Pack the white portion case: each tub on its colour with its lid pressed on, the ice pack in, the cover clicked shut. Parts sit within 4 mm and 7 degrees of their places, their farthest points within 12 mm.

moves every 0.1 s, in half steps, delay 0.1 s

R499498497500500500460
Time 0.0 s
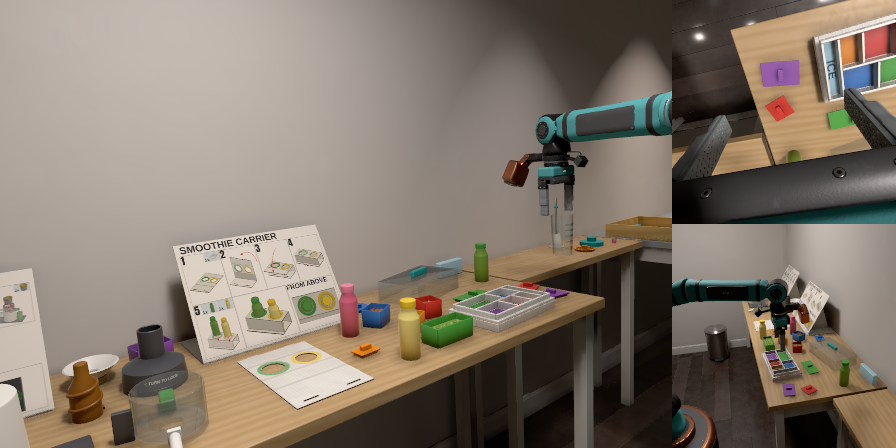C507 R656546588500600500418500442110

R493504496500494500460
R483516493498486499460
R470530492498474496474
R459544490496462495500
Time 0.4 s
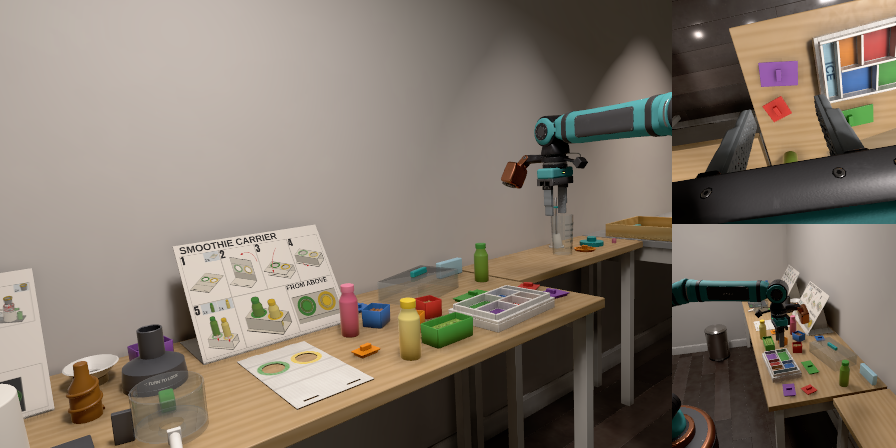C507 R656547588500600500420500440057

R457552491494456494500
R458556492494452494500
R465558493494452494500
R470556496495452492500
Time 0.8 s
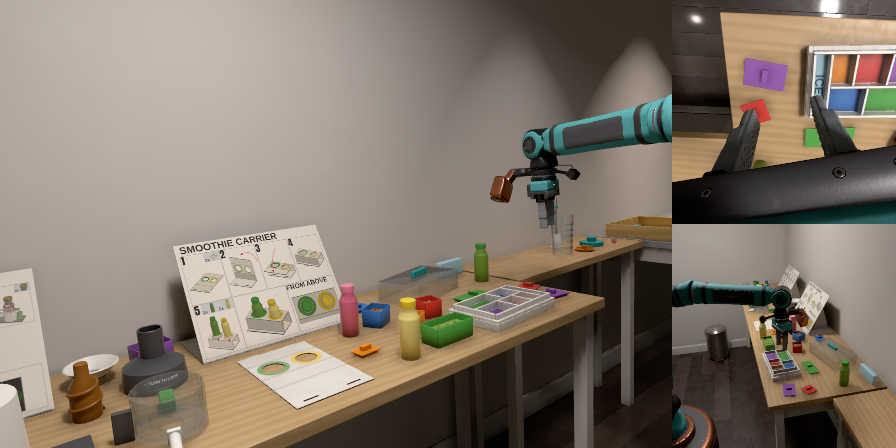C507 R648556587504600497438500421050

R476556497497452494500
R481556500497452494500
R488556505497452494500
R494558506498452492500
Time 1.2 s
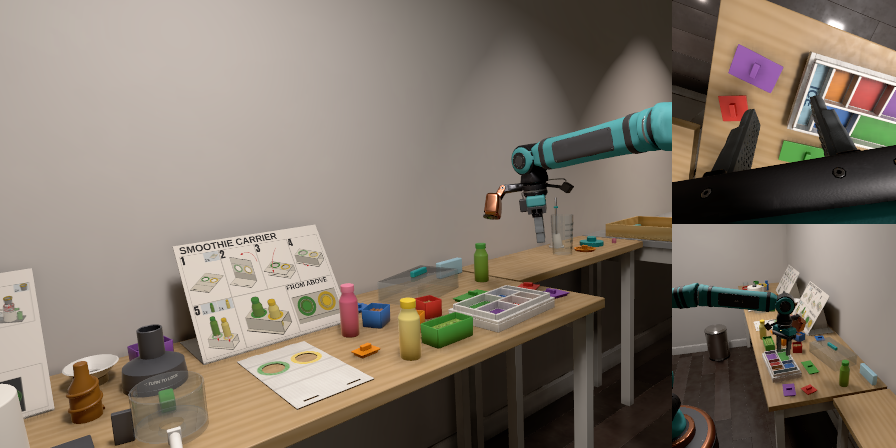C507 R644566587509600496463500407050

R499558509498450492500
R506558510498450492500
R512558514500452493500
R518558517501452491500
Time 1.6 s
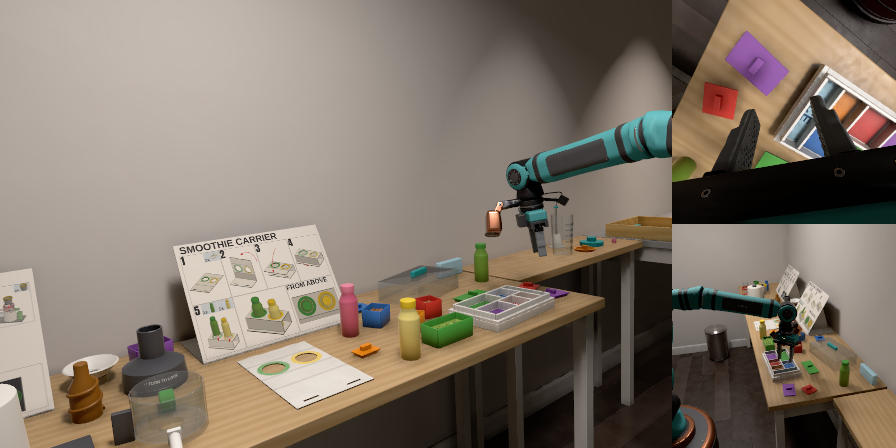C507 R644576589515599498490500400050

R524558519502452492500
R527558521502452492500
R533560522502452492500
R537560524502452492500
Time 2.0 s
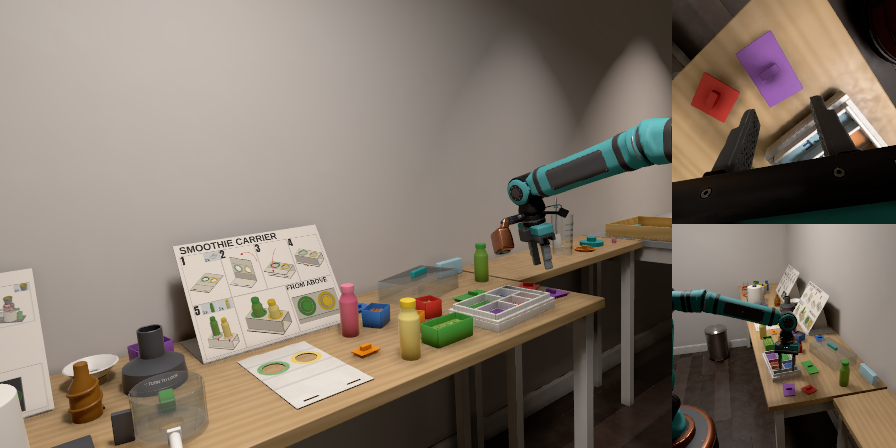C507 R648586592519598504518500402050

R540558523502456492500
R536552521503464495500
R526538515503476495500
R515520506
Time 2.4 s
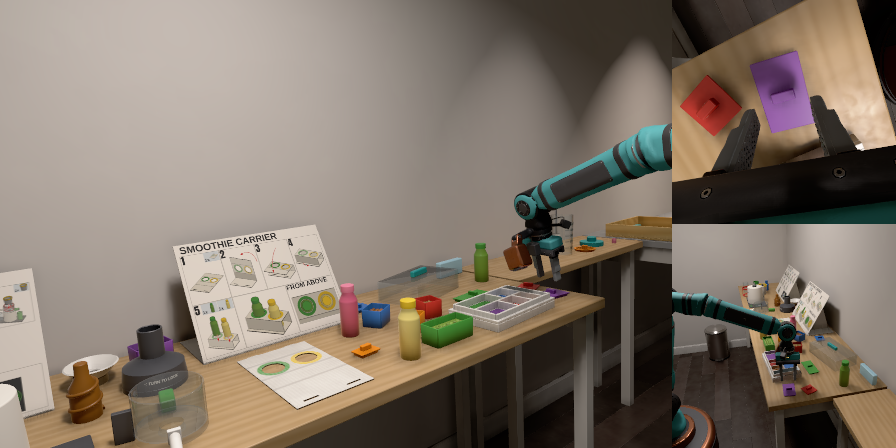C507 R653595596521597509539500408050

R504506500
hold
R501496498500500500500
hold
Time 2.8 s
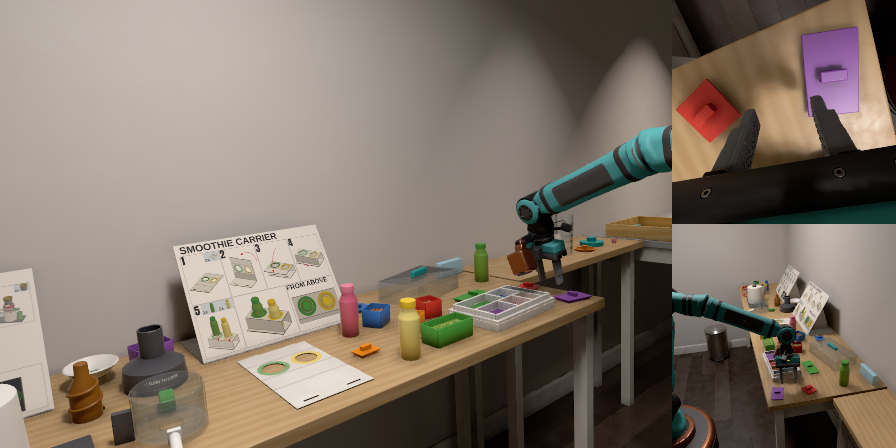C507 R655598597522597511544500410050

hold
R513498487500502500500
R527498474500506500500
R543498458500510500500
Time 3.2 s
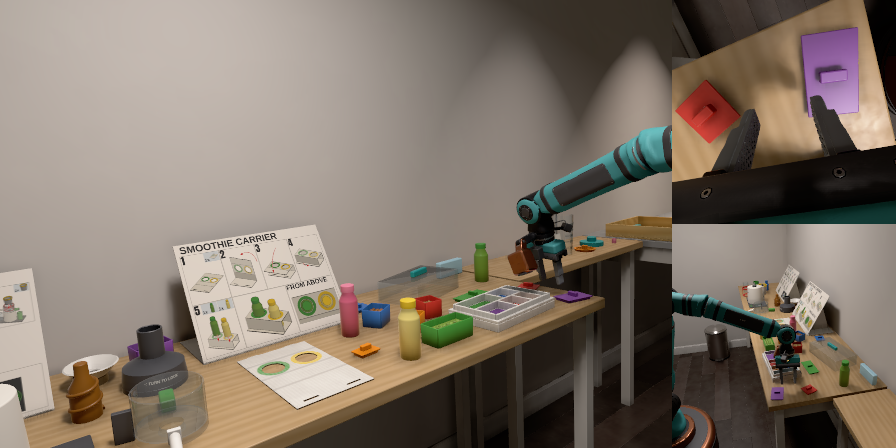C507 R656598597522597511544500410050

R553498450500514500500
R551502453500514500500
R544504461500510500500
R526504476500506500500
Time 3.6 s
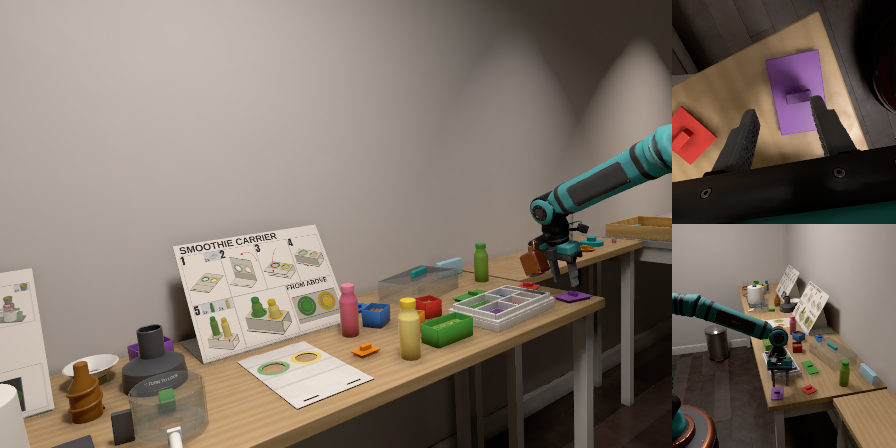C507 R663598590522597509538500408050

hold
hold
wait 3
R500496496
hold
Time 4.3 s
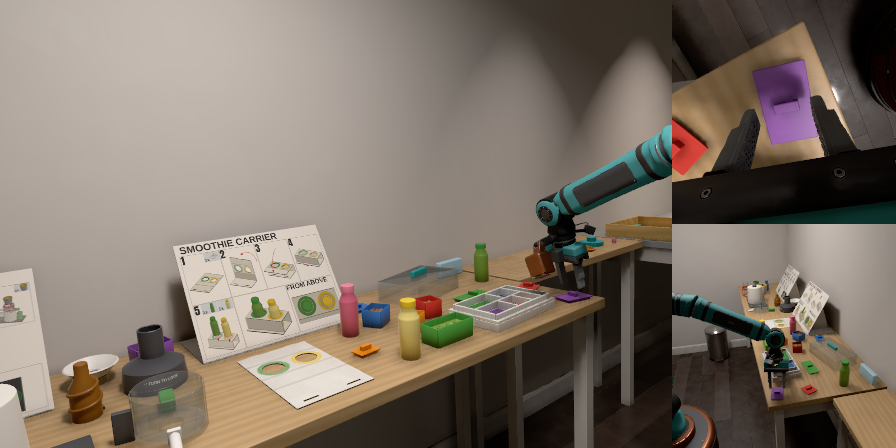C507 R666599587523597509536500407050

R500494496
hold
R501496498
hold
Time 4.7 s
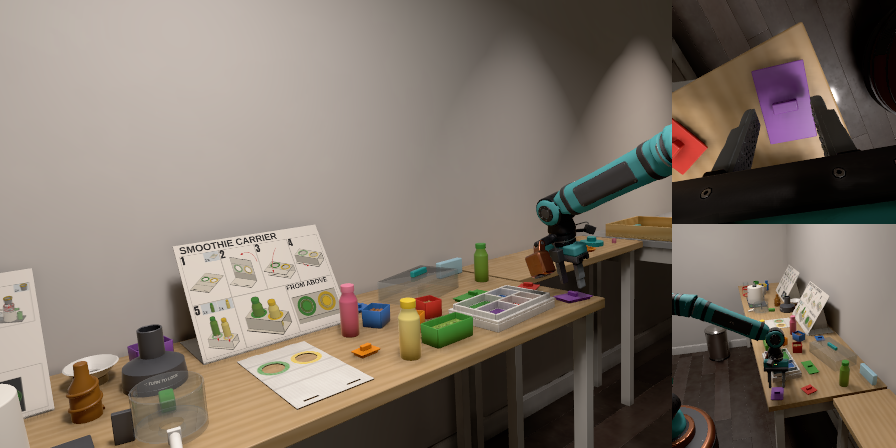C507 R666599586523597509536500407050

hold
R501510498
R501522498
R501532498
R499532497
R499524497
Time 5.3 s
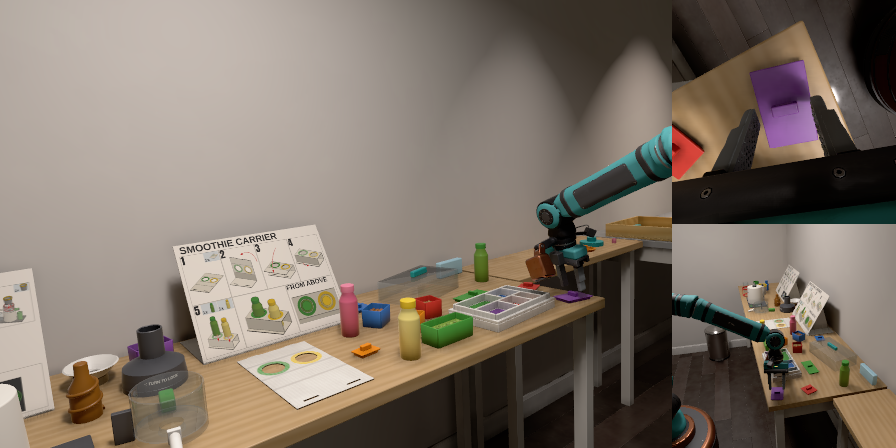C507 R667602587523597509536500407050

R499516497
R500508500
hold
hold
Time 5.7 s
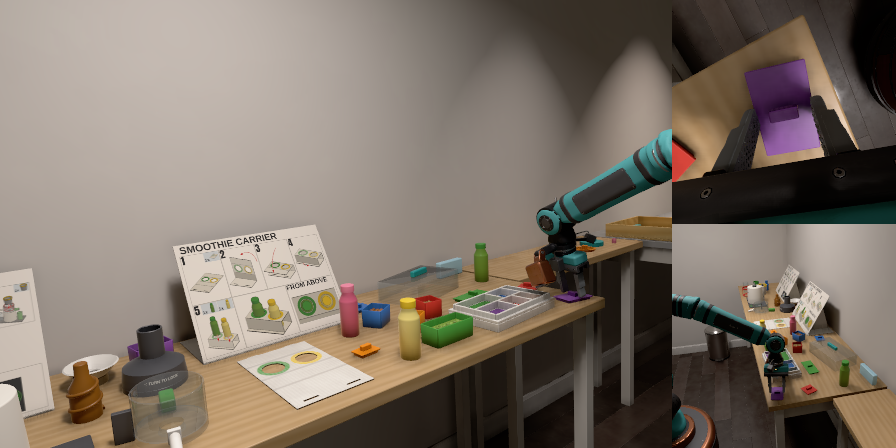C507 R667605586523597509536500407050

R499498497
R499498497500500500460
R499498497500500500460
R499498497500500500460
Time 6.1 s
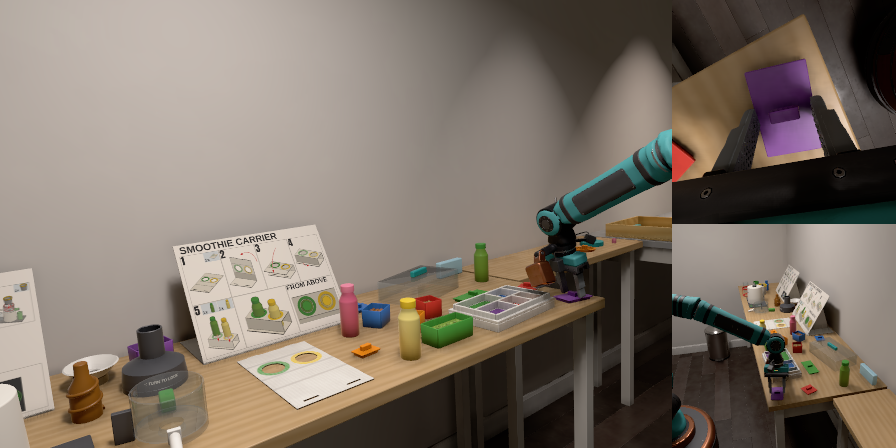C507 R667606587523597509536500407047

R501498498500500500473
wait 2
R499484497
R499462497
R493434496
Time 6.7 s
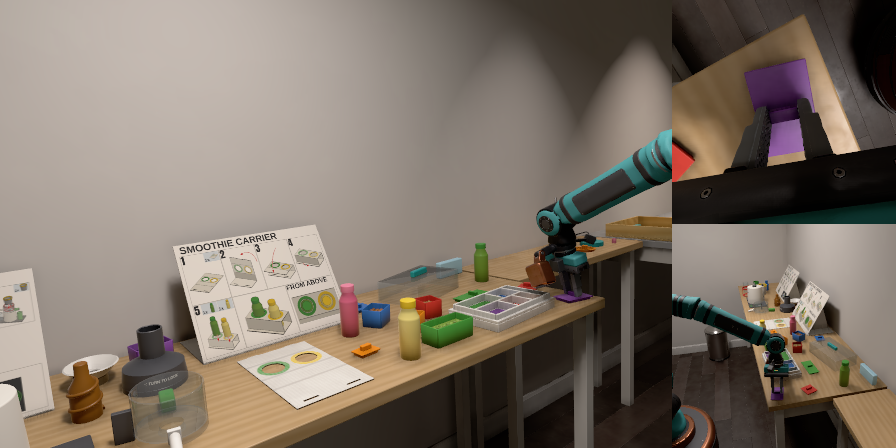C507 R667606587523597508536500407027

R483408493
R469396486
R451390480
R443400478
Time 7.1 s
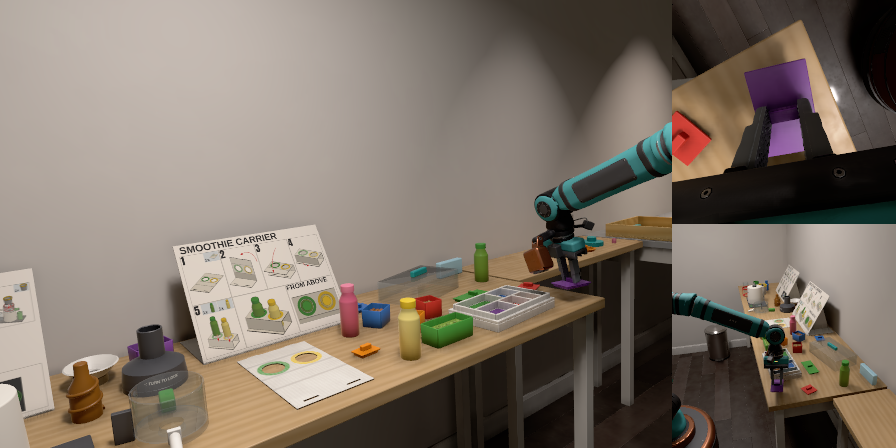C507 R664593586523597508536500407027

R443416478
R456440484
hold
R490484494
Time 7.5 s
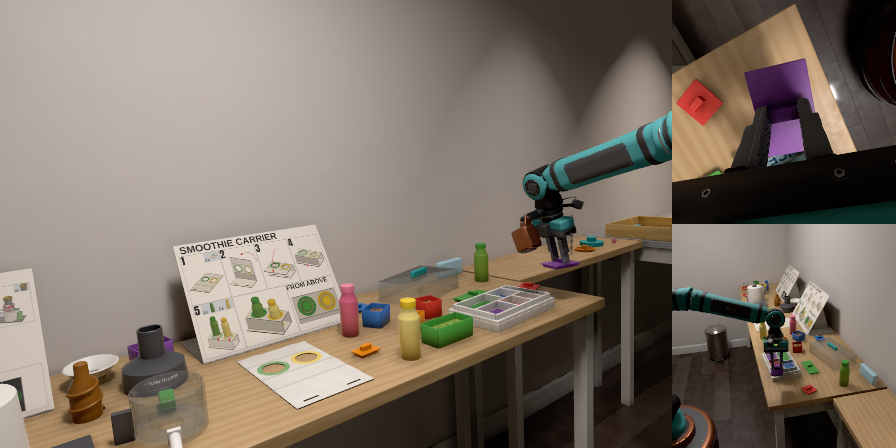C507 R655578583523597509536500407027

hold
hold
R501498498
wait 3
R501500498
hold
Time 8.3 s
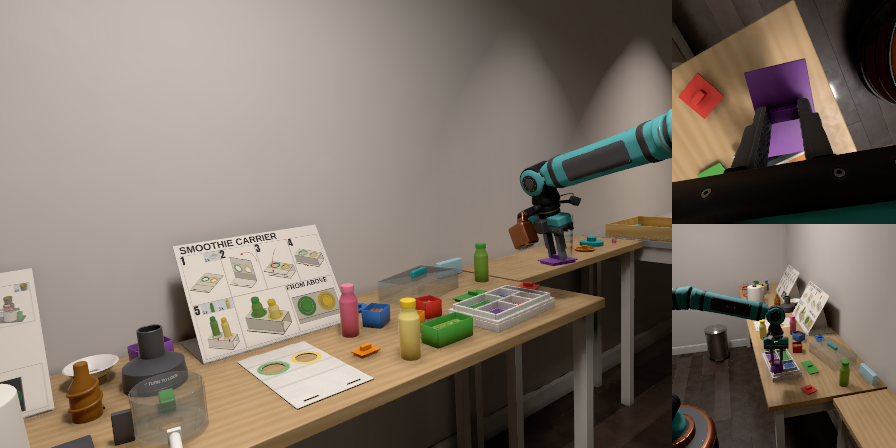C507 R654577582523597508536500407027

hold
hold
hold
B501502500
B504508500
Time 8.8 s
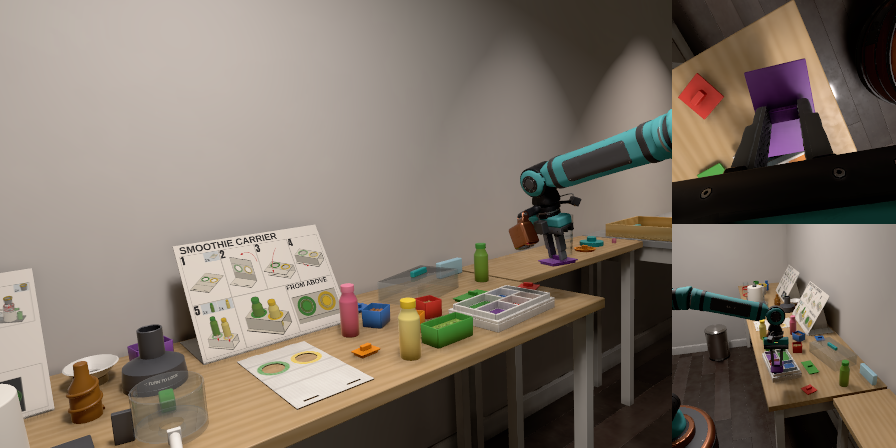C507 R654577582523597508536500407027

B509517500
B514526500
B518535500
B522543500
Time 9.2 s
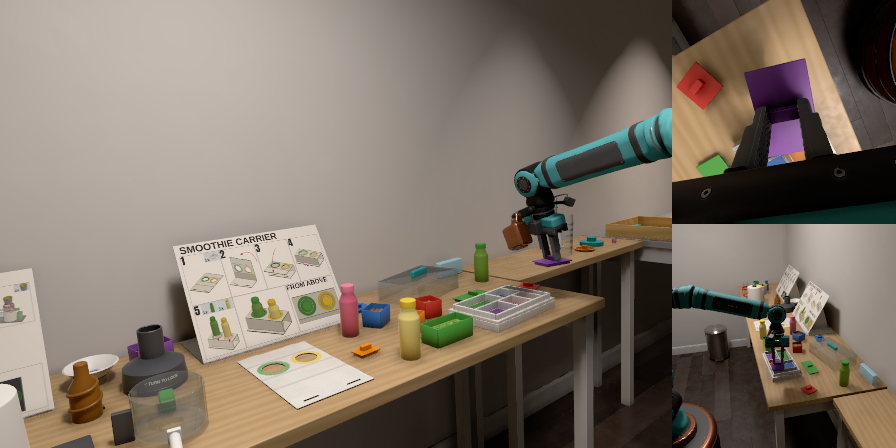C507 R650577582523597508536500407027

B526551501
B530556501
B532561501
B533564500
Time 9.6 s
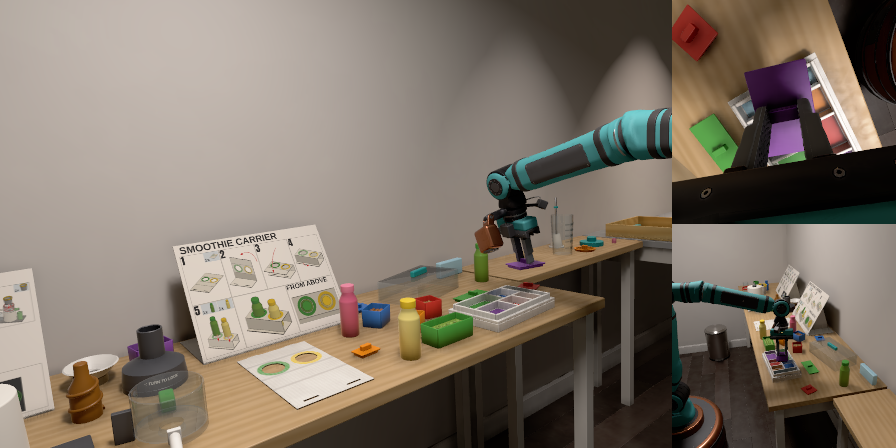C507 R630577579523597508536500407027

B534567500
B535568501
B535567501
B534565501
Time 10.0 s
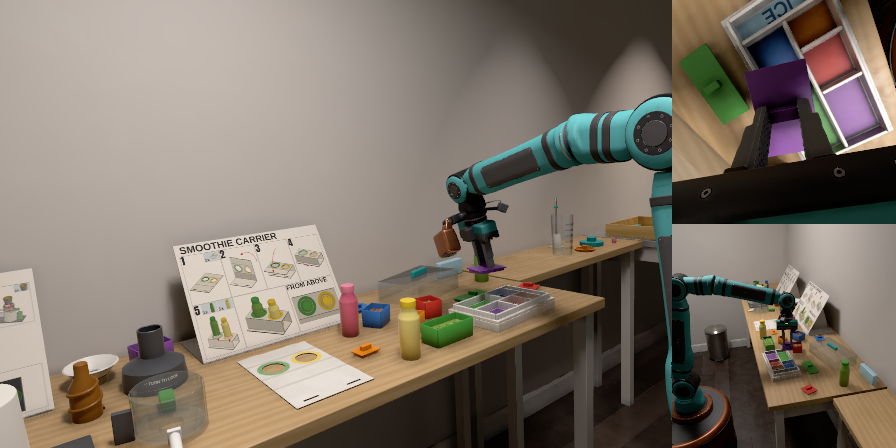C507 R597577574523597508536500407027

B532561500
B530557501
B526551501
B523544501
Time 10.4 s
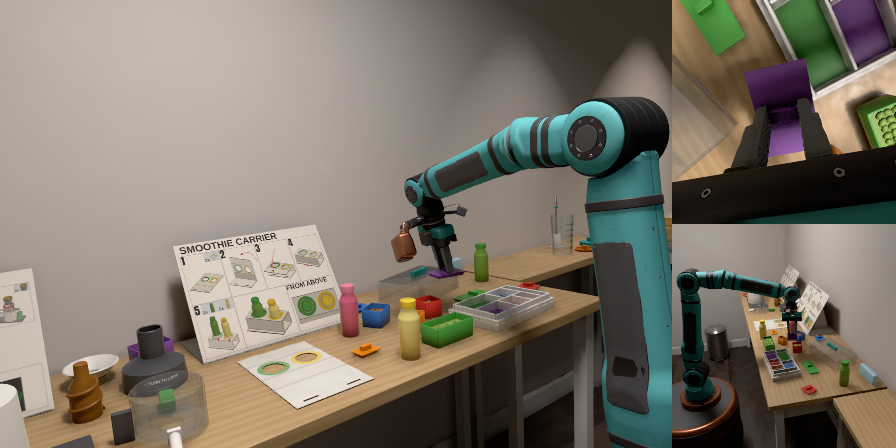C507 R573577571523597509536500407027

B519536500
B515527500
R503498499 B509518500
B504509500
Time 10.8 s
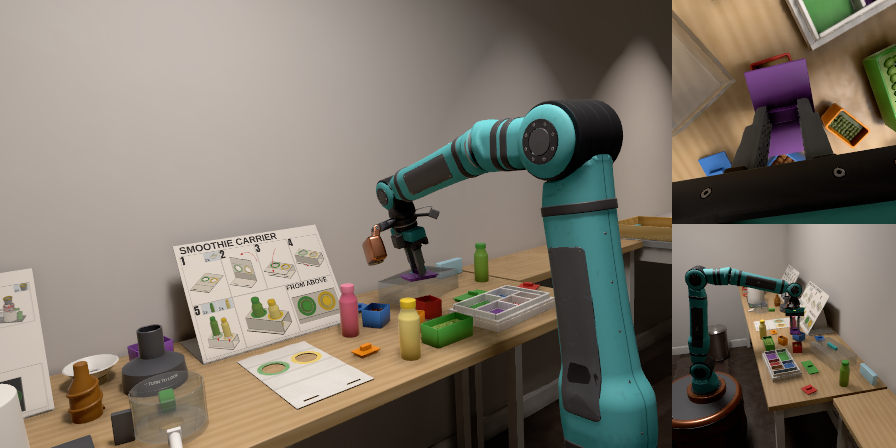C507 R553577568523597509536500407027

hold
hold
hold
hold
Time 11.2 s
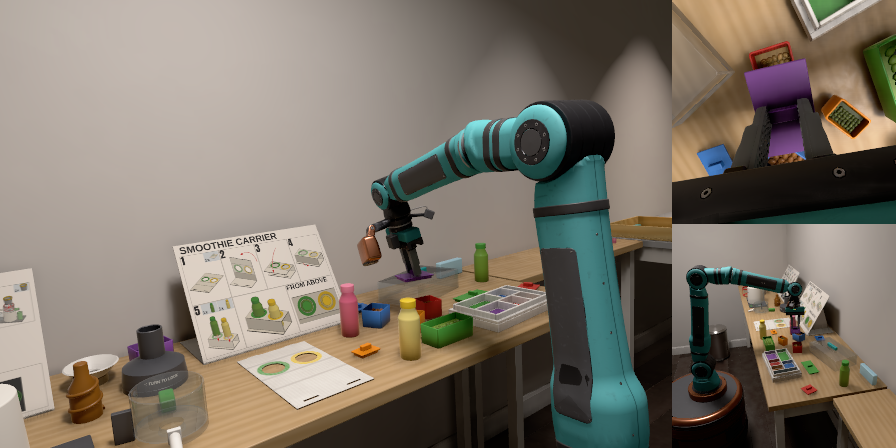C507 R550577568523597509536500407027

R481480493500498500500
R460462486
R424450471500494500500
R400452457500492500500
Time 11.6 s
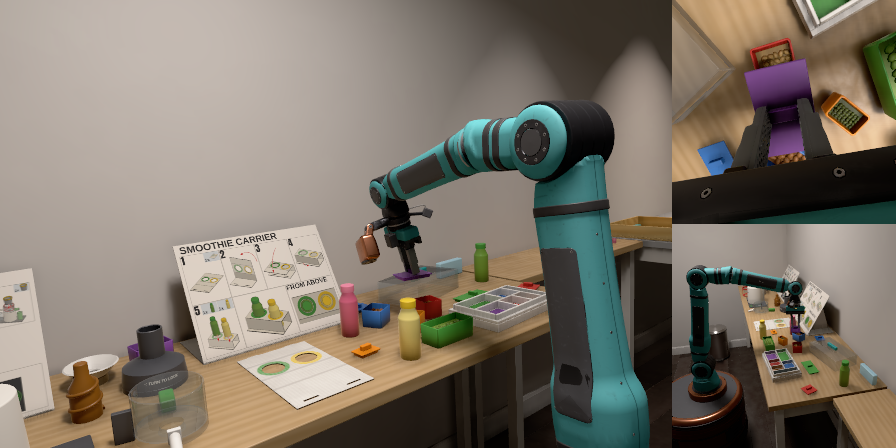C507 R548575567523597509537500407027

R381458446500490500500
R375462436500490500500
R375466429500492500500
R377468425499492502500
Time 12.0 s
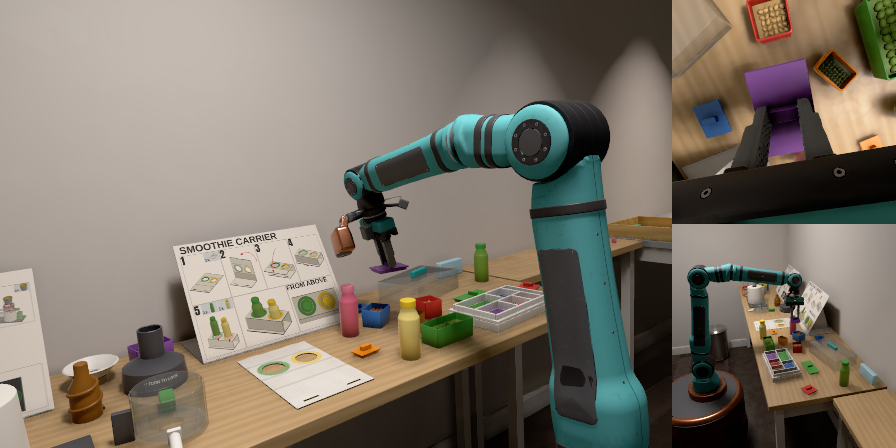C507 R533569561523597510541500409027

R380468420499492502500
R381470418499490502500
R383468415500490500500
R385470416500490500500
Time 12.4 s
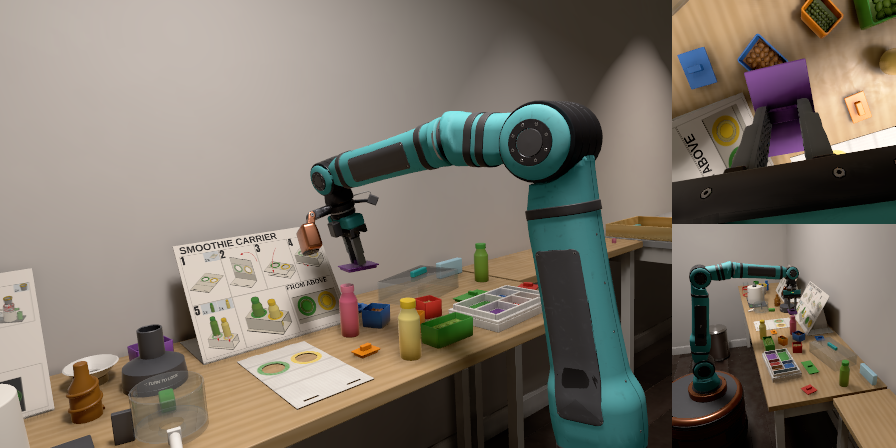C507 R510563548522597511546500411027

R385470416499492502500
R385470416499490502500
R383468415499490502500
R384468418500490500500
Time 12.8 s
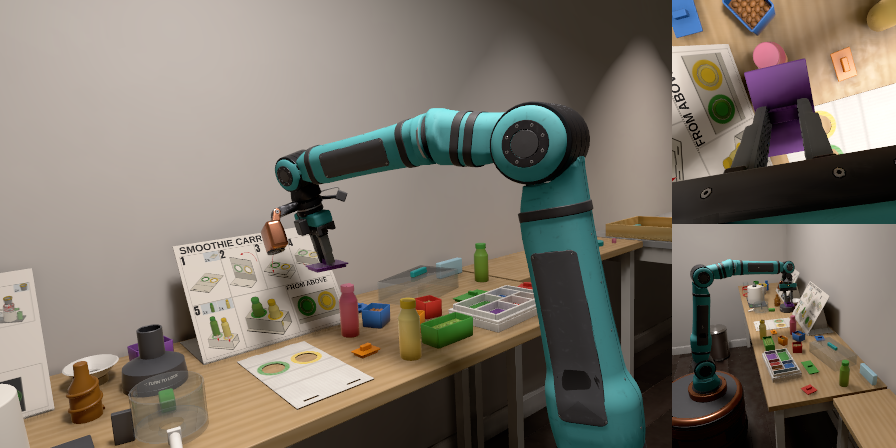C507 R490558534522597512550500414027

R382468421500492500500
R380470424499492502500
R377468430499490502500
R374468435499490502500
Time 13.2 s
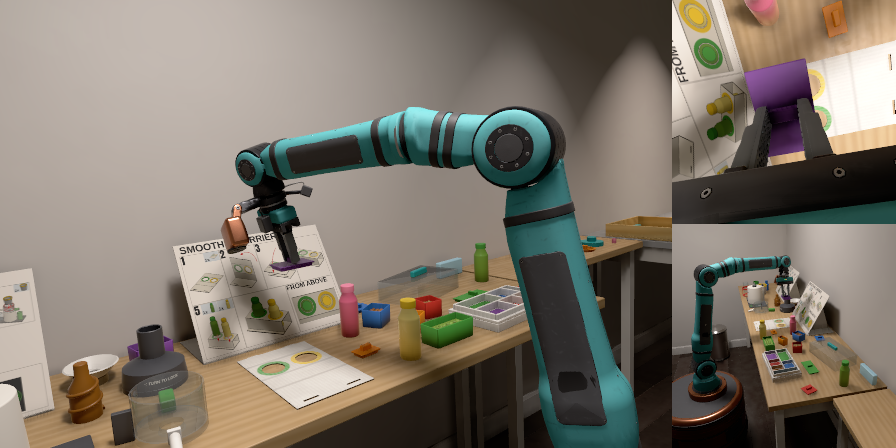C507 R470553521521597514555500416027

R371470443500490500500
R366474451500490500500
R365478462500490500500
R360484473499490502500
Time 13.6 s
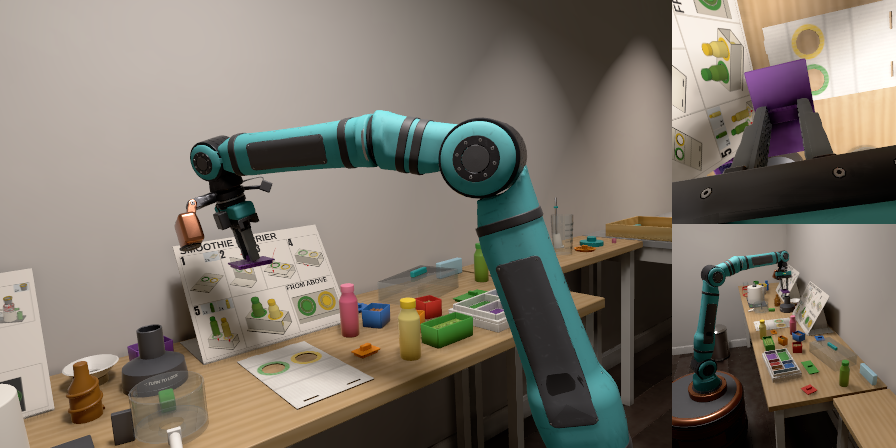C507 R451549512520597515559500419027

R360492485499490502500
R359500498500490500500
R360512513500490500500
R363522524500492500500
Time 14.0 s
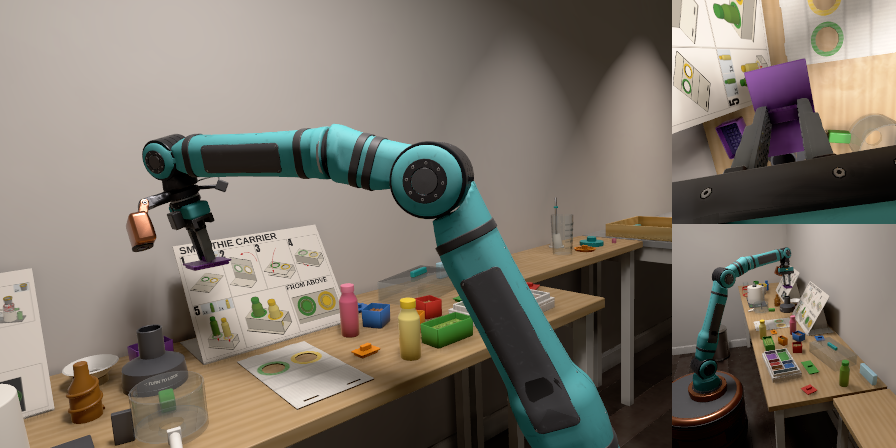C507 R425547508519597516564500423027

R368536536500492500500
R374548544500492500500
R384564550502492501500
R396578555502494501500
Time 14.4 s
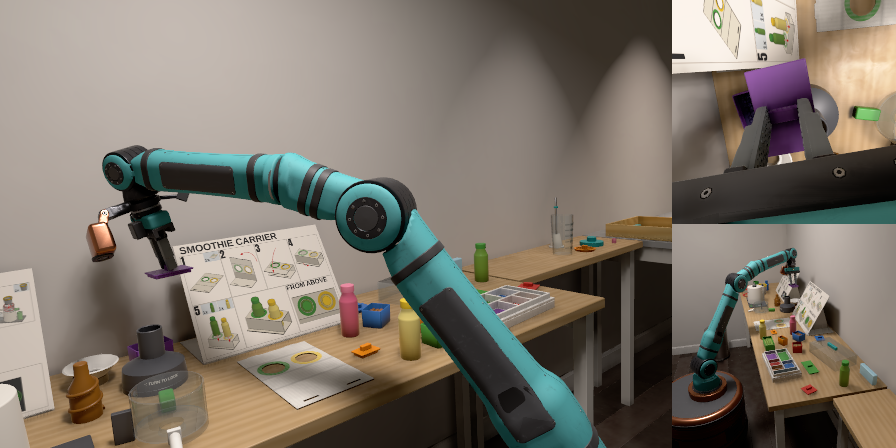C507 R402552513519597516568499427027

R411594552502494501500
R425606549
R442618540500496500500
R458622528
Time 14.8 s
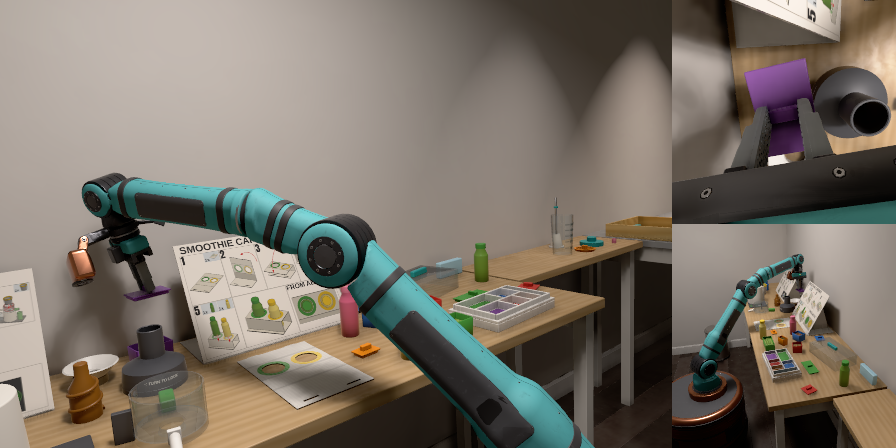C507 R386567522518597517570499429027

R475612518
R488592509
R498556503
R500526500
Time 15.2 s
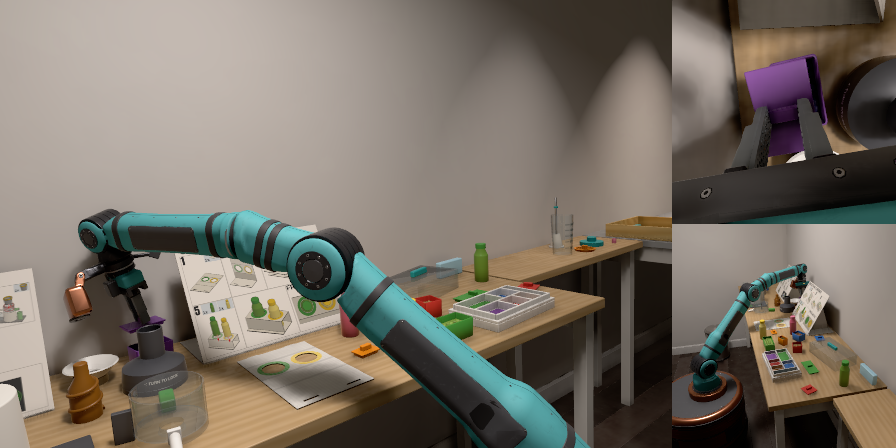C507 R380586526518597517571499430027

hold
hold
R513498494
R520498489
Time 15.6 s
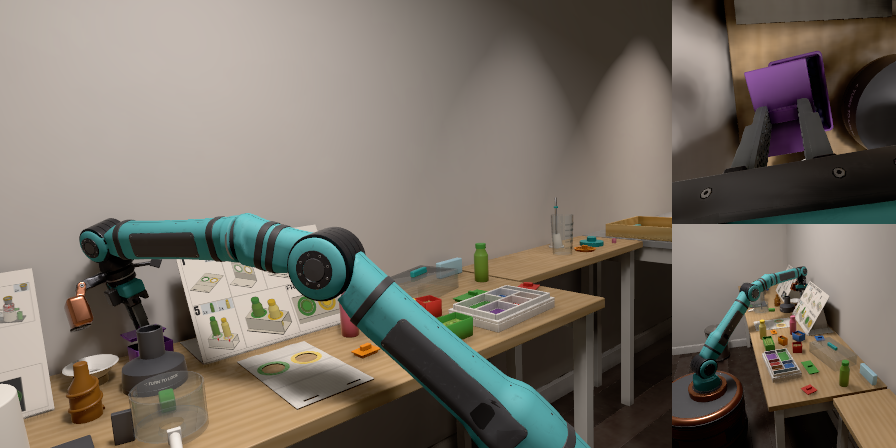C507 R379590526518597517571500430027

R528500484
R527502486
R518508490
R510512494
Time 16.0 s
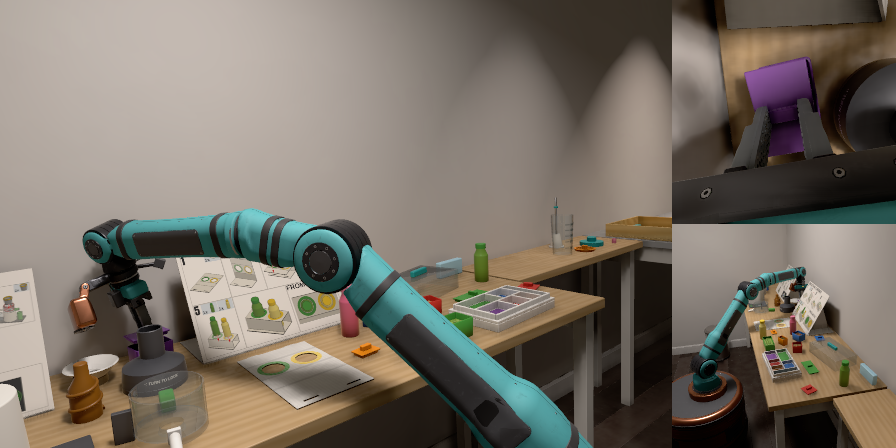C507 R382590524518597517571499430027

R504516498
R503516499
R503514499
R503514499
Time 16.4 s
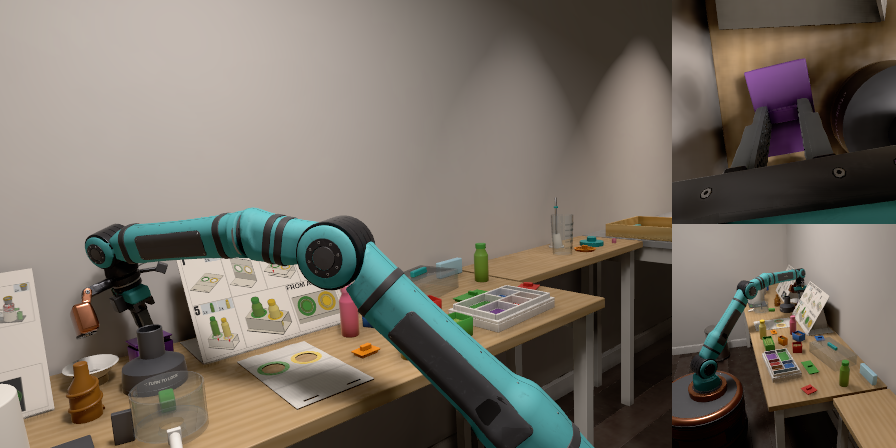C507 R384593523518597517571499430027

R504514500
R504516500
R504518500
R502522501
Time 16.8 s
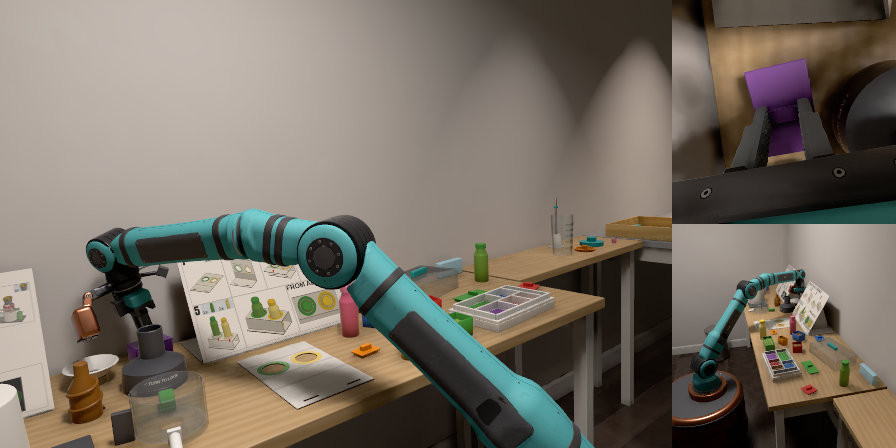C507 R384595523518597517571500430027

R502522501
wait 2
R502508501
R503492499
R503466499
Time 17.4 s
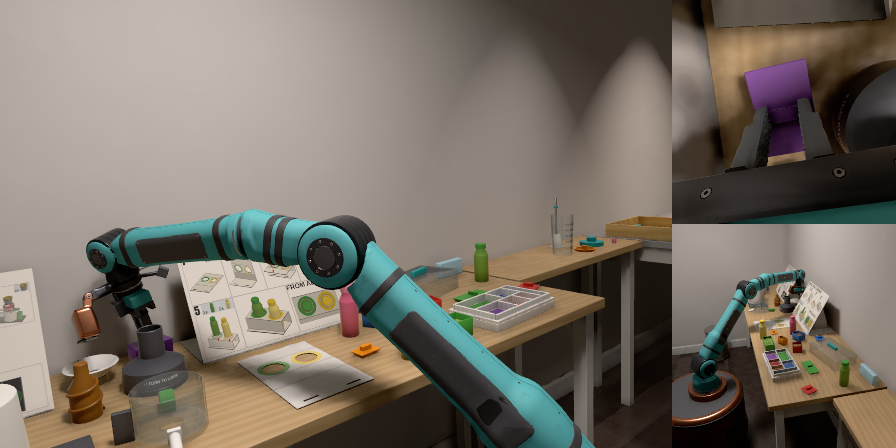C507 R384595523518597518571500430027

R505434499
R510392494
R519366488
R530356481
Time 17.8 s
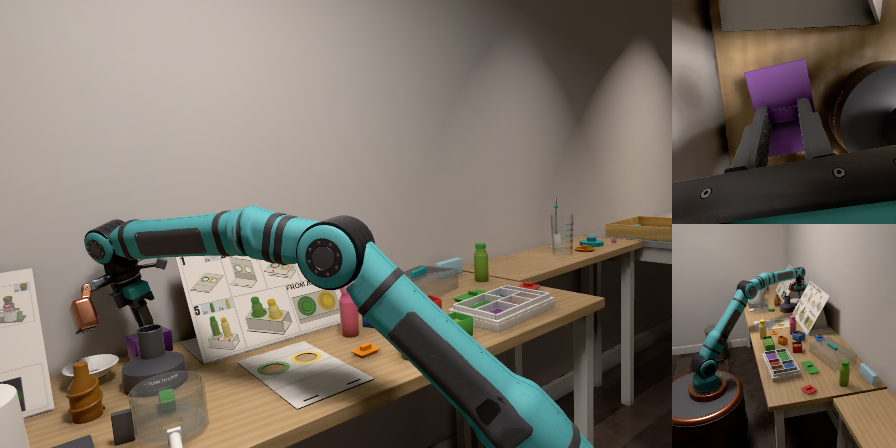C507 R384590523518597517571499430027

R541356473
R556364464
R570374456
R587386451
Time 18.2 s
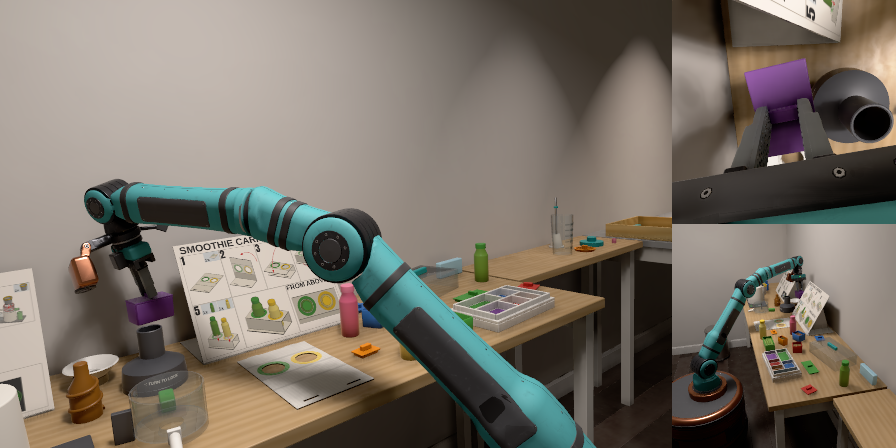C507 R388568520518597517571500430027

R600396448500502500500
R612412448
R622424447
R629440451500502500500
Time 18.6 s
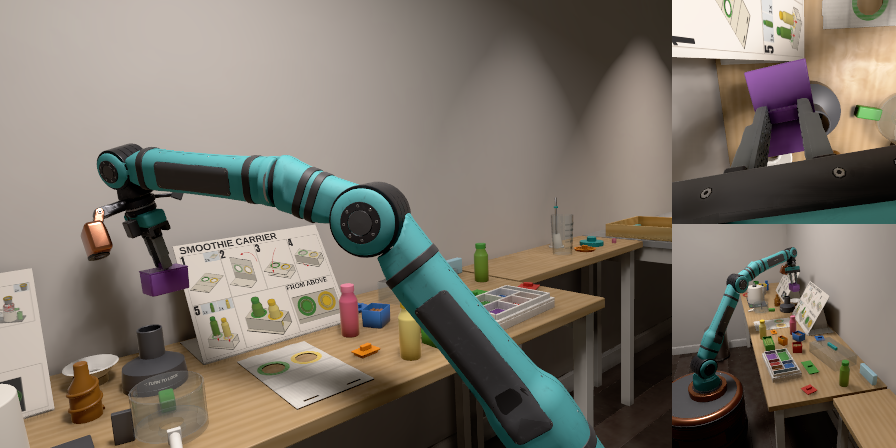C507 R402550512518597517571500429027

R638452456
R641464465500504500500
R646474473
R650484482499504502500
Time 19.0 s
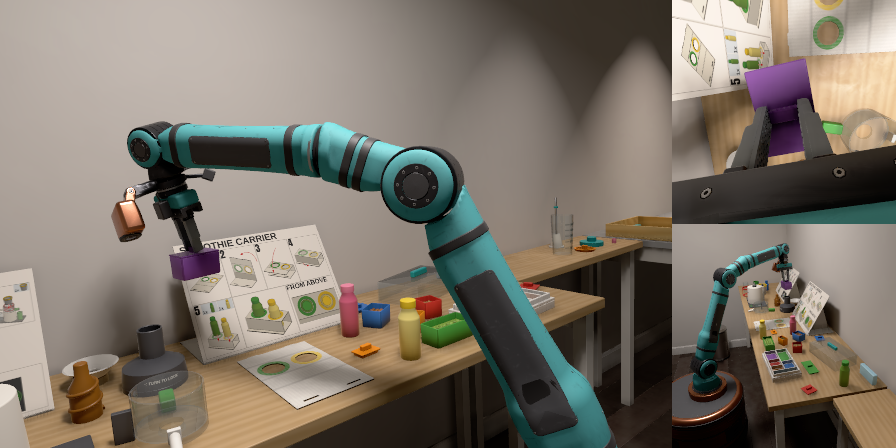C507 R426540503518597518570500429027

R651492492
R652500499500504500500
R650508510
R648514517
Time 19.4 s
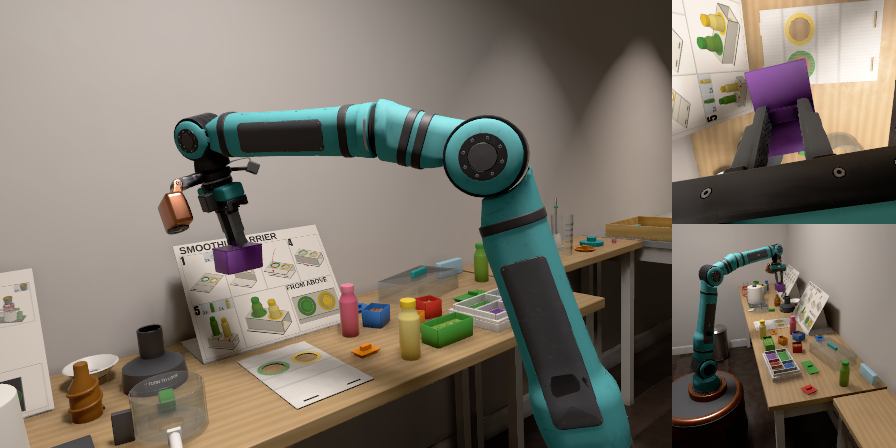C507 R447538501517597517569500428027

R648518525500502500500
R647522531
R644526536500504500500
R642528542
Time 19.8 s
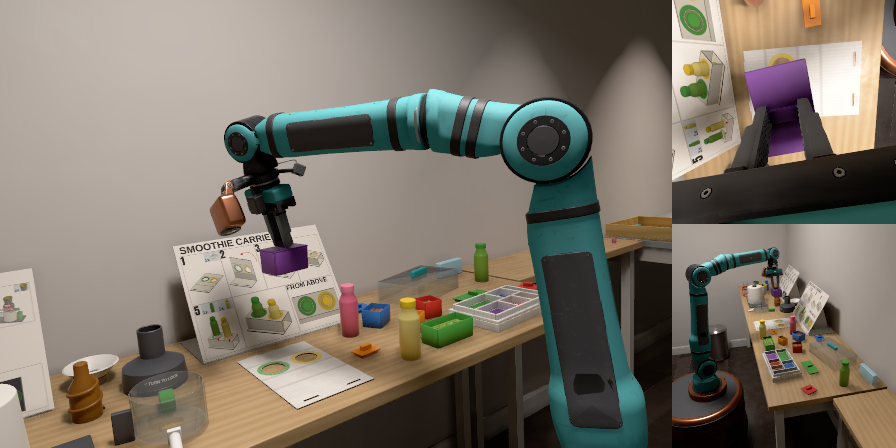C507 R471541504518597517568500427027

R639528547
R639526552500502500500
R638526554500502500500
R636526557500504500500
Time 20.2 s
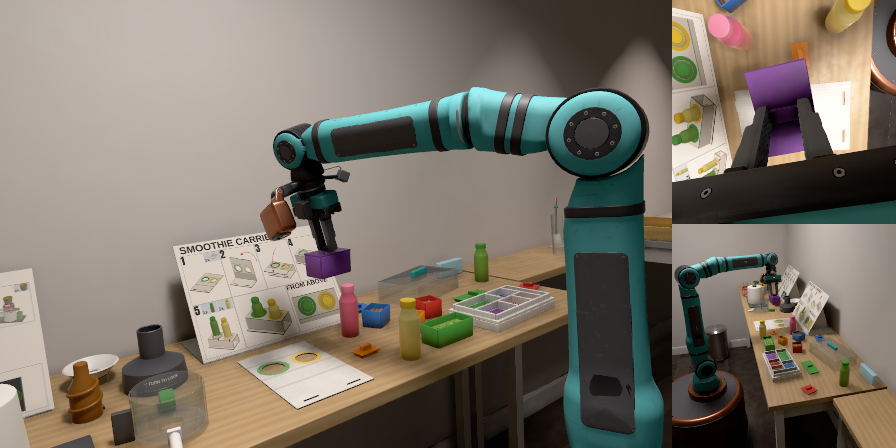C507 R494546511518597516567500426027

R635528559
R634528560501504498500
R634528560
R633526562
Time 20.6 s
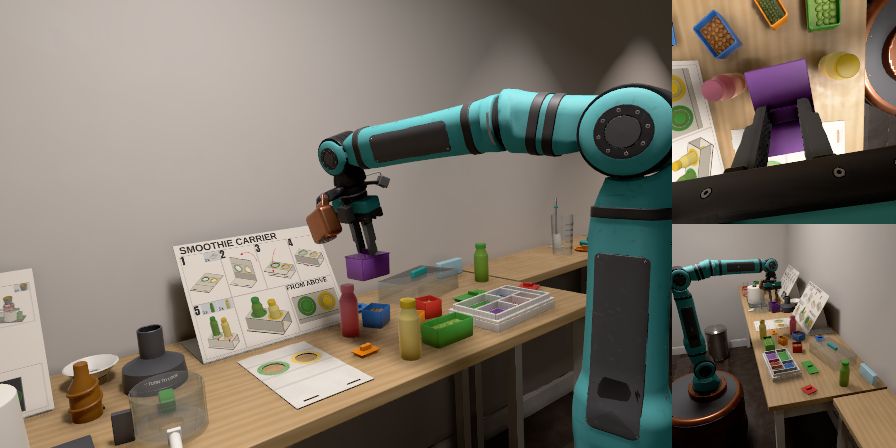C507 R520552521518597515565500424027

R633526562501502498500
R633528562
R634528560501504498500
R635528559
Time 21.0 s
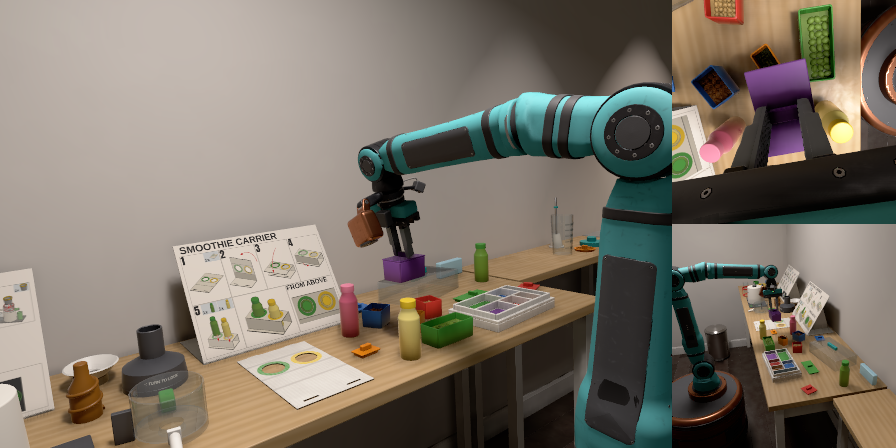C507 R542557531519597515565500424027

R636528557
R638528554500502500500
R637528551500504500500
R638530546
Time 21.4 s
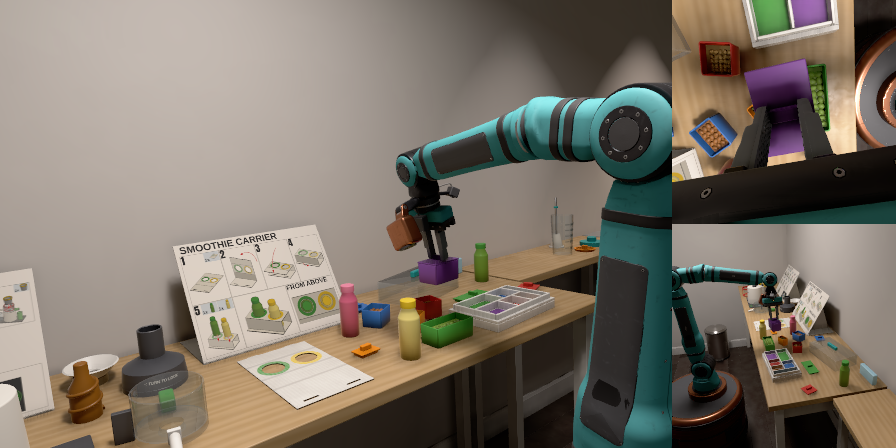C507 R564562540519597515563500423027

R638536542501504498500
R635546535
R624560529
R595568519501502498500
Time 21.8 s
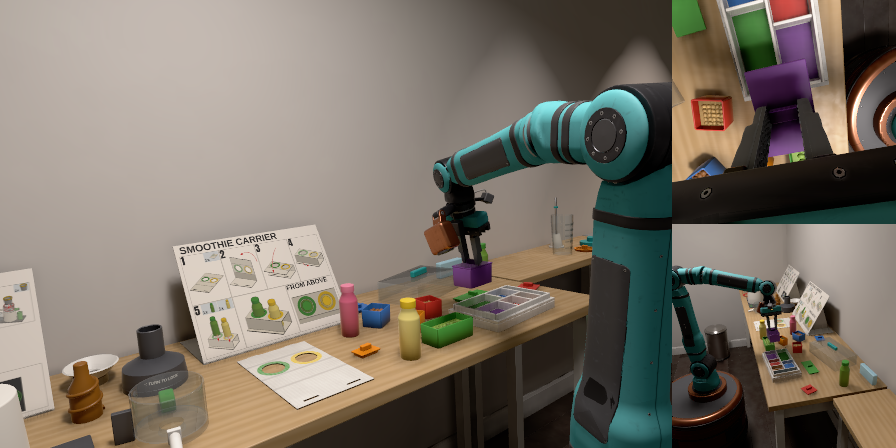C507 R587569547519597515562500422027

R563568512
R530548504
hold
hold
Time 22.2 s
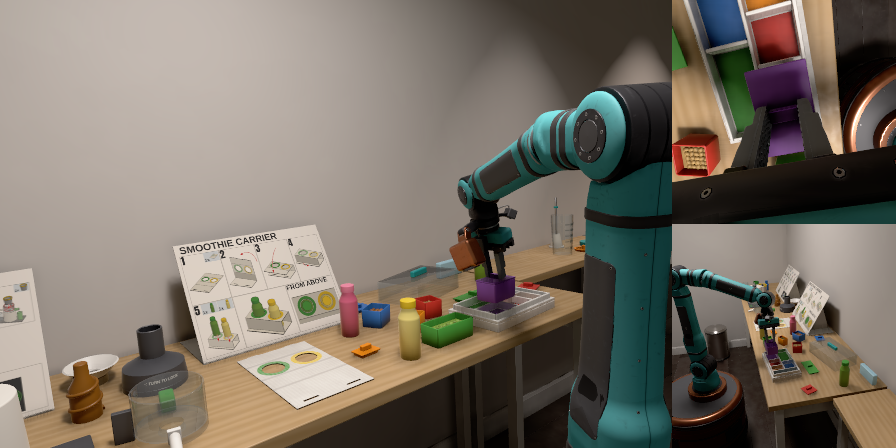C507 R599579549519597515561500421027

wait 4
R498496499
hold
hold
hold
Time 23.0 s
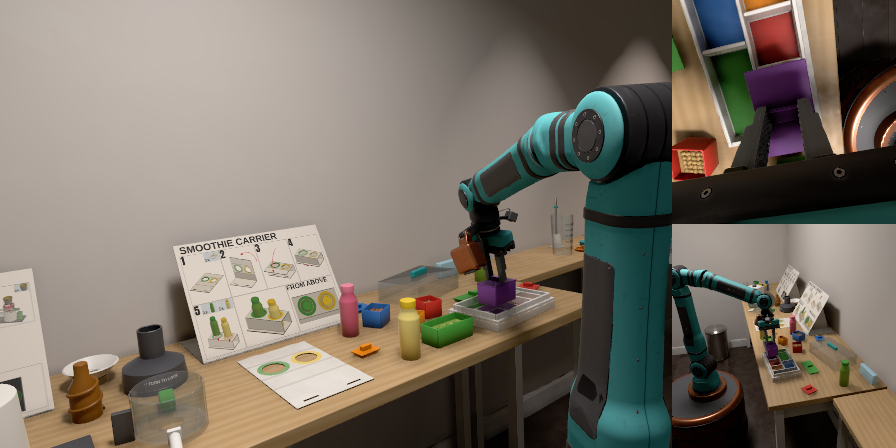C507 R600581550520597515561500421027

R499520497
R499542497500502500500
R499552497
R499542497
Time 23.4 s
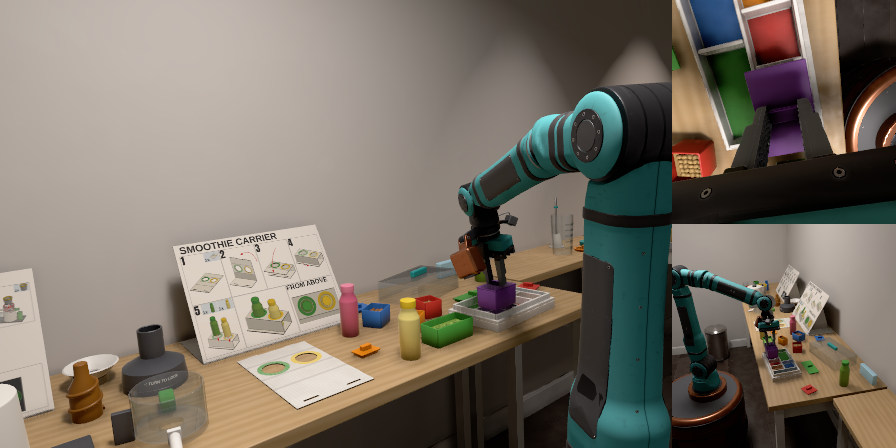C507 R600585550520597515561500421027

R499524497
R499514497
hold
R501502498502500501513
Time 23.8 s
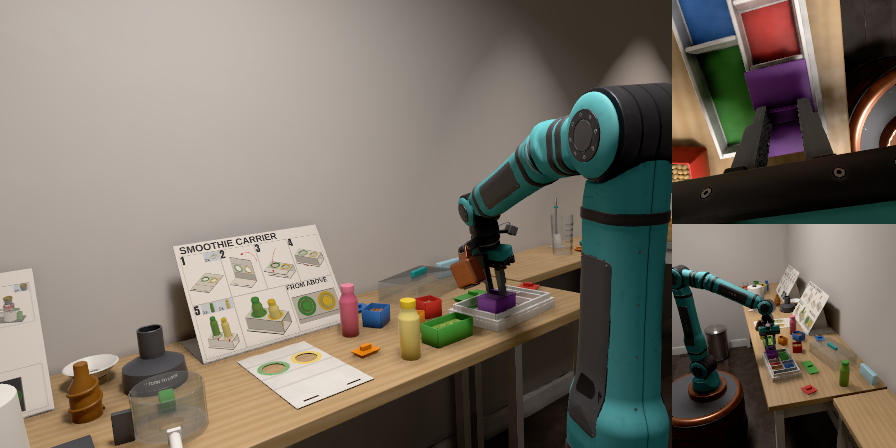C507 R600590550520597515561500421027

R501498498
hold
hold
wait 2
R504474505500504500500
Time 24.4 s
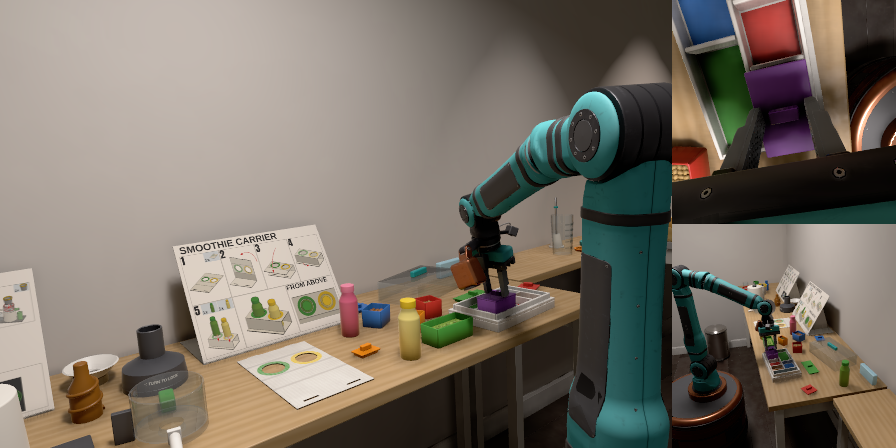C507 R600590550519597515561500421040

R511454513496508502496
R527450537494520506500
R543466558493532512500
R554488574491542516500
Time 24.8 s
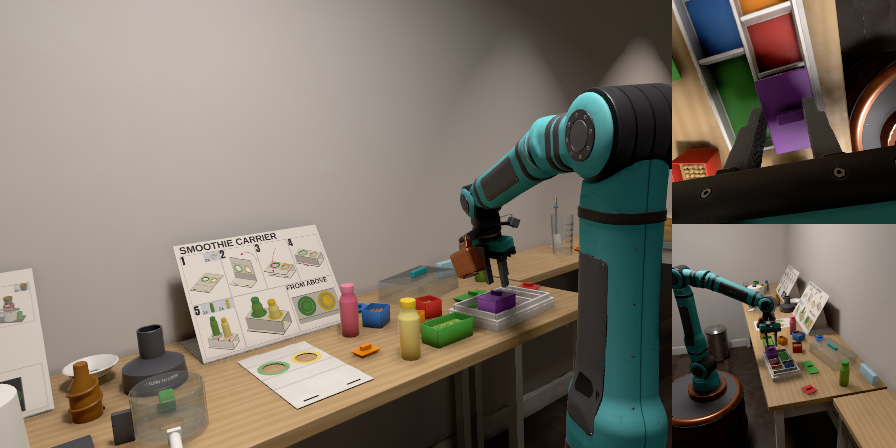C507 R601585552519597513557500418036

R559502581492546518500
R559508581492546518500
R558510583493546519500
R556512582496546519500
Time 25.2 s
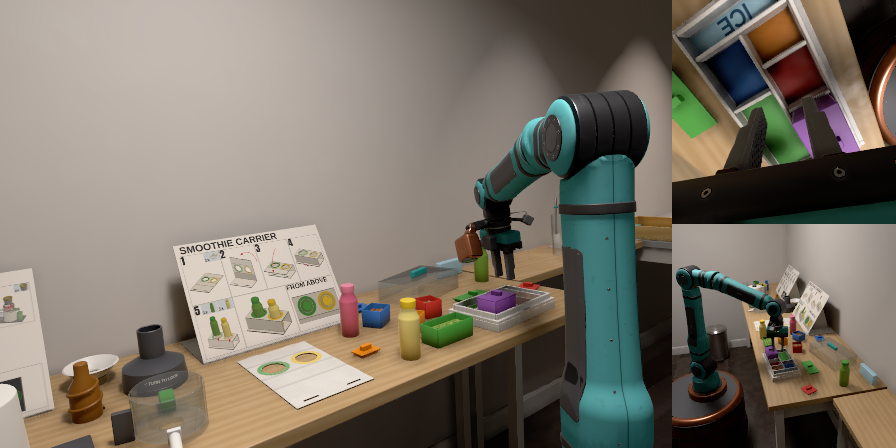C507 R610584565511599504535500406036

R558512583496546519500
R558512583498546520500
R557512585499544521500
R556512586502544520500
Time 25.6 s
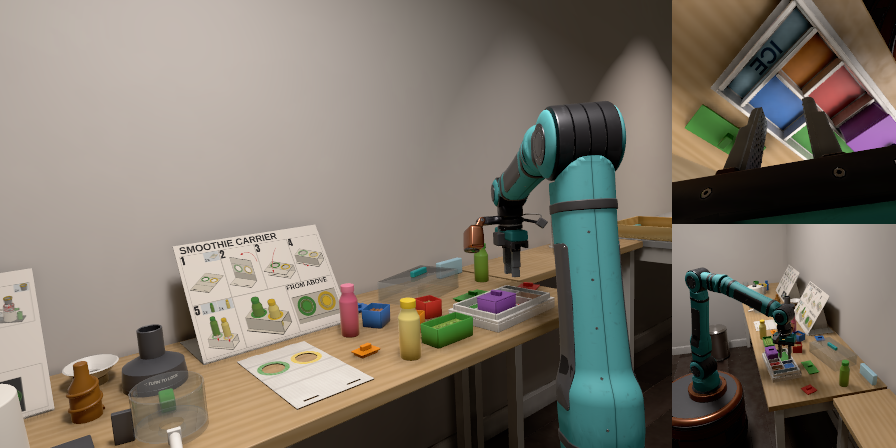C507 R621586580499600499506499400036

R556510586502544520500
R556510586503546518500
R556510586505546519500
R558512587506546517500
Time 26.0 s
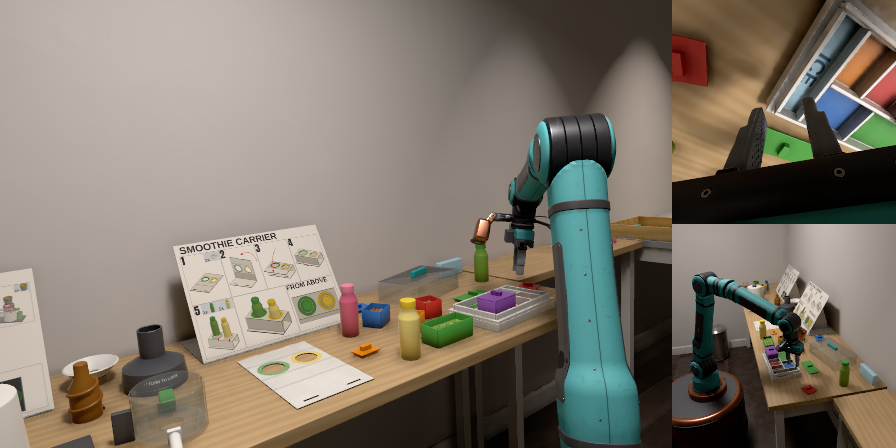C507 R631589595488599502480499402036

R558512587508546518500
R559518588508546518500
R556524586510544518500
R548534572510536515500
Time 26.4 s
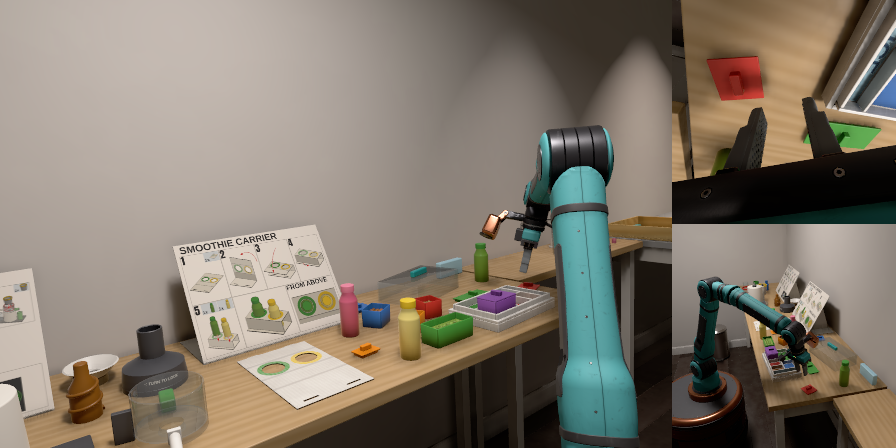C507 R640592610478597510455499411036

R535540555508526510500
R519530530506516506500
R509516512
R502502501
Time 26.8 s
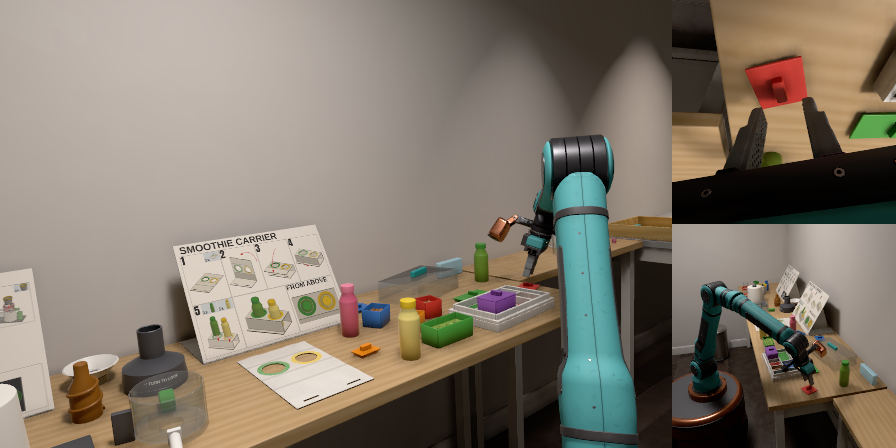C507 R646597619475595517443499418036

hold
hold
R498510499
R498524499
R498534499
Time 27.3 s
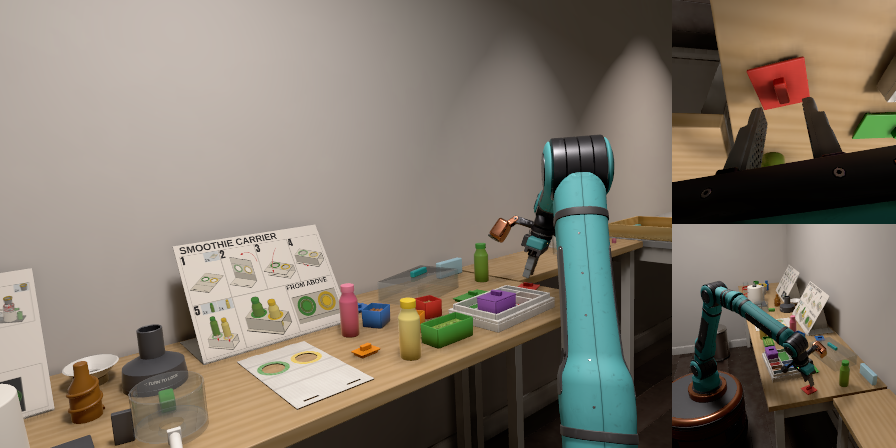C507 R646598619475595518442500419036

R498532499
R498524496
R498516496
R499508497
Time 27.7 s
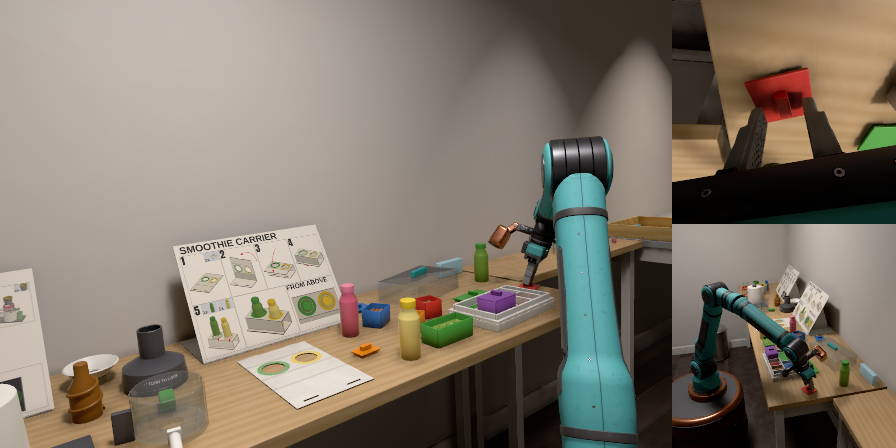C507 R646604619475595518442500419036

hold
hold
R499496497500500500464
hold
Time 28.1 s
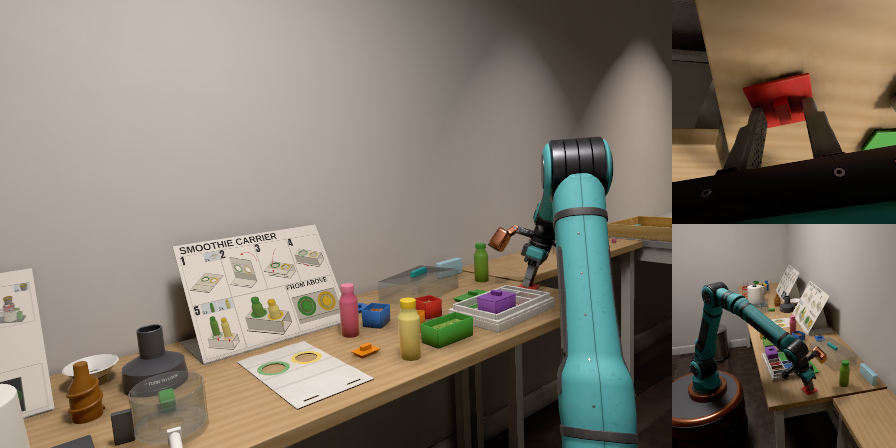C507 R646606619475595518442500419036

hold
hold
R499492497
R496470495
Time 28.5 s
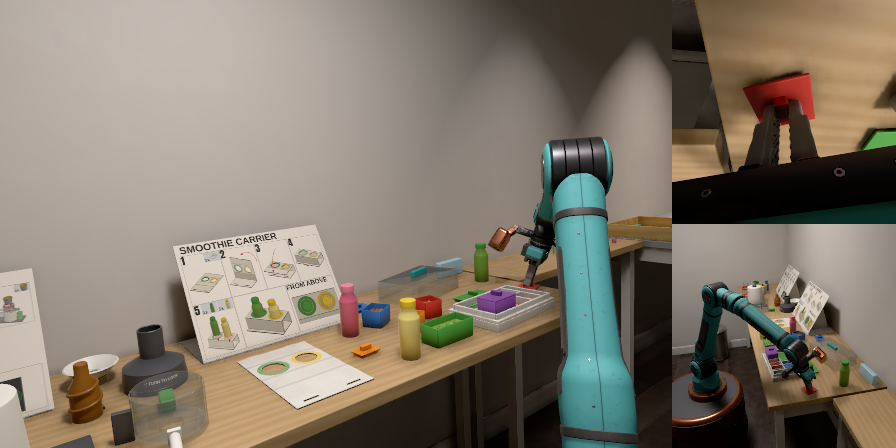C507 R646605619475595518442500419011

R488444493501502498500
R461422479501506498500
R430416461500512500500
R400430446500518500500
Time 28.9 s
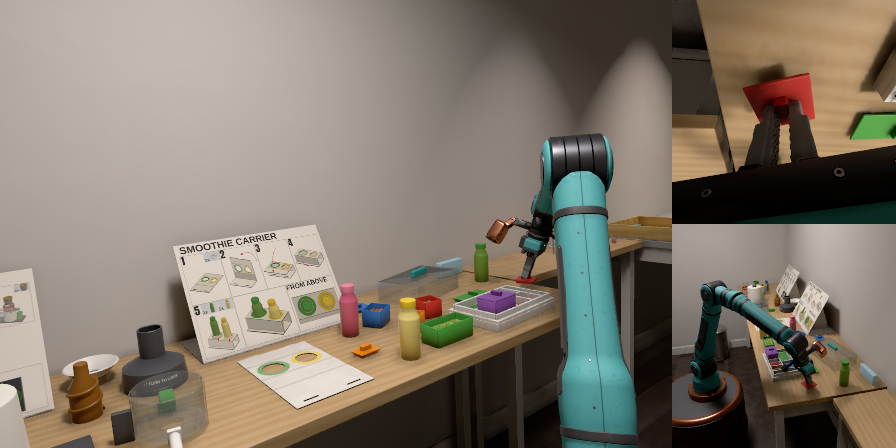C507 R643597618476595518440500420011

R384446436500520500500
R375466433500522500500
R373478432500522500500
R372484429502522501500
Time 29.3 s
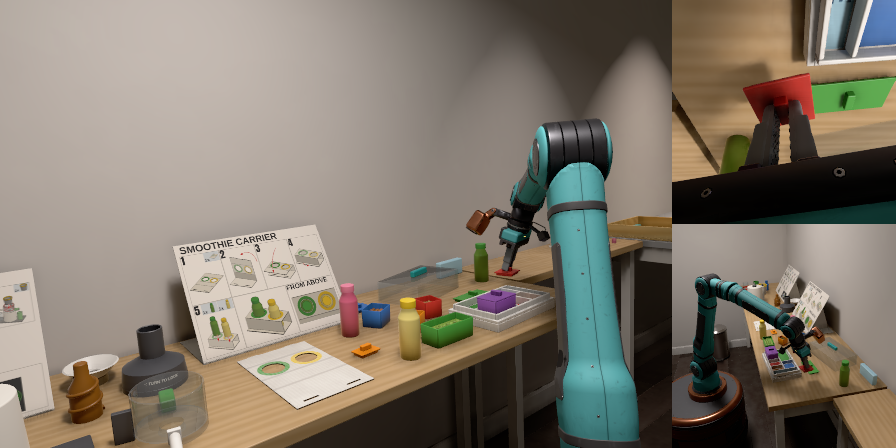C507 R627589610478595521433500426011

R372486429502522501500
R372486429501522503500
R372486429499522502500
R372486429499522502500
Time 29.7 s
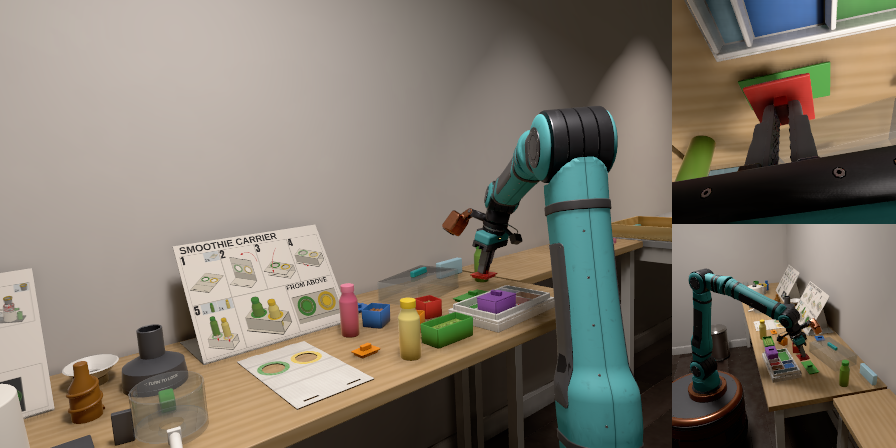C507 R603587597481595524422500437011

R372484429500520500500
R372484429500520500500
R372486429500522500500
R373492432501522503500
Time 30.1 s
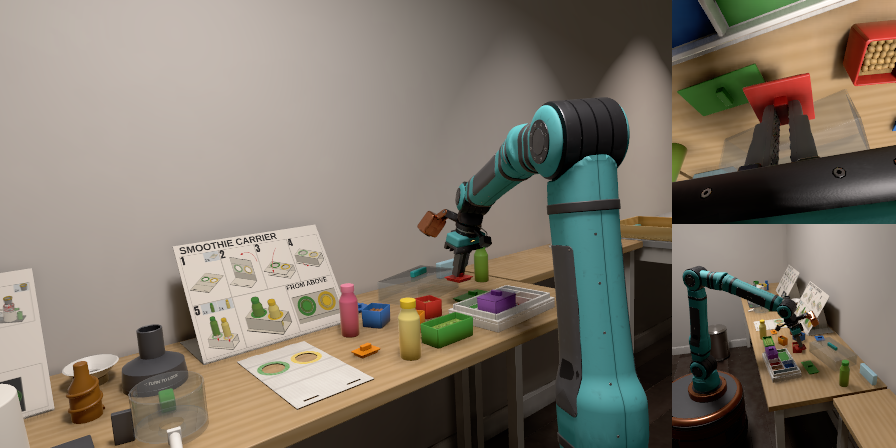C507 R581585586484595526415500447011

R378500435502522501500
R399516443502516501500
R425528458500512500500
R457526475499506502500
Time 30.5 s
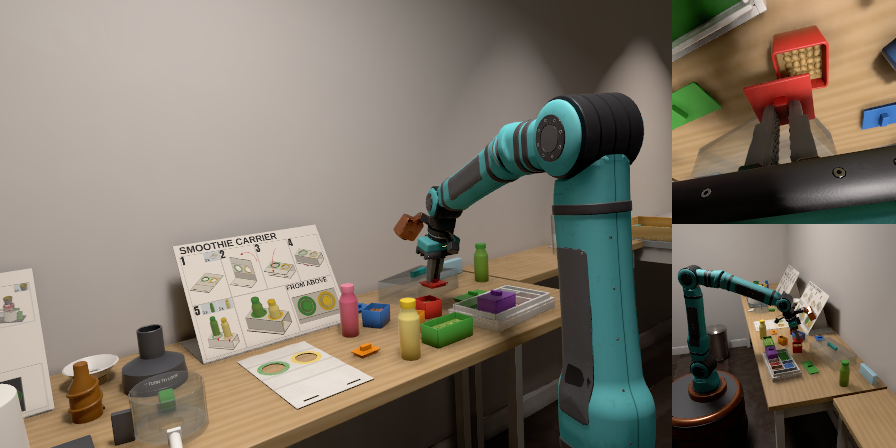C507 R562586576487595528410501457011

R481514489
hold
hold
hold
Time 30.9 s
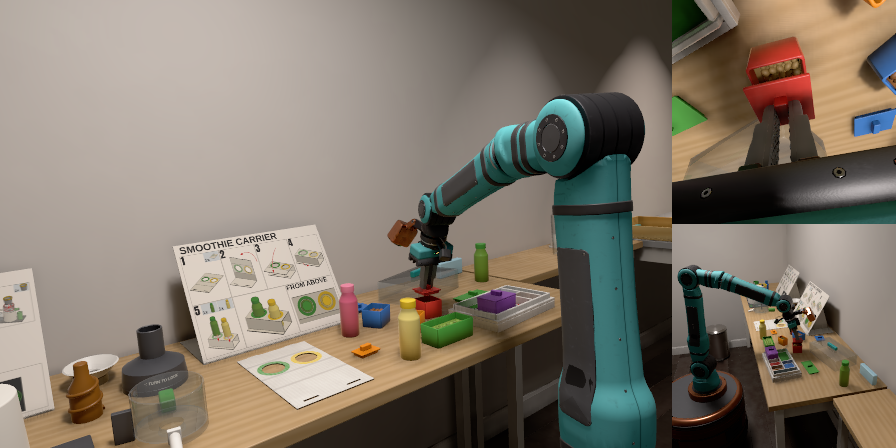C507 R558589574487595528409500459011

R502508497
R501518494
R501526494
R500522496
R501520498
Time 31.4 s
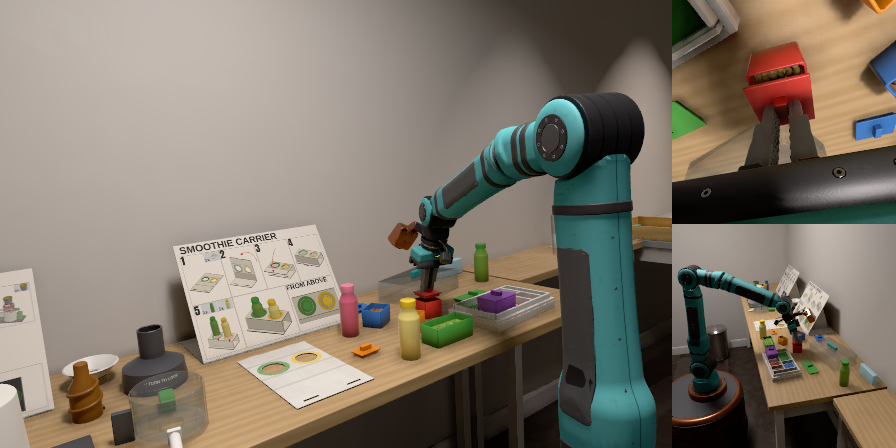C507 R559591574487595528409500459011

R501518498
R501518498
R499516497
R498518499
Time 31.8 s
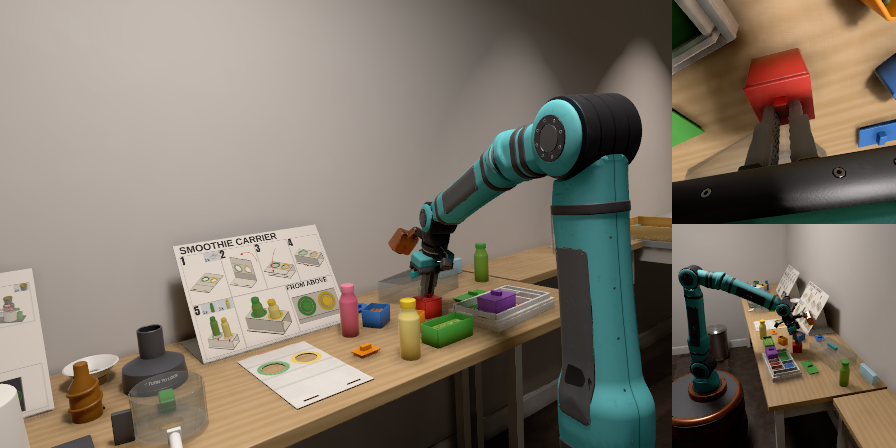C507 R559595574487595528409500459011

R498522499
R500522500
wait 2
R500508500
R501494498
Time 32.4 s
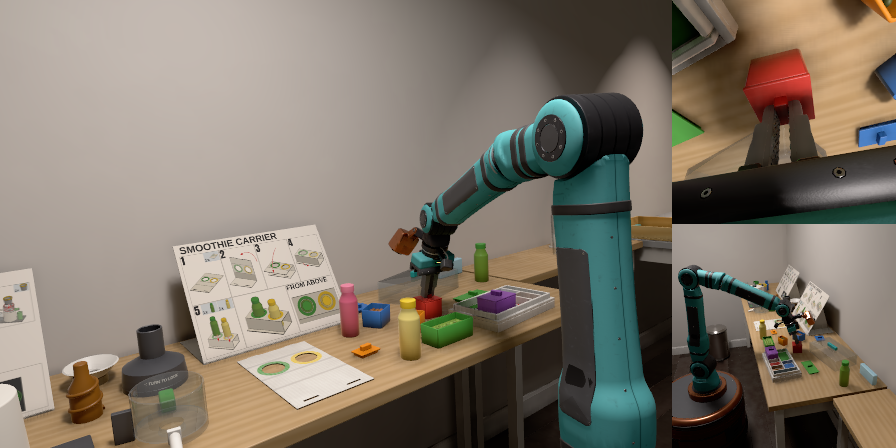C507 R559595574487595529409500459011

R504468498
R512440495
R538412490500496500500
R567404484500492500500
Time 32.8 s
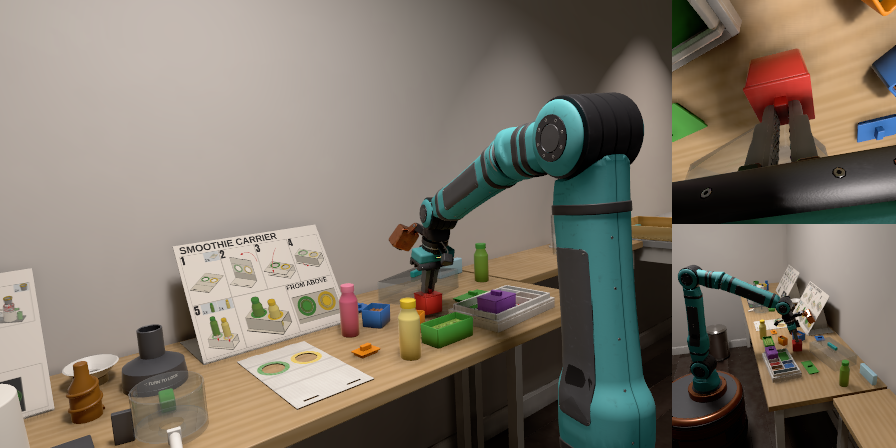C507 R559592574487595528409500459011

R597408478500488500500
R615422475500488500500
R625436474501486498500
R630448472501486498500
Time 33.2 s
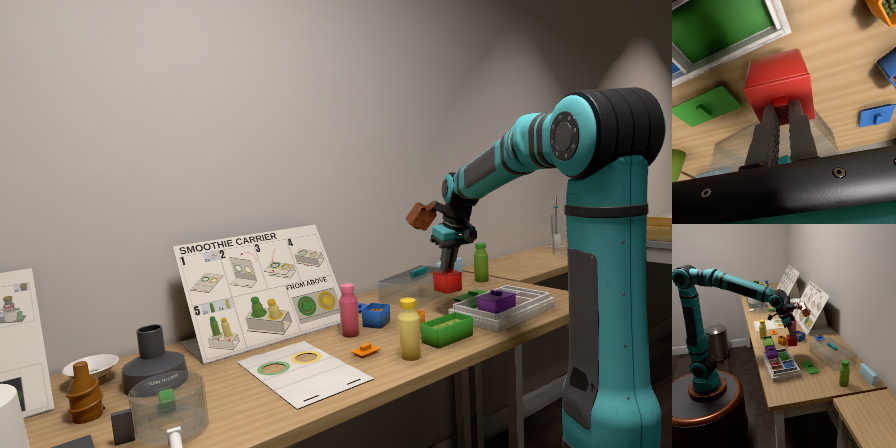C507 R575576571485595527412499453011

R635456473501484498500
R636460471500484500500
R637470472500484500500
R631484471498484499500
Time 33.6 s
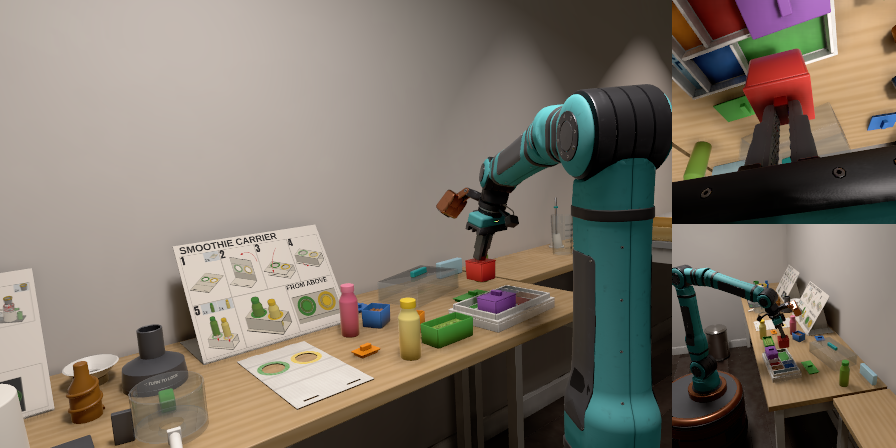C507 R597569566482595526416500445011

R607510477499488497500
R575530484499492497500
R540532491
R517518494
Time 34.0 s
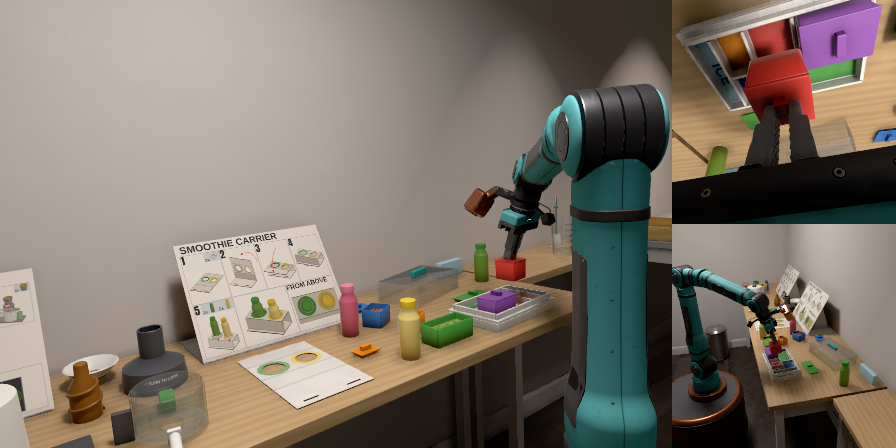C507 R613570563481595525420500440011

hold
hold
hold
hold
R499514497
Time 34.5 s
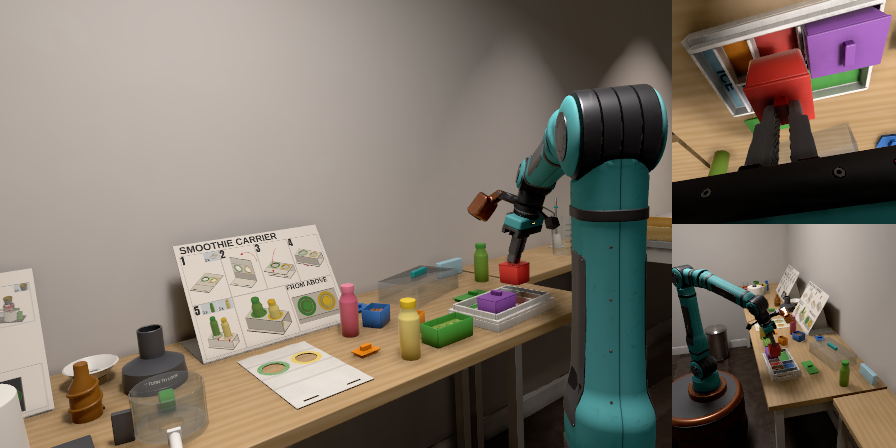C507 R615572562482595524420500439011

R499532497502498501500
R499552497
R499560497
R499560497
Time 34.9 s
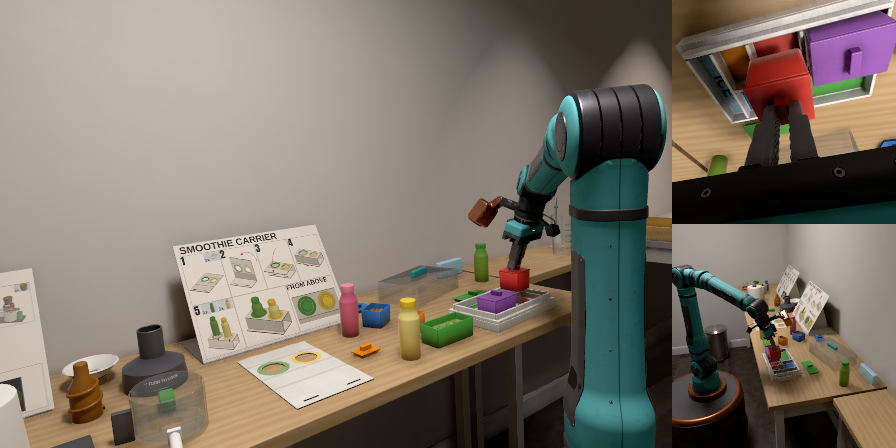C507 R615578562481595525421500439011

R499552497
R499542497
R499532497
R499522497
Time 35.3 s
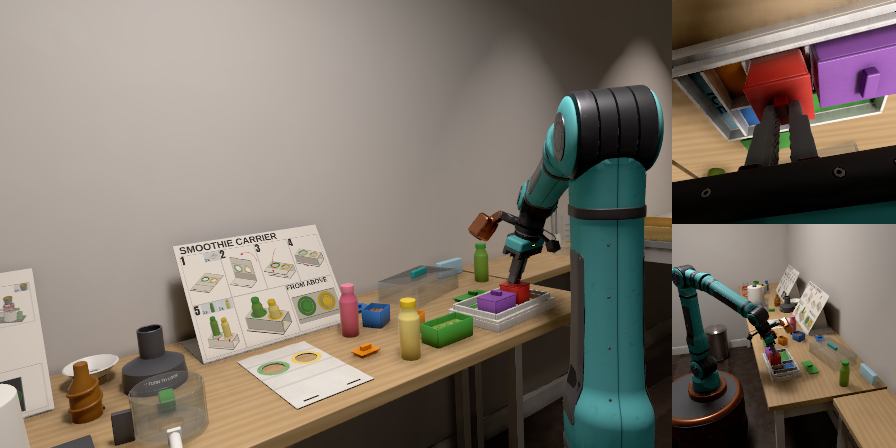C507 R615587562481595525421500439011

R499514497
hold
R501500498500500500515
hold
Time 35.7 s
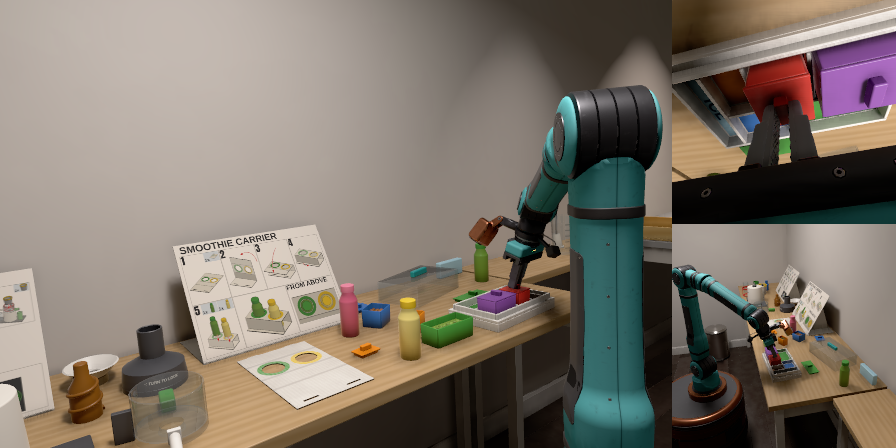C507 R615590562481595525421500439011

hold
hold
R499496497
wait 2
R496474502
R493454512500500500510
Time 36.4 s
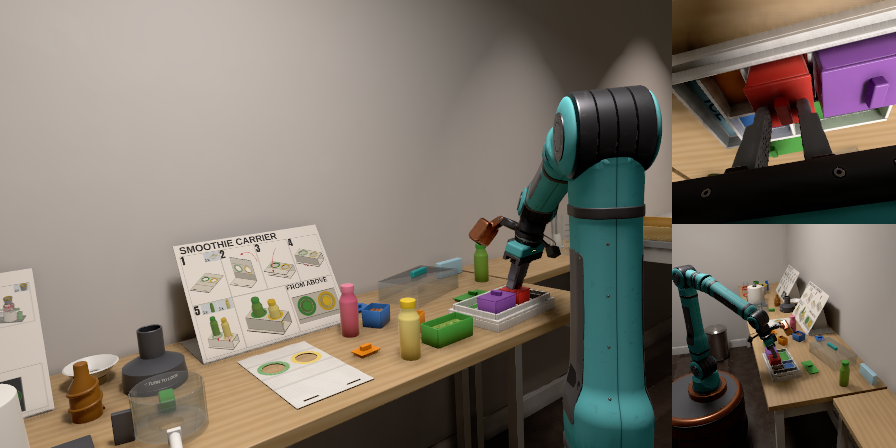C507 R615590562481595525421500439026

R481450544
R470470578500498500500
R460498607
R454520617
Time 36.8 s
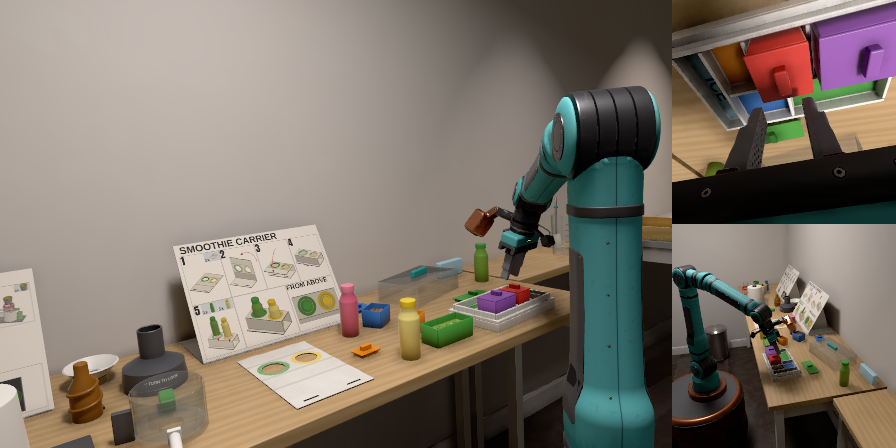C507 R613583568481595525421500439036

R453530619500498500500
R452536616
R455542615500496500500
R458546607
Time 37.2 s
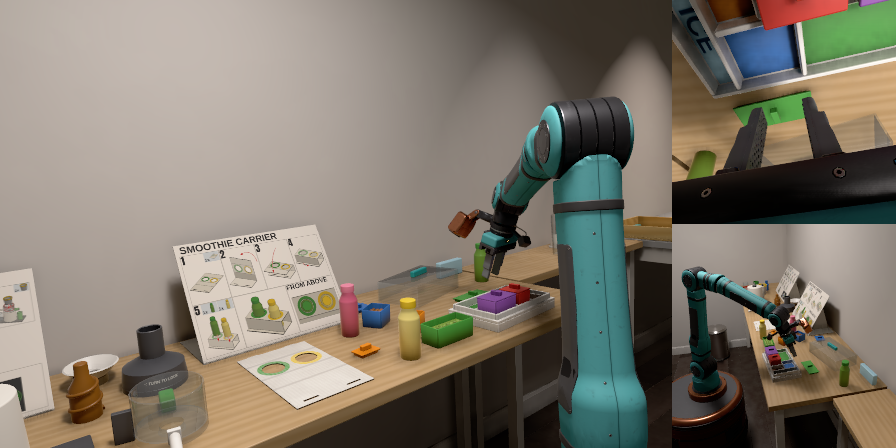C507 R606588588481595524422500438036

R464546588
R474544564
R484528535
R494514515
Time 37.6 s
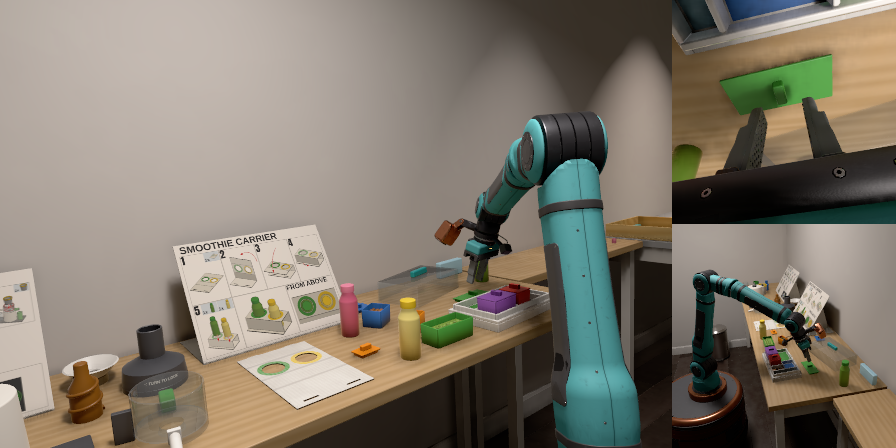C507 R600595603481595523423500437036

hold
hold
hold
R499510497
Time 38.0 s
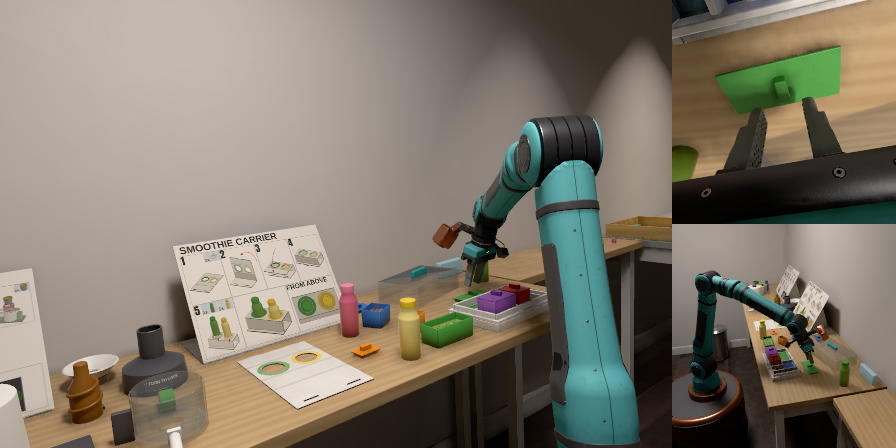C507 R599598606481595523423500437036

R499522495
R499532495
R499532497
R501524498
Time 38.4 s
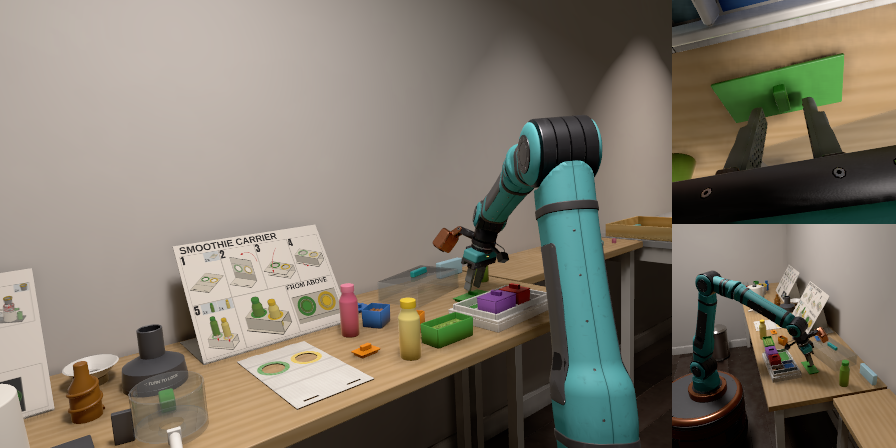C507 R599602606480595523423500437036

R501518498
R499510497
hold
hold
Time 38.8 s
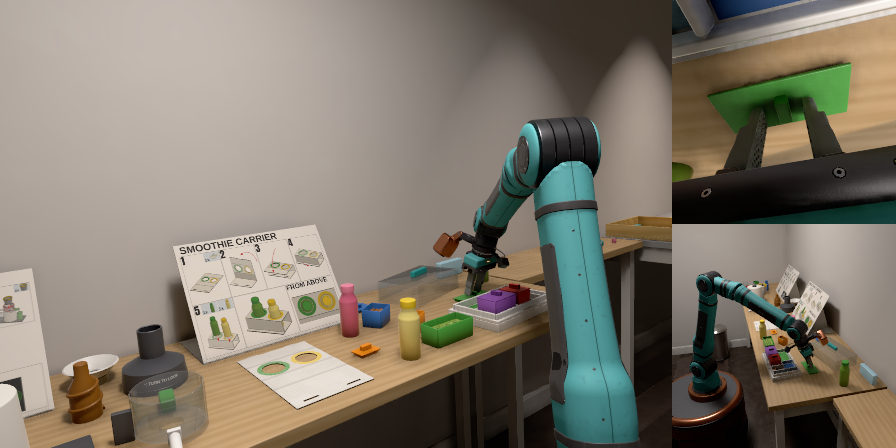C507 R599605606481595523423500437036

hold
R499496497502500501464
hold
hold
hold
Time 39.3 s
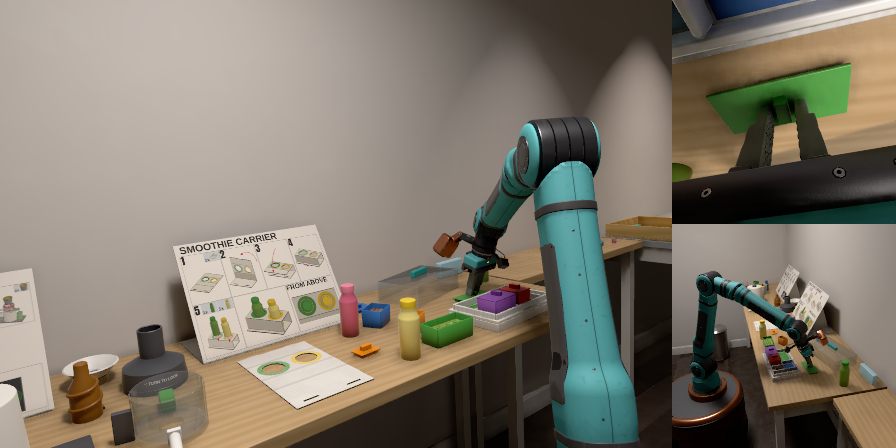C507 R599606606480595524423500437021

hold
hold
R499482495
R496456491
R486430469
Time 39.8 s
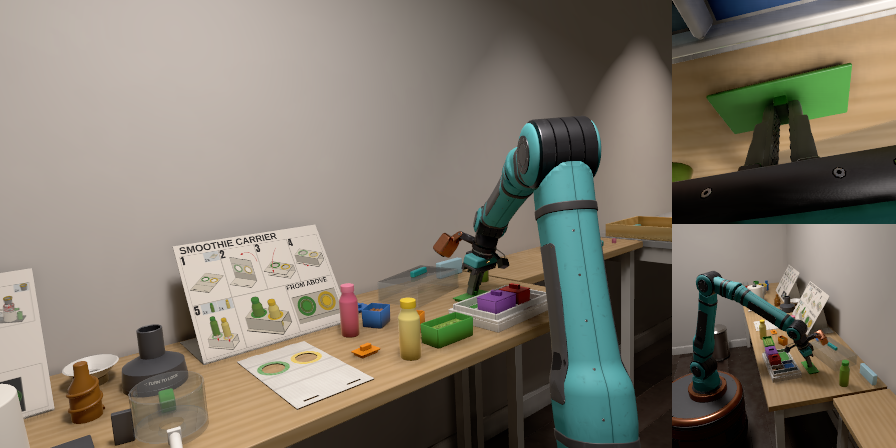C507 R599605606480595524423500437011

R472416437500502500500
R457422403
R447436381500504500500
R442450370500504500500
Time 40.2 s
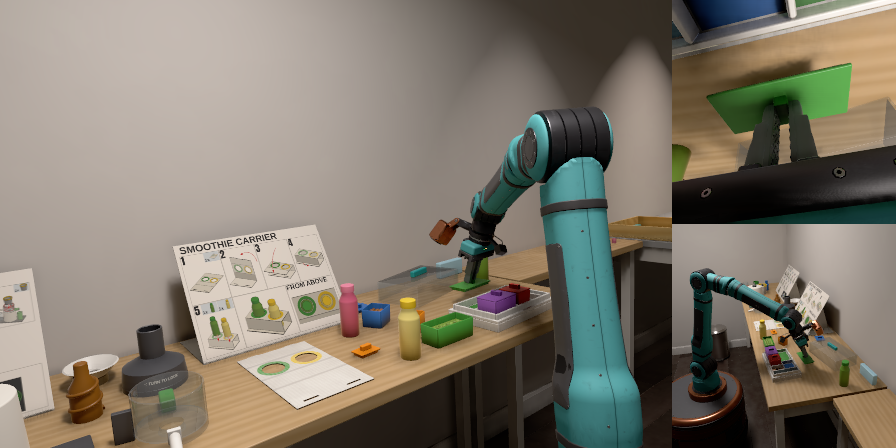C507 R594592596480595524422500437011

R437462367
R438466366500504500500
R438470366
R439470364499504502500
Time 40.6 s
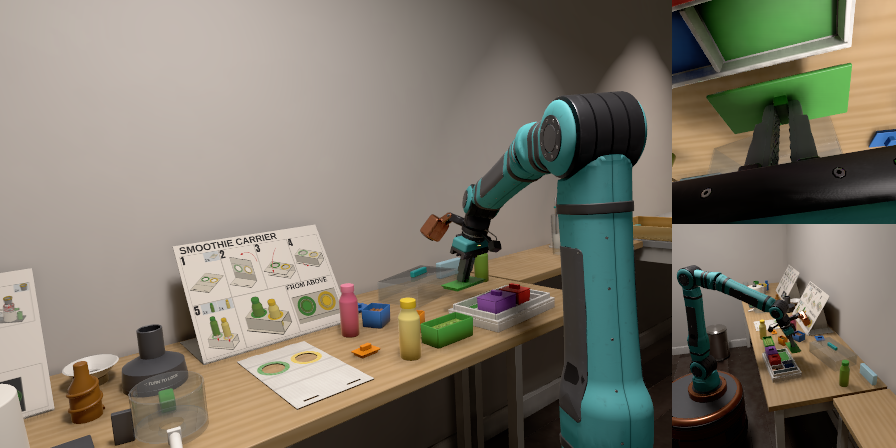C507 R583586574481595525421501439011

R437470363497504501500
R437472363
R437474363498504499500
R439488364500504500500
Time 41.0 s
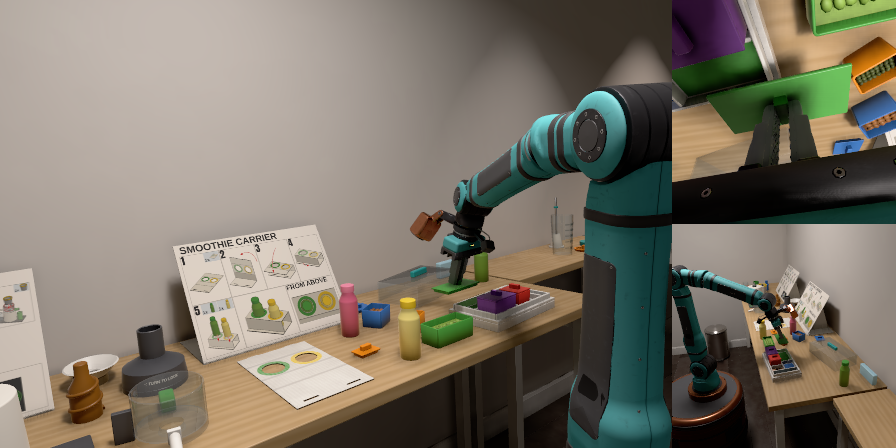C507 R573582552482595525419500441011

R441504368
R448528388
R463548420499502502500
R479552453
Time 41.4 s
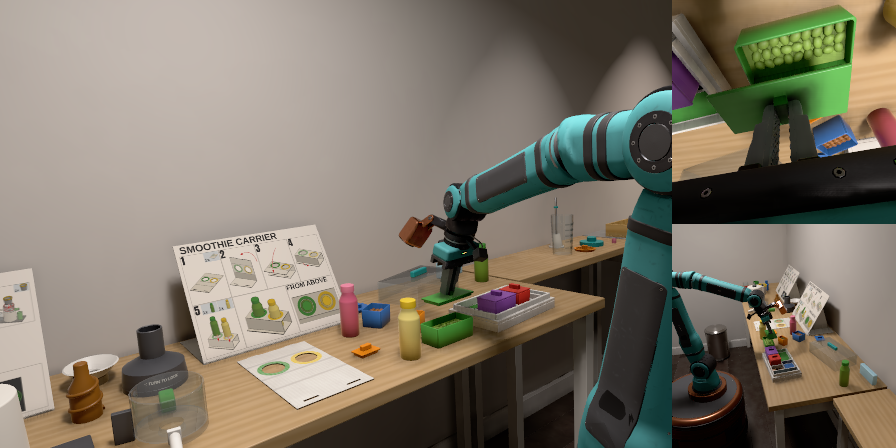C507 R563583532483595526418501442011

R492536479
hold
hold
hold
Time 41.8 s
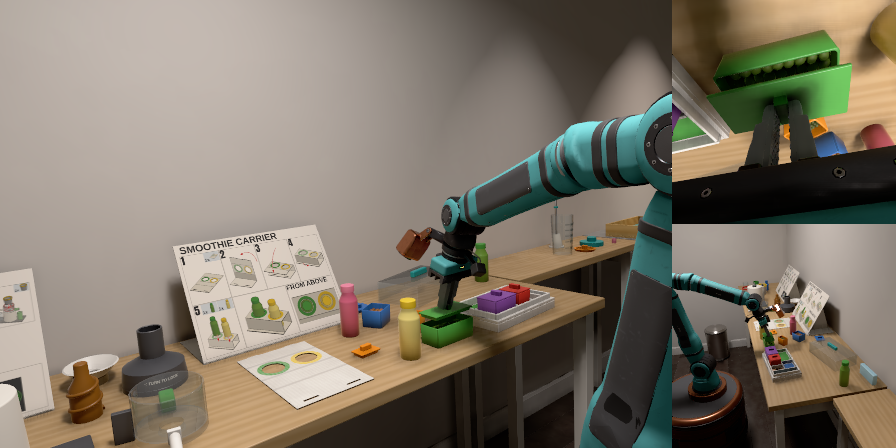C507 R561589528482595525418500443011

R503508499
R504520498
R504526498
R503524499
R501520498
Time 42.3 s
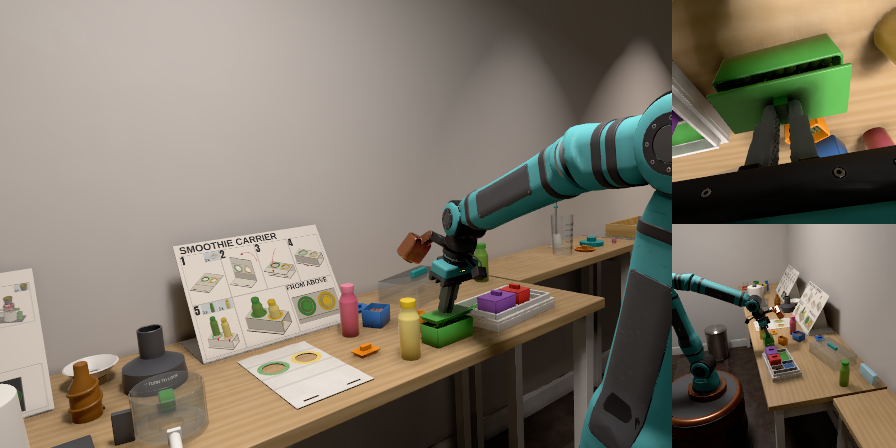C507 R561592528482595525418500443011

R500518500
R501518498
R500516500
R500518500
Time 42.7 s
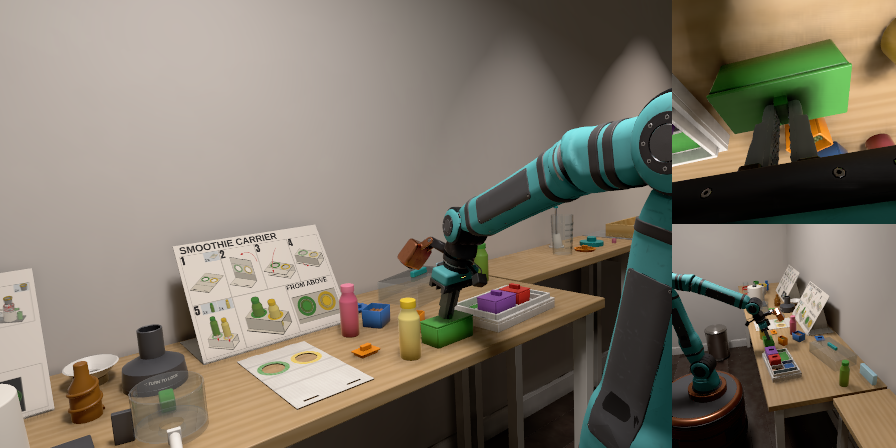C507 R561595528482595525418500443011

R500522500
R500524500
hold
hold
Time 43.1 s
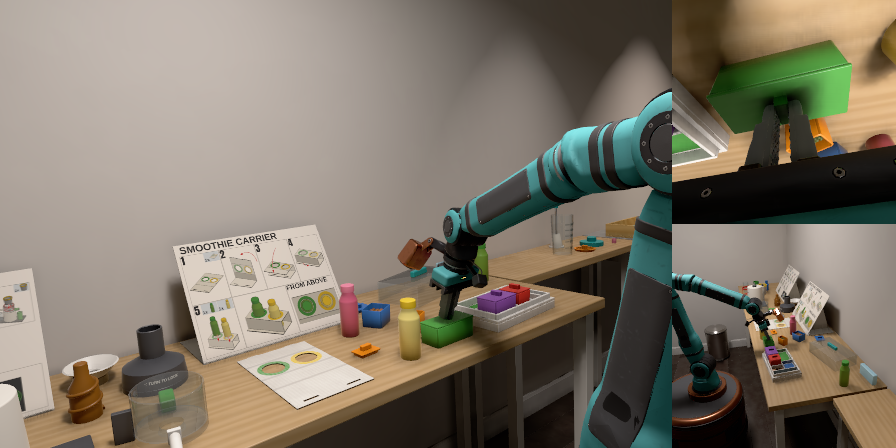C507 R561595528482595526418500443011

R500510500
R501494498
R501472498
R503444502
R509410508
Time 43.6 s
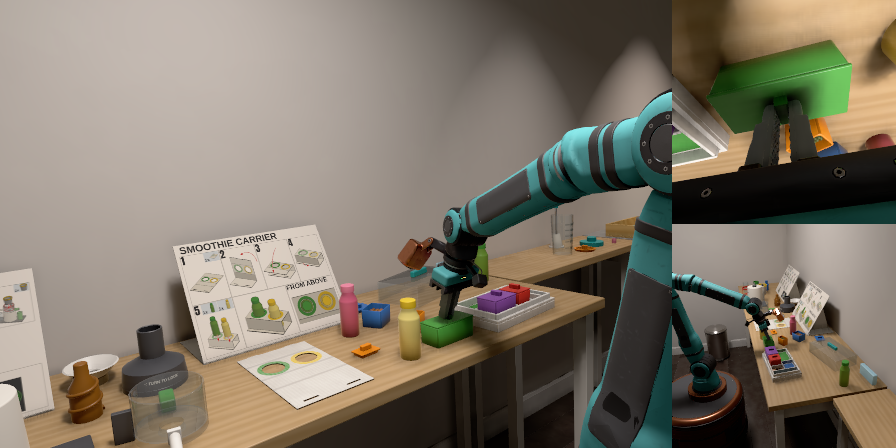C507 R561595528482595525418500443011

R518390520
R535388539500498500500
R551400560
R564424580
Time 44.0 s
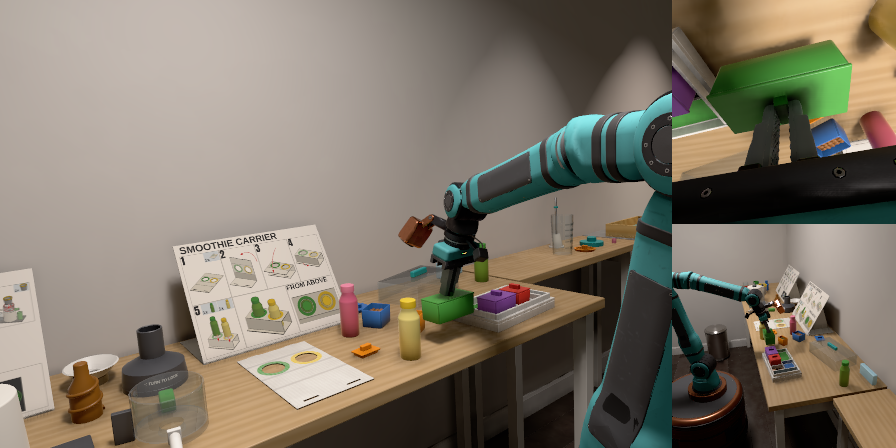C507 R563582530482595525418500443011

R575448593501498498500
R581472599501496498500
R583486603
R583498603500496500500
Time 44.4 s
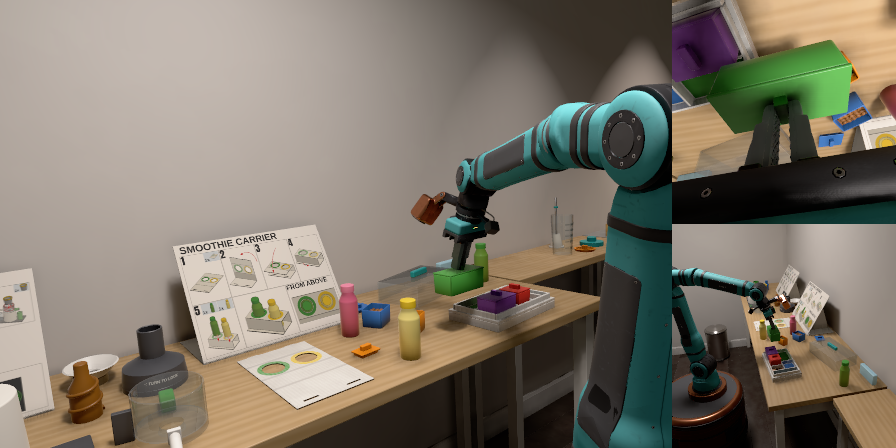C507 R575569545482595525419500441011

R579504598500496500500
R566516581
R551522560
R529518533
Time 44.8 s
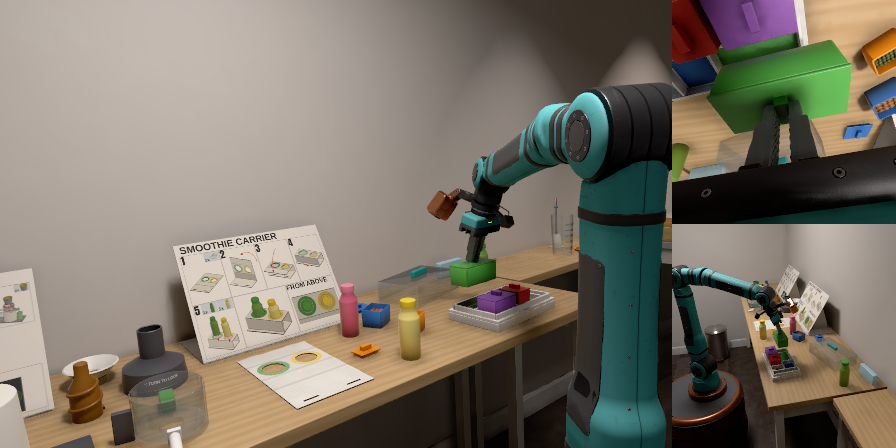C507 R588570561481595524420499439011

hold
hold
hold
hold
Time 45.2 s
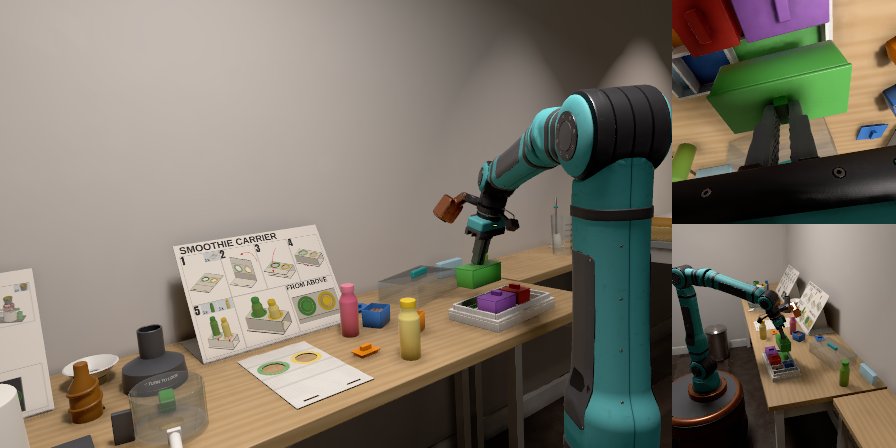C507 R592572566481595524421500439011

hold
R499514497502498501500
R499532497
R499552497
R499560497
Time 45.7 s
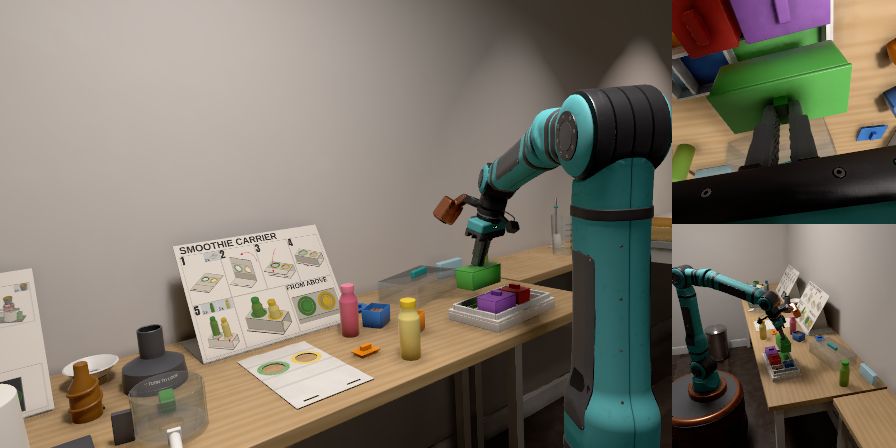C507 R592575566481595524421500439011

R499560497
R499552497
R499542497
R499530497
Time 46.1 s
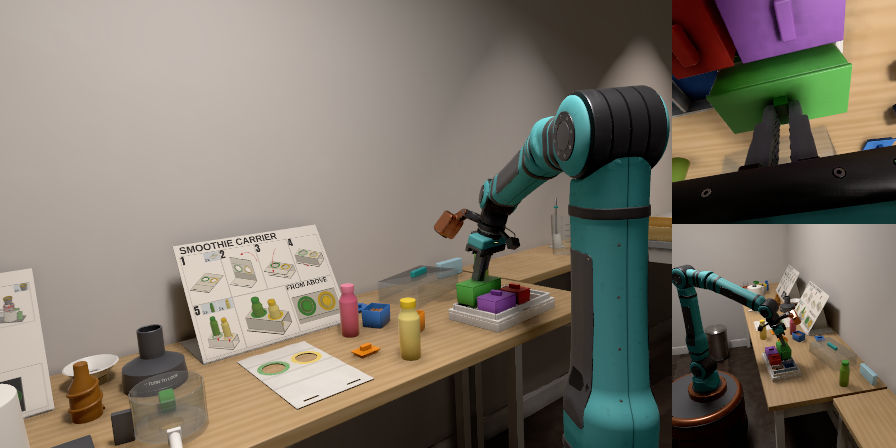C507 R592584566481595524421500439011

R499520497
R499512497
hold
R499500497500500500515
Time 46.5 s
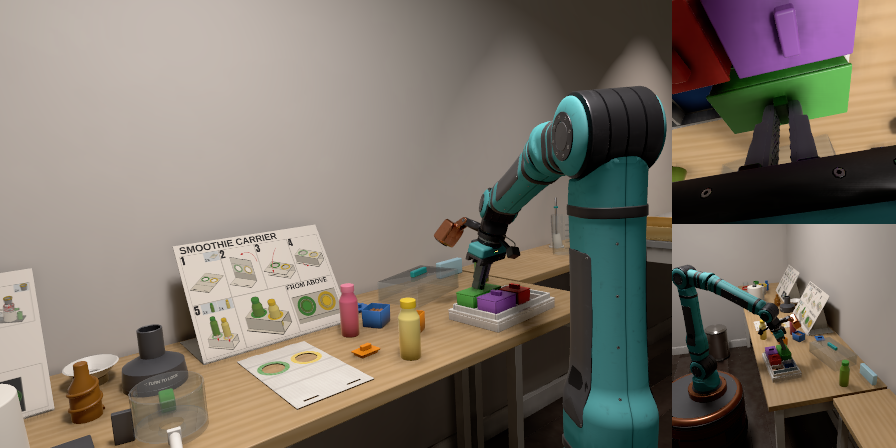C507 R592590566481595524421500439011

R499500497500500500500
hold
hold
hold
hold
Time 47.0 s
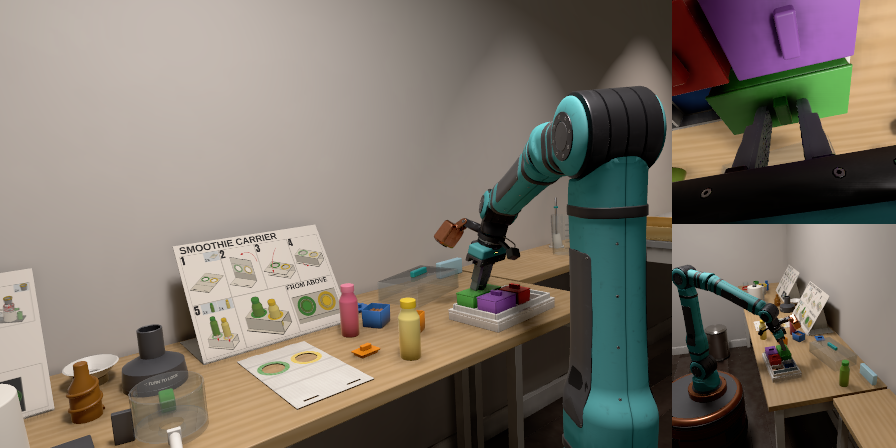C507 R592590566481595525421500439026

R493474500
R478454506500502500510
R443448518
R407466531500504500500
R381488541500506500500
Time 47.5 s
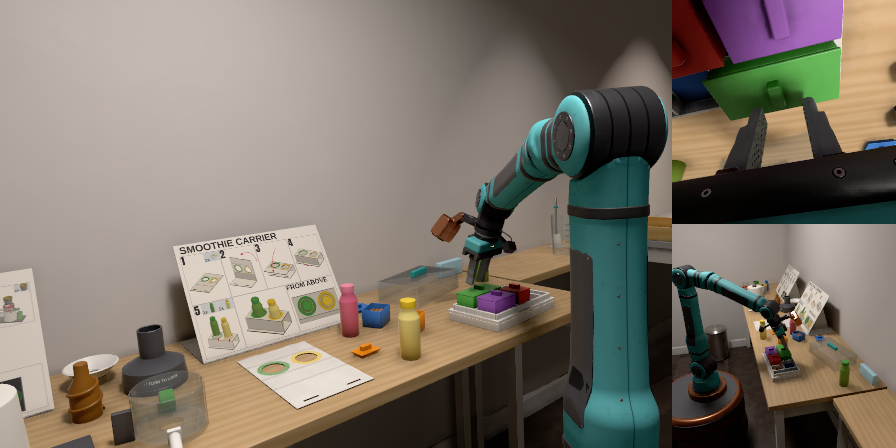C507 R590586566481595525421500439036

R369504546500508500500
R366510546
R364514545502506501500
R364516545502506501500
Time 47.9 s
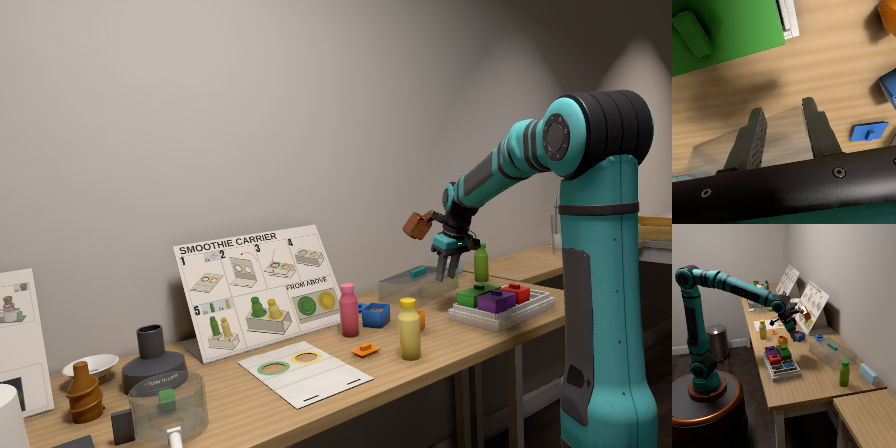C507 R572584573482595525419500442036

R364516545502508501500
R366516546
R366516546501506503500
R366516546501506503500
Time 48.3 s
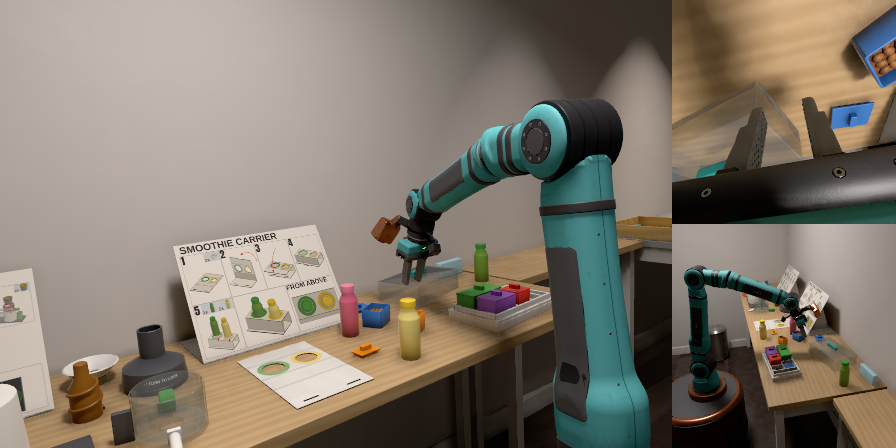C507 R547587583484595526416501445036

R366516546499508502500
R367522545500506500500
R375528542500506500500
R399538533502504501500
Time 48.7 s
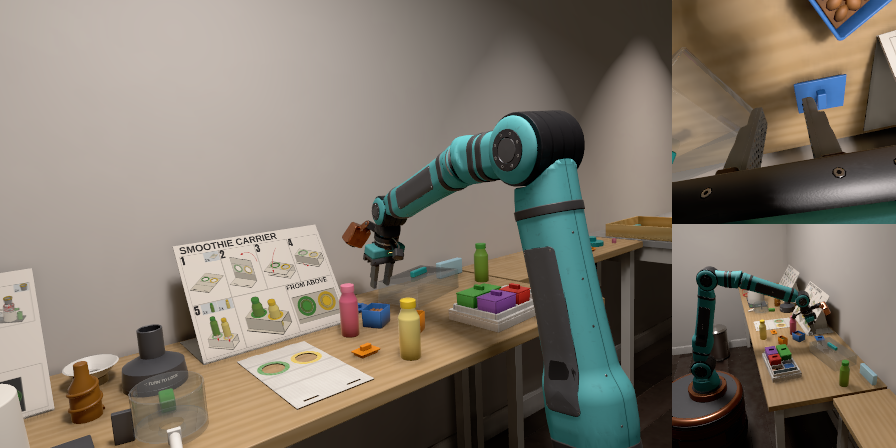C507 R525590591484595526414500449036

R428542523
R461534512
hold
hold
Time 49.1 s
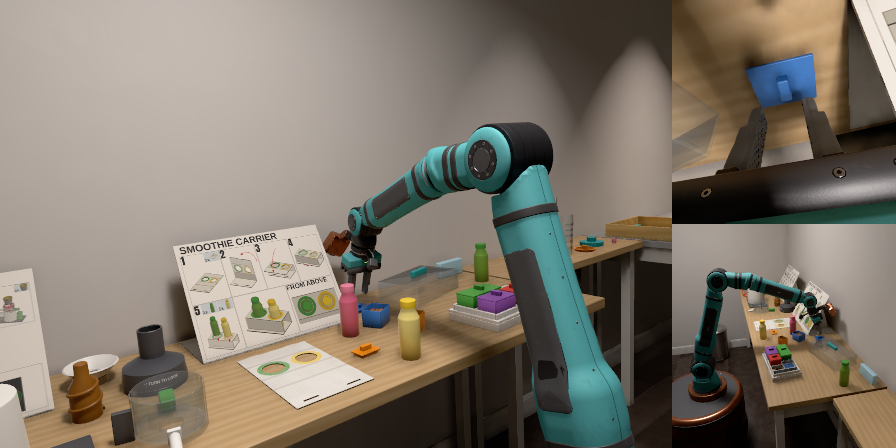C507 R510597596485595527413500450036

hold
R501510498
R501524498500502500500
R501534498
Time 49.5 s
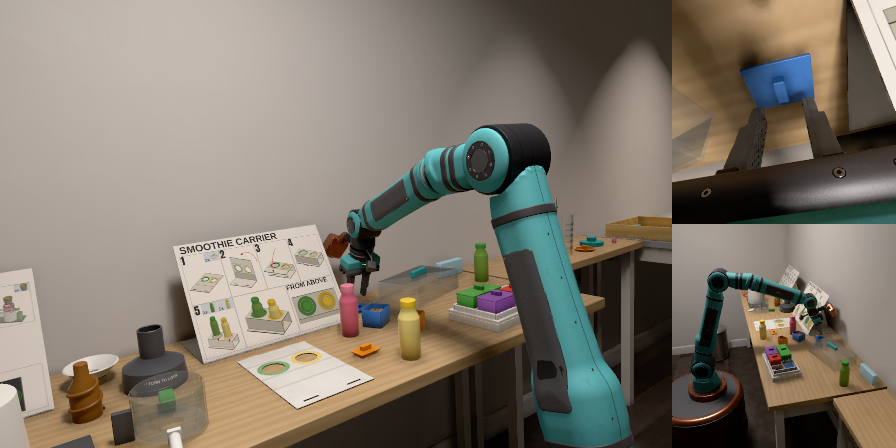C507 R510598596485595527413500450036

R499532497
R499524497
R499516497
R501510498
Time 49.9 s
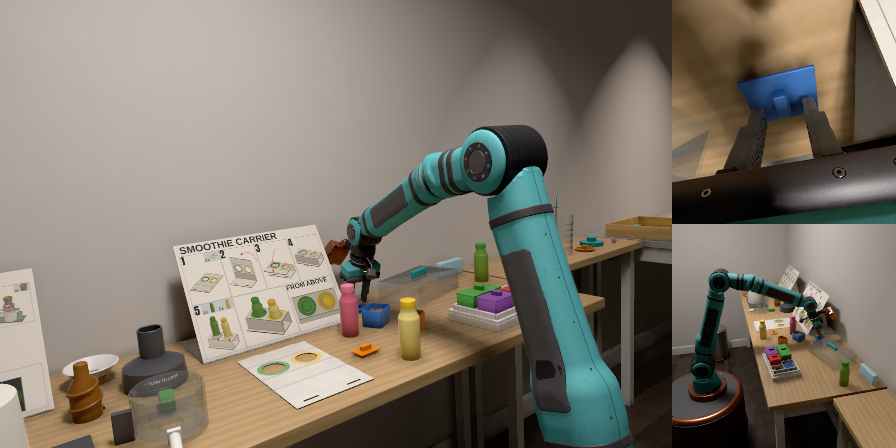C507 R510604596485595527413500451036

hold
hold
hold
R500498500500500500464
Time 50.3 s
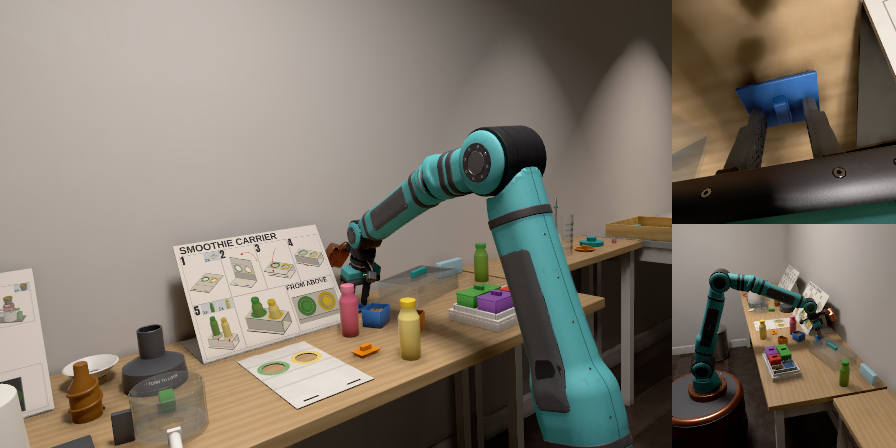C507 R510606596485595527413500451036

hold
hold
hold
R502482497
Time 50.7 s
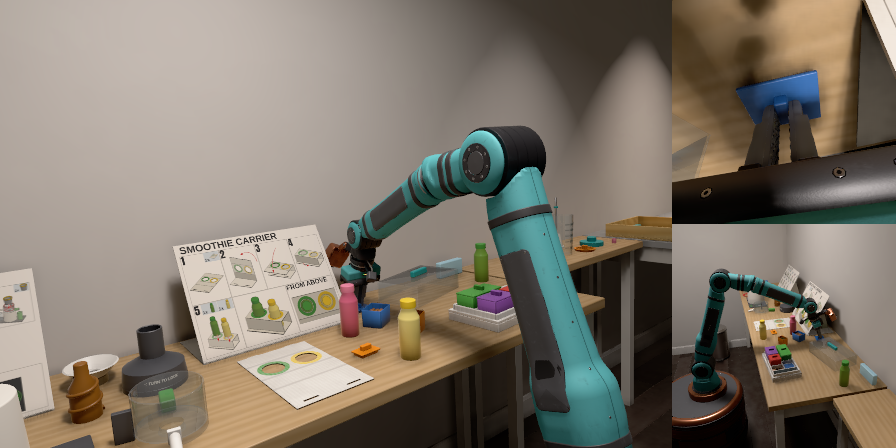C507 R510606596485595527413500451011

R508458495500498500500
R527432490500492500500
R556418480500482500500
R580422463500470500500
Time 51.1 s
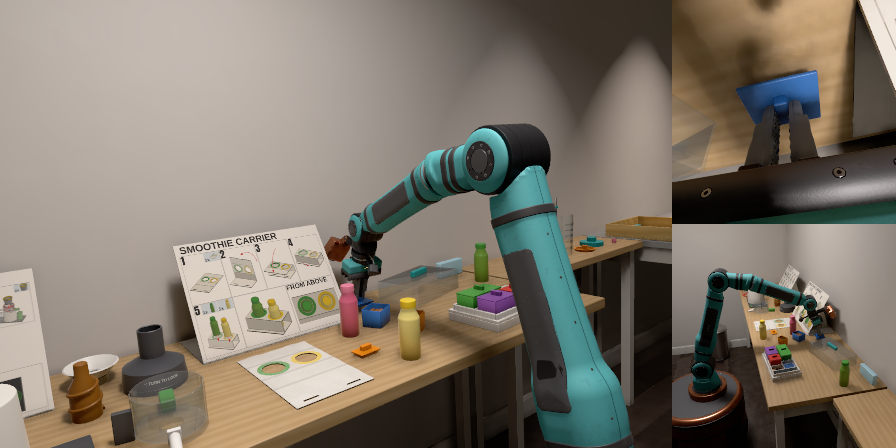C507 R512599596484595526414500449011

R593434445500460500500
R580452427500454500500
R558468413500452500500
R525480399500452500500
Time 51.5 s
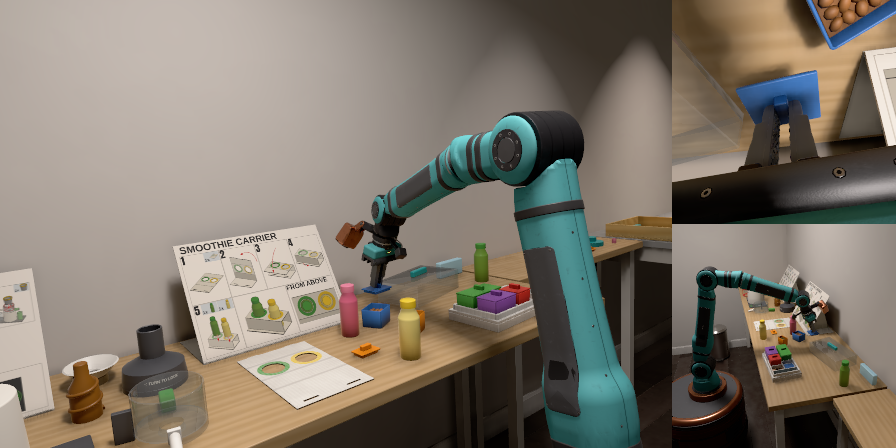C507 R526589587479595523427500431011

R492488388500452500500
R469496391500458500500
R460508407498466499500
R467514434497478501500
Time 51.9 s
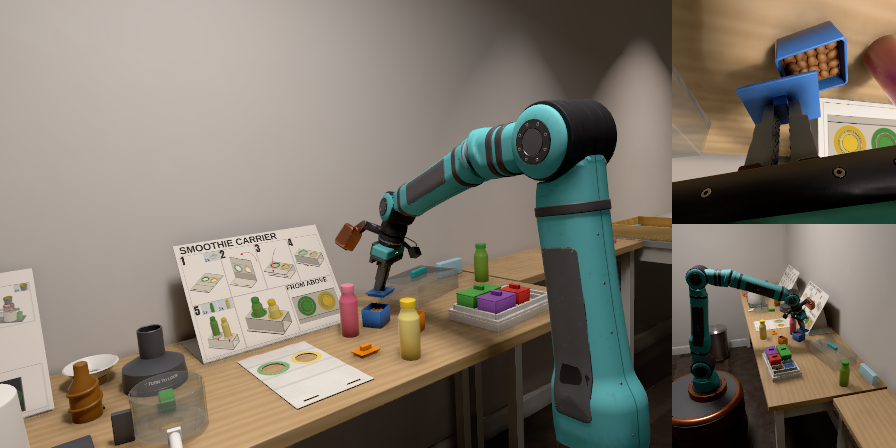C507 R525587569474595517448501415011

hold
R492504486
hold
hold
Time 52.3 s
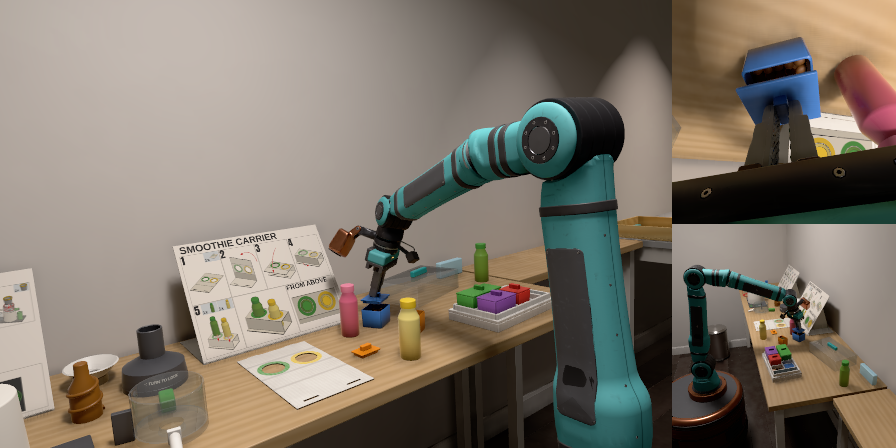C507 R521589563472595514454500411011

R499508497
R499518497501500498500
R499524497
R499524497
R499520497
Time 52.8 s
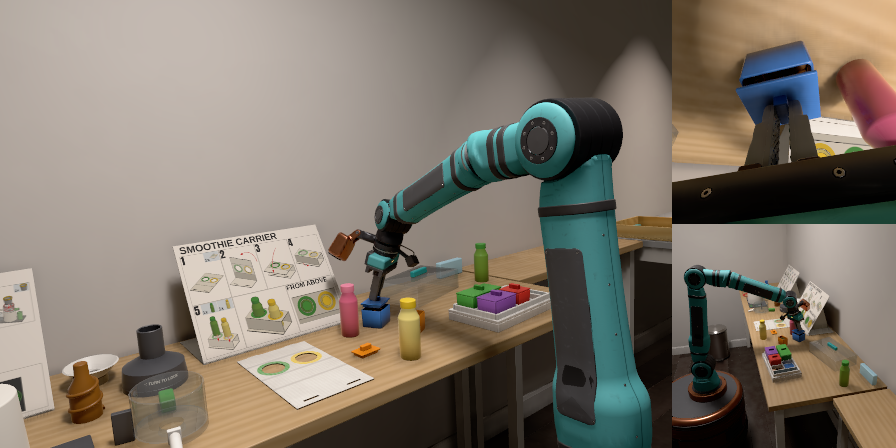C507 R521592563473595514454500411011

R500518500
R500516500
R500516500
R499518497
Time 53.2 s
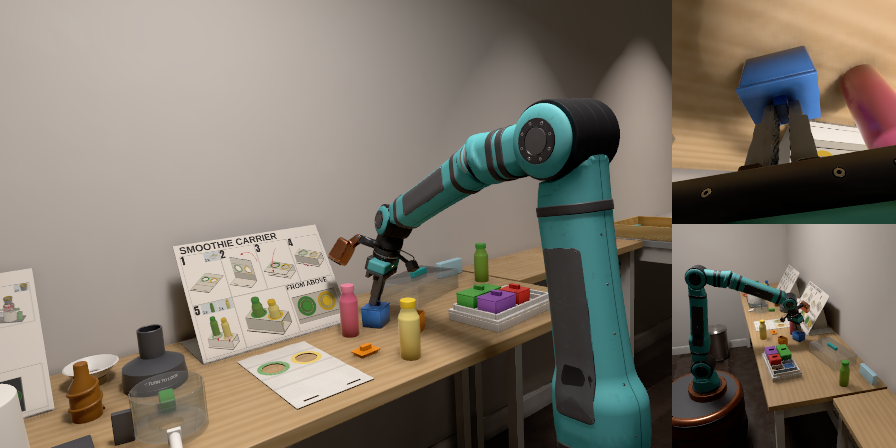C507 R521595563473595514454500411011

R498522499
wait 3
R500508500
R501494498
R505470499
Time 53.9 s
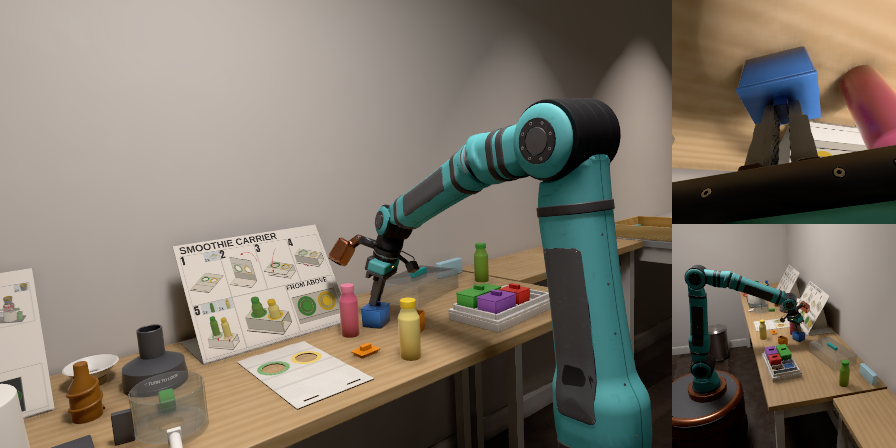C507 R521595563473595514454500411011

R515444502500502500500
R545420506500506500500
R576414512500510500500
R607424519500516500500
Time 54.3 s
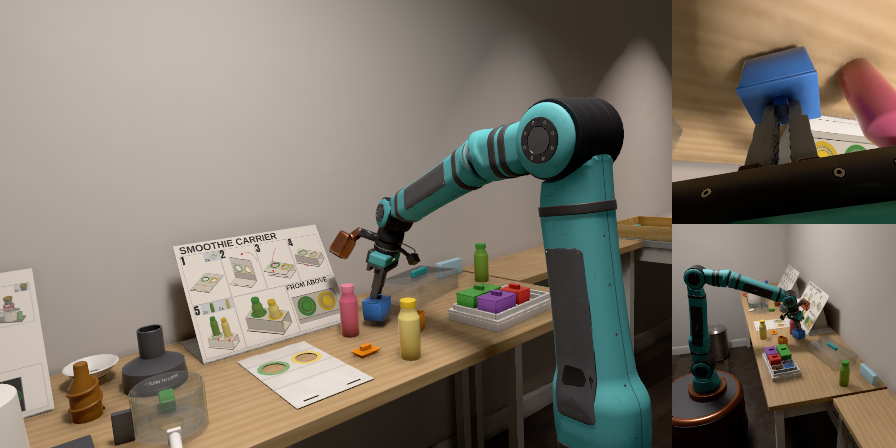C507 R522591564473595514454500411011

R623436524500518500500
R633452527500518500500
R636462529501518498500
R637466527501518498500
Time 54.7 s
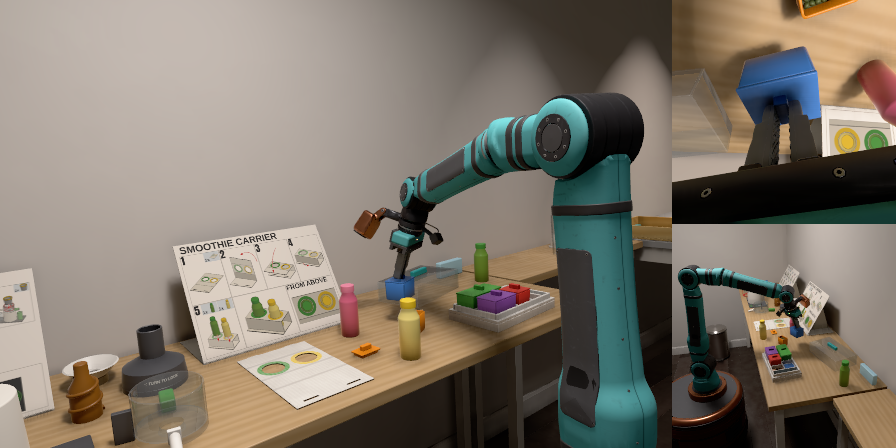C507 R542578567474595516446499416011

R637468527501520498500
R638468526501520498500
R639468528501520498500
R639468528501520498500
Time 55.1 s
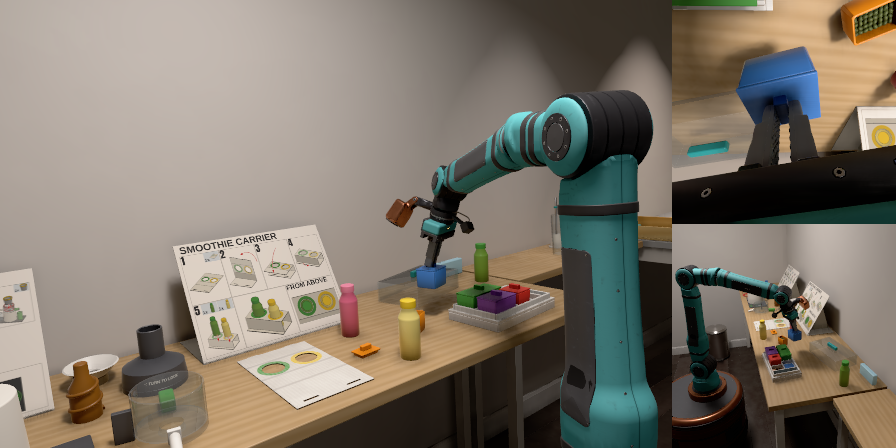C507 R564573572476595519437500422011

R637468527500518500500
R638470526500520500500
R638474526501518498500
R637488527499520497500
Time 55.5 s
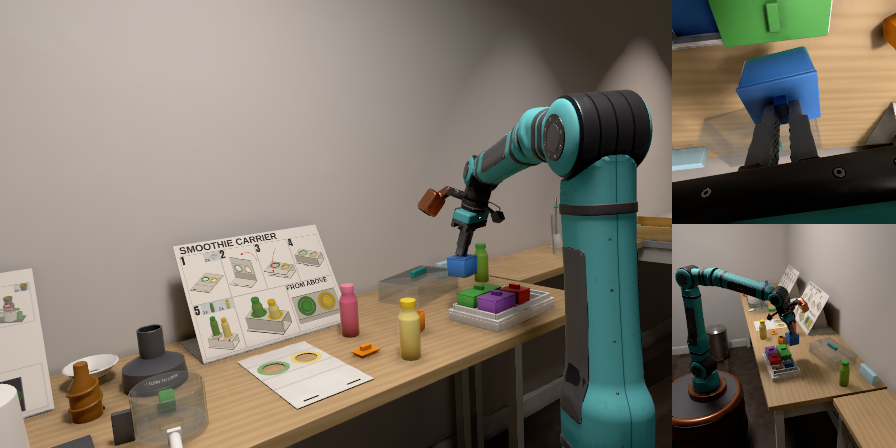C507 R587568577477595522429499430011

R631502526499518497500
R603526522500514500500
R571540514501510498500
R535538504
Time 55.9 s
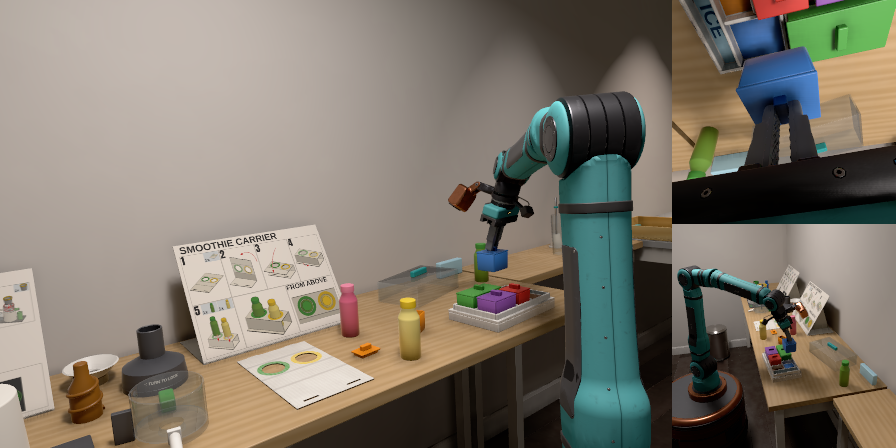C507 R608567581480595524422499437011

R513522501
hold
hold
hold
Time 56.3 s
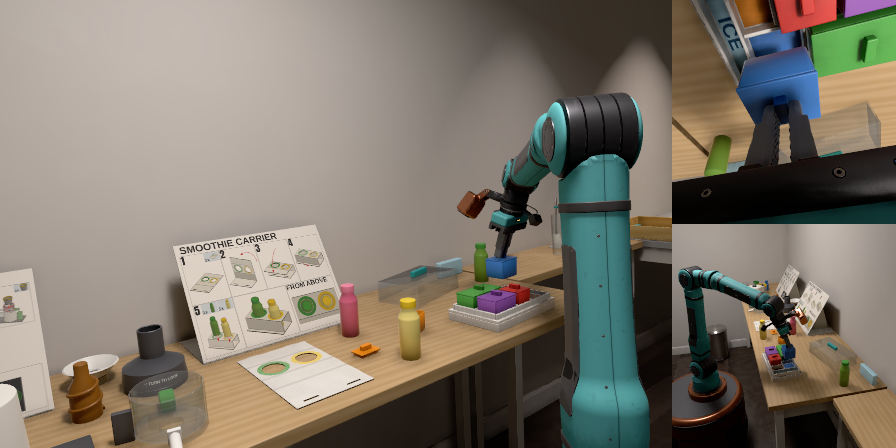C507 R613573582482595524421500439011

R499512497
R499530497
R499550497
R499558497
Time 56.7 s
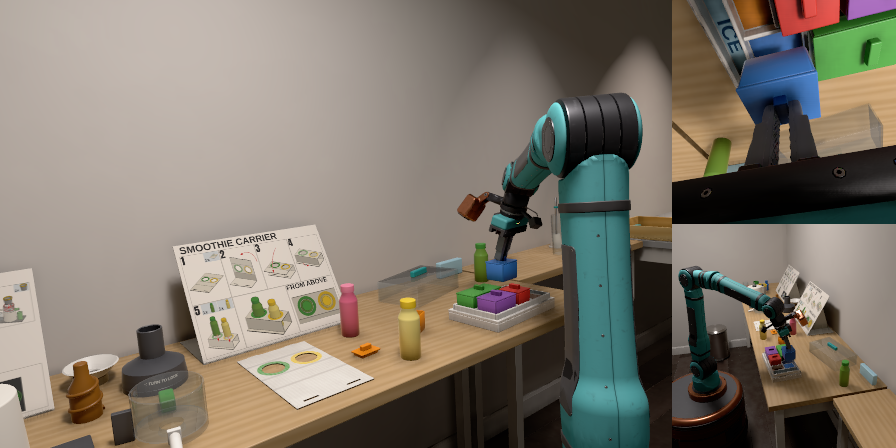C507 R613576582482595524421500439011

R499558497
R499552497
R499542497
R501532498
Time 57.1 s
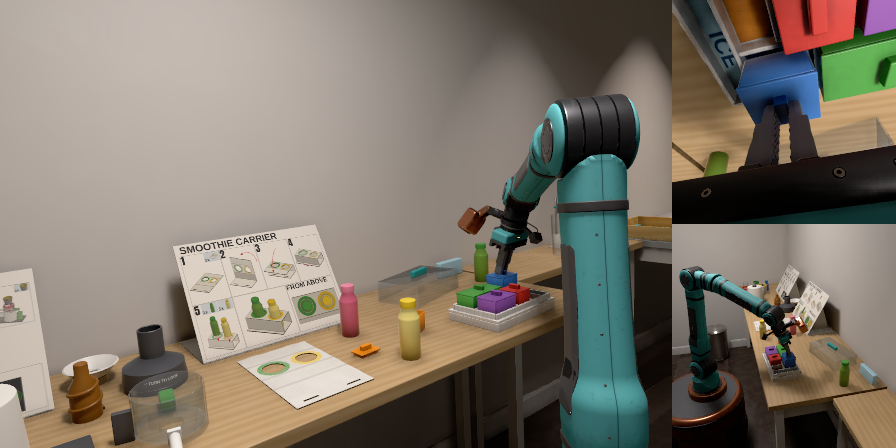C507 R613585582482595524421500439011

R501522498
R501514498
hold
R499498497500500500515
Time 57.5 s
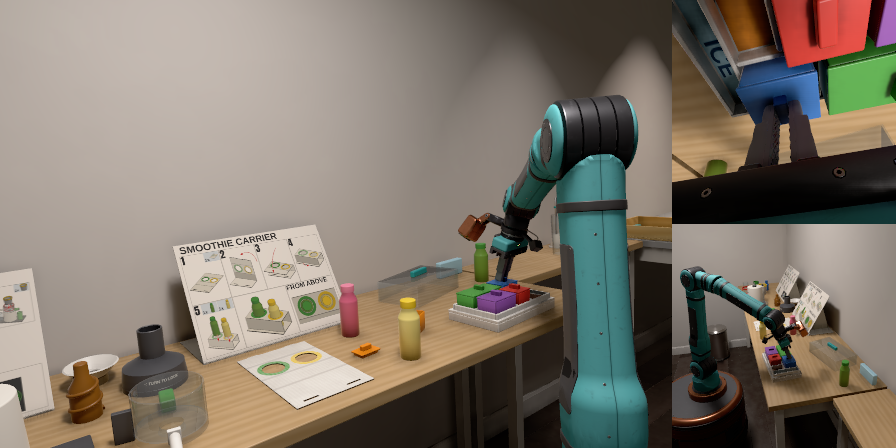C507 R613590582482595524421500439011

hold
hold
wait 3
R495472497502502501500
R484450495500506500510
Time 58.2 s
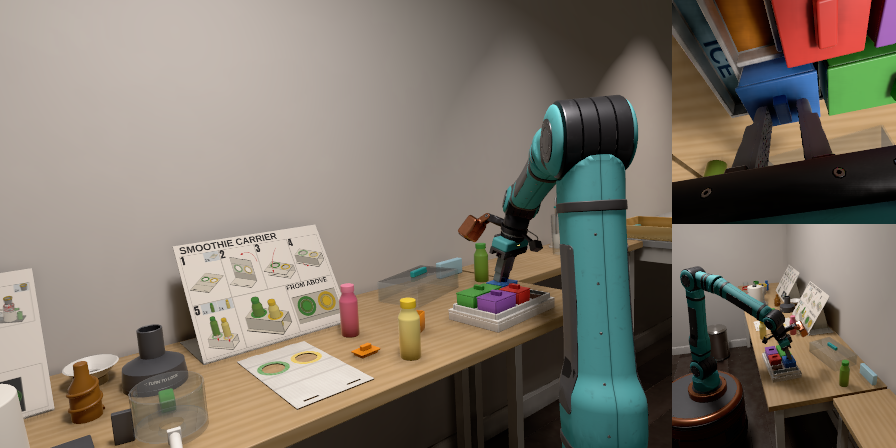C507 R613590582482595524421500439026

R452440488500516500500
R415450478500528500500
R386472470500540500500
R373488463500546500500
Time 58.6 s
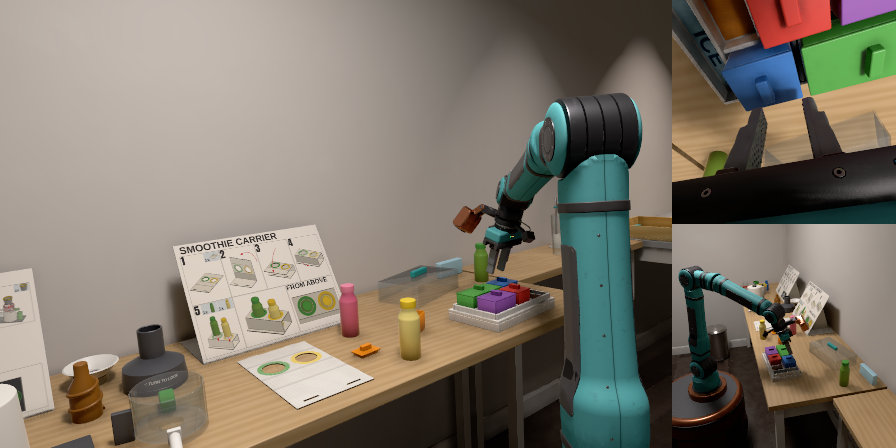C507 R607582581483595525416500445036

R372502457500548500500
R373508455500548500500
R374510449500548500500
R377510444499548502500
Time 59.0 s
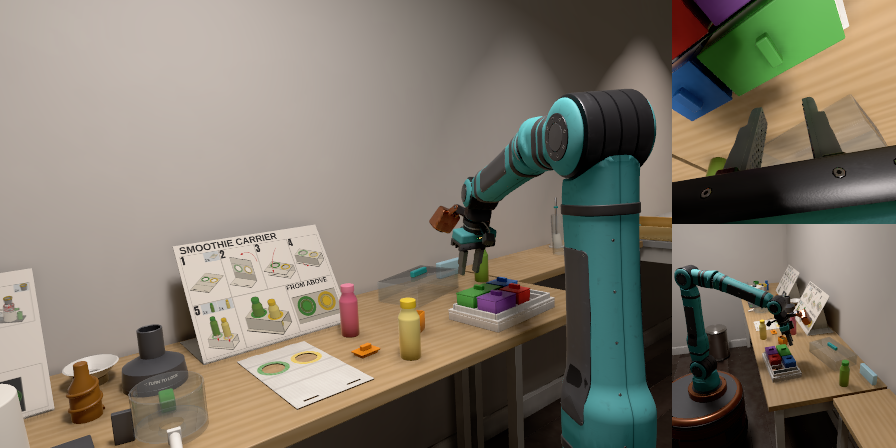C507 R586582575491595529405500469036

R381512439499548502500
R385512435499548502500
R387512431500548500500
R390512426499548502500
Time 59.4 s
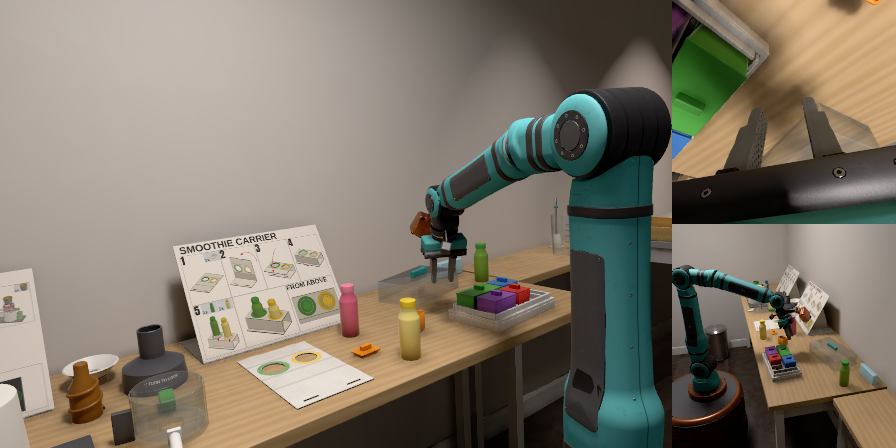C507 R566584566499596529400500496036

R394512424499548502500
R396512420499548502500
R399512415499548502500
R401512409499546502500
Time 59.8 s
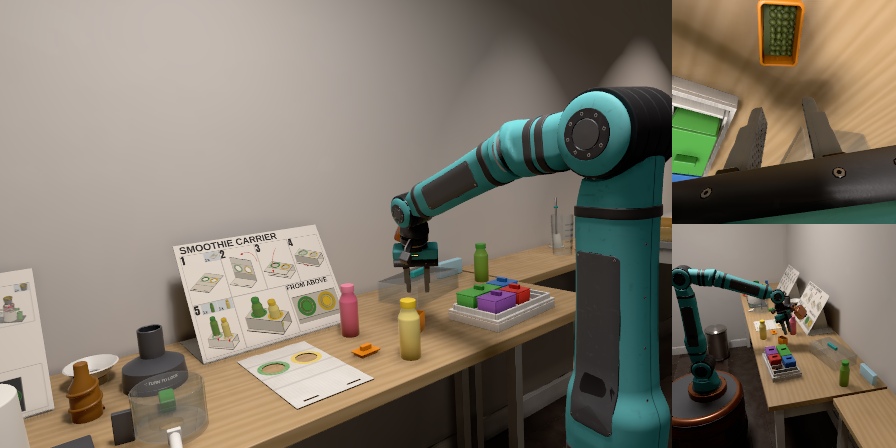C507 R548586554507596528403500524036

R404510404499548502500
R407512401497548501500
R409512398497548501500
R411516394497548501500
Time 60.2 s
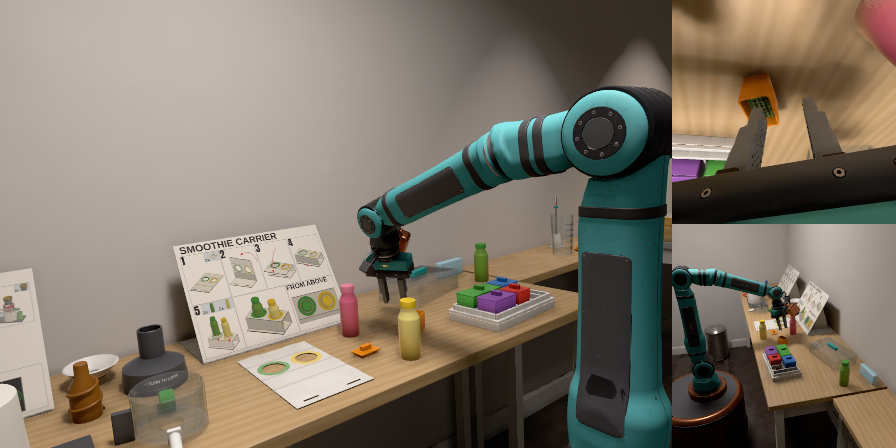C507 R531589539514596526413500549036

R418520391498546503500
R423528394498544503500
R442538413496536502500
R459542436497526501500
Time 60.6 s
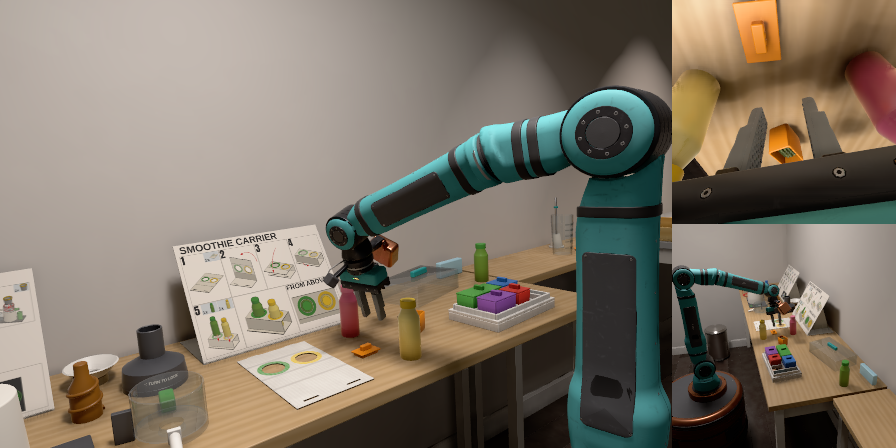C507 R517592522520596521429499570036

R477534463
hold
hold
hold
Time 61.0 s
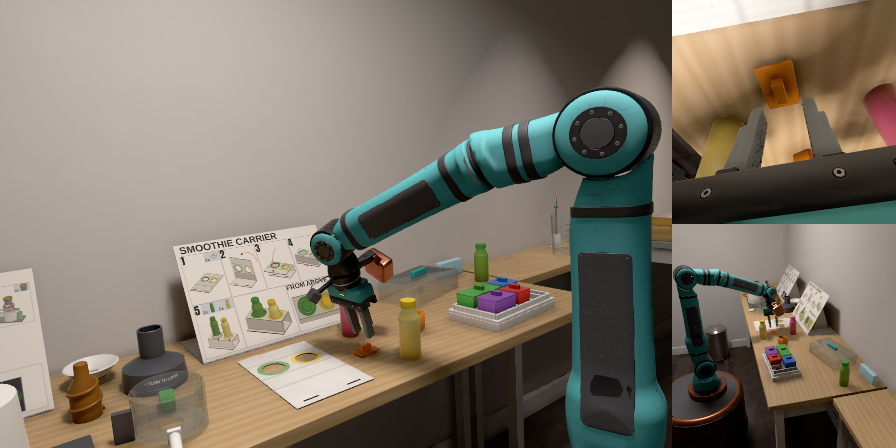C507 R511598514522596518437500578036

hold
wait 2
R504498500
hold
hold
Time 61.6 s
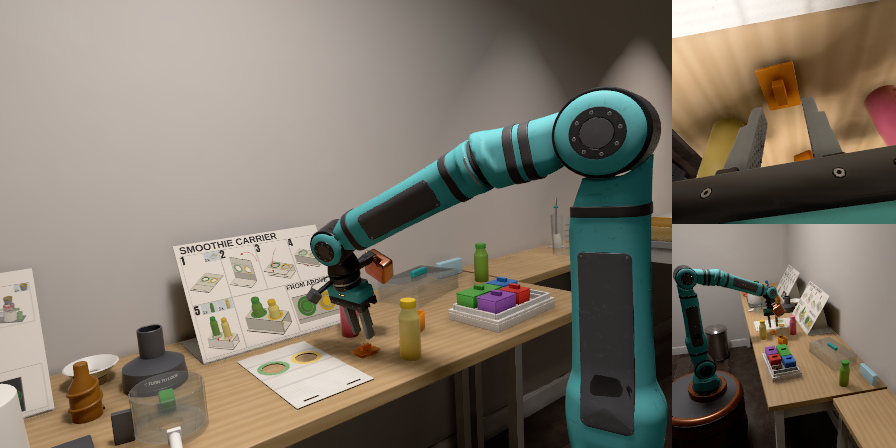C507 R511598514522596517437500578036

hold
hold
R503512499
R505526499
R505536499
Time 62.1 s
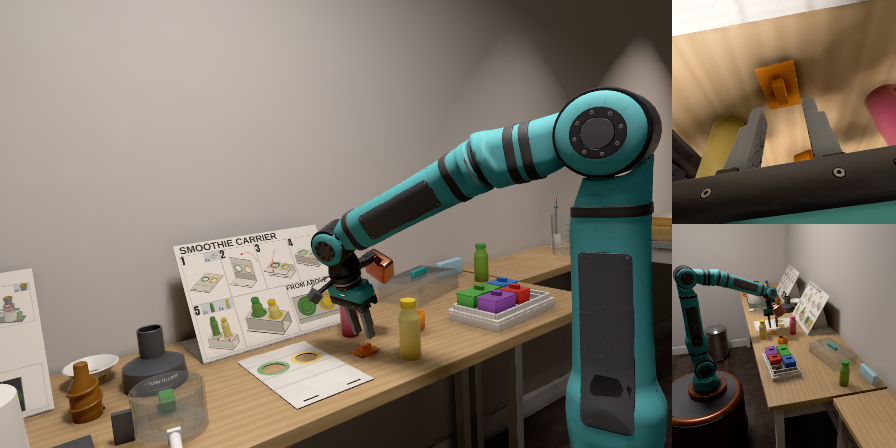C507 R512598514522596517437500578036

R504534500
R503526499
R501518498
R501510498
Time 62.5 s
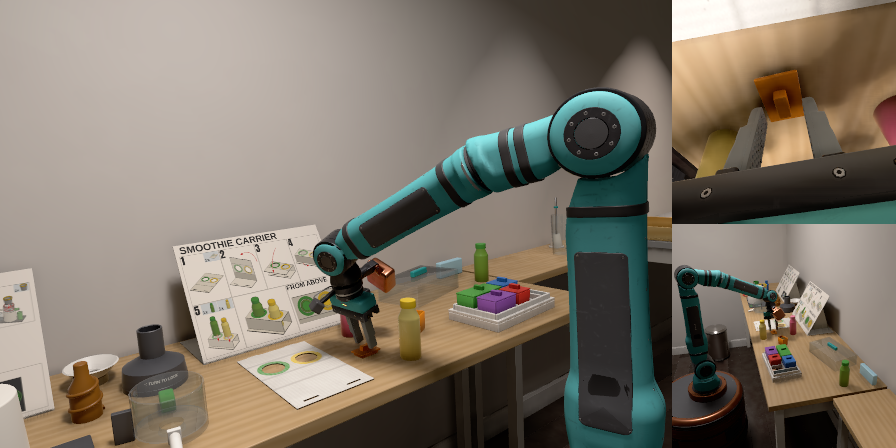C507 R512604514522596517437500578036

hold
hold
hold
R500498500500502500464
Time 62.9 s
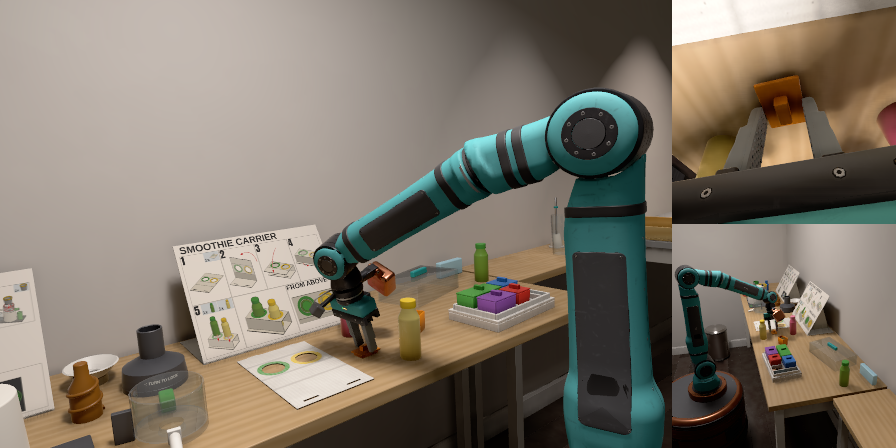C507 R512606514522596517437500578036

hold
hold
hold
hold
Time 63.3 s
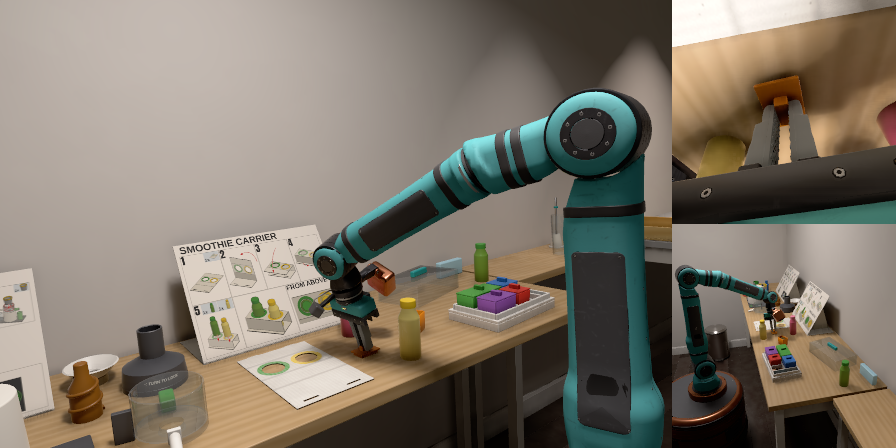C507 R512606514522596517438500578011

hold
R503484499
R504460500500498500500
R518436513500494500500
R537420531500488500500
R559422553500480500500
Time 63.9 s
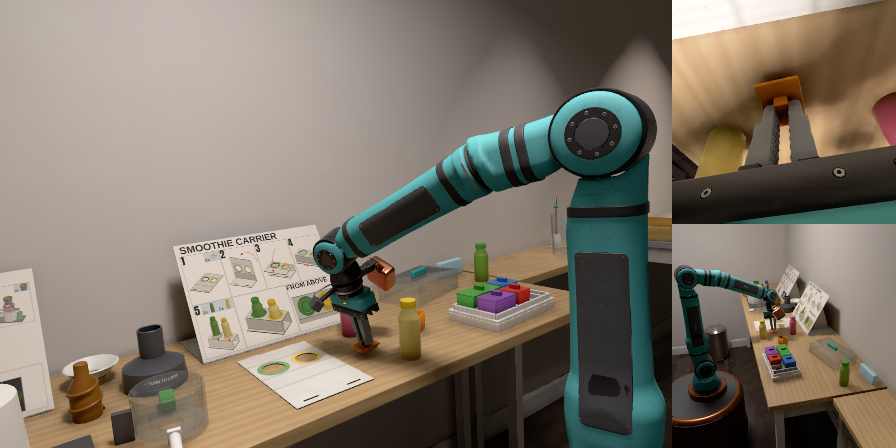C507 R513601514522596517437500578011

R577432574502474501500
R590452583500468500500
R596468589502466501500
R598478590503466499500
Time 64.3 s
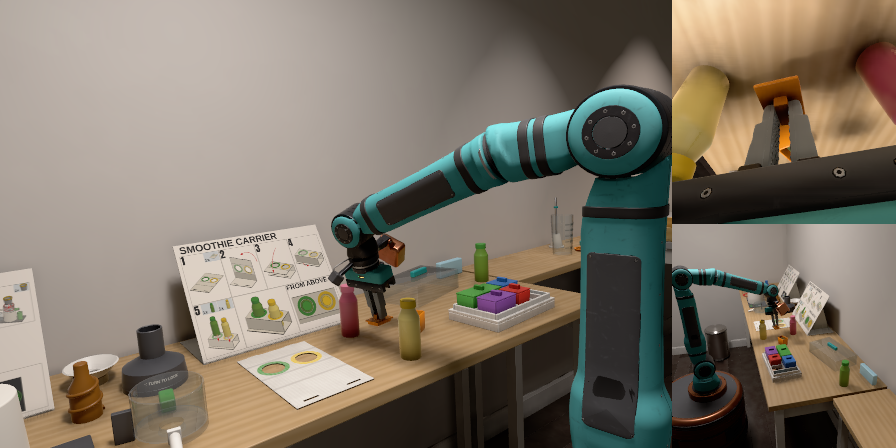C507 R524590525519596519427500569011

R596486589503468499500
R586496579503470499500
R571510565501476498500
R549516543501482498500
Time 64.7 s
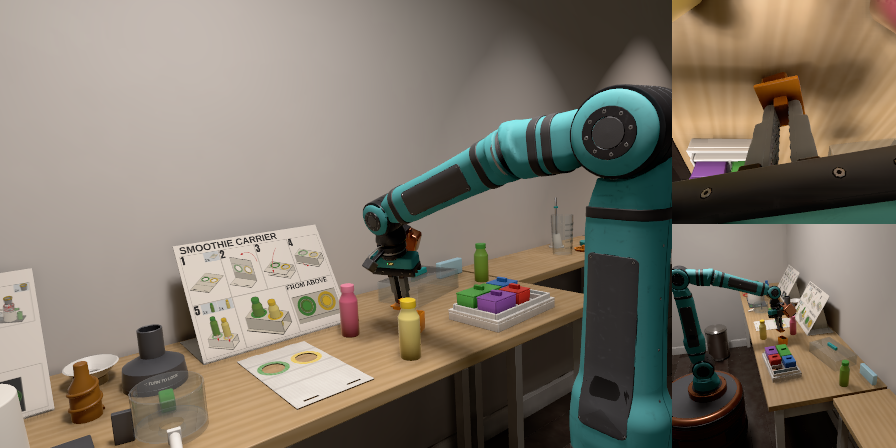C507 R539587539514596523416500554011

R526512522
R511504509
hold
hold
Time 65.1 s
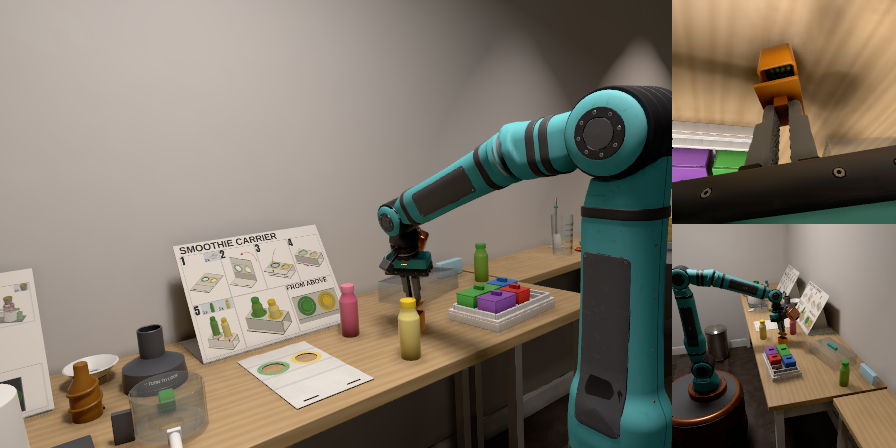C507 R546589545513596524412500547011

hold
R499498497
hold
hold
R498498496
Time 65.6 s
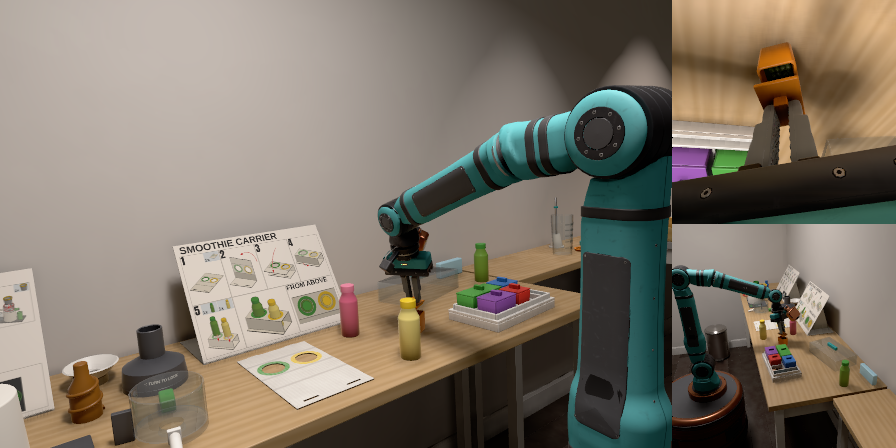C507 R546589545513596524412500547011

hold
hold
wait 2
R503510499
R503520499
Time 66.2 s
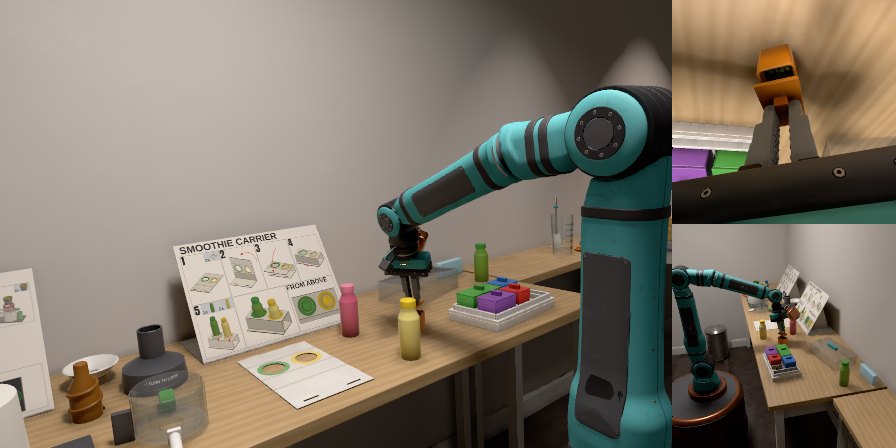C507 R545589545513596524412500547011

R503526499
R501524498
R501520498
R501518498
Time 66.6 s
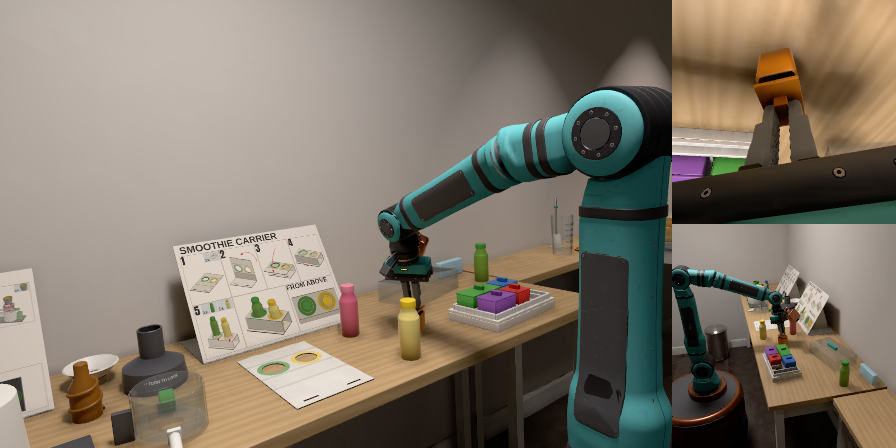C507 R545593545513596524412500547011

R501516498
R501516498
R501520498
R503524499
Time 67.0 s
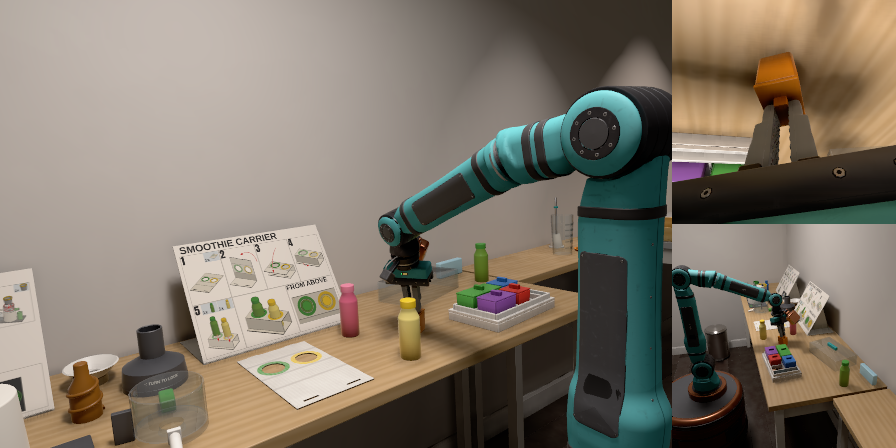C507 R545595545513596525412500547011

hold
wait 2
R501510498
R501494498
R503470499
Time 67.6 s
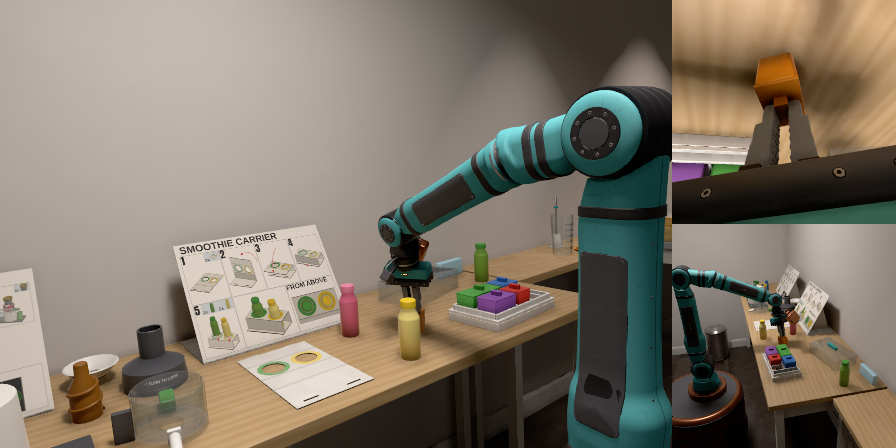C507 R545595545513596525412500547011

R509440501499498502500
R528406507499490502500
R550390513502480501500
R578396525500468500500
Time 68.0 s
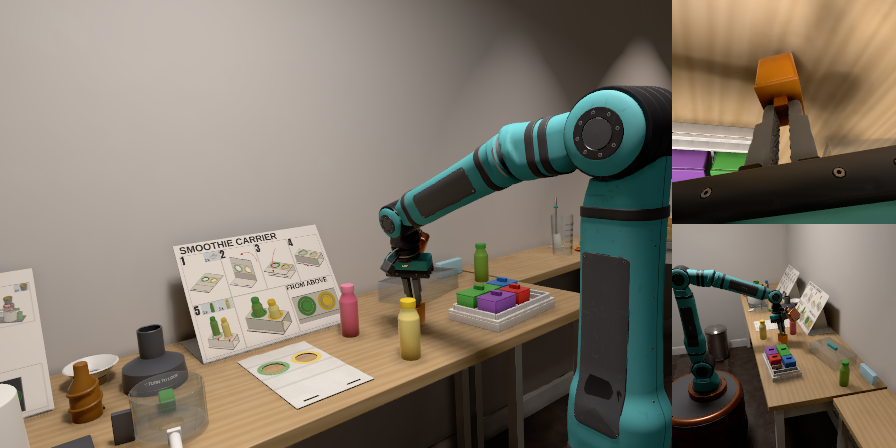C507 R547588545512596524411500546011

R602414532501460498500
R617438539500454500500
R623456540501452498500
R623470540503450499500
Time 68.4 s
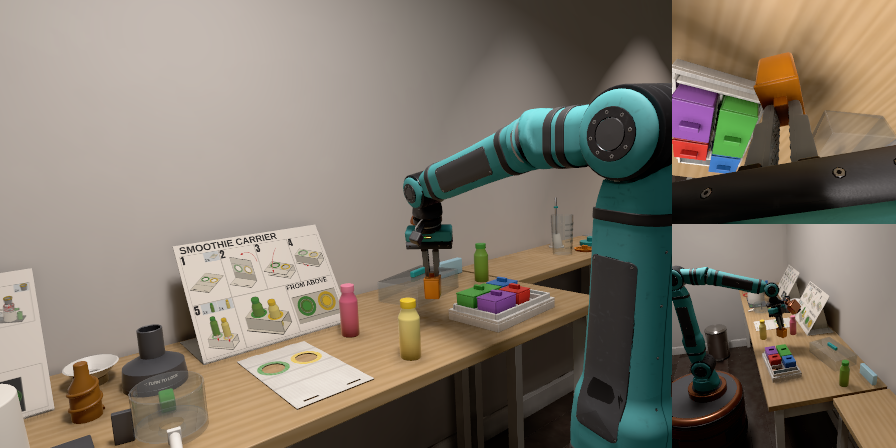C507 R561573550507596526404500527011

R624478538503450499500
R623484540503450499500
R624488538501450498500
R623490540501450498500
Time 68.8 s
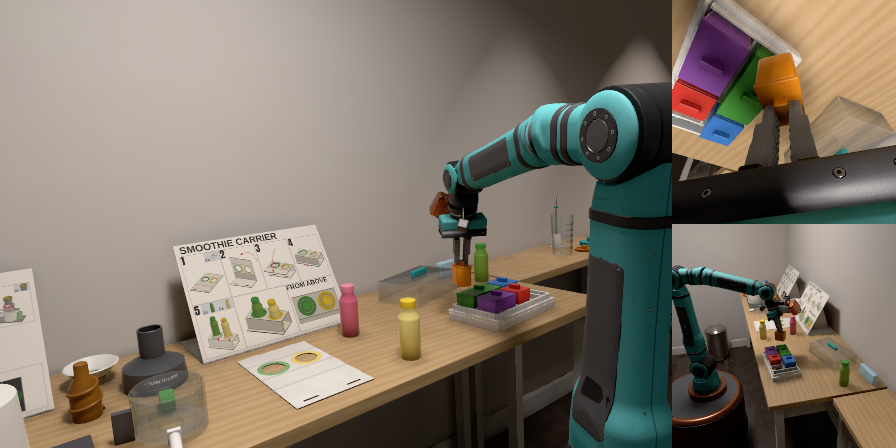C507 R581569557499596528400499498011

R624492538500450500500
R624492538500450500500
R624492538501450498500
R622498537501450498500
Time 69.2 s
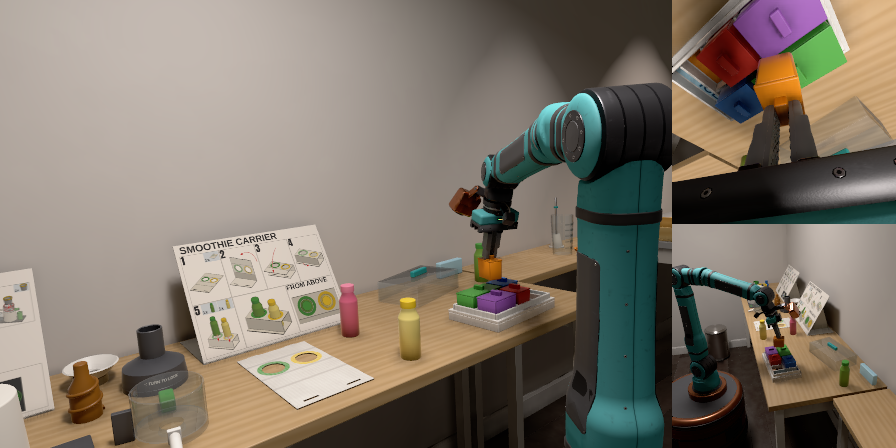C507 R599568562492596527404499473011

R617504534501452498500
R599520528500460500500
R574530520498470499500
R542528511
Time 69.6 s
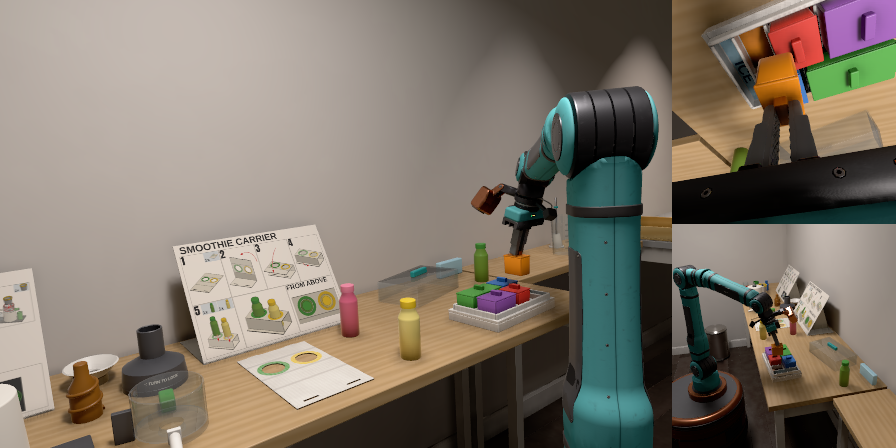C507 R621569569484596523416499445011

R517514503501492498500
hold
hold
hold
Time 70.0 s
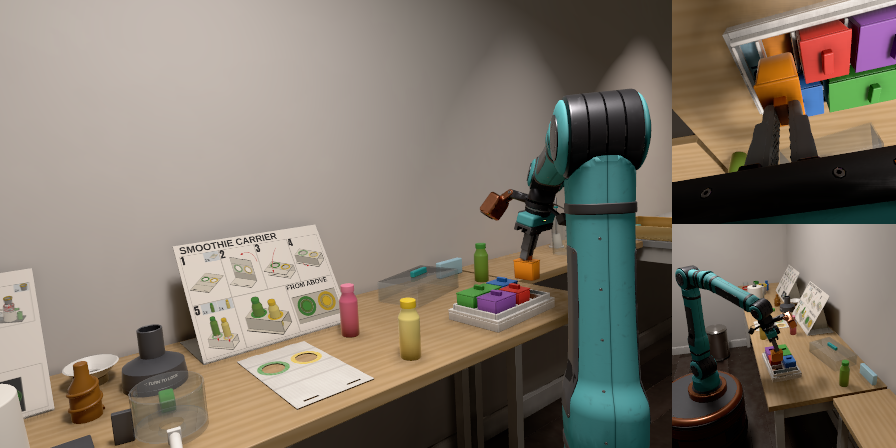C507 R627573571483596522421500439011

hold
hold
R498514499
R496530500
R496550500
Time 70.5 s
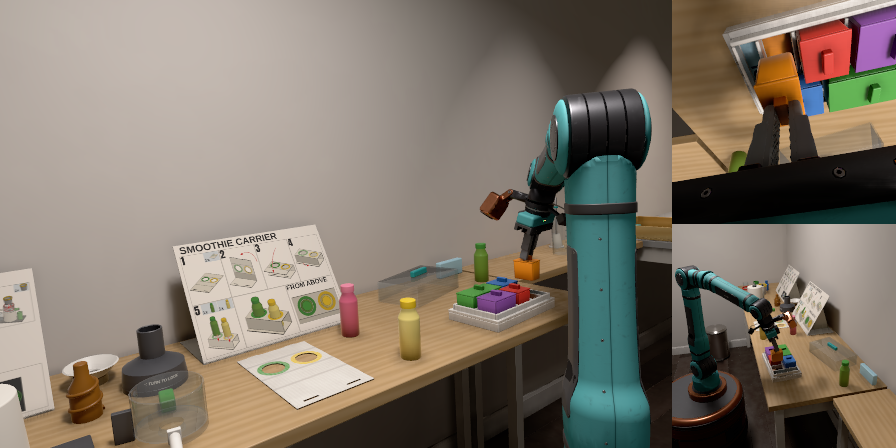C507 R627573571483596522421500439011

R498560499
R499558497
R500552496
R499540497
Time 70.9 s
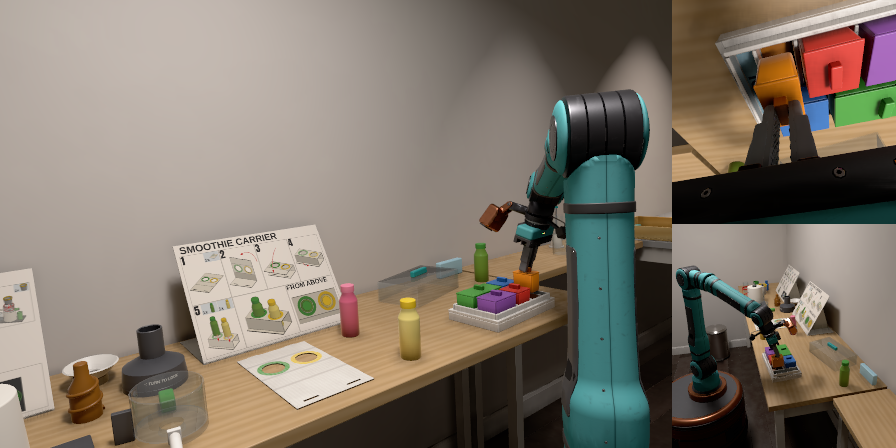C507 R626583571483596522421500439011

R499532497
R499522497
R499514497
hold
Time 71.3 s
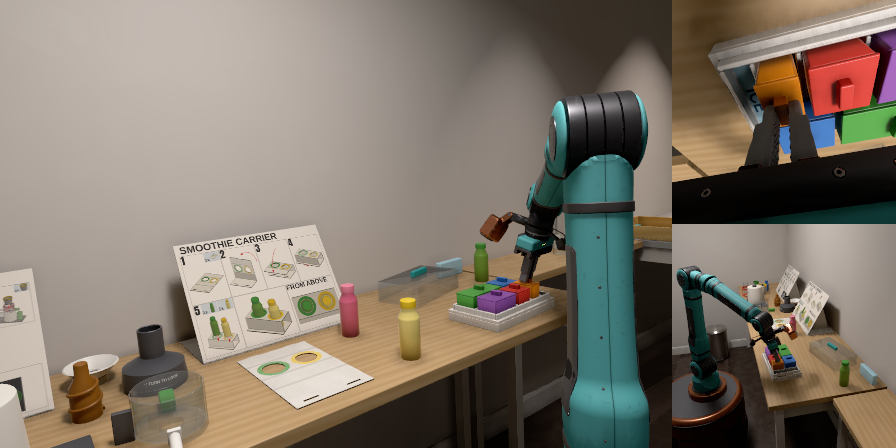C507 R626589571483596522421500439011

R501500498498500499515
hold
hold
R499498497
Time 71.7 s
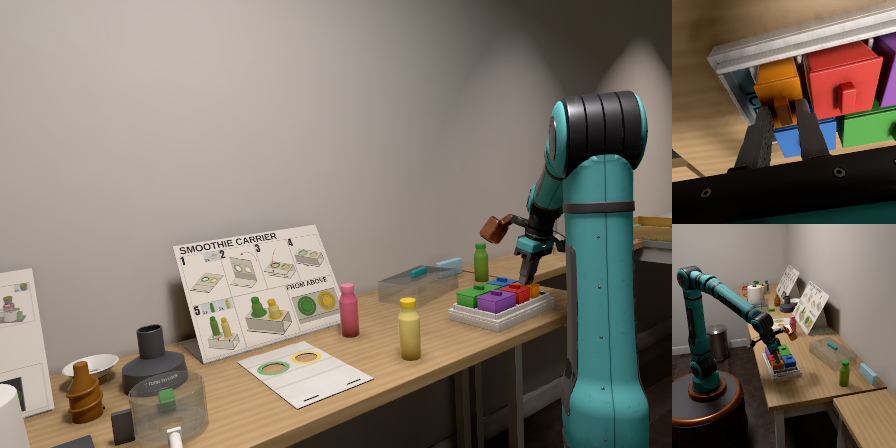C507 R626590571483596522421500439026

hold
hold
R497474505502504501500
R495452516502508501522
R484442546501520503500
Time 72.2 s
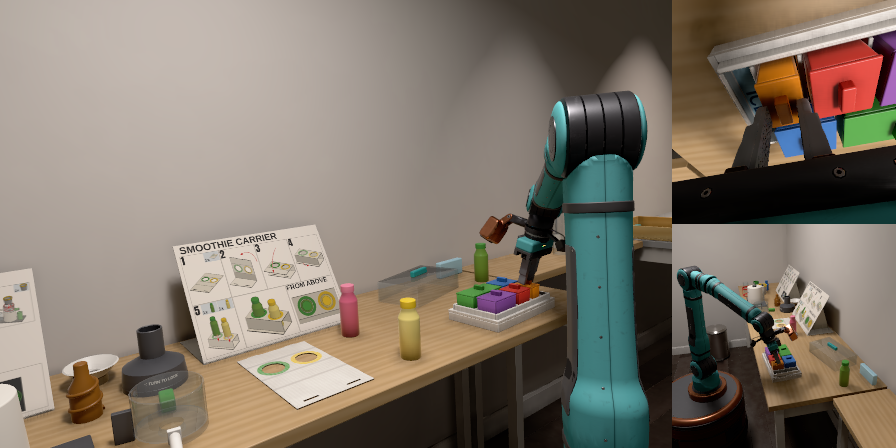C507 R626589572483596522420500440027

R475452578501532503500
R465472602501542503500
R460486611502546504500
R456492611502548504500
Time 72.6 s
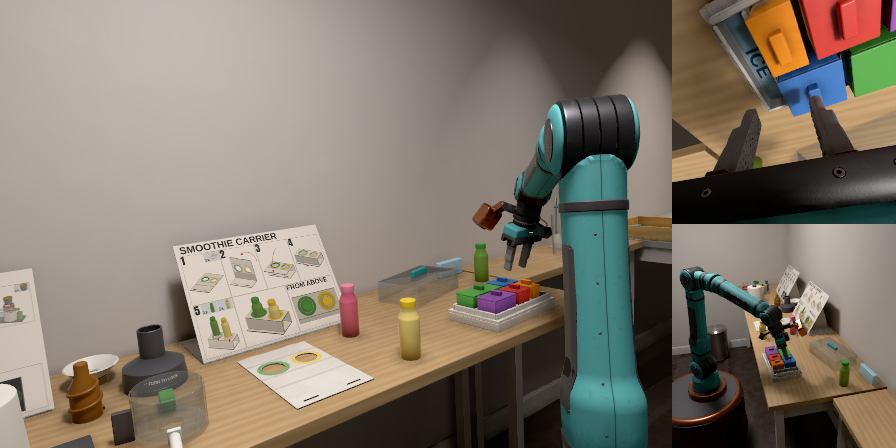C507 R623582582485596524412499452048

R454494610504548505500
R453496611504548505500
R453496611504548505500
R453496611504548505500
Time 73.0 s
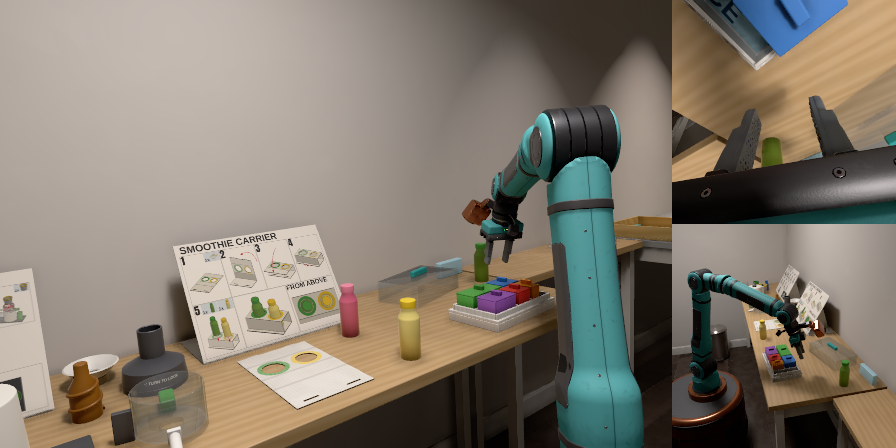C507 R615581603491595529402497481048

R451496610505548503500
R454496610505548503500
R456496611505548503500
R458496610505548503500
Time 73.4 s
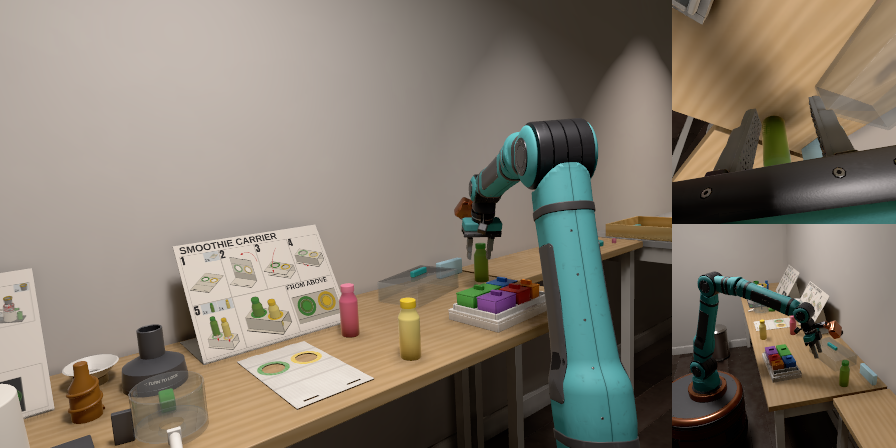C507 R608581620497595532400495505048

R462496612506548501500
R464496611506548501500
R468496613504548500500
R474496615504548500500
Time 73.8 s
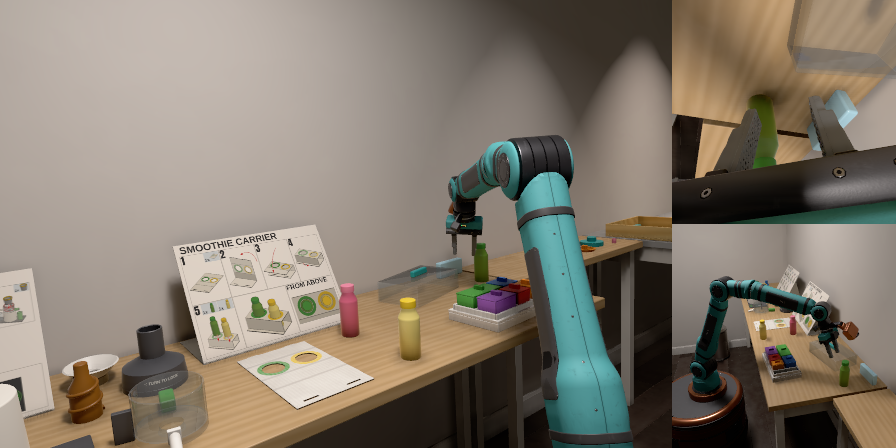C507 R602581641506594534407493536048

R479496615504548500500
R486498617506548501500
R491500618506548501500
R500510618507546500500
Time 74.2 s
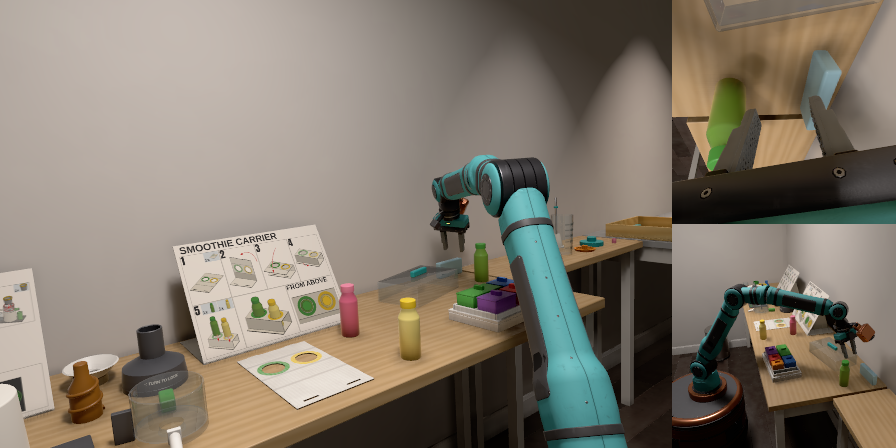C507 R598581661514593533420491560048

R505522614505544499500
R508536593505536499500
R508544565503526499500
R506534534
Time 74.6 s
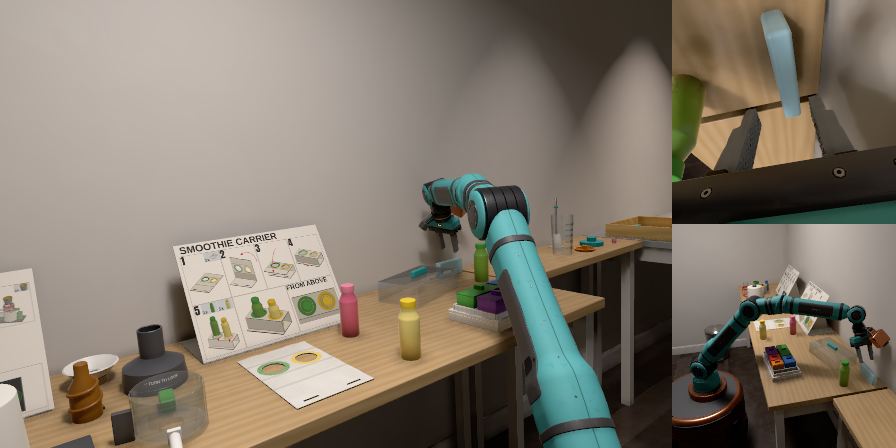C507 R599586679522592531437490577048

hold
hold
hold
hold
R499508497
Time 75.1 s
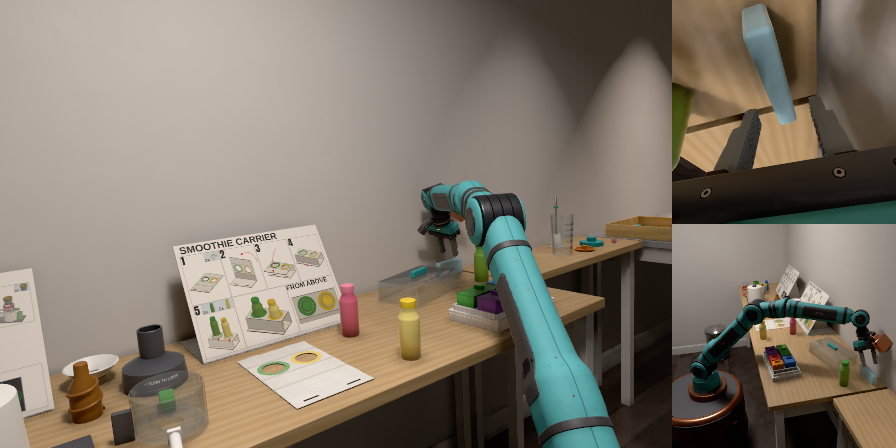C507 R600589682524592530440489579048

R500516496
R500526496
R500526496
R499522497
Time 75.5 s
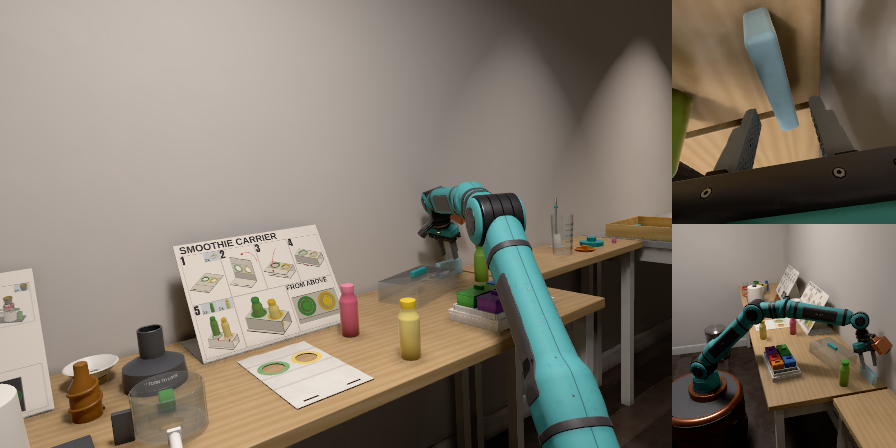C507 R600592682524592530440490579048

R499516497
hold
R499502497
hold
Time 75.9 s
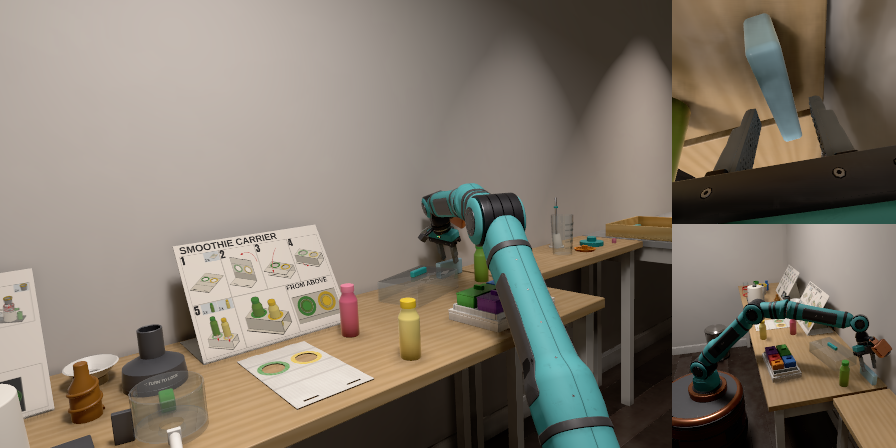C507 R600595682524592530440490579048

R499498497500500500460
R499498497500500500460
R499496497500500500462
hold
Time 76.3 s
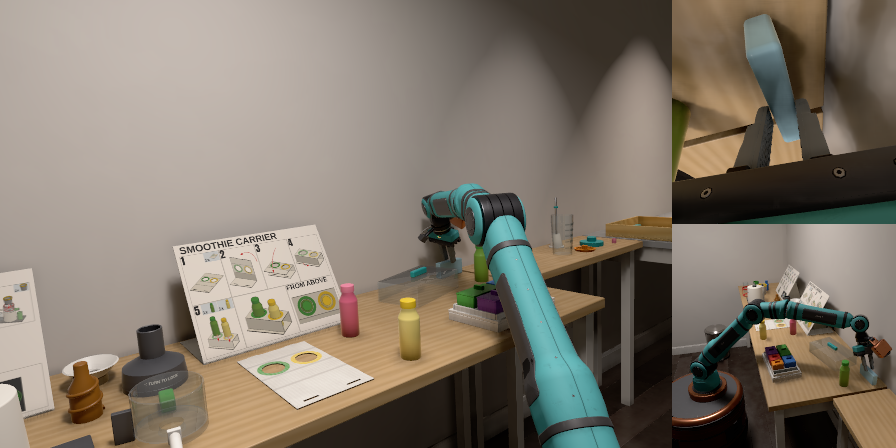C507 R600596682524592530440490579023

R499492497
R499470495
R499440490500498500500
R496410467502488501500
R493396440503478499500
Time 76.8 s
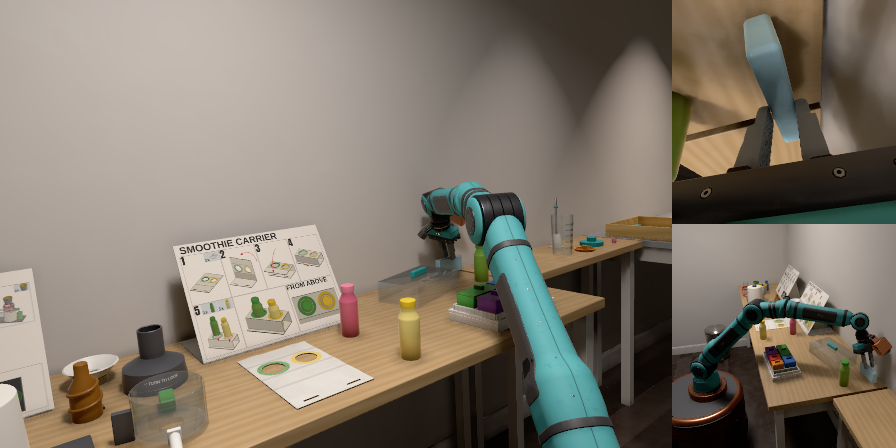C507 R599591681523592530439490579023

R490402411503466499500
R491418393500458500500
R494442385500452500500
R497460382500450500500
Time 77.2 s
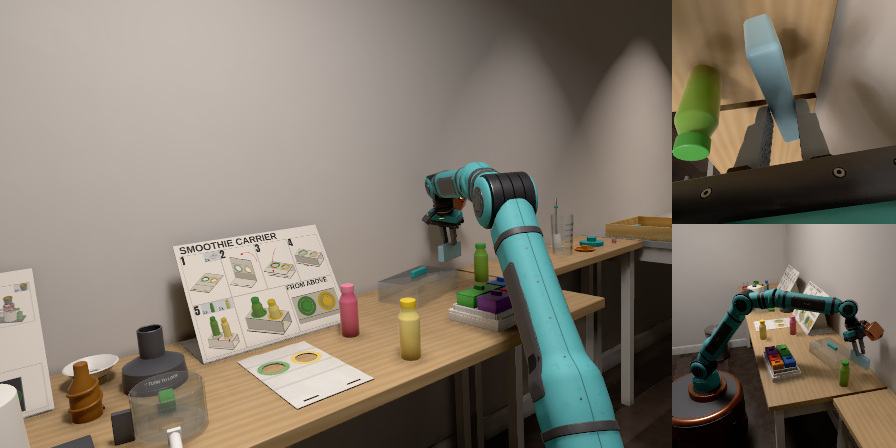C507 R598577670519592534428489568023

R502472383500450500500
R506478383500452500500
R513484384499452502500
R516486386499452502500
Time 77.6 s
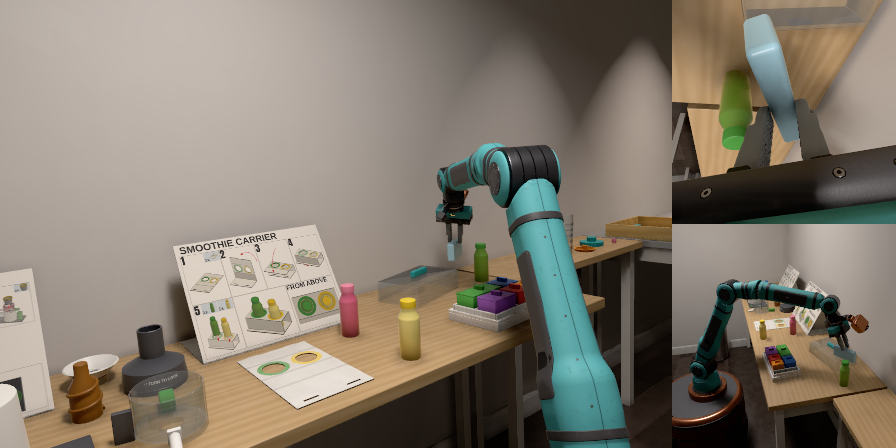C507 R598572649507592539410490542023

R522486388500450500500
R526486390500450500500
R530488390500450500500
R535488393500452500500
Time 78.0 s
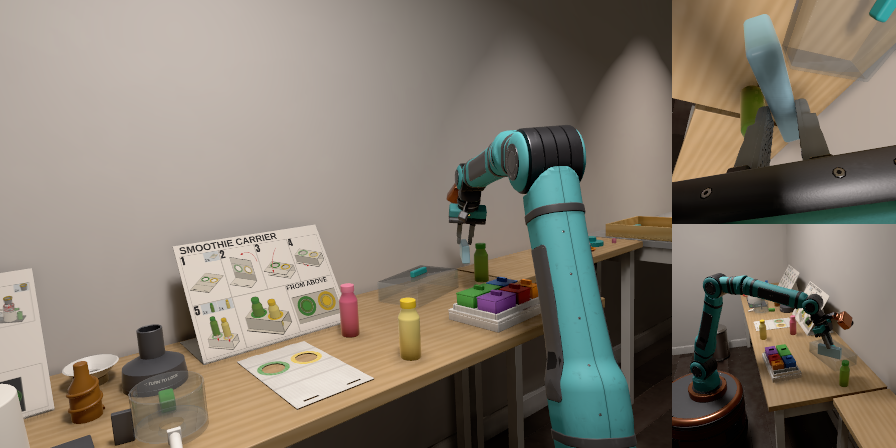C507 R601571631496592539402489515023

R541488394500452500500
R546488395500452500500
R550488395498450499500
R556488398498450499500
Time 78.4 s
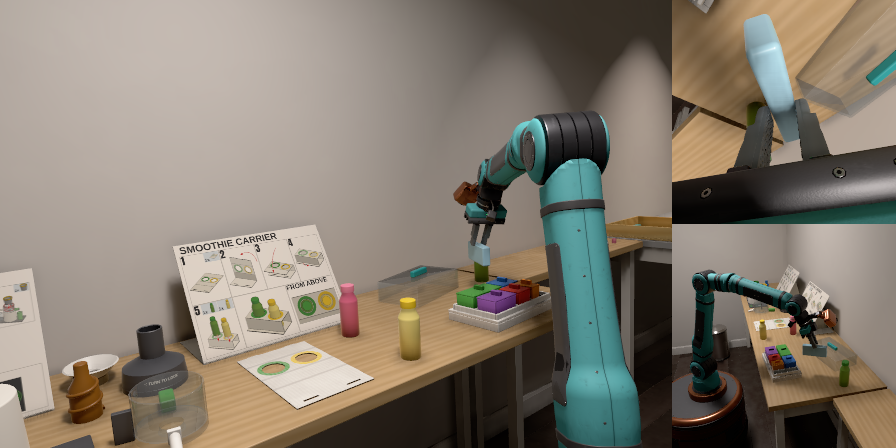C507 R607570615487592537401489490023

R562490399498450499500
R565492401500452500500
R570496404500452500500
R572502410500454500500
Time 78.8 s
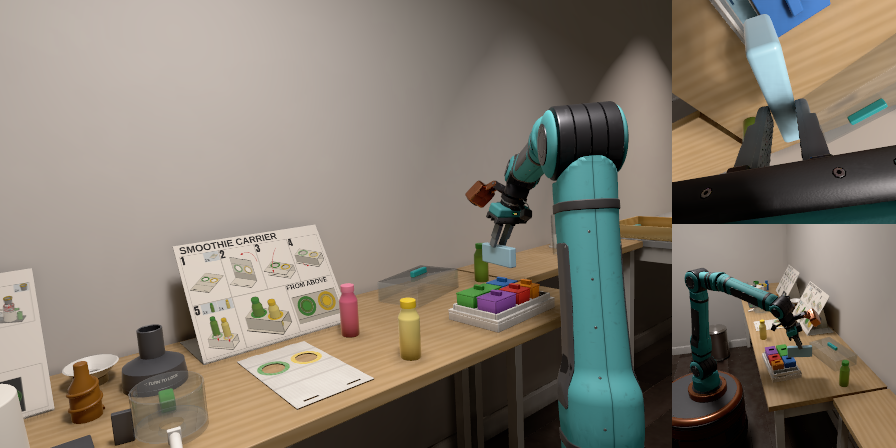C507 R618568597476592531409490460023

R564518424498460499500
R551528442498470499500
R530526464
hold
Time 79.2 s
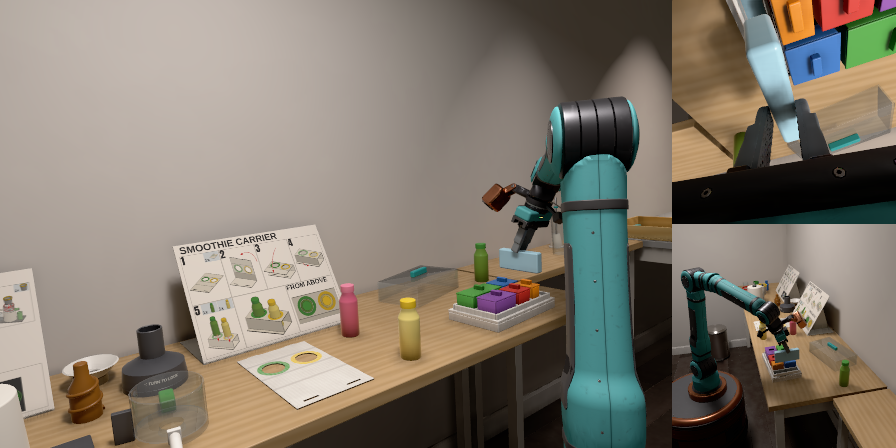C507 R628572585470592525420490441023

R504502493500498500500
hold
hold
hold
R498512499497500501500
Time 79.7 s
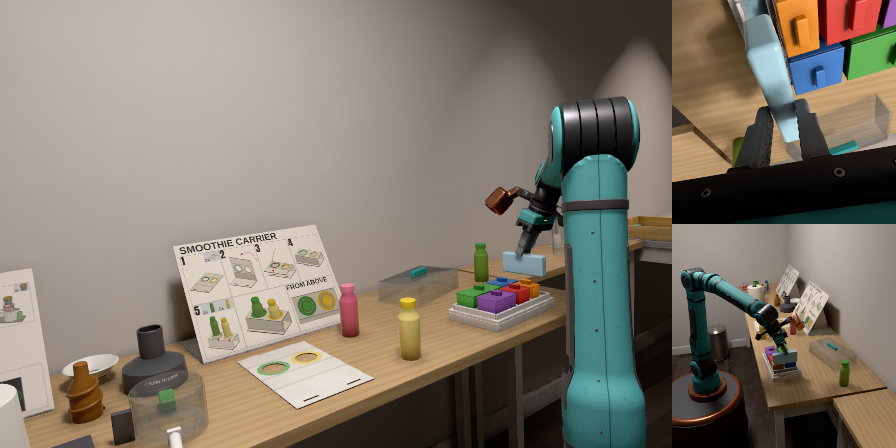C507 R629573584469592524421490439023

R497530501496500502500
R497550501
R500558500
R499556497
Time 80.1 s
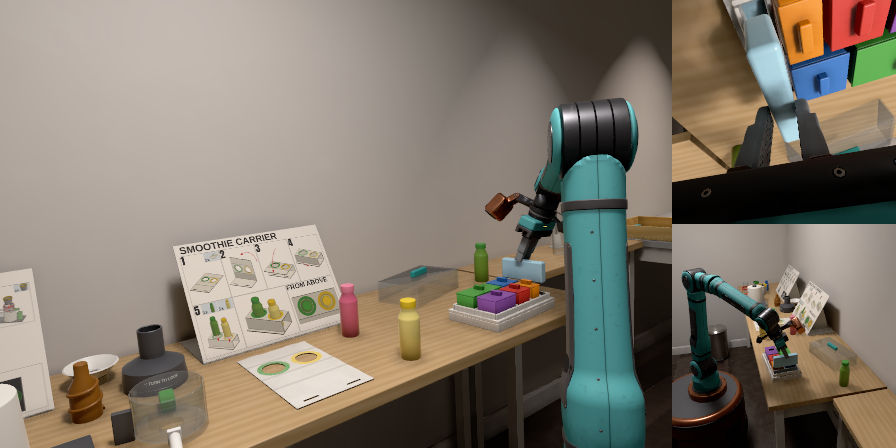C507 R629579584468592522421488440023

R499550497
R499542497
R499532497
R501520498
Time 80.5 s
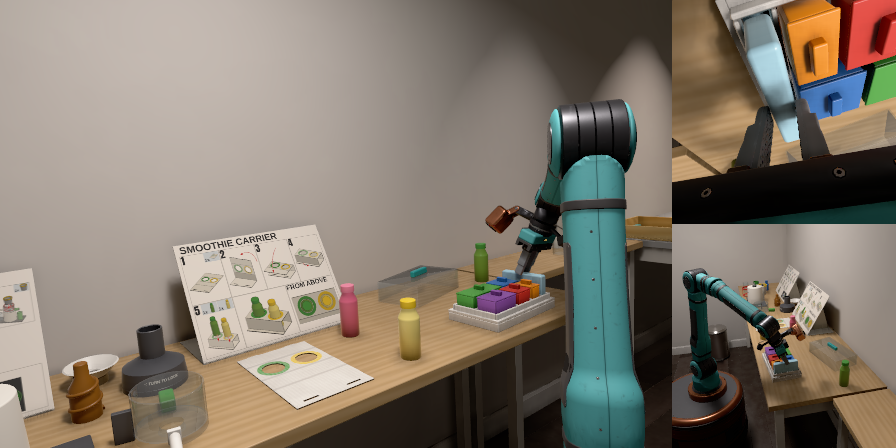C507 R629587584468592523421488440023

R501510498
R501502498
R499500497500500500510
hold
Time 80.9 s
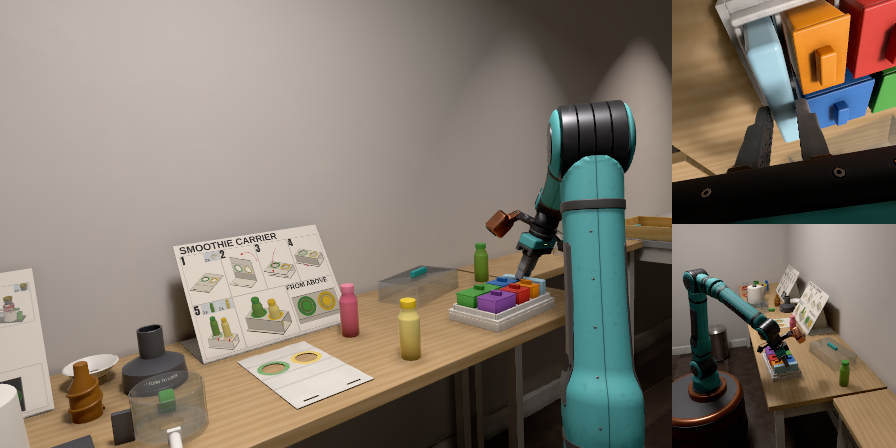C507 R629590584468592523421488440023

hold
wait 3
R492472502500498500500
R481448509500498500540
R447438531499496497540
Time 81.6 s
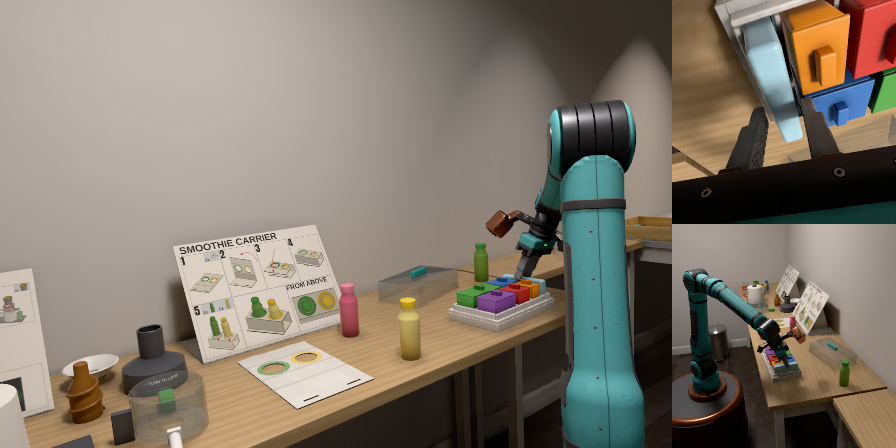C507 R628590584468592522421488440033

R415448550501494494540
R388466568501490494540
R376478576502488492532
R374486576503488495500
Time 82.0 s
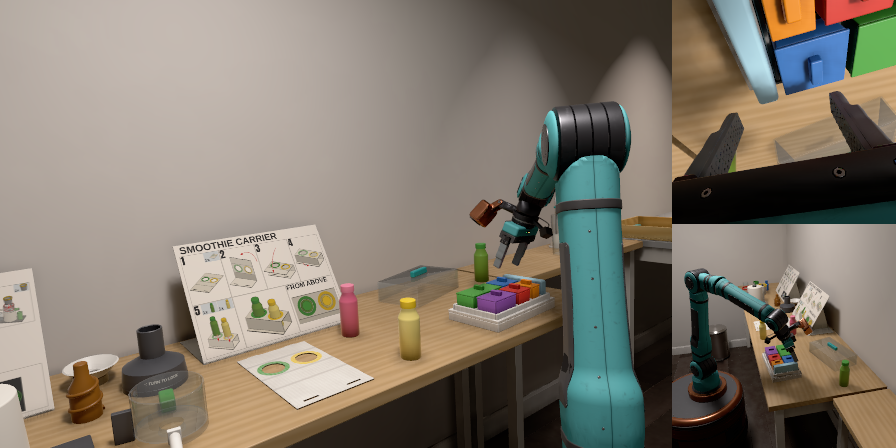C507 R617581592470593521423490437095

R373490578503488495500
R374490576503490495500
R373490578504490493500
R374488576504490493500
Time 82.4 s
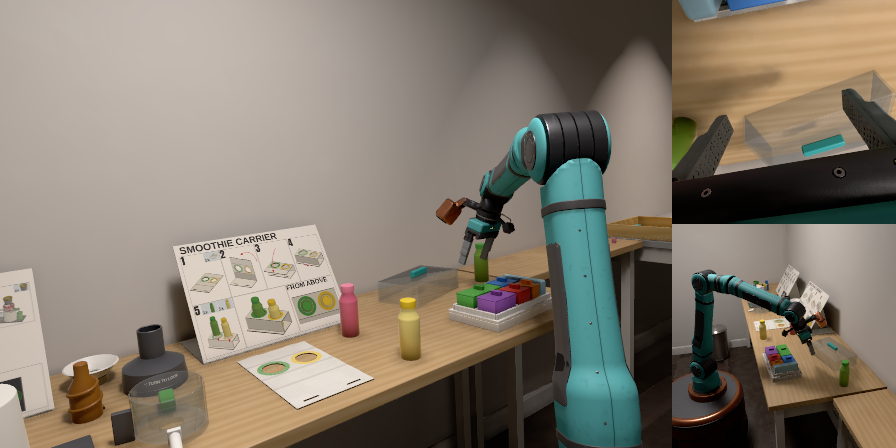C507 R599580603472594520427493432106

R373490578504488493500
R375494577503488495500
R380504573503490495500
R400520559504492498500
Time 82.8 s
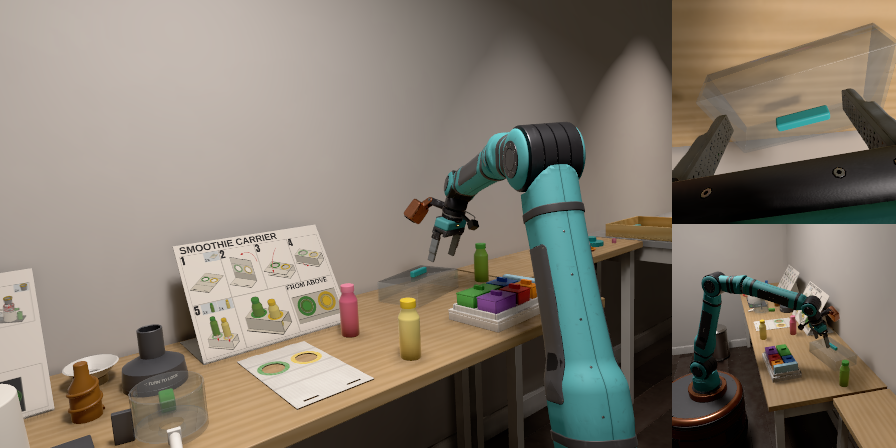C507 R576578619475595520431497427106

R426530542504494498500
R458526524
hold
hold
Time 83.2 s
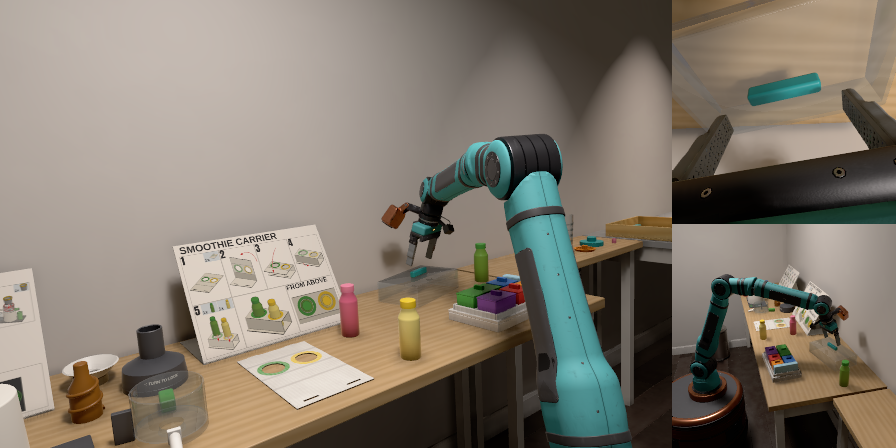C507 R562583628477595520434500425106

hold
R500516496
R499532495
R499542495
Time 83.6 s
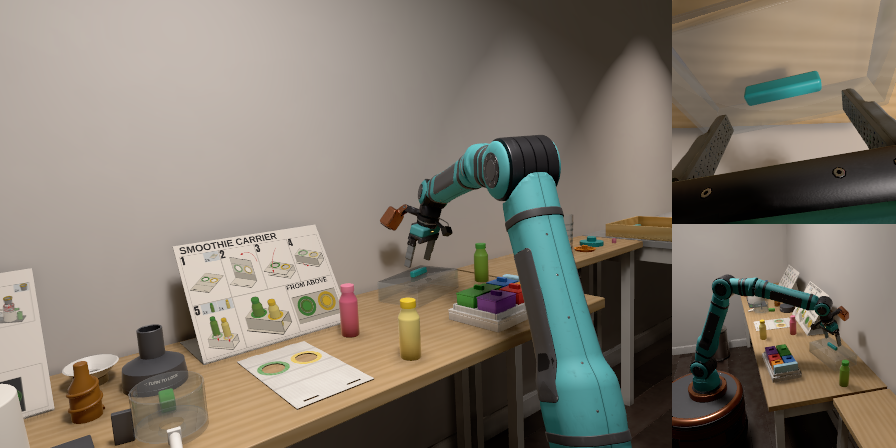C507 R561584628476595520434500425106

R498538496
R499526497
R499516497
R499508497
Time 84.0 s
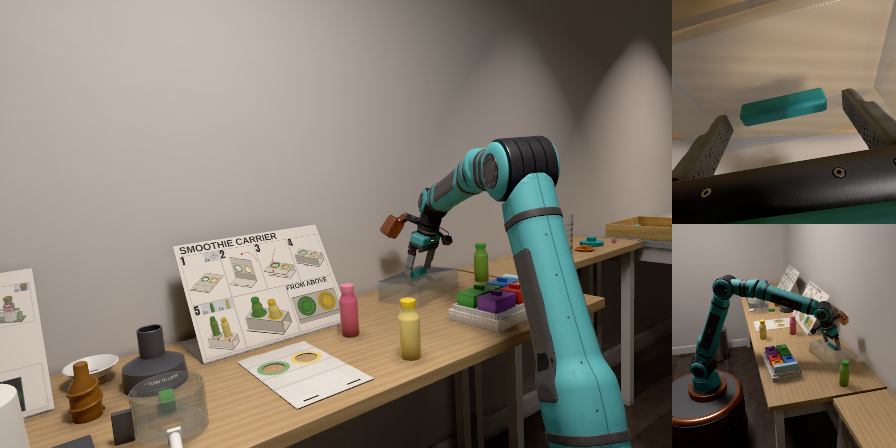C507 R561591628476595520434500425106

R499504497
hold
R501498498500500500460
R501496498500500500460
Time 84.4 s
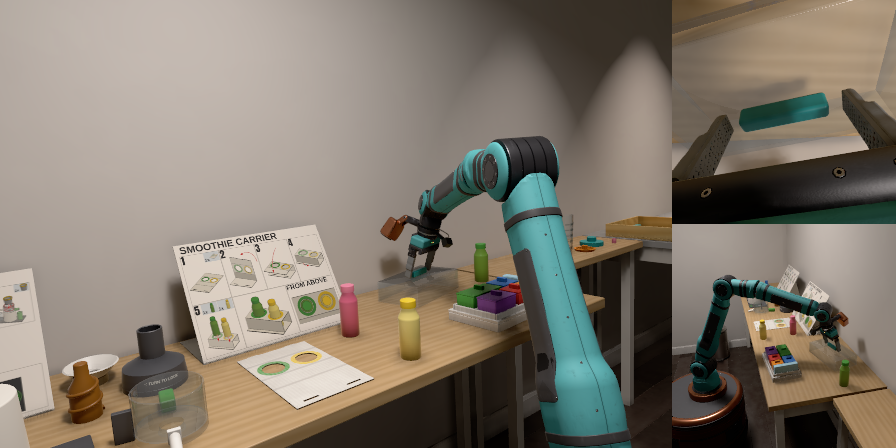C507 R561592628476595520434500425106

R499496497500500500460
R499496497500500500460
R499492497500500500490
R500472496500500500490
R505444491500500500490
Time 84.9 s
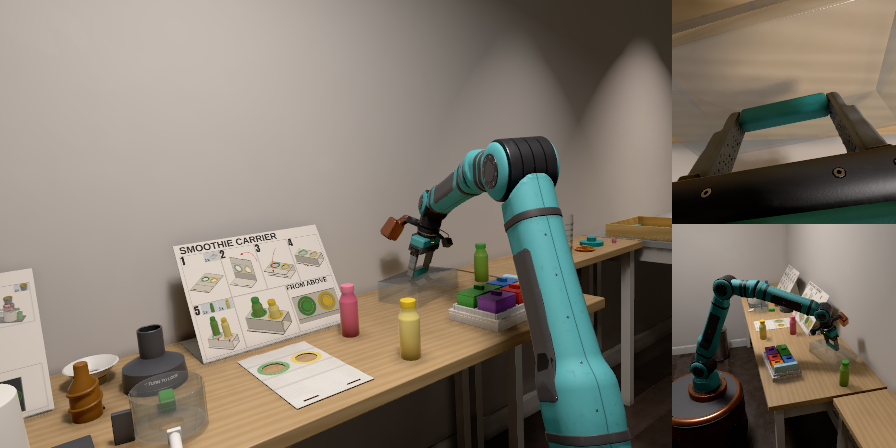C507 R561592628476595520434500425079

R517416475500502500500
R534400455500504500500
R552402431500506500500
R567414414500508500500
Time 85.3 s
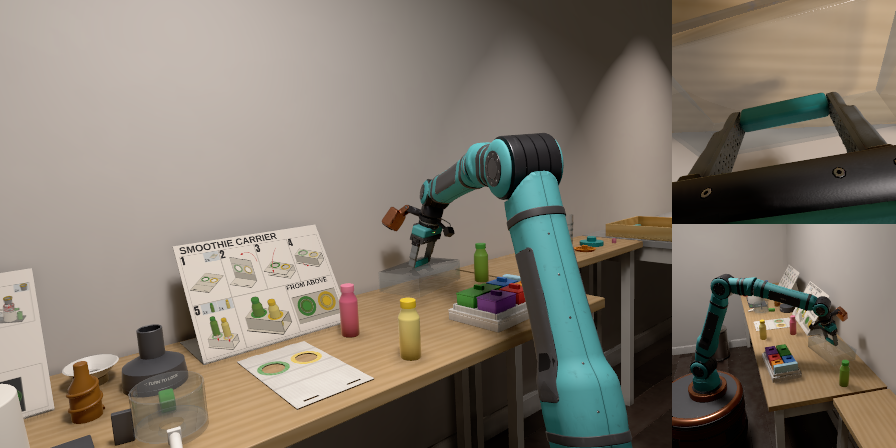C507 R563582625477595520434499425079

R576436403501508498500
R579450398500510500500
R581462394501510498500
R585468392500510500500
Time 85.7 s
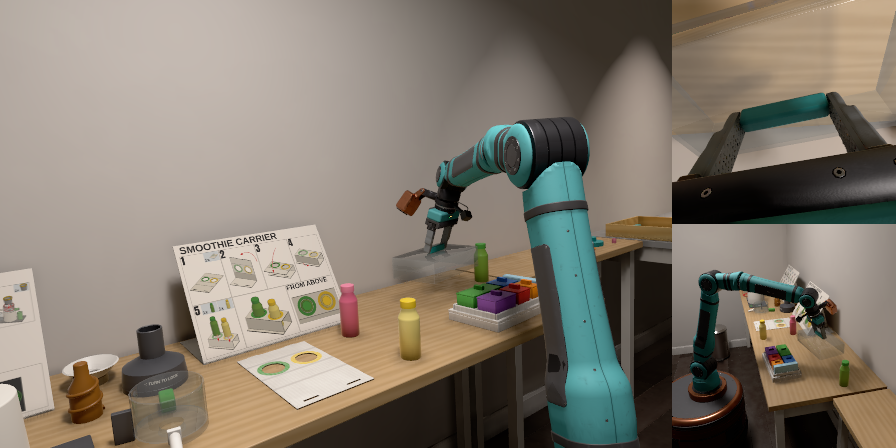C507 R575570610477595522430500428079

R586472390500510500500
R586474390500510500500
R583474391498510499500
R583478391499510497500
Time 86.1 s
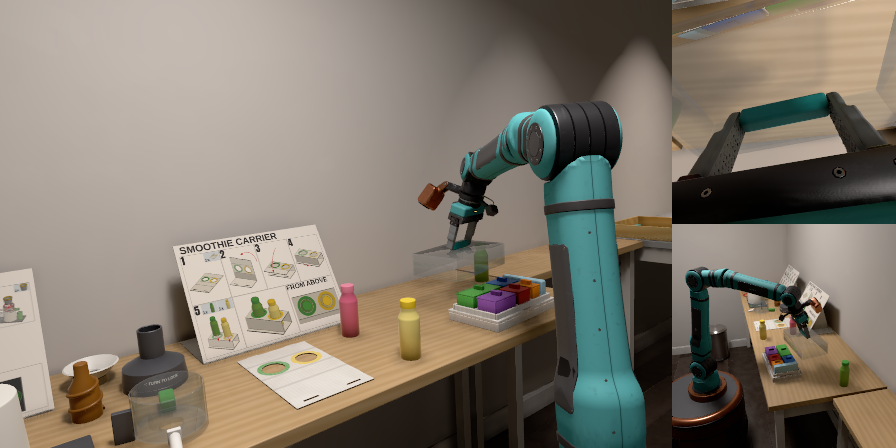C507 R589565593478595523426500432079

R582486393498510499500
R580500396500510500500
R563520417500508500500
R544534440500506500500
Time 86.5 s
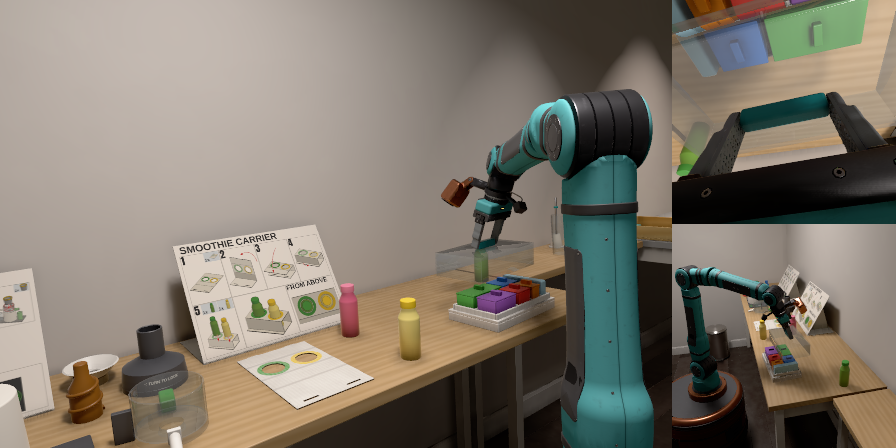C507 R602563575480595524422500437079

R524530468
R511516486
hold
hold
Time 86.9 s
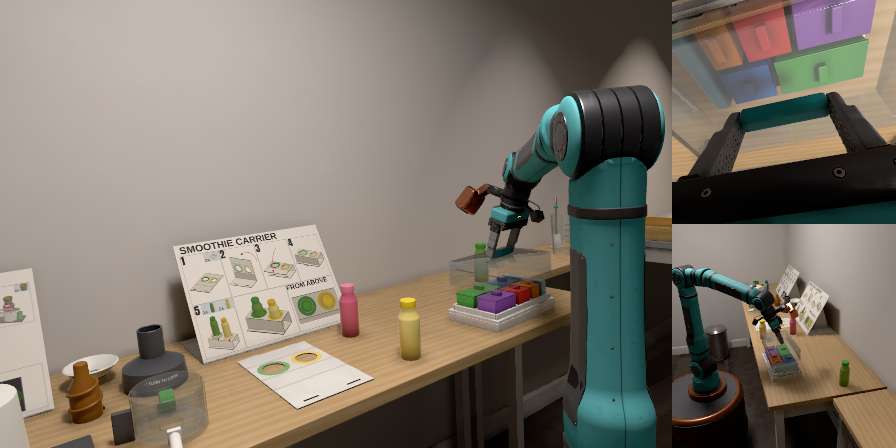C507 R608568568480595525421499439079

hold
R498512499
R498528499
R498544499
R499548497
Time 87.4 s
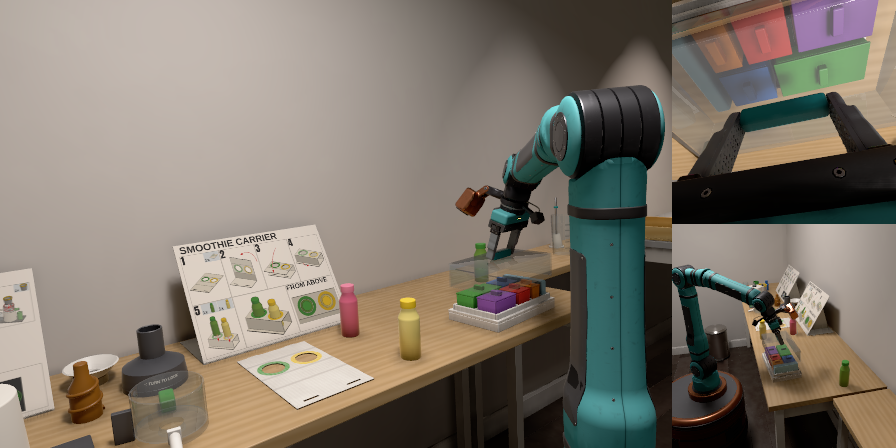C507 R608569568481595525421500439079

R499546497
R500542496
R499536497
R499530497
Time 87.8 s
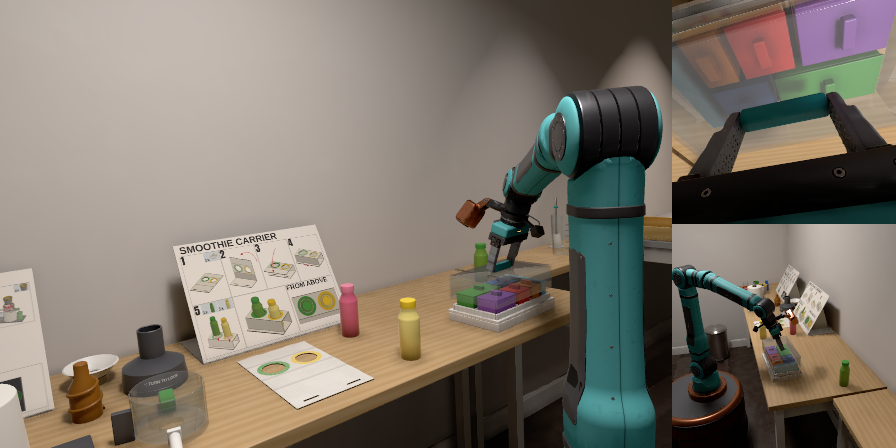C507 R608578568480595525421500439079

R499526497
R499522497
R499520497
R501518498
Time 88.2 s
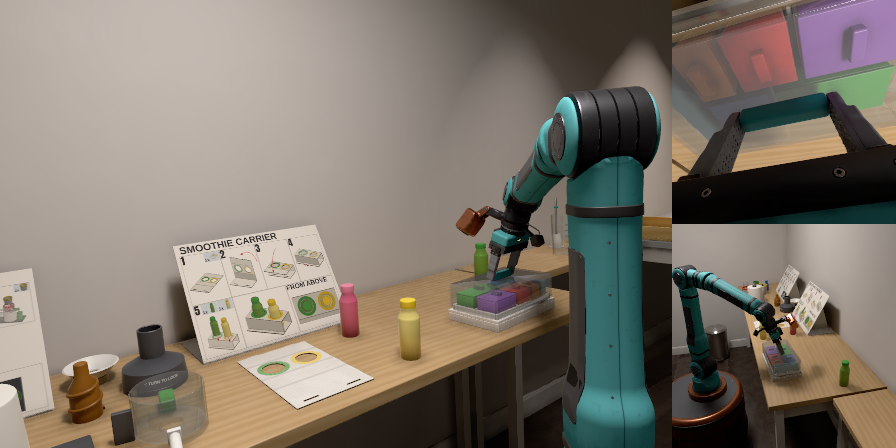C507 R608584568480595525421500439079

R498518499
R498522499
R498524499
hold
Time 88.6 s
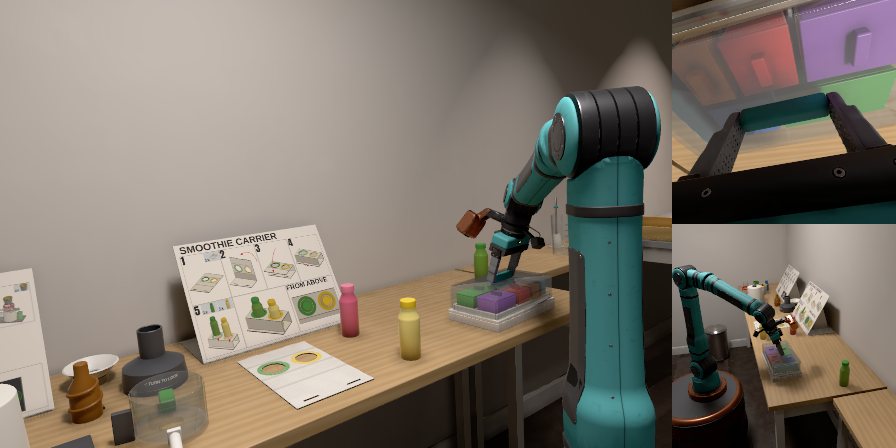C507 R608585568481595525421500439079

hold
R498510499
R498498499
R498494499
R498490499
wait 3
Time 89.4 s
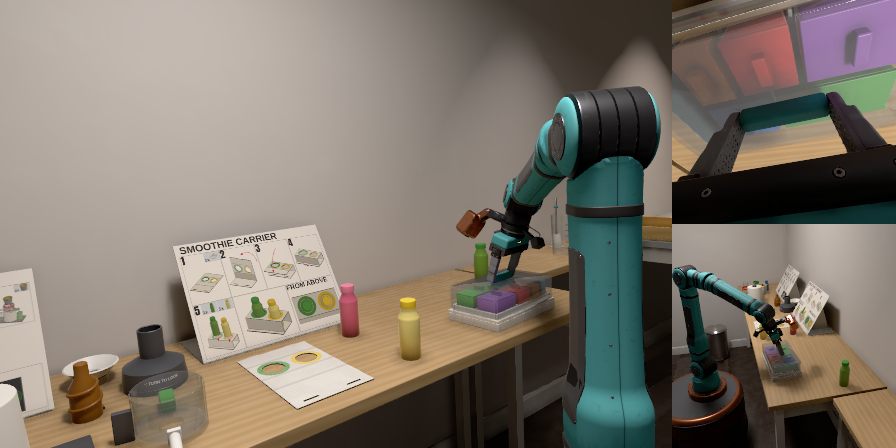C507 R608585568481595525421500439079

R499494497
R499496497500500500519
R499498497
hold
hold
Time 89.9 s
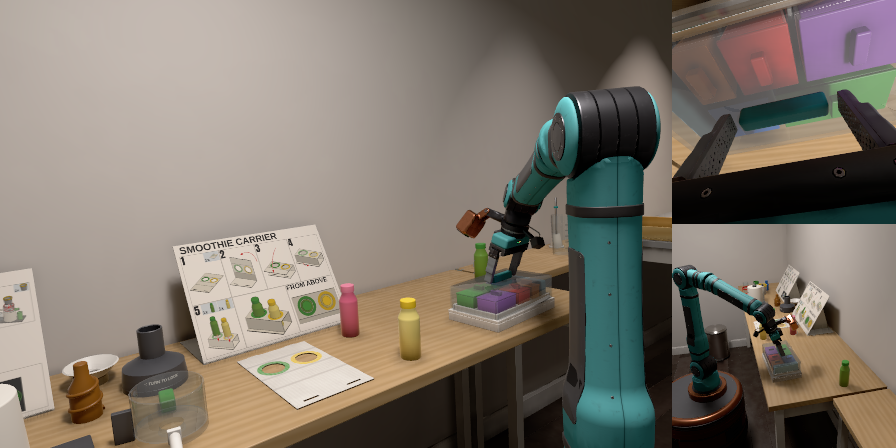C507 R608585568481595525421500439098

R499494497
R499476497
R500452496500500500512
R507426488
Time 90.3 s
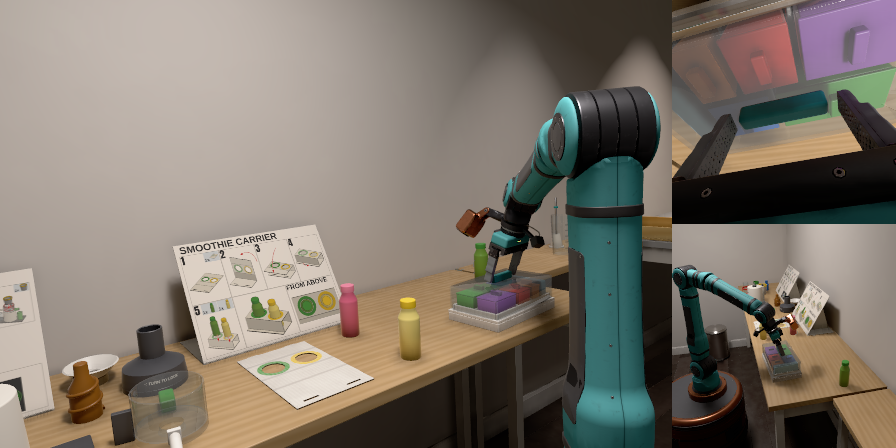C507 R608584568481595525421500439098

R516408477
R526400464
R532402458
R531416460
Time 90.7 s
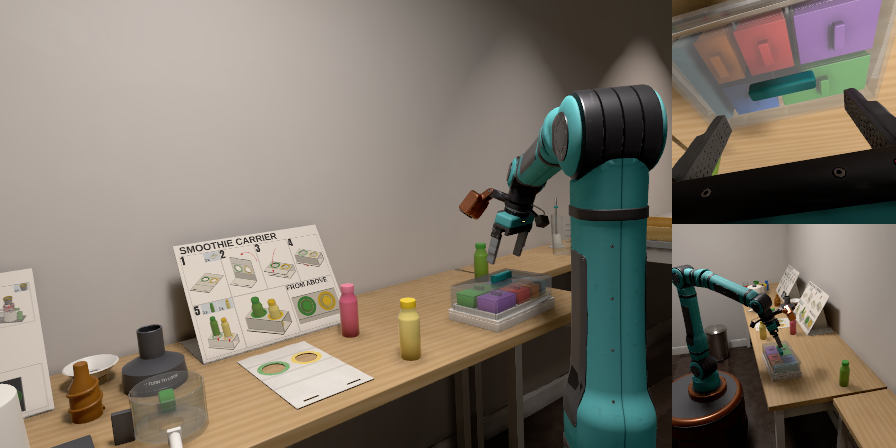C507 R610571565481595525421500439110

R525432466
R515458479
R507478488
hold
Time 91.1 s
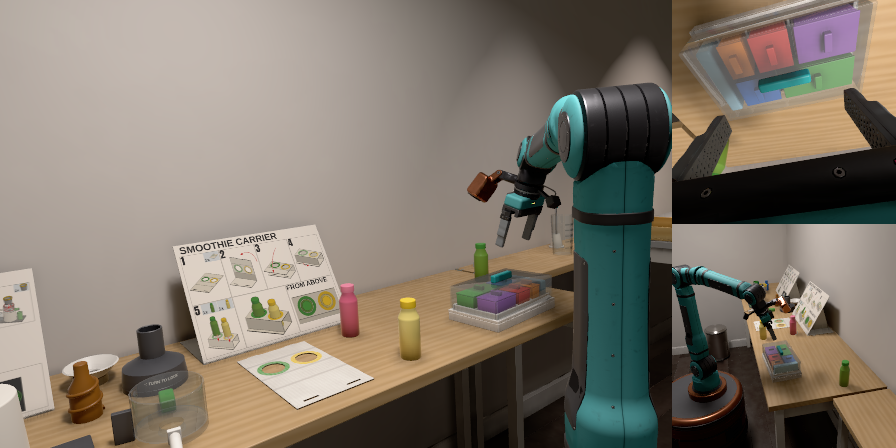C507 R614559559481595525421500439110

hold
hold
hold
hold
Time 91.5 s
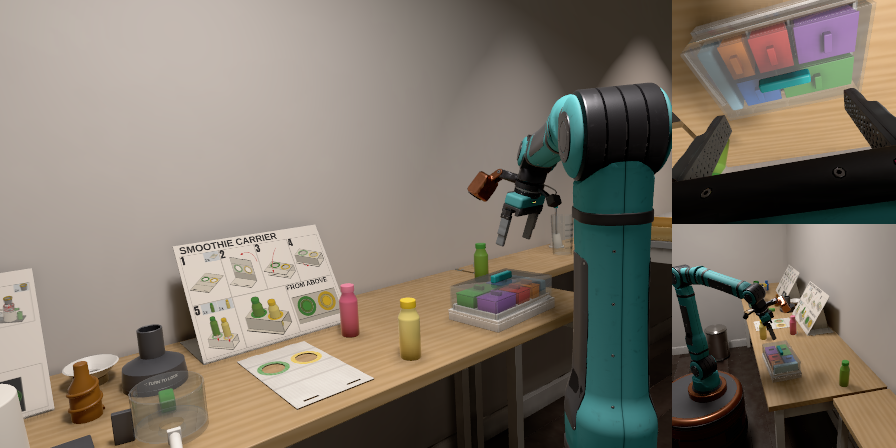C507 R614558559481595525421500439110

hold
hold
hold
hold
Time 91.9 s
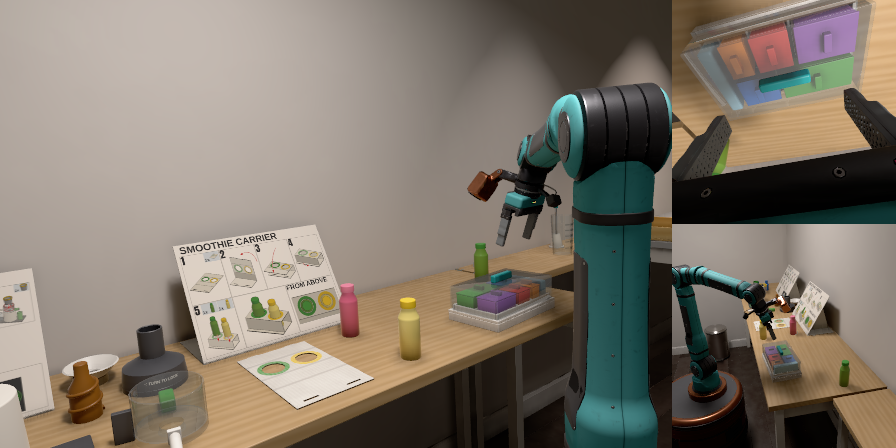C507 R614558559481595525421500439110

done
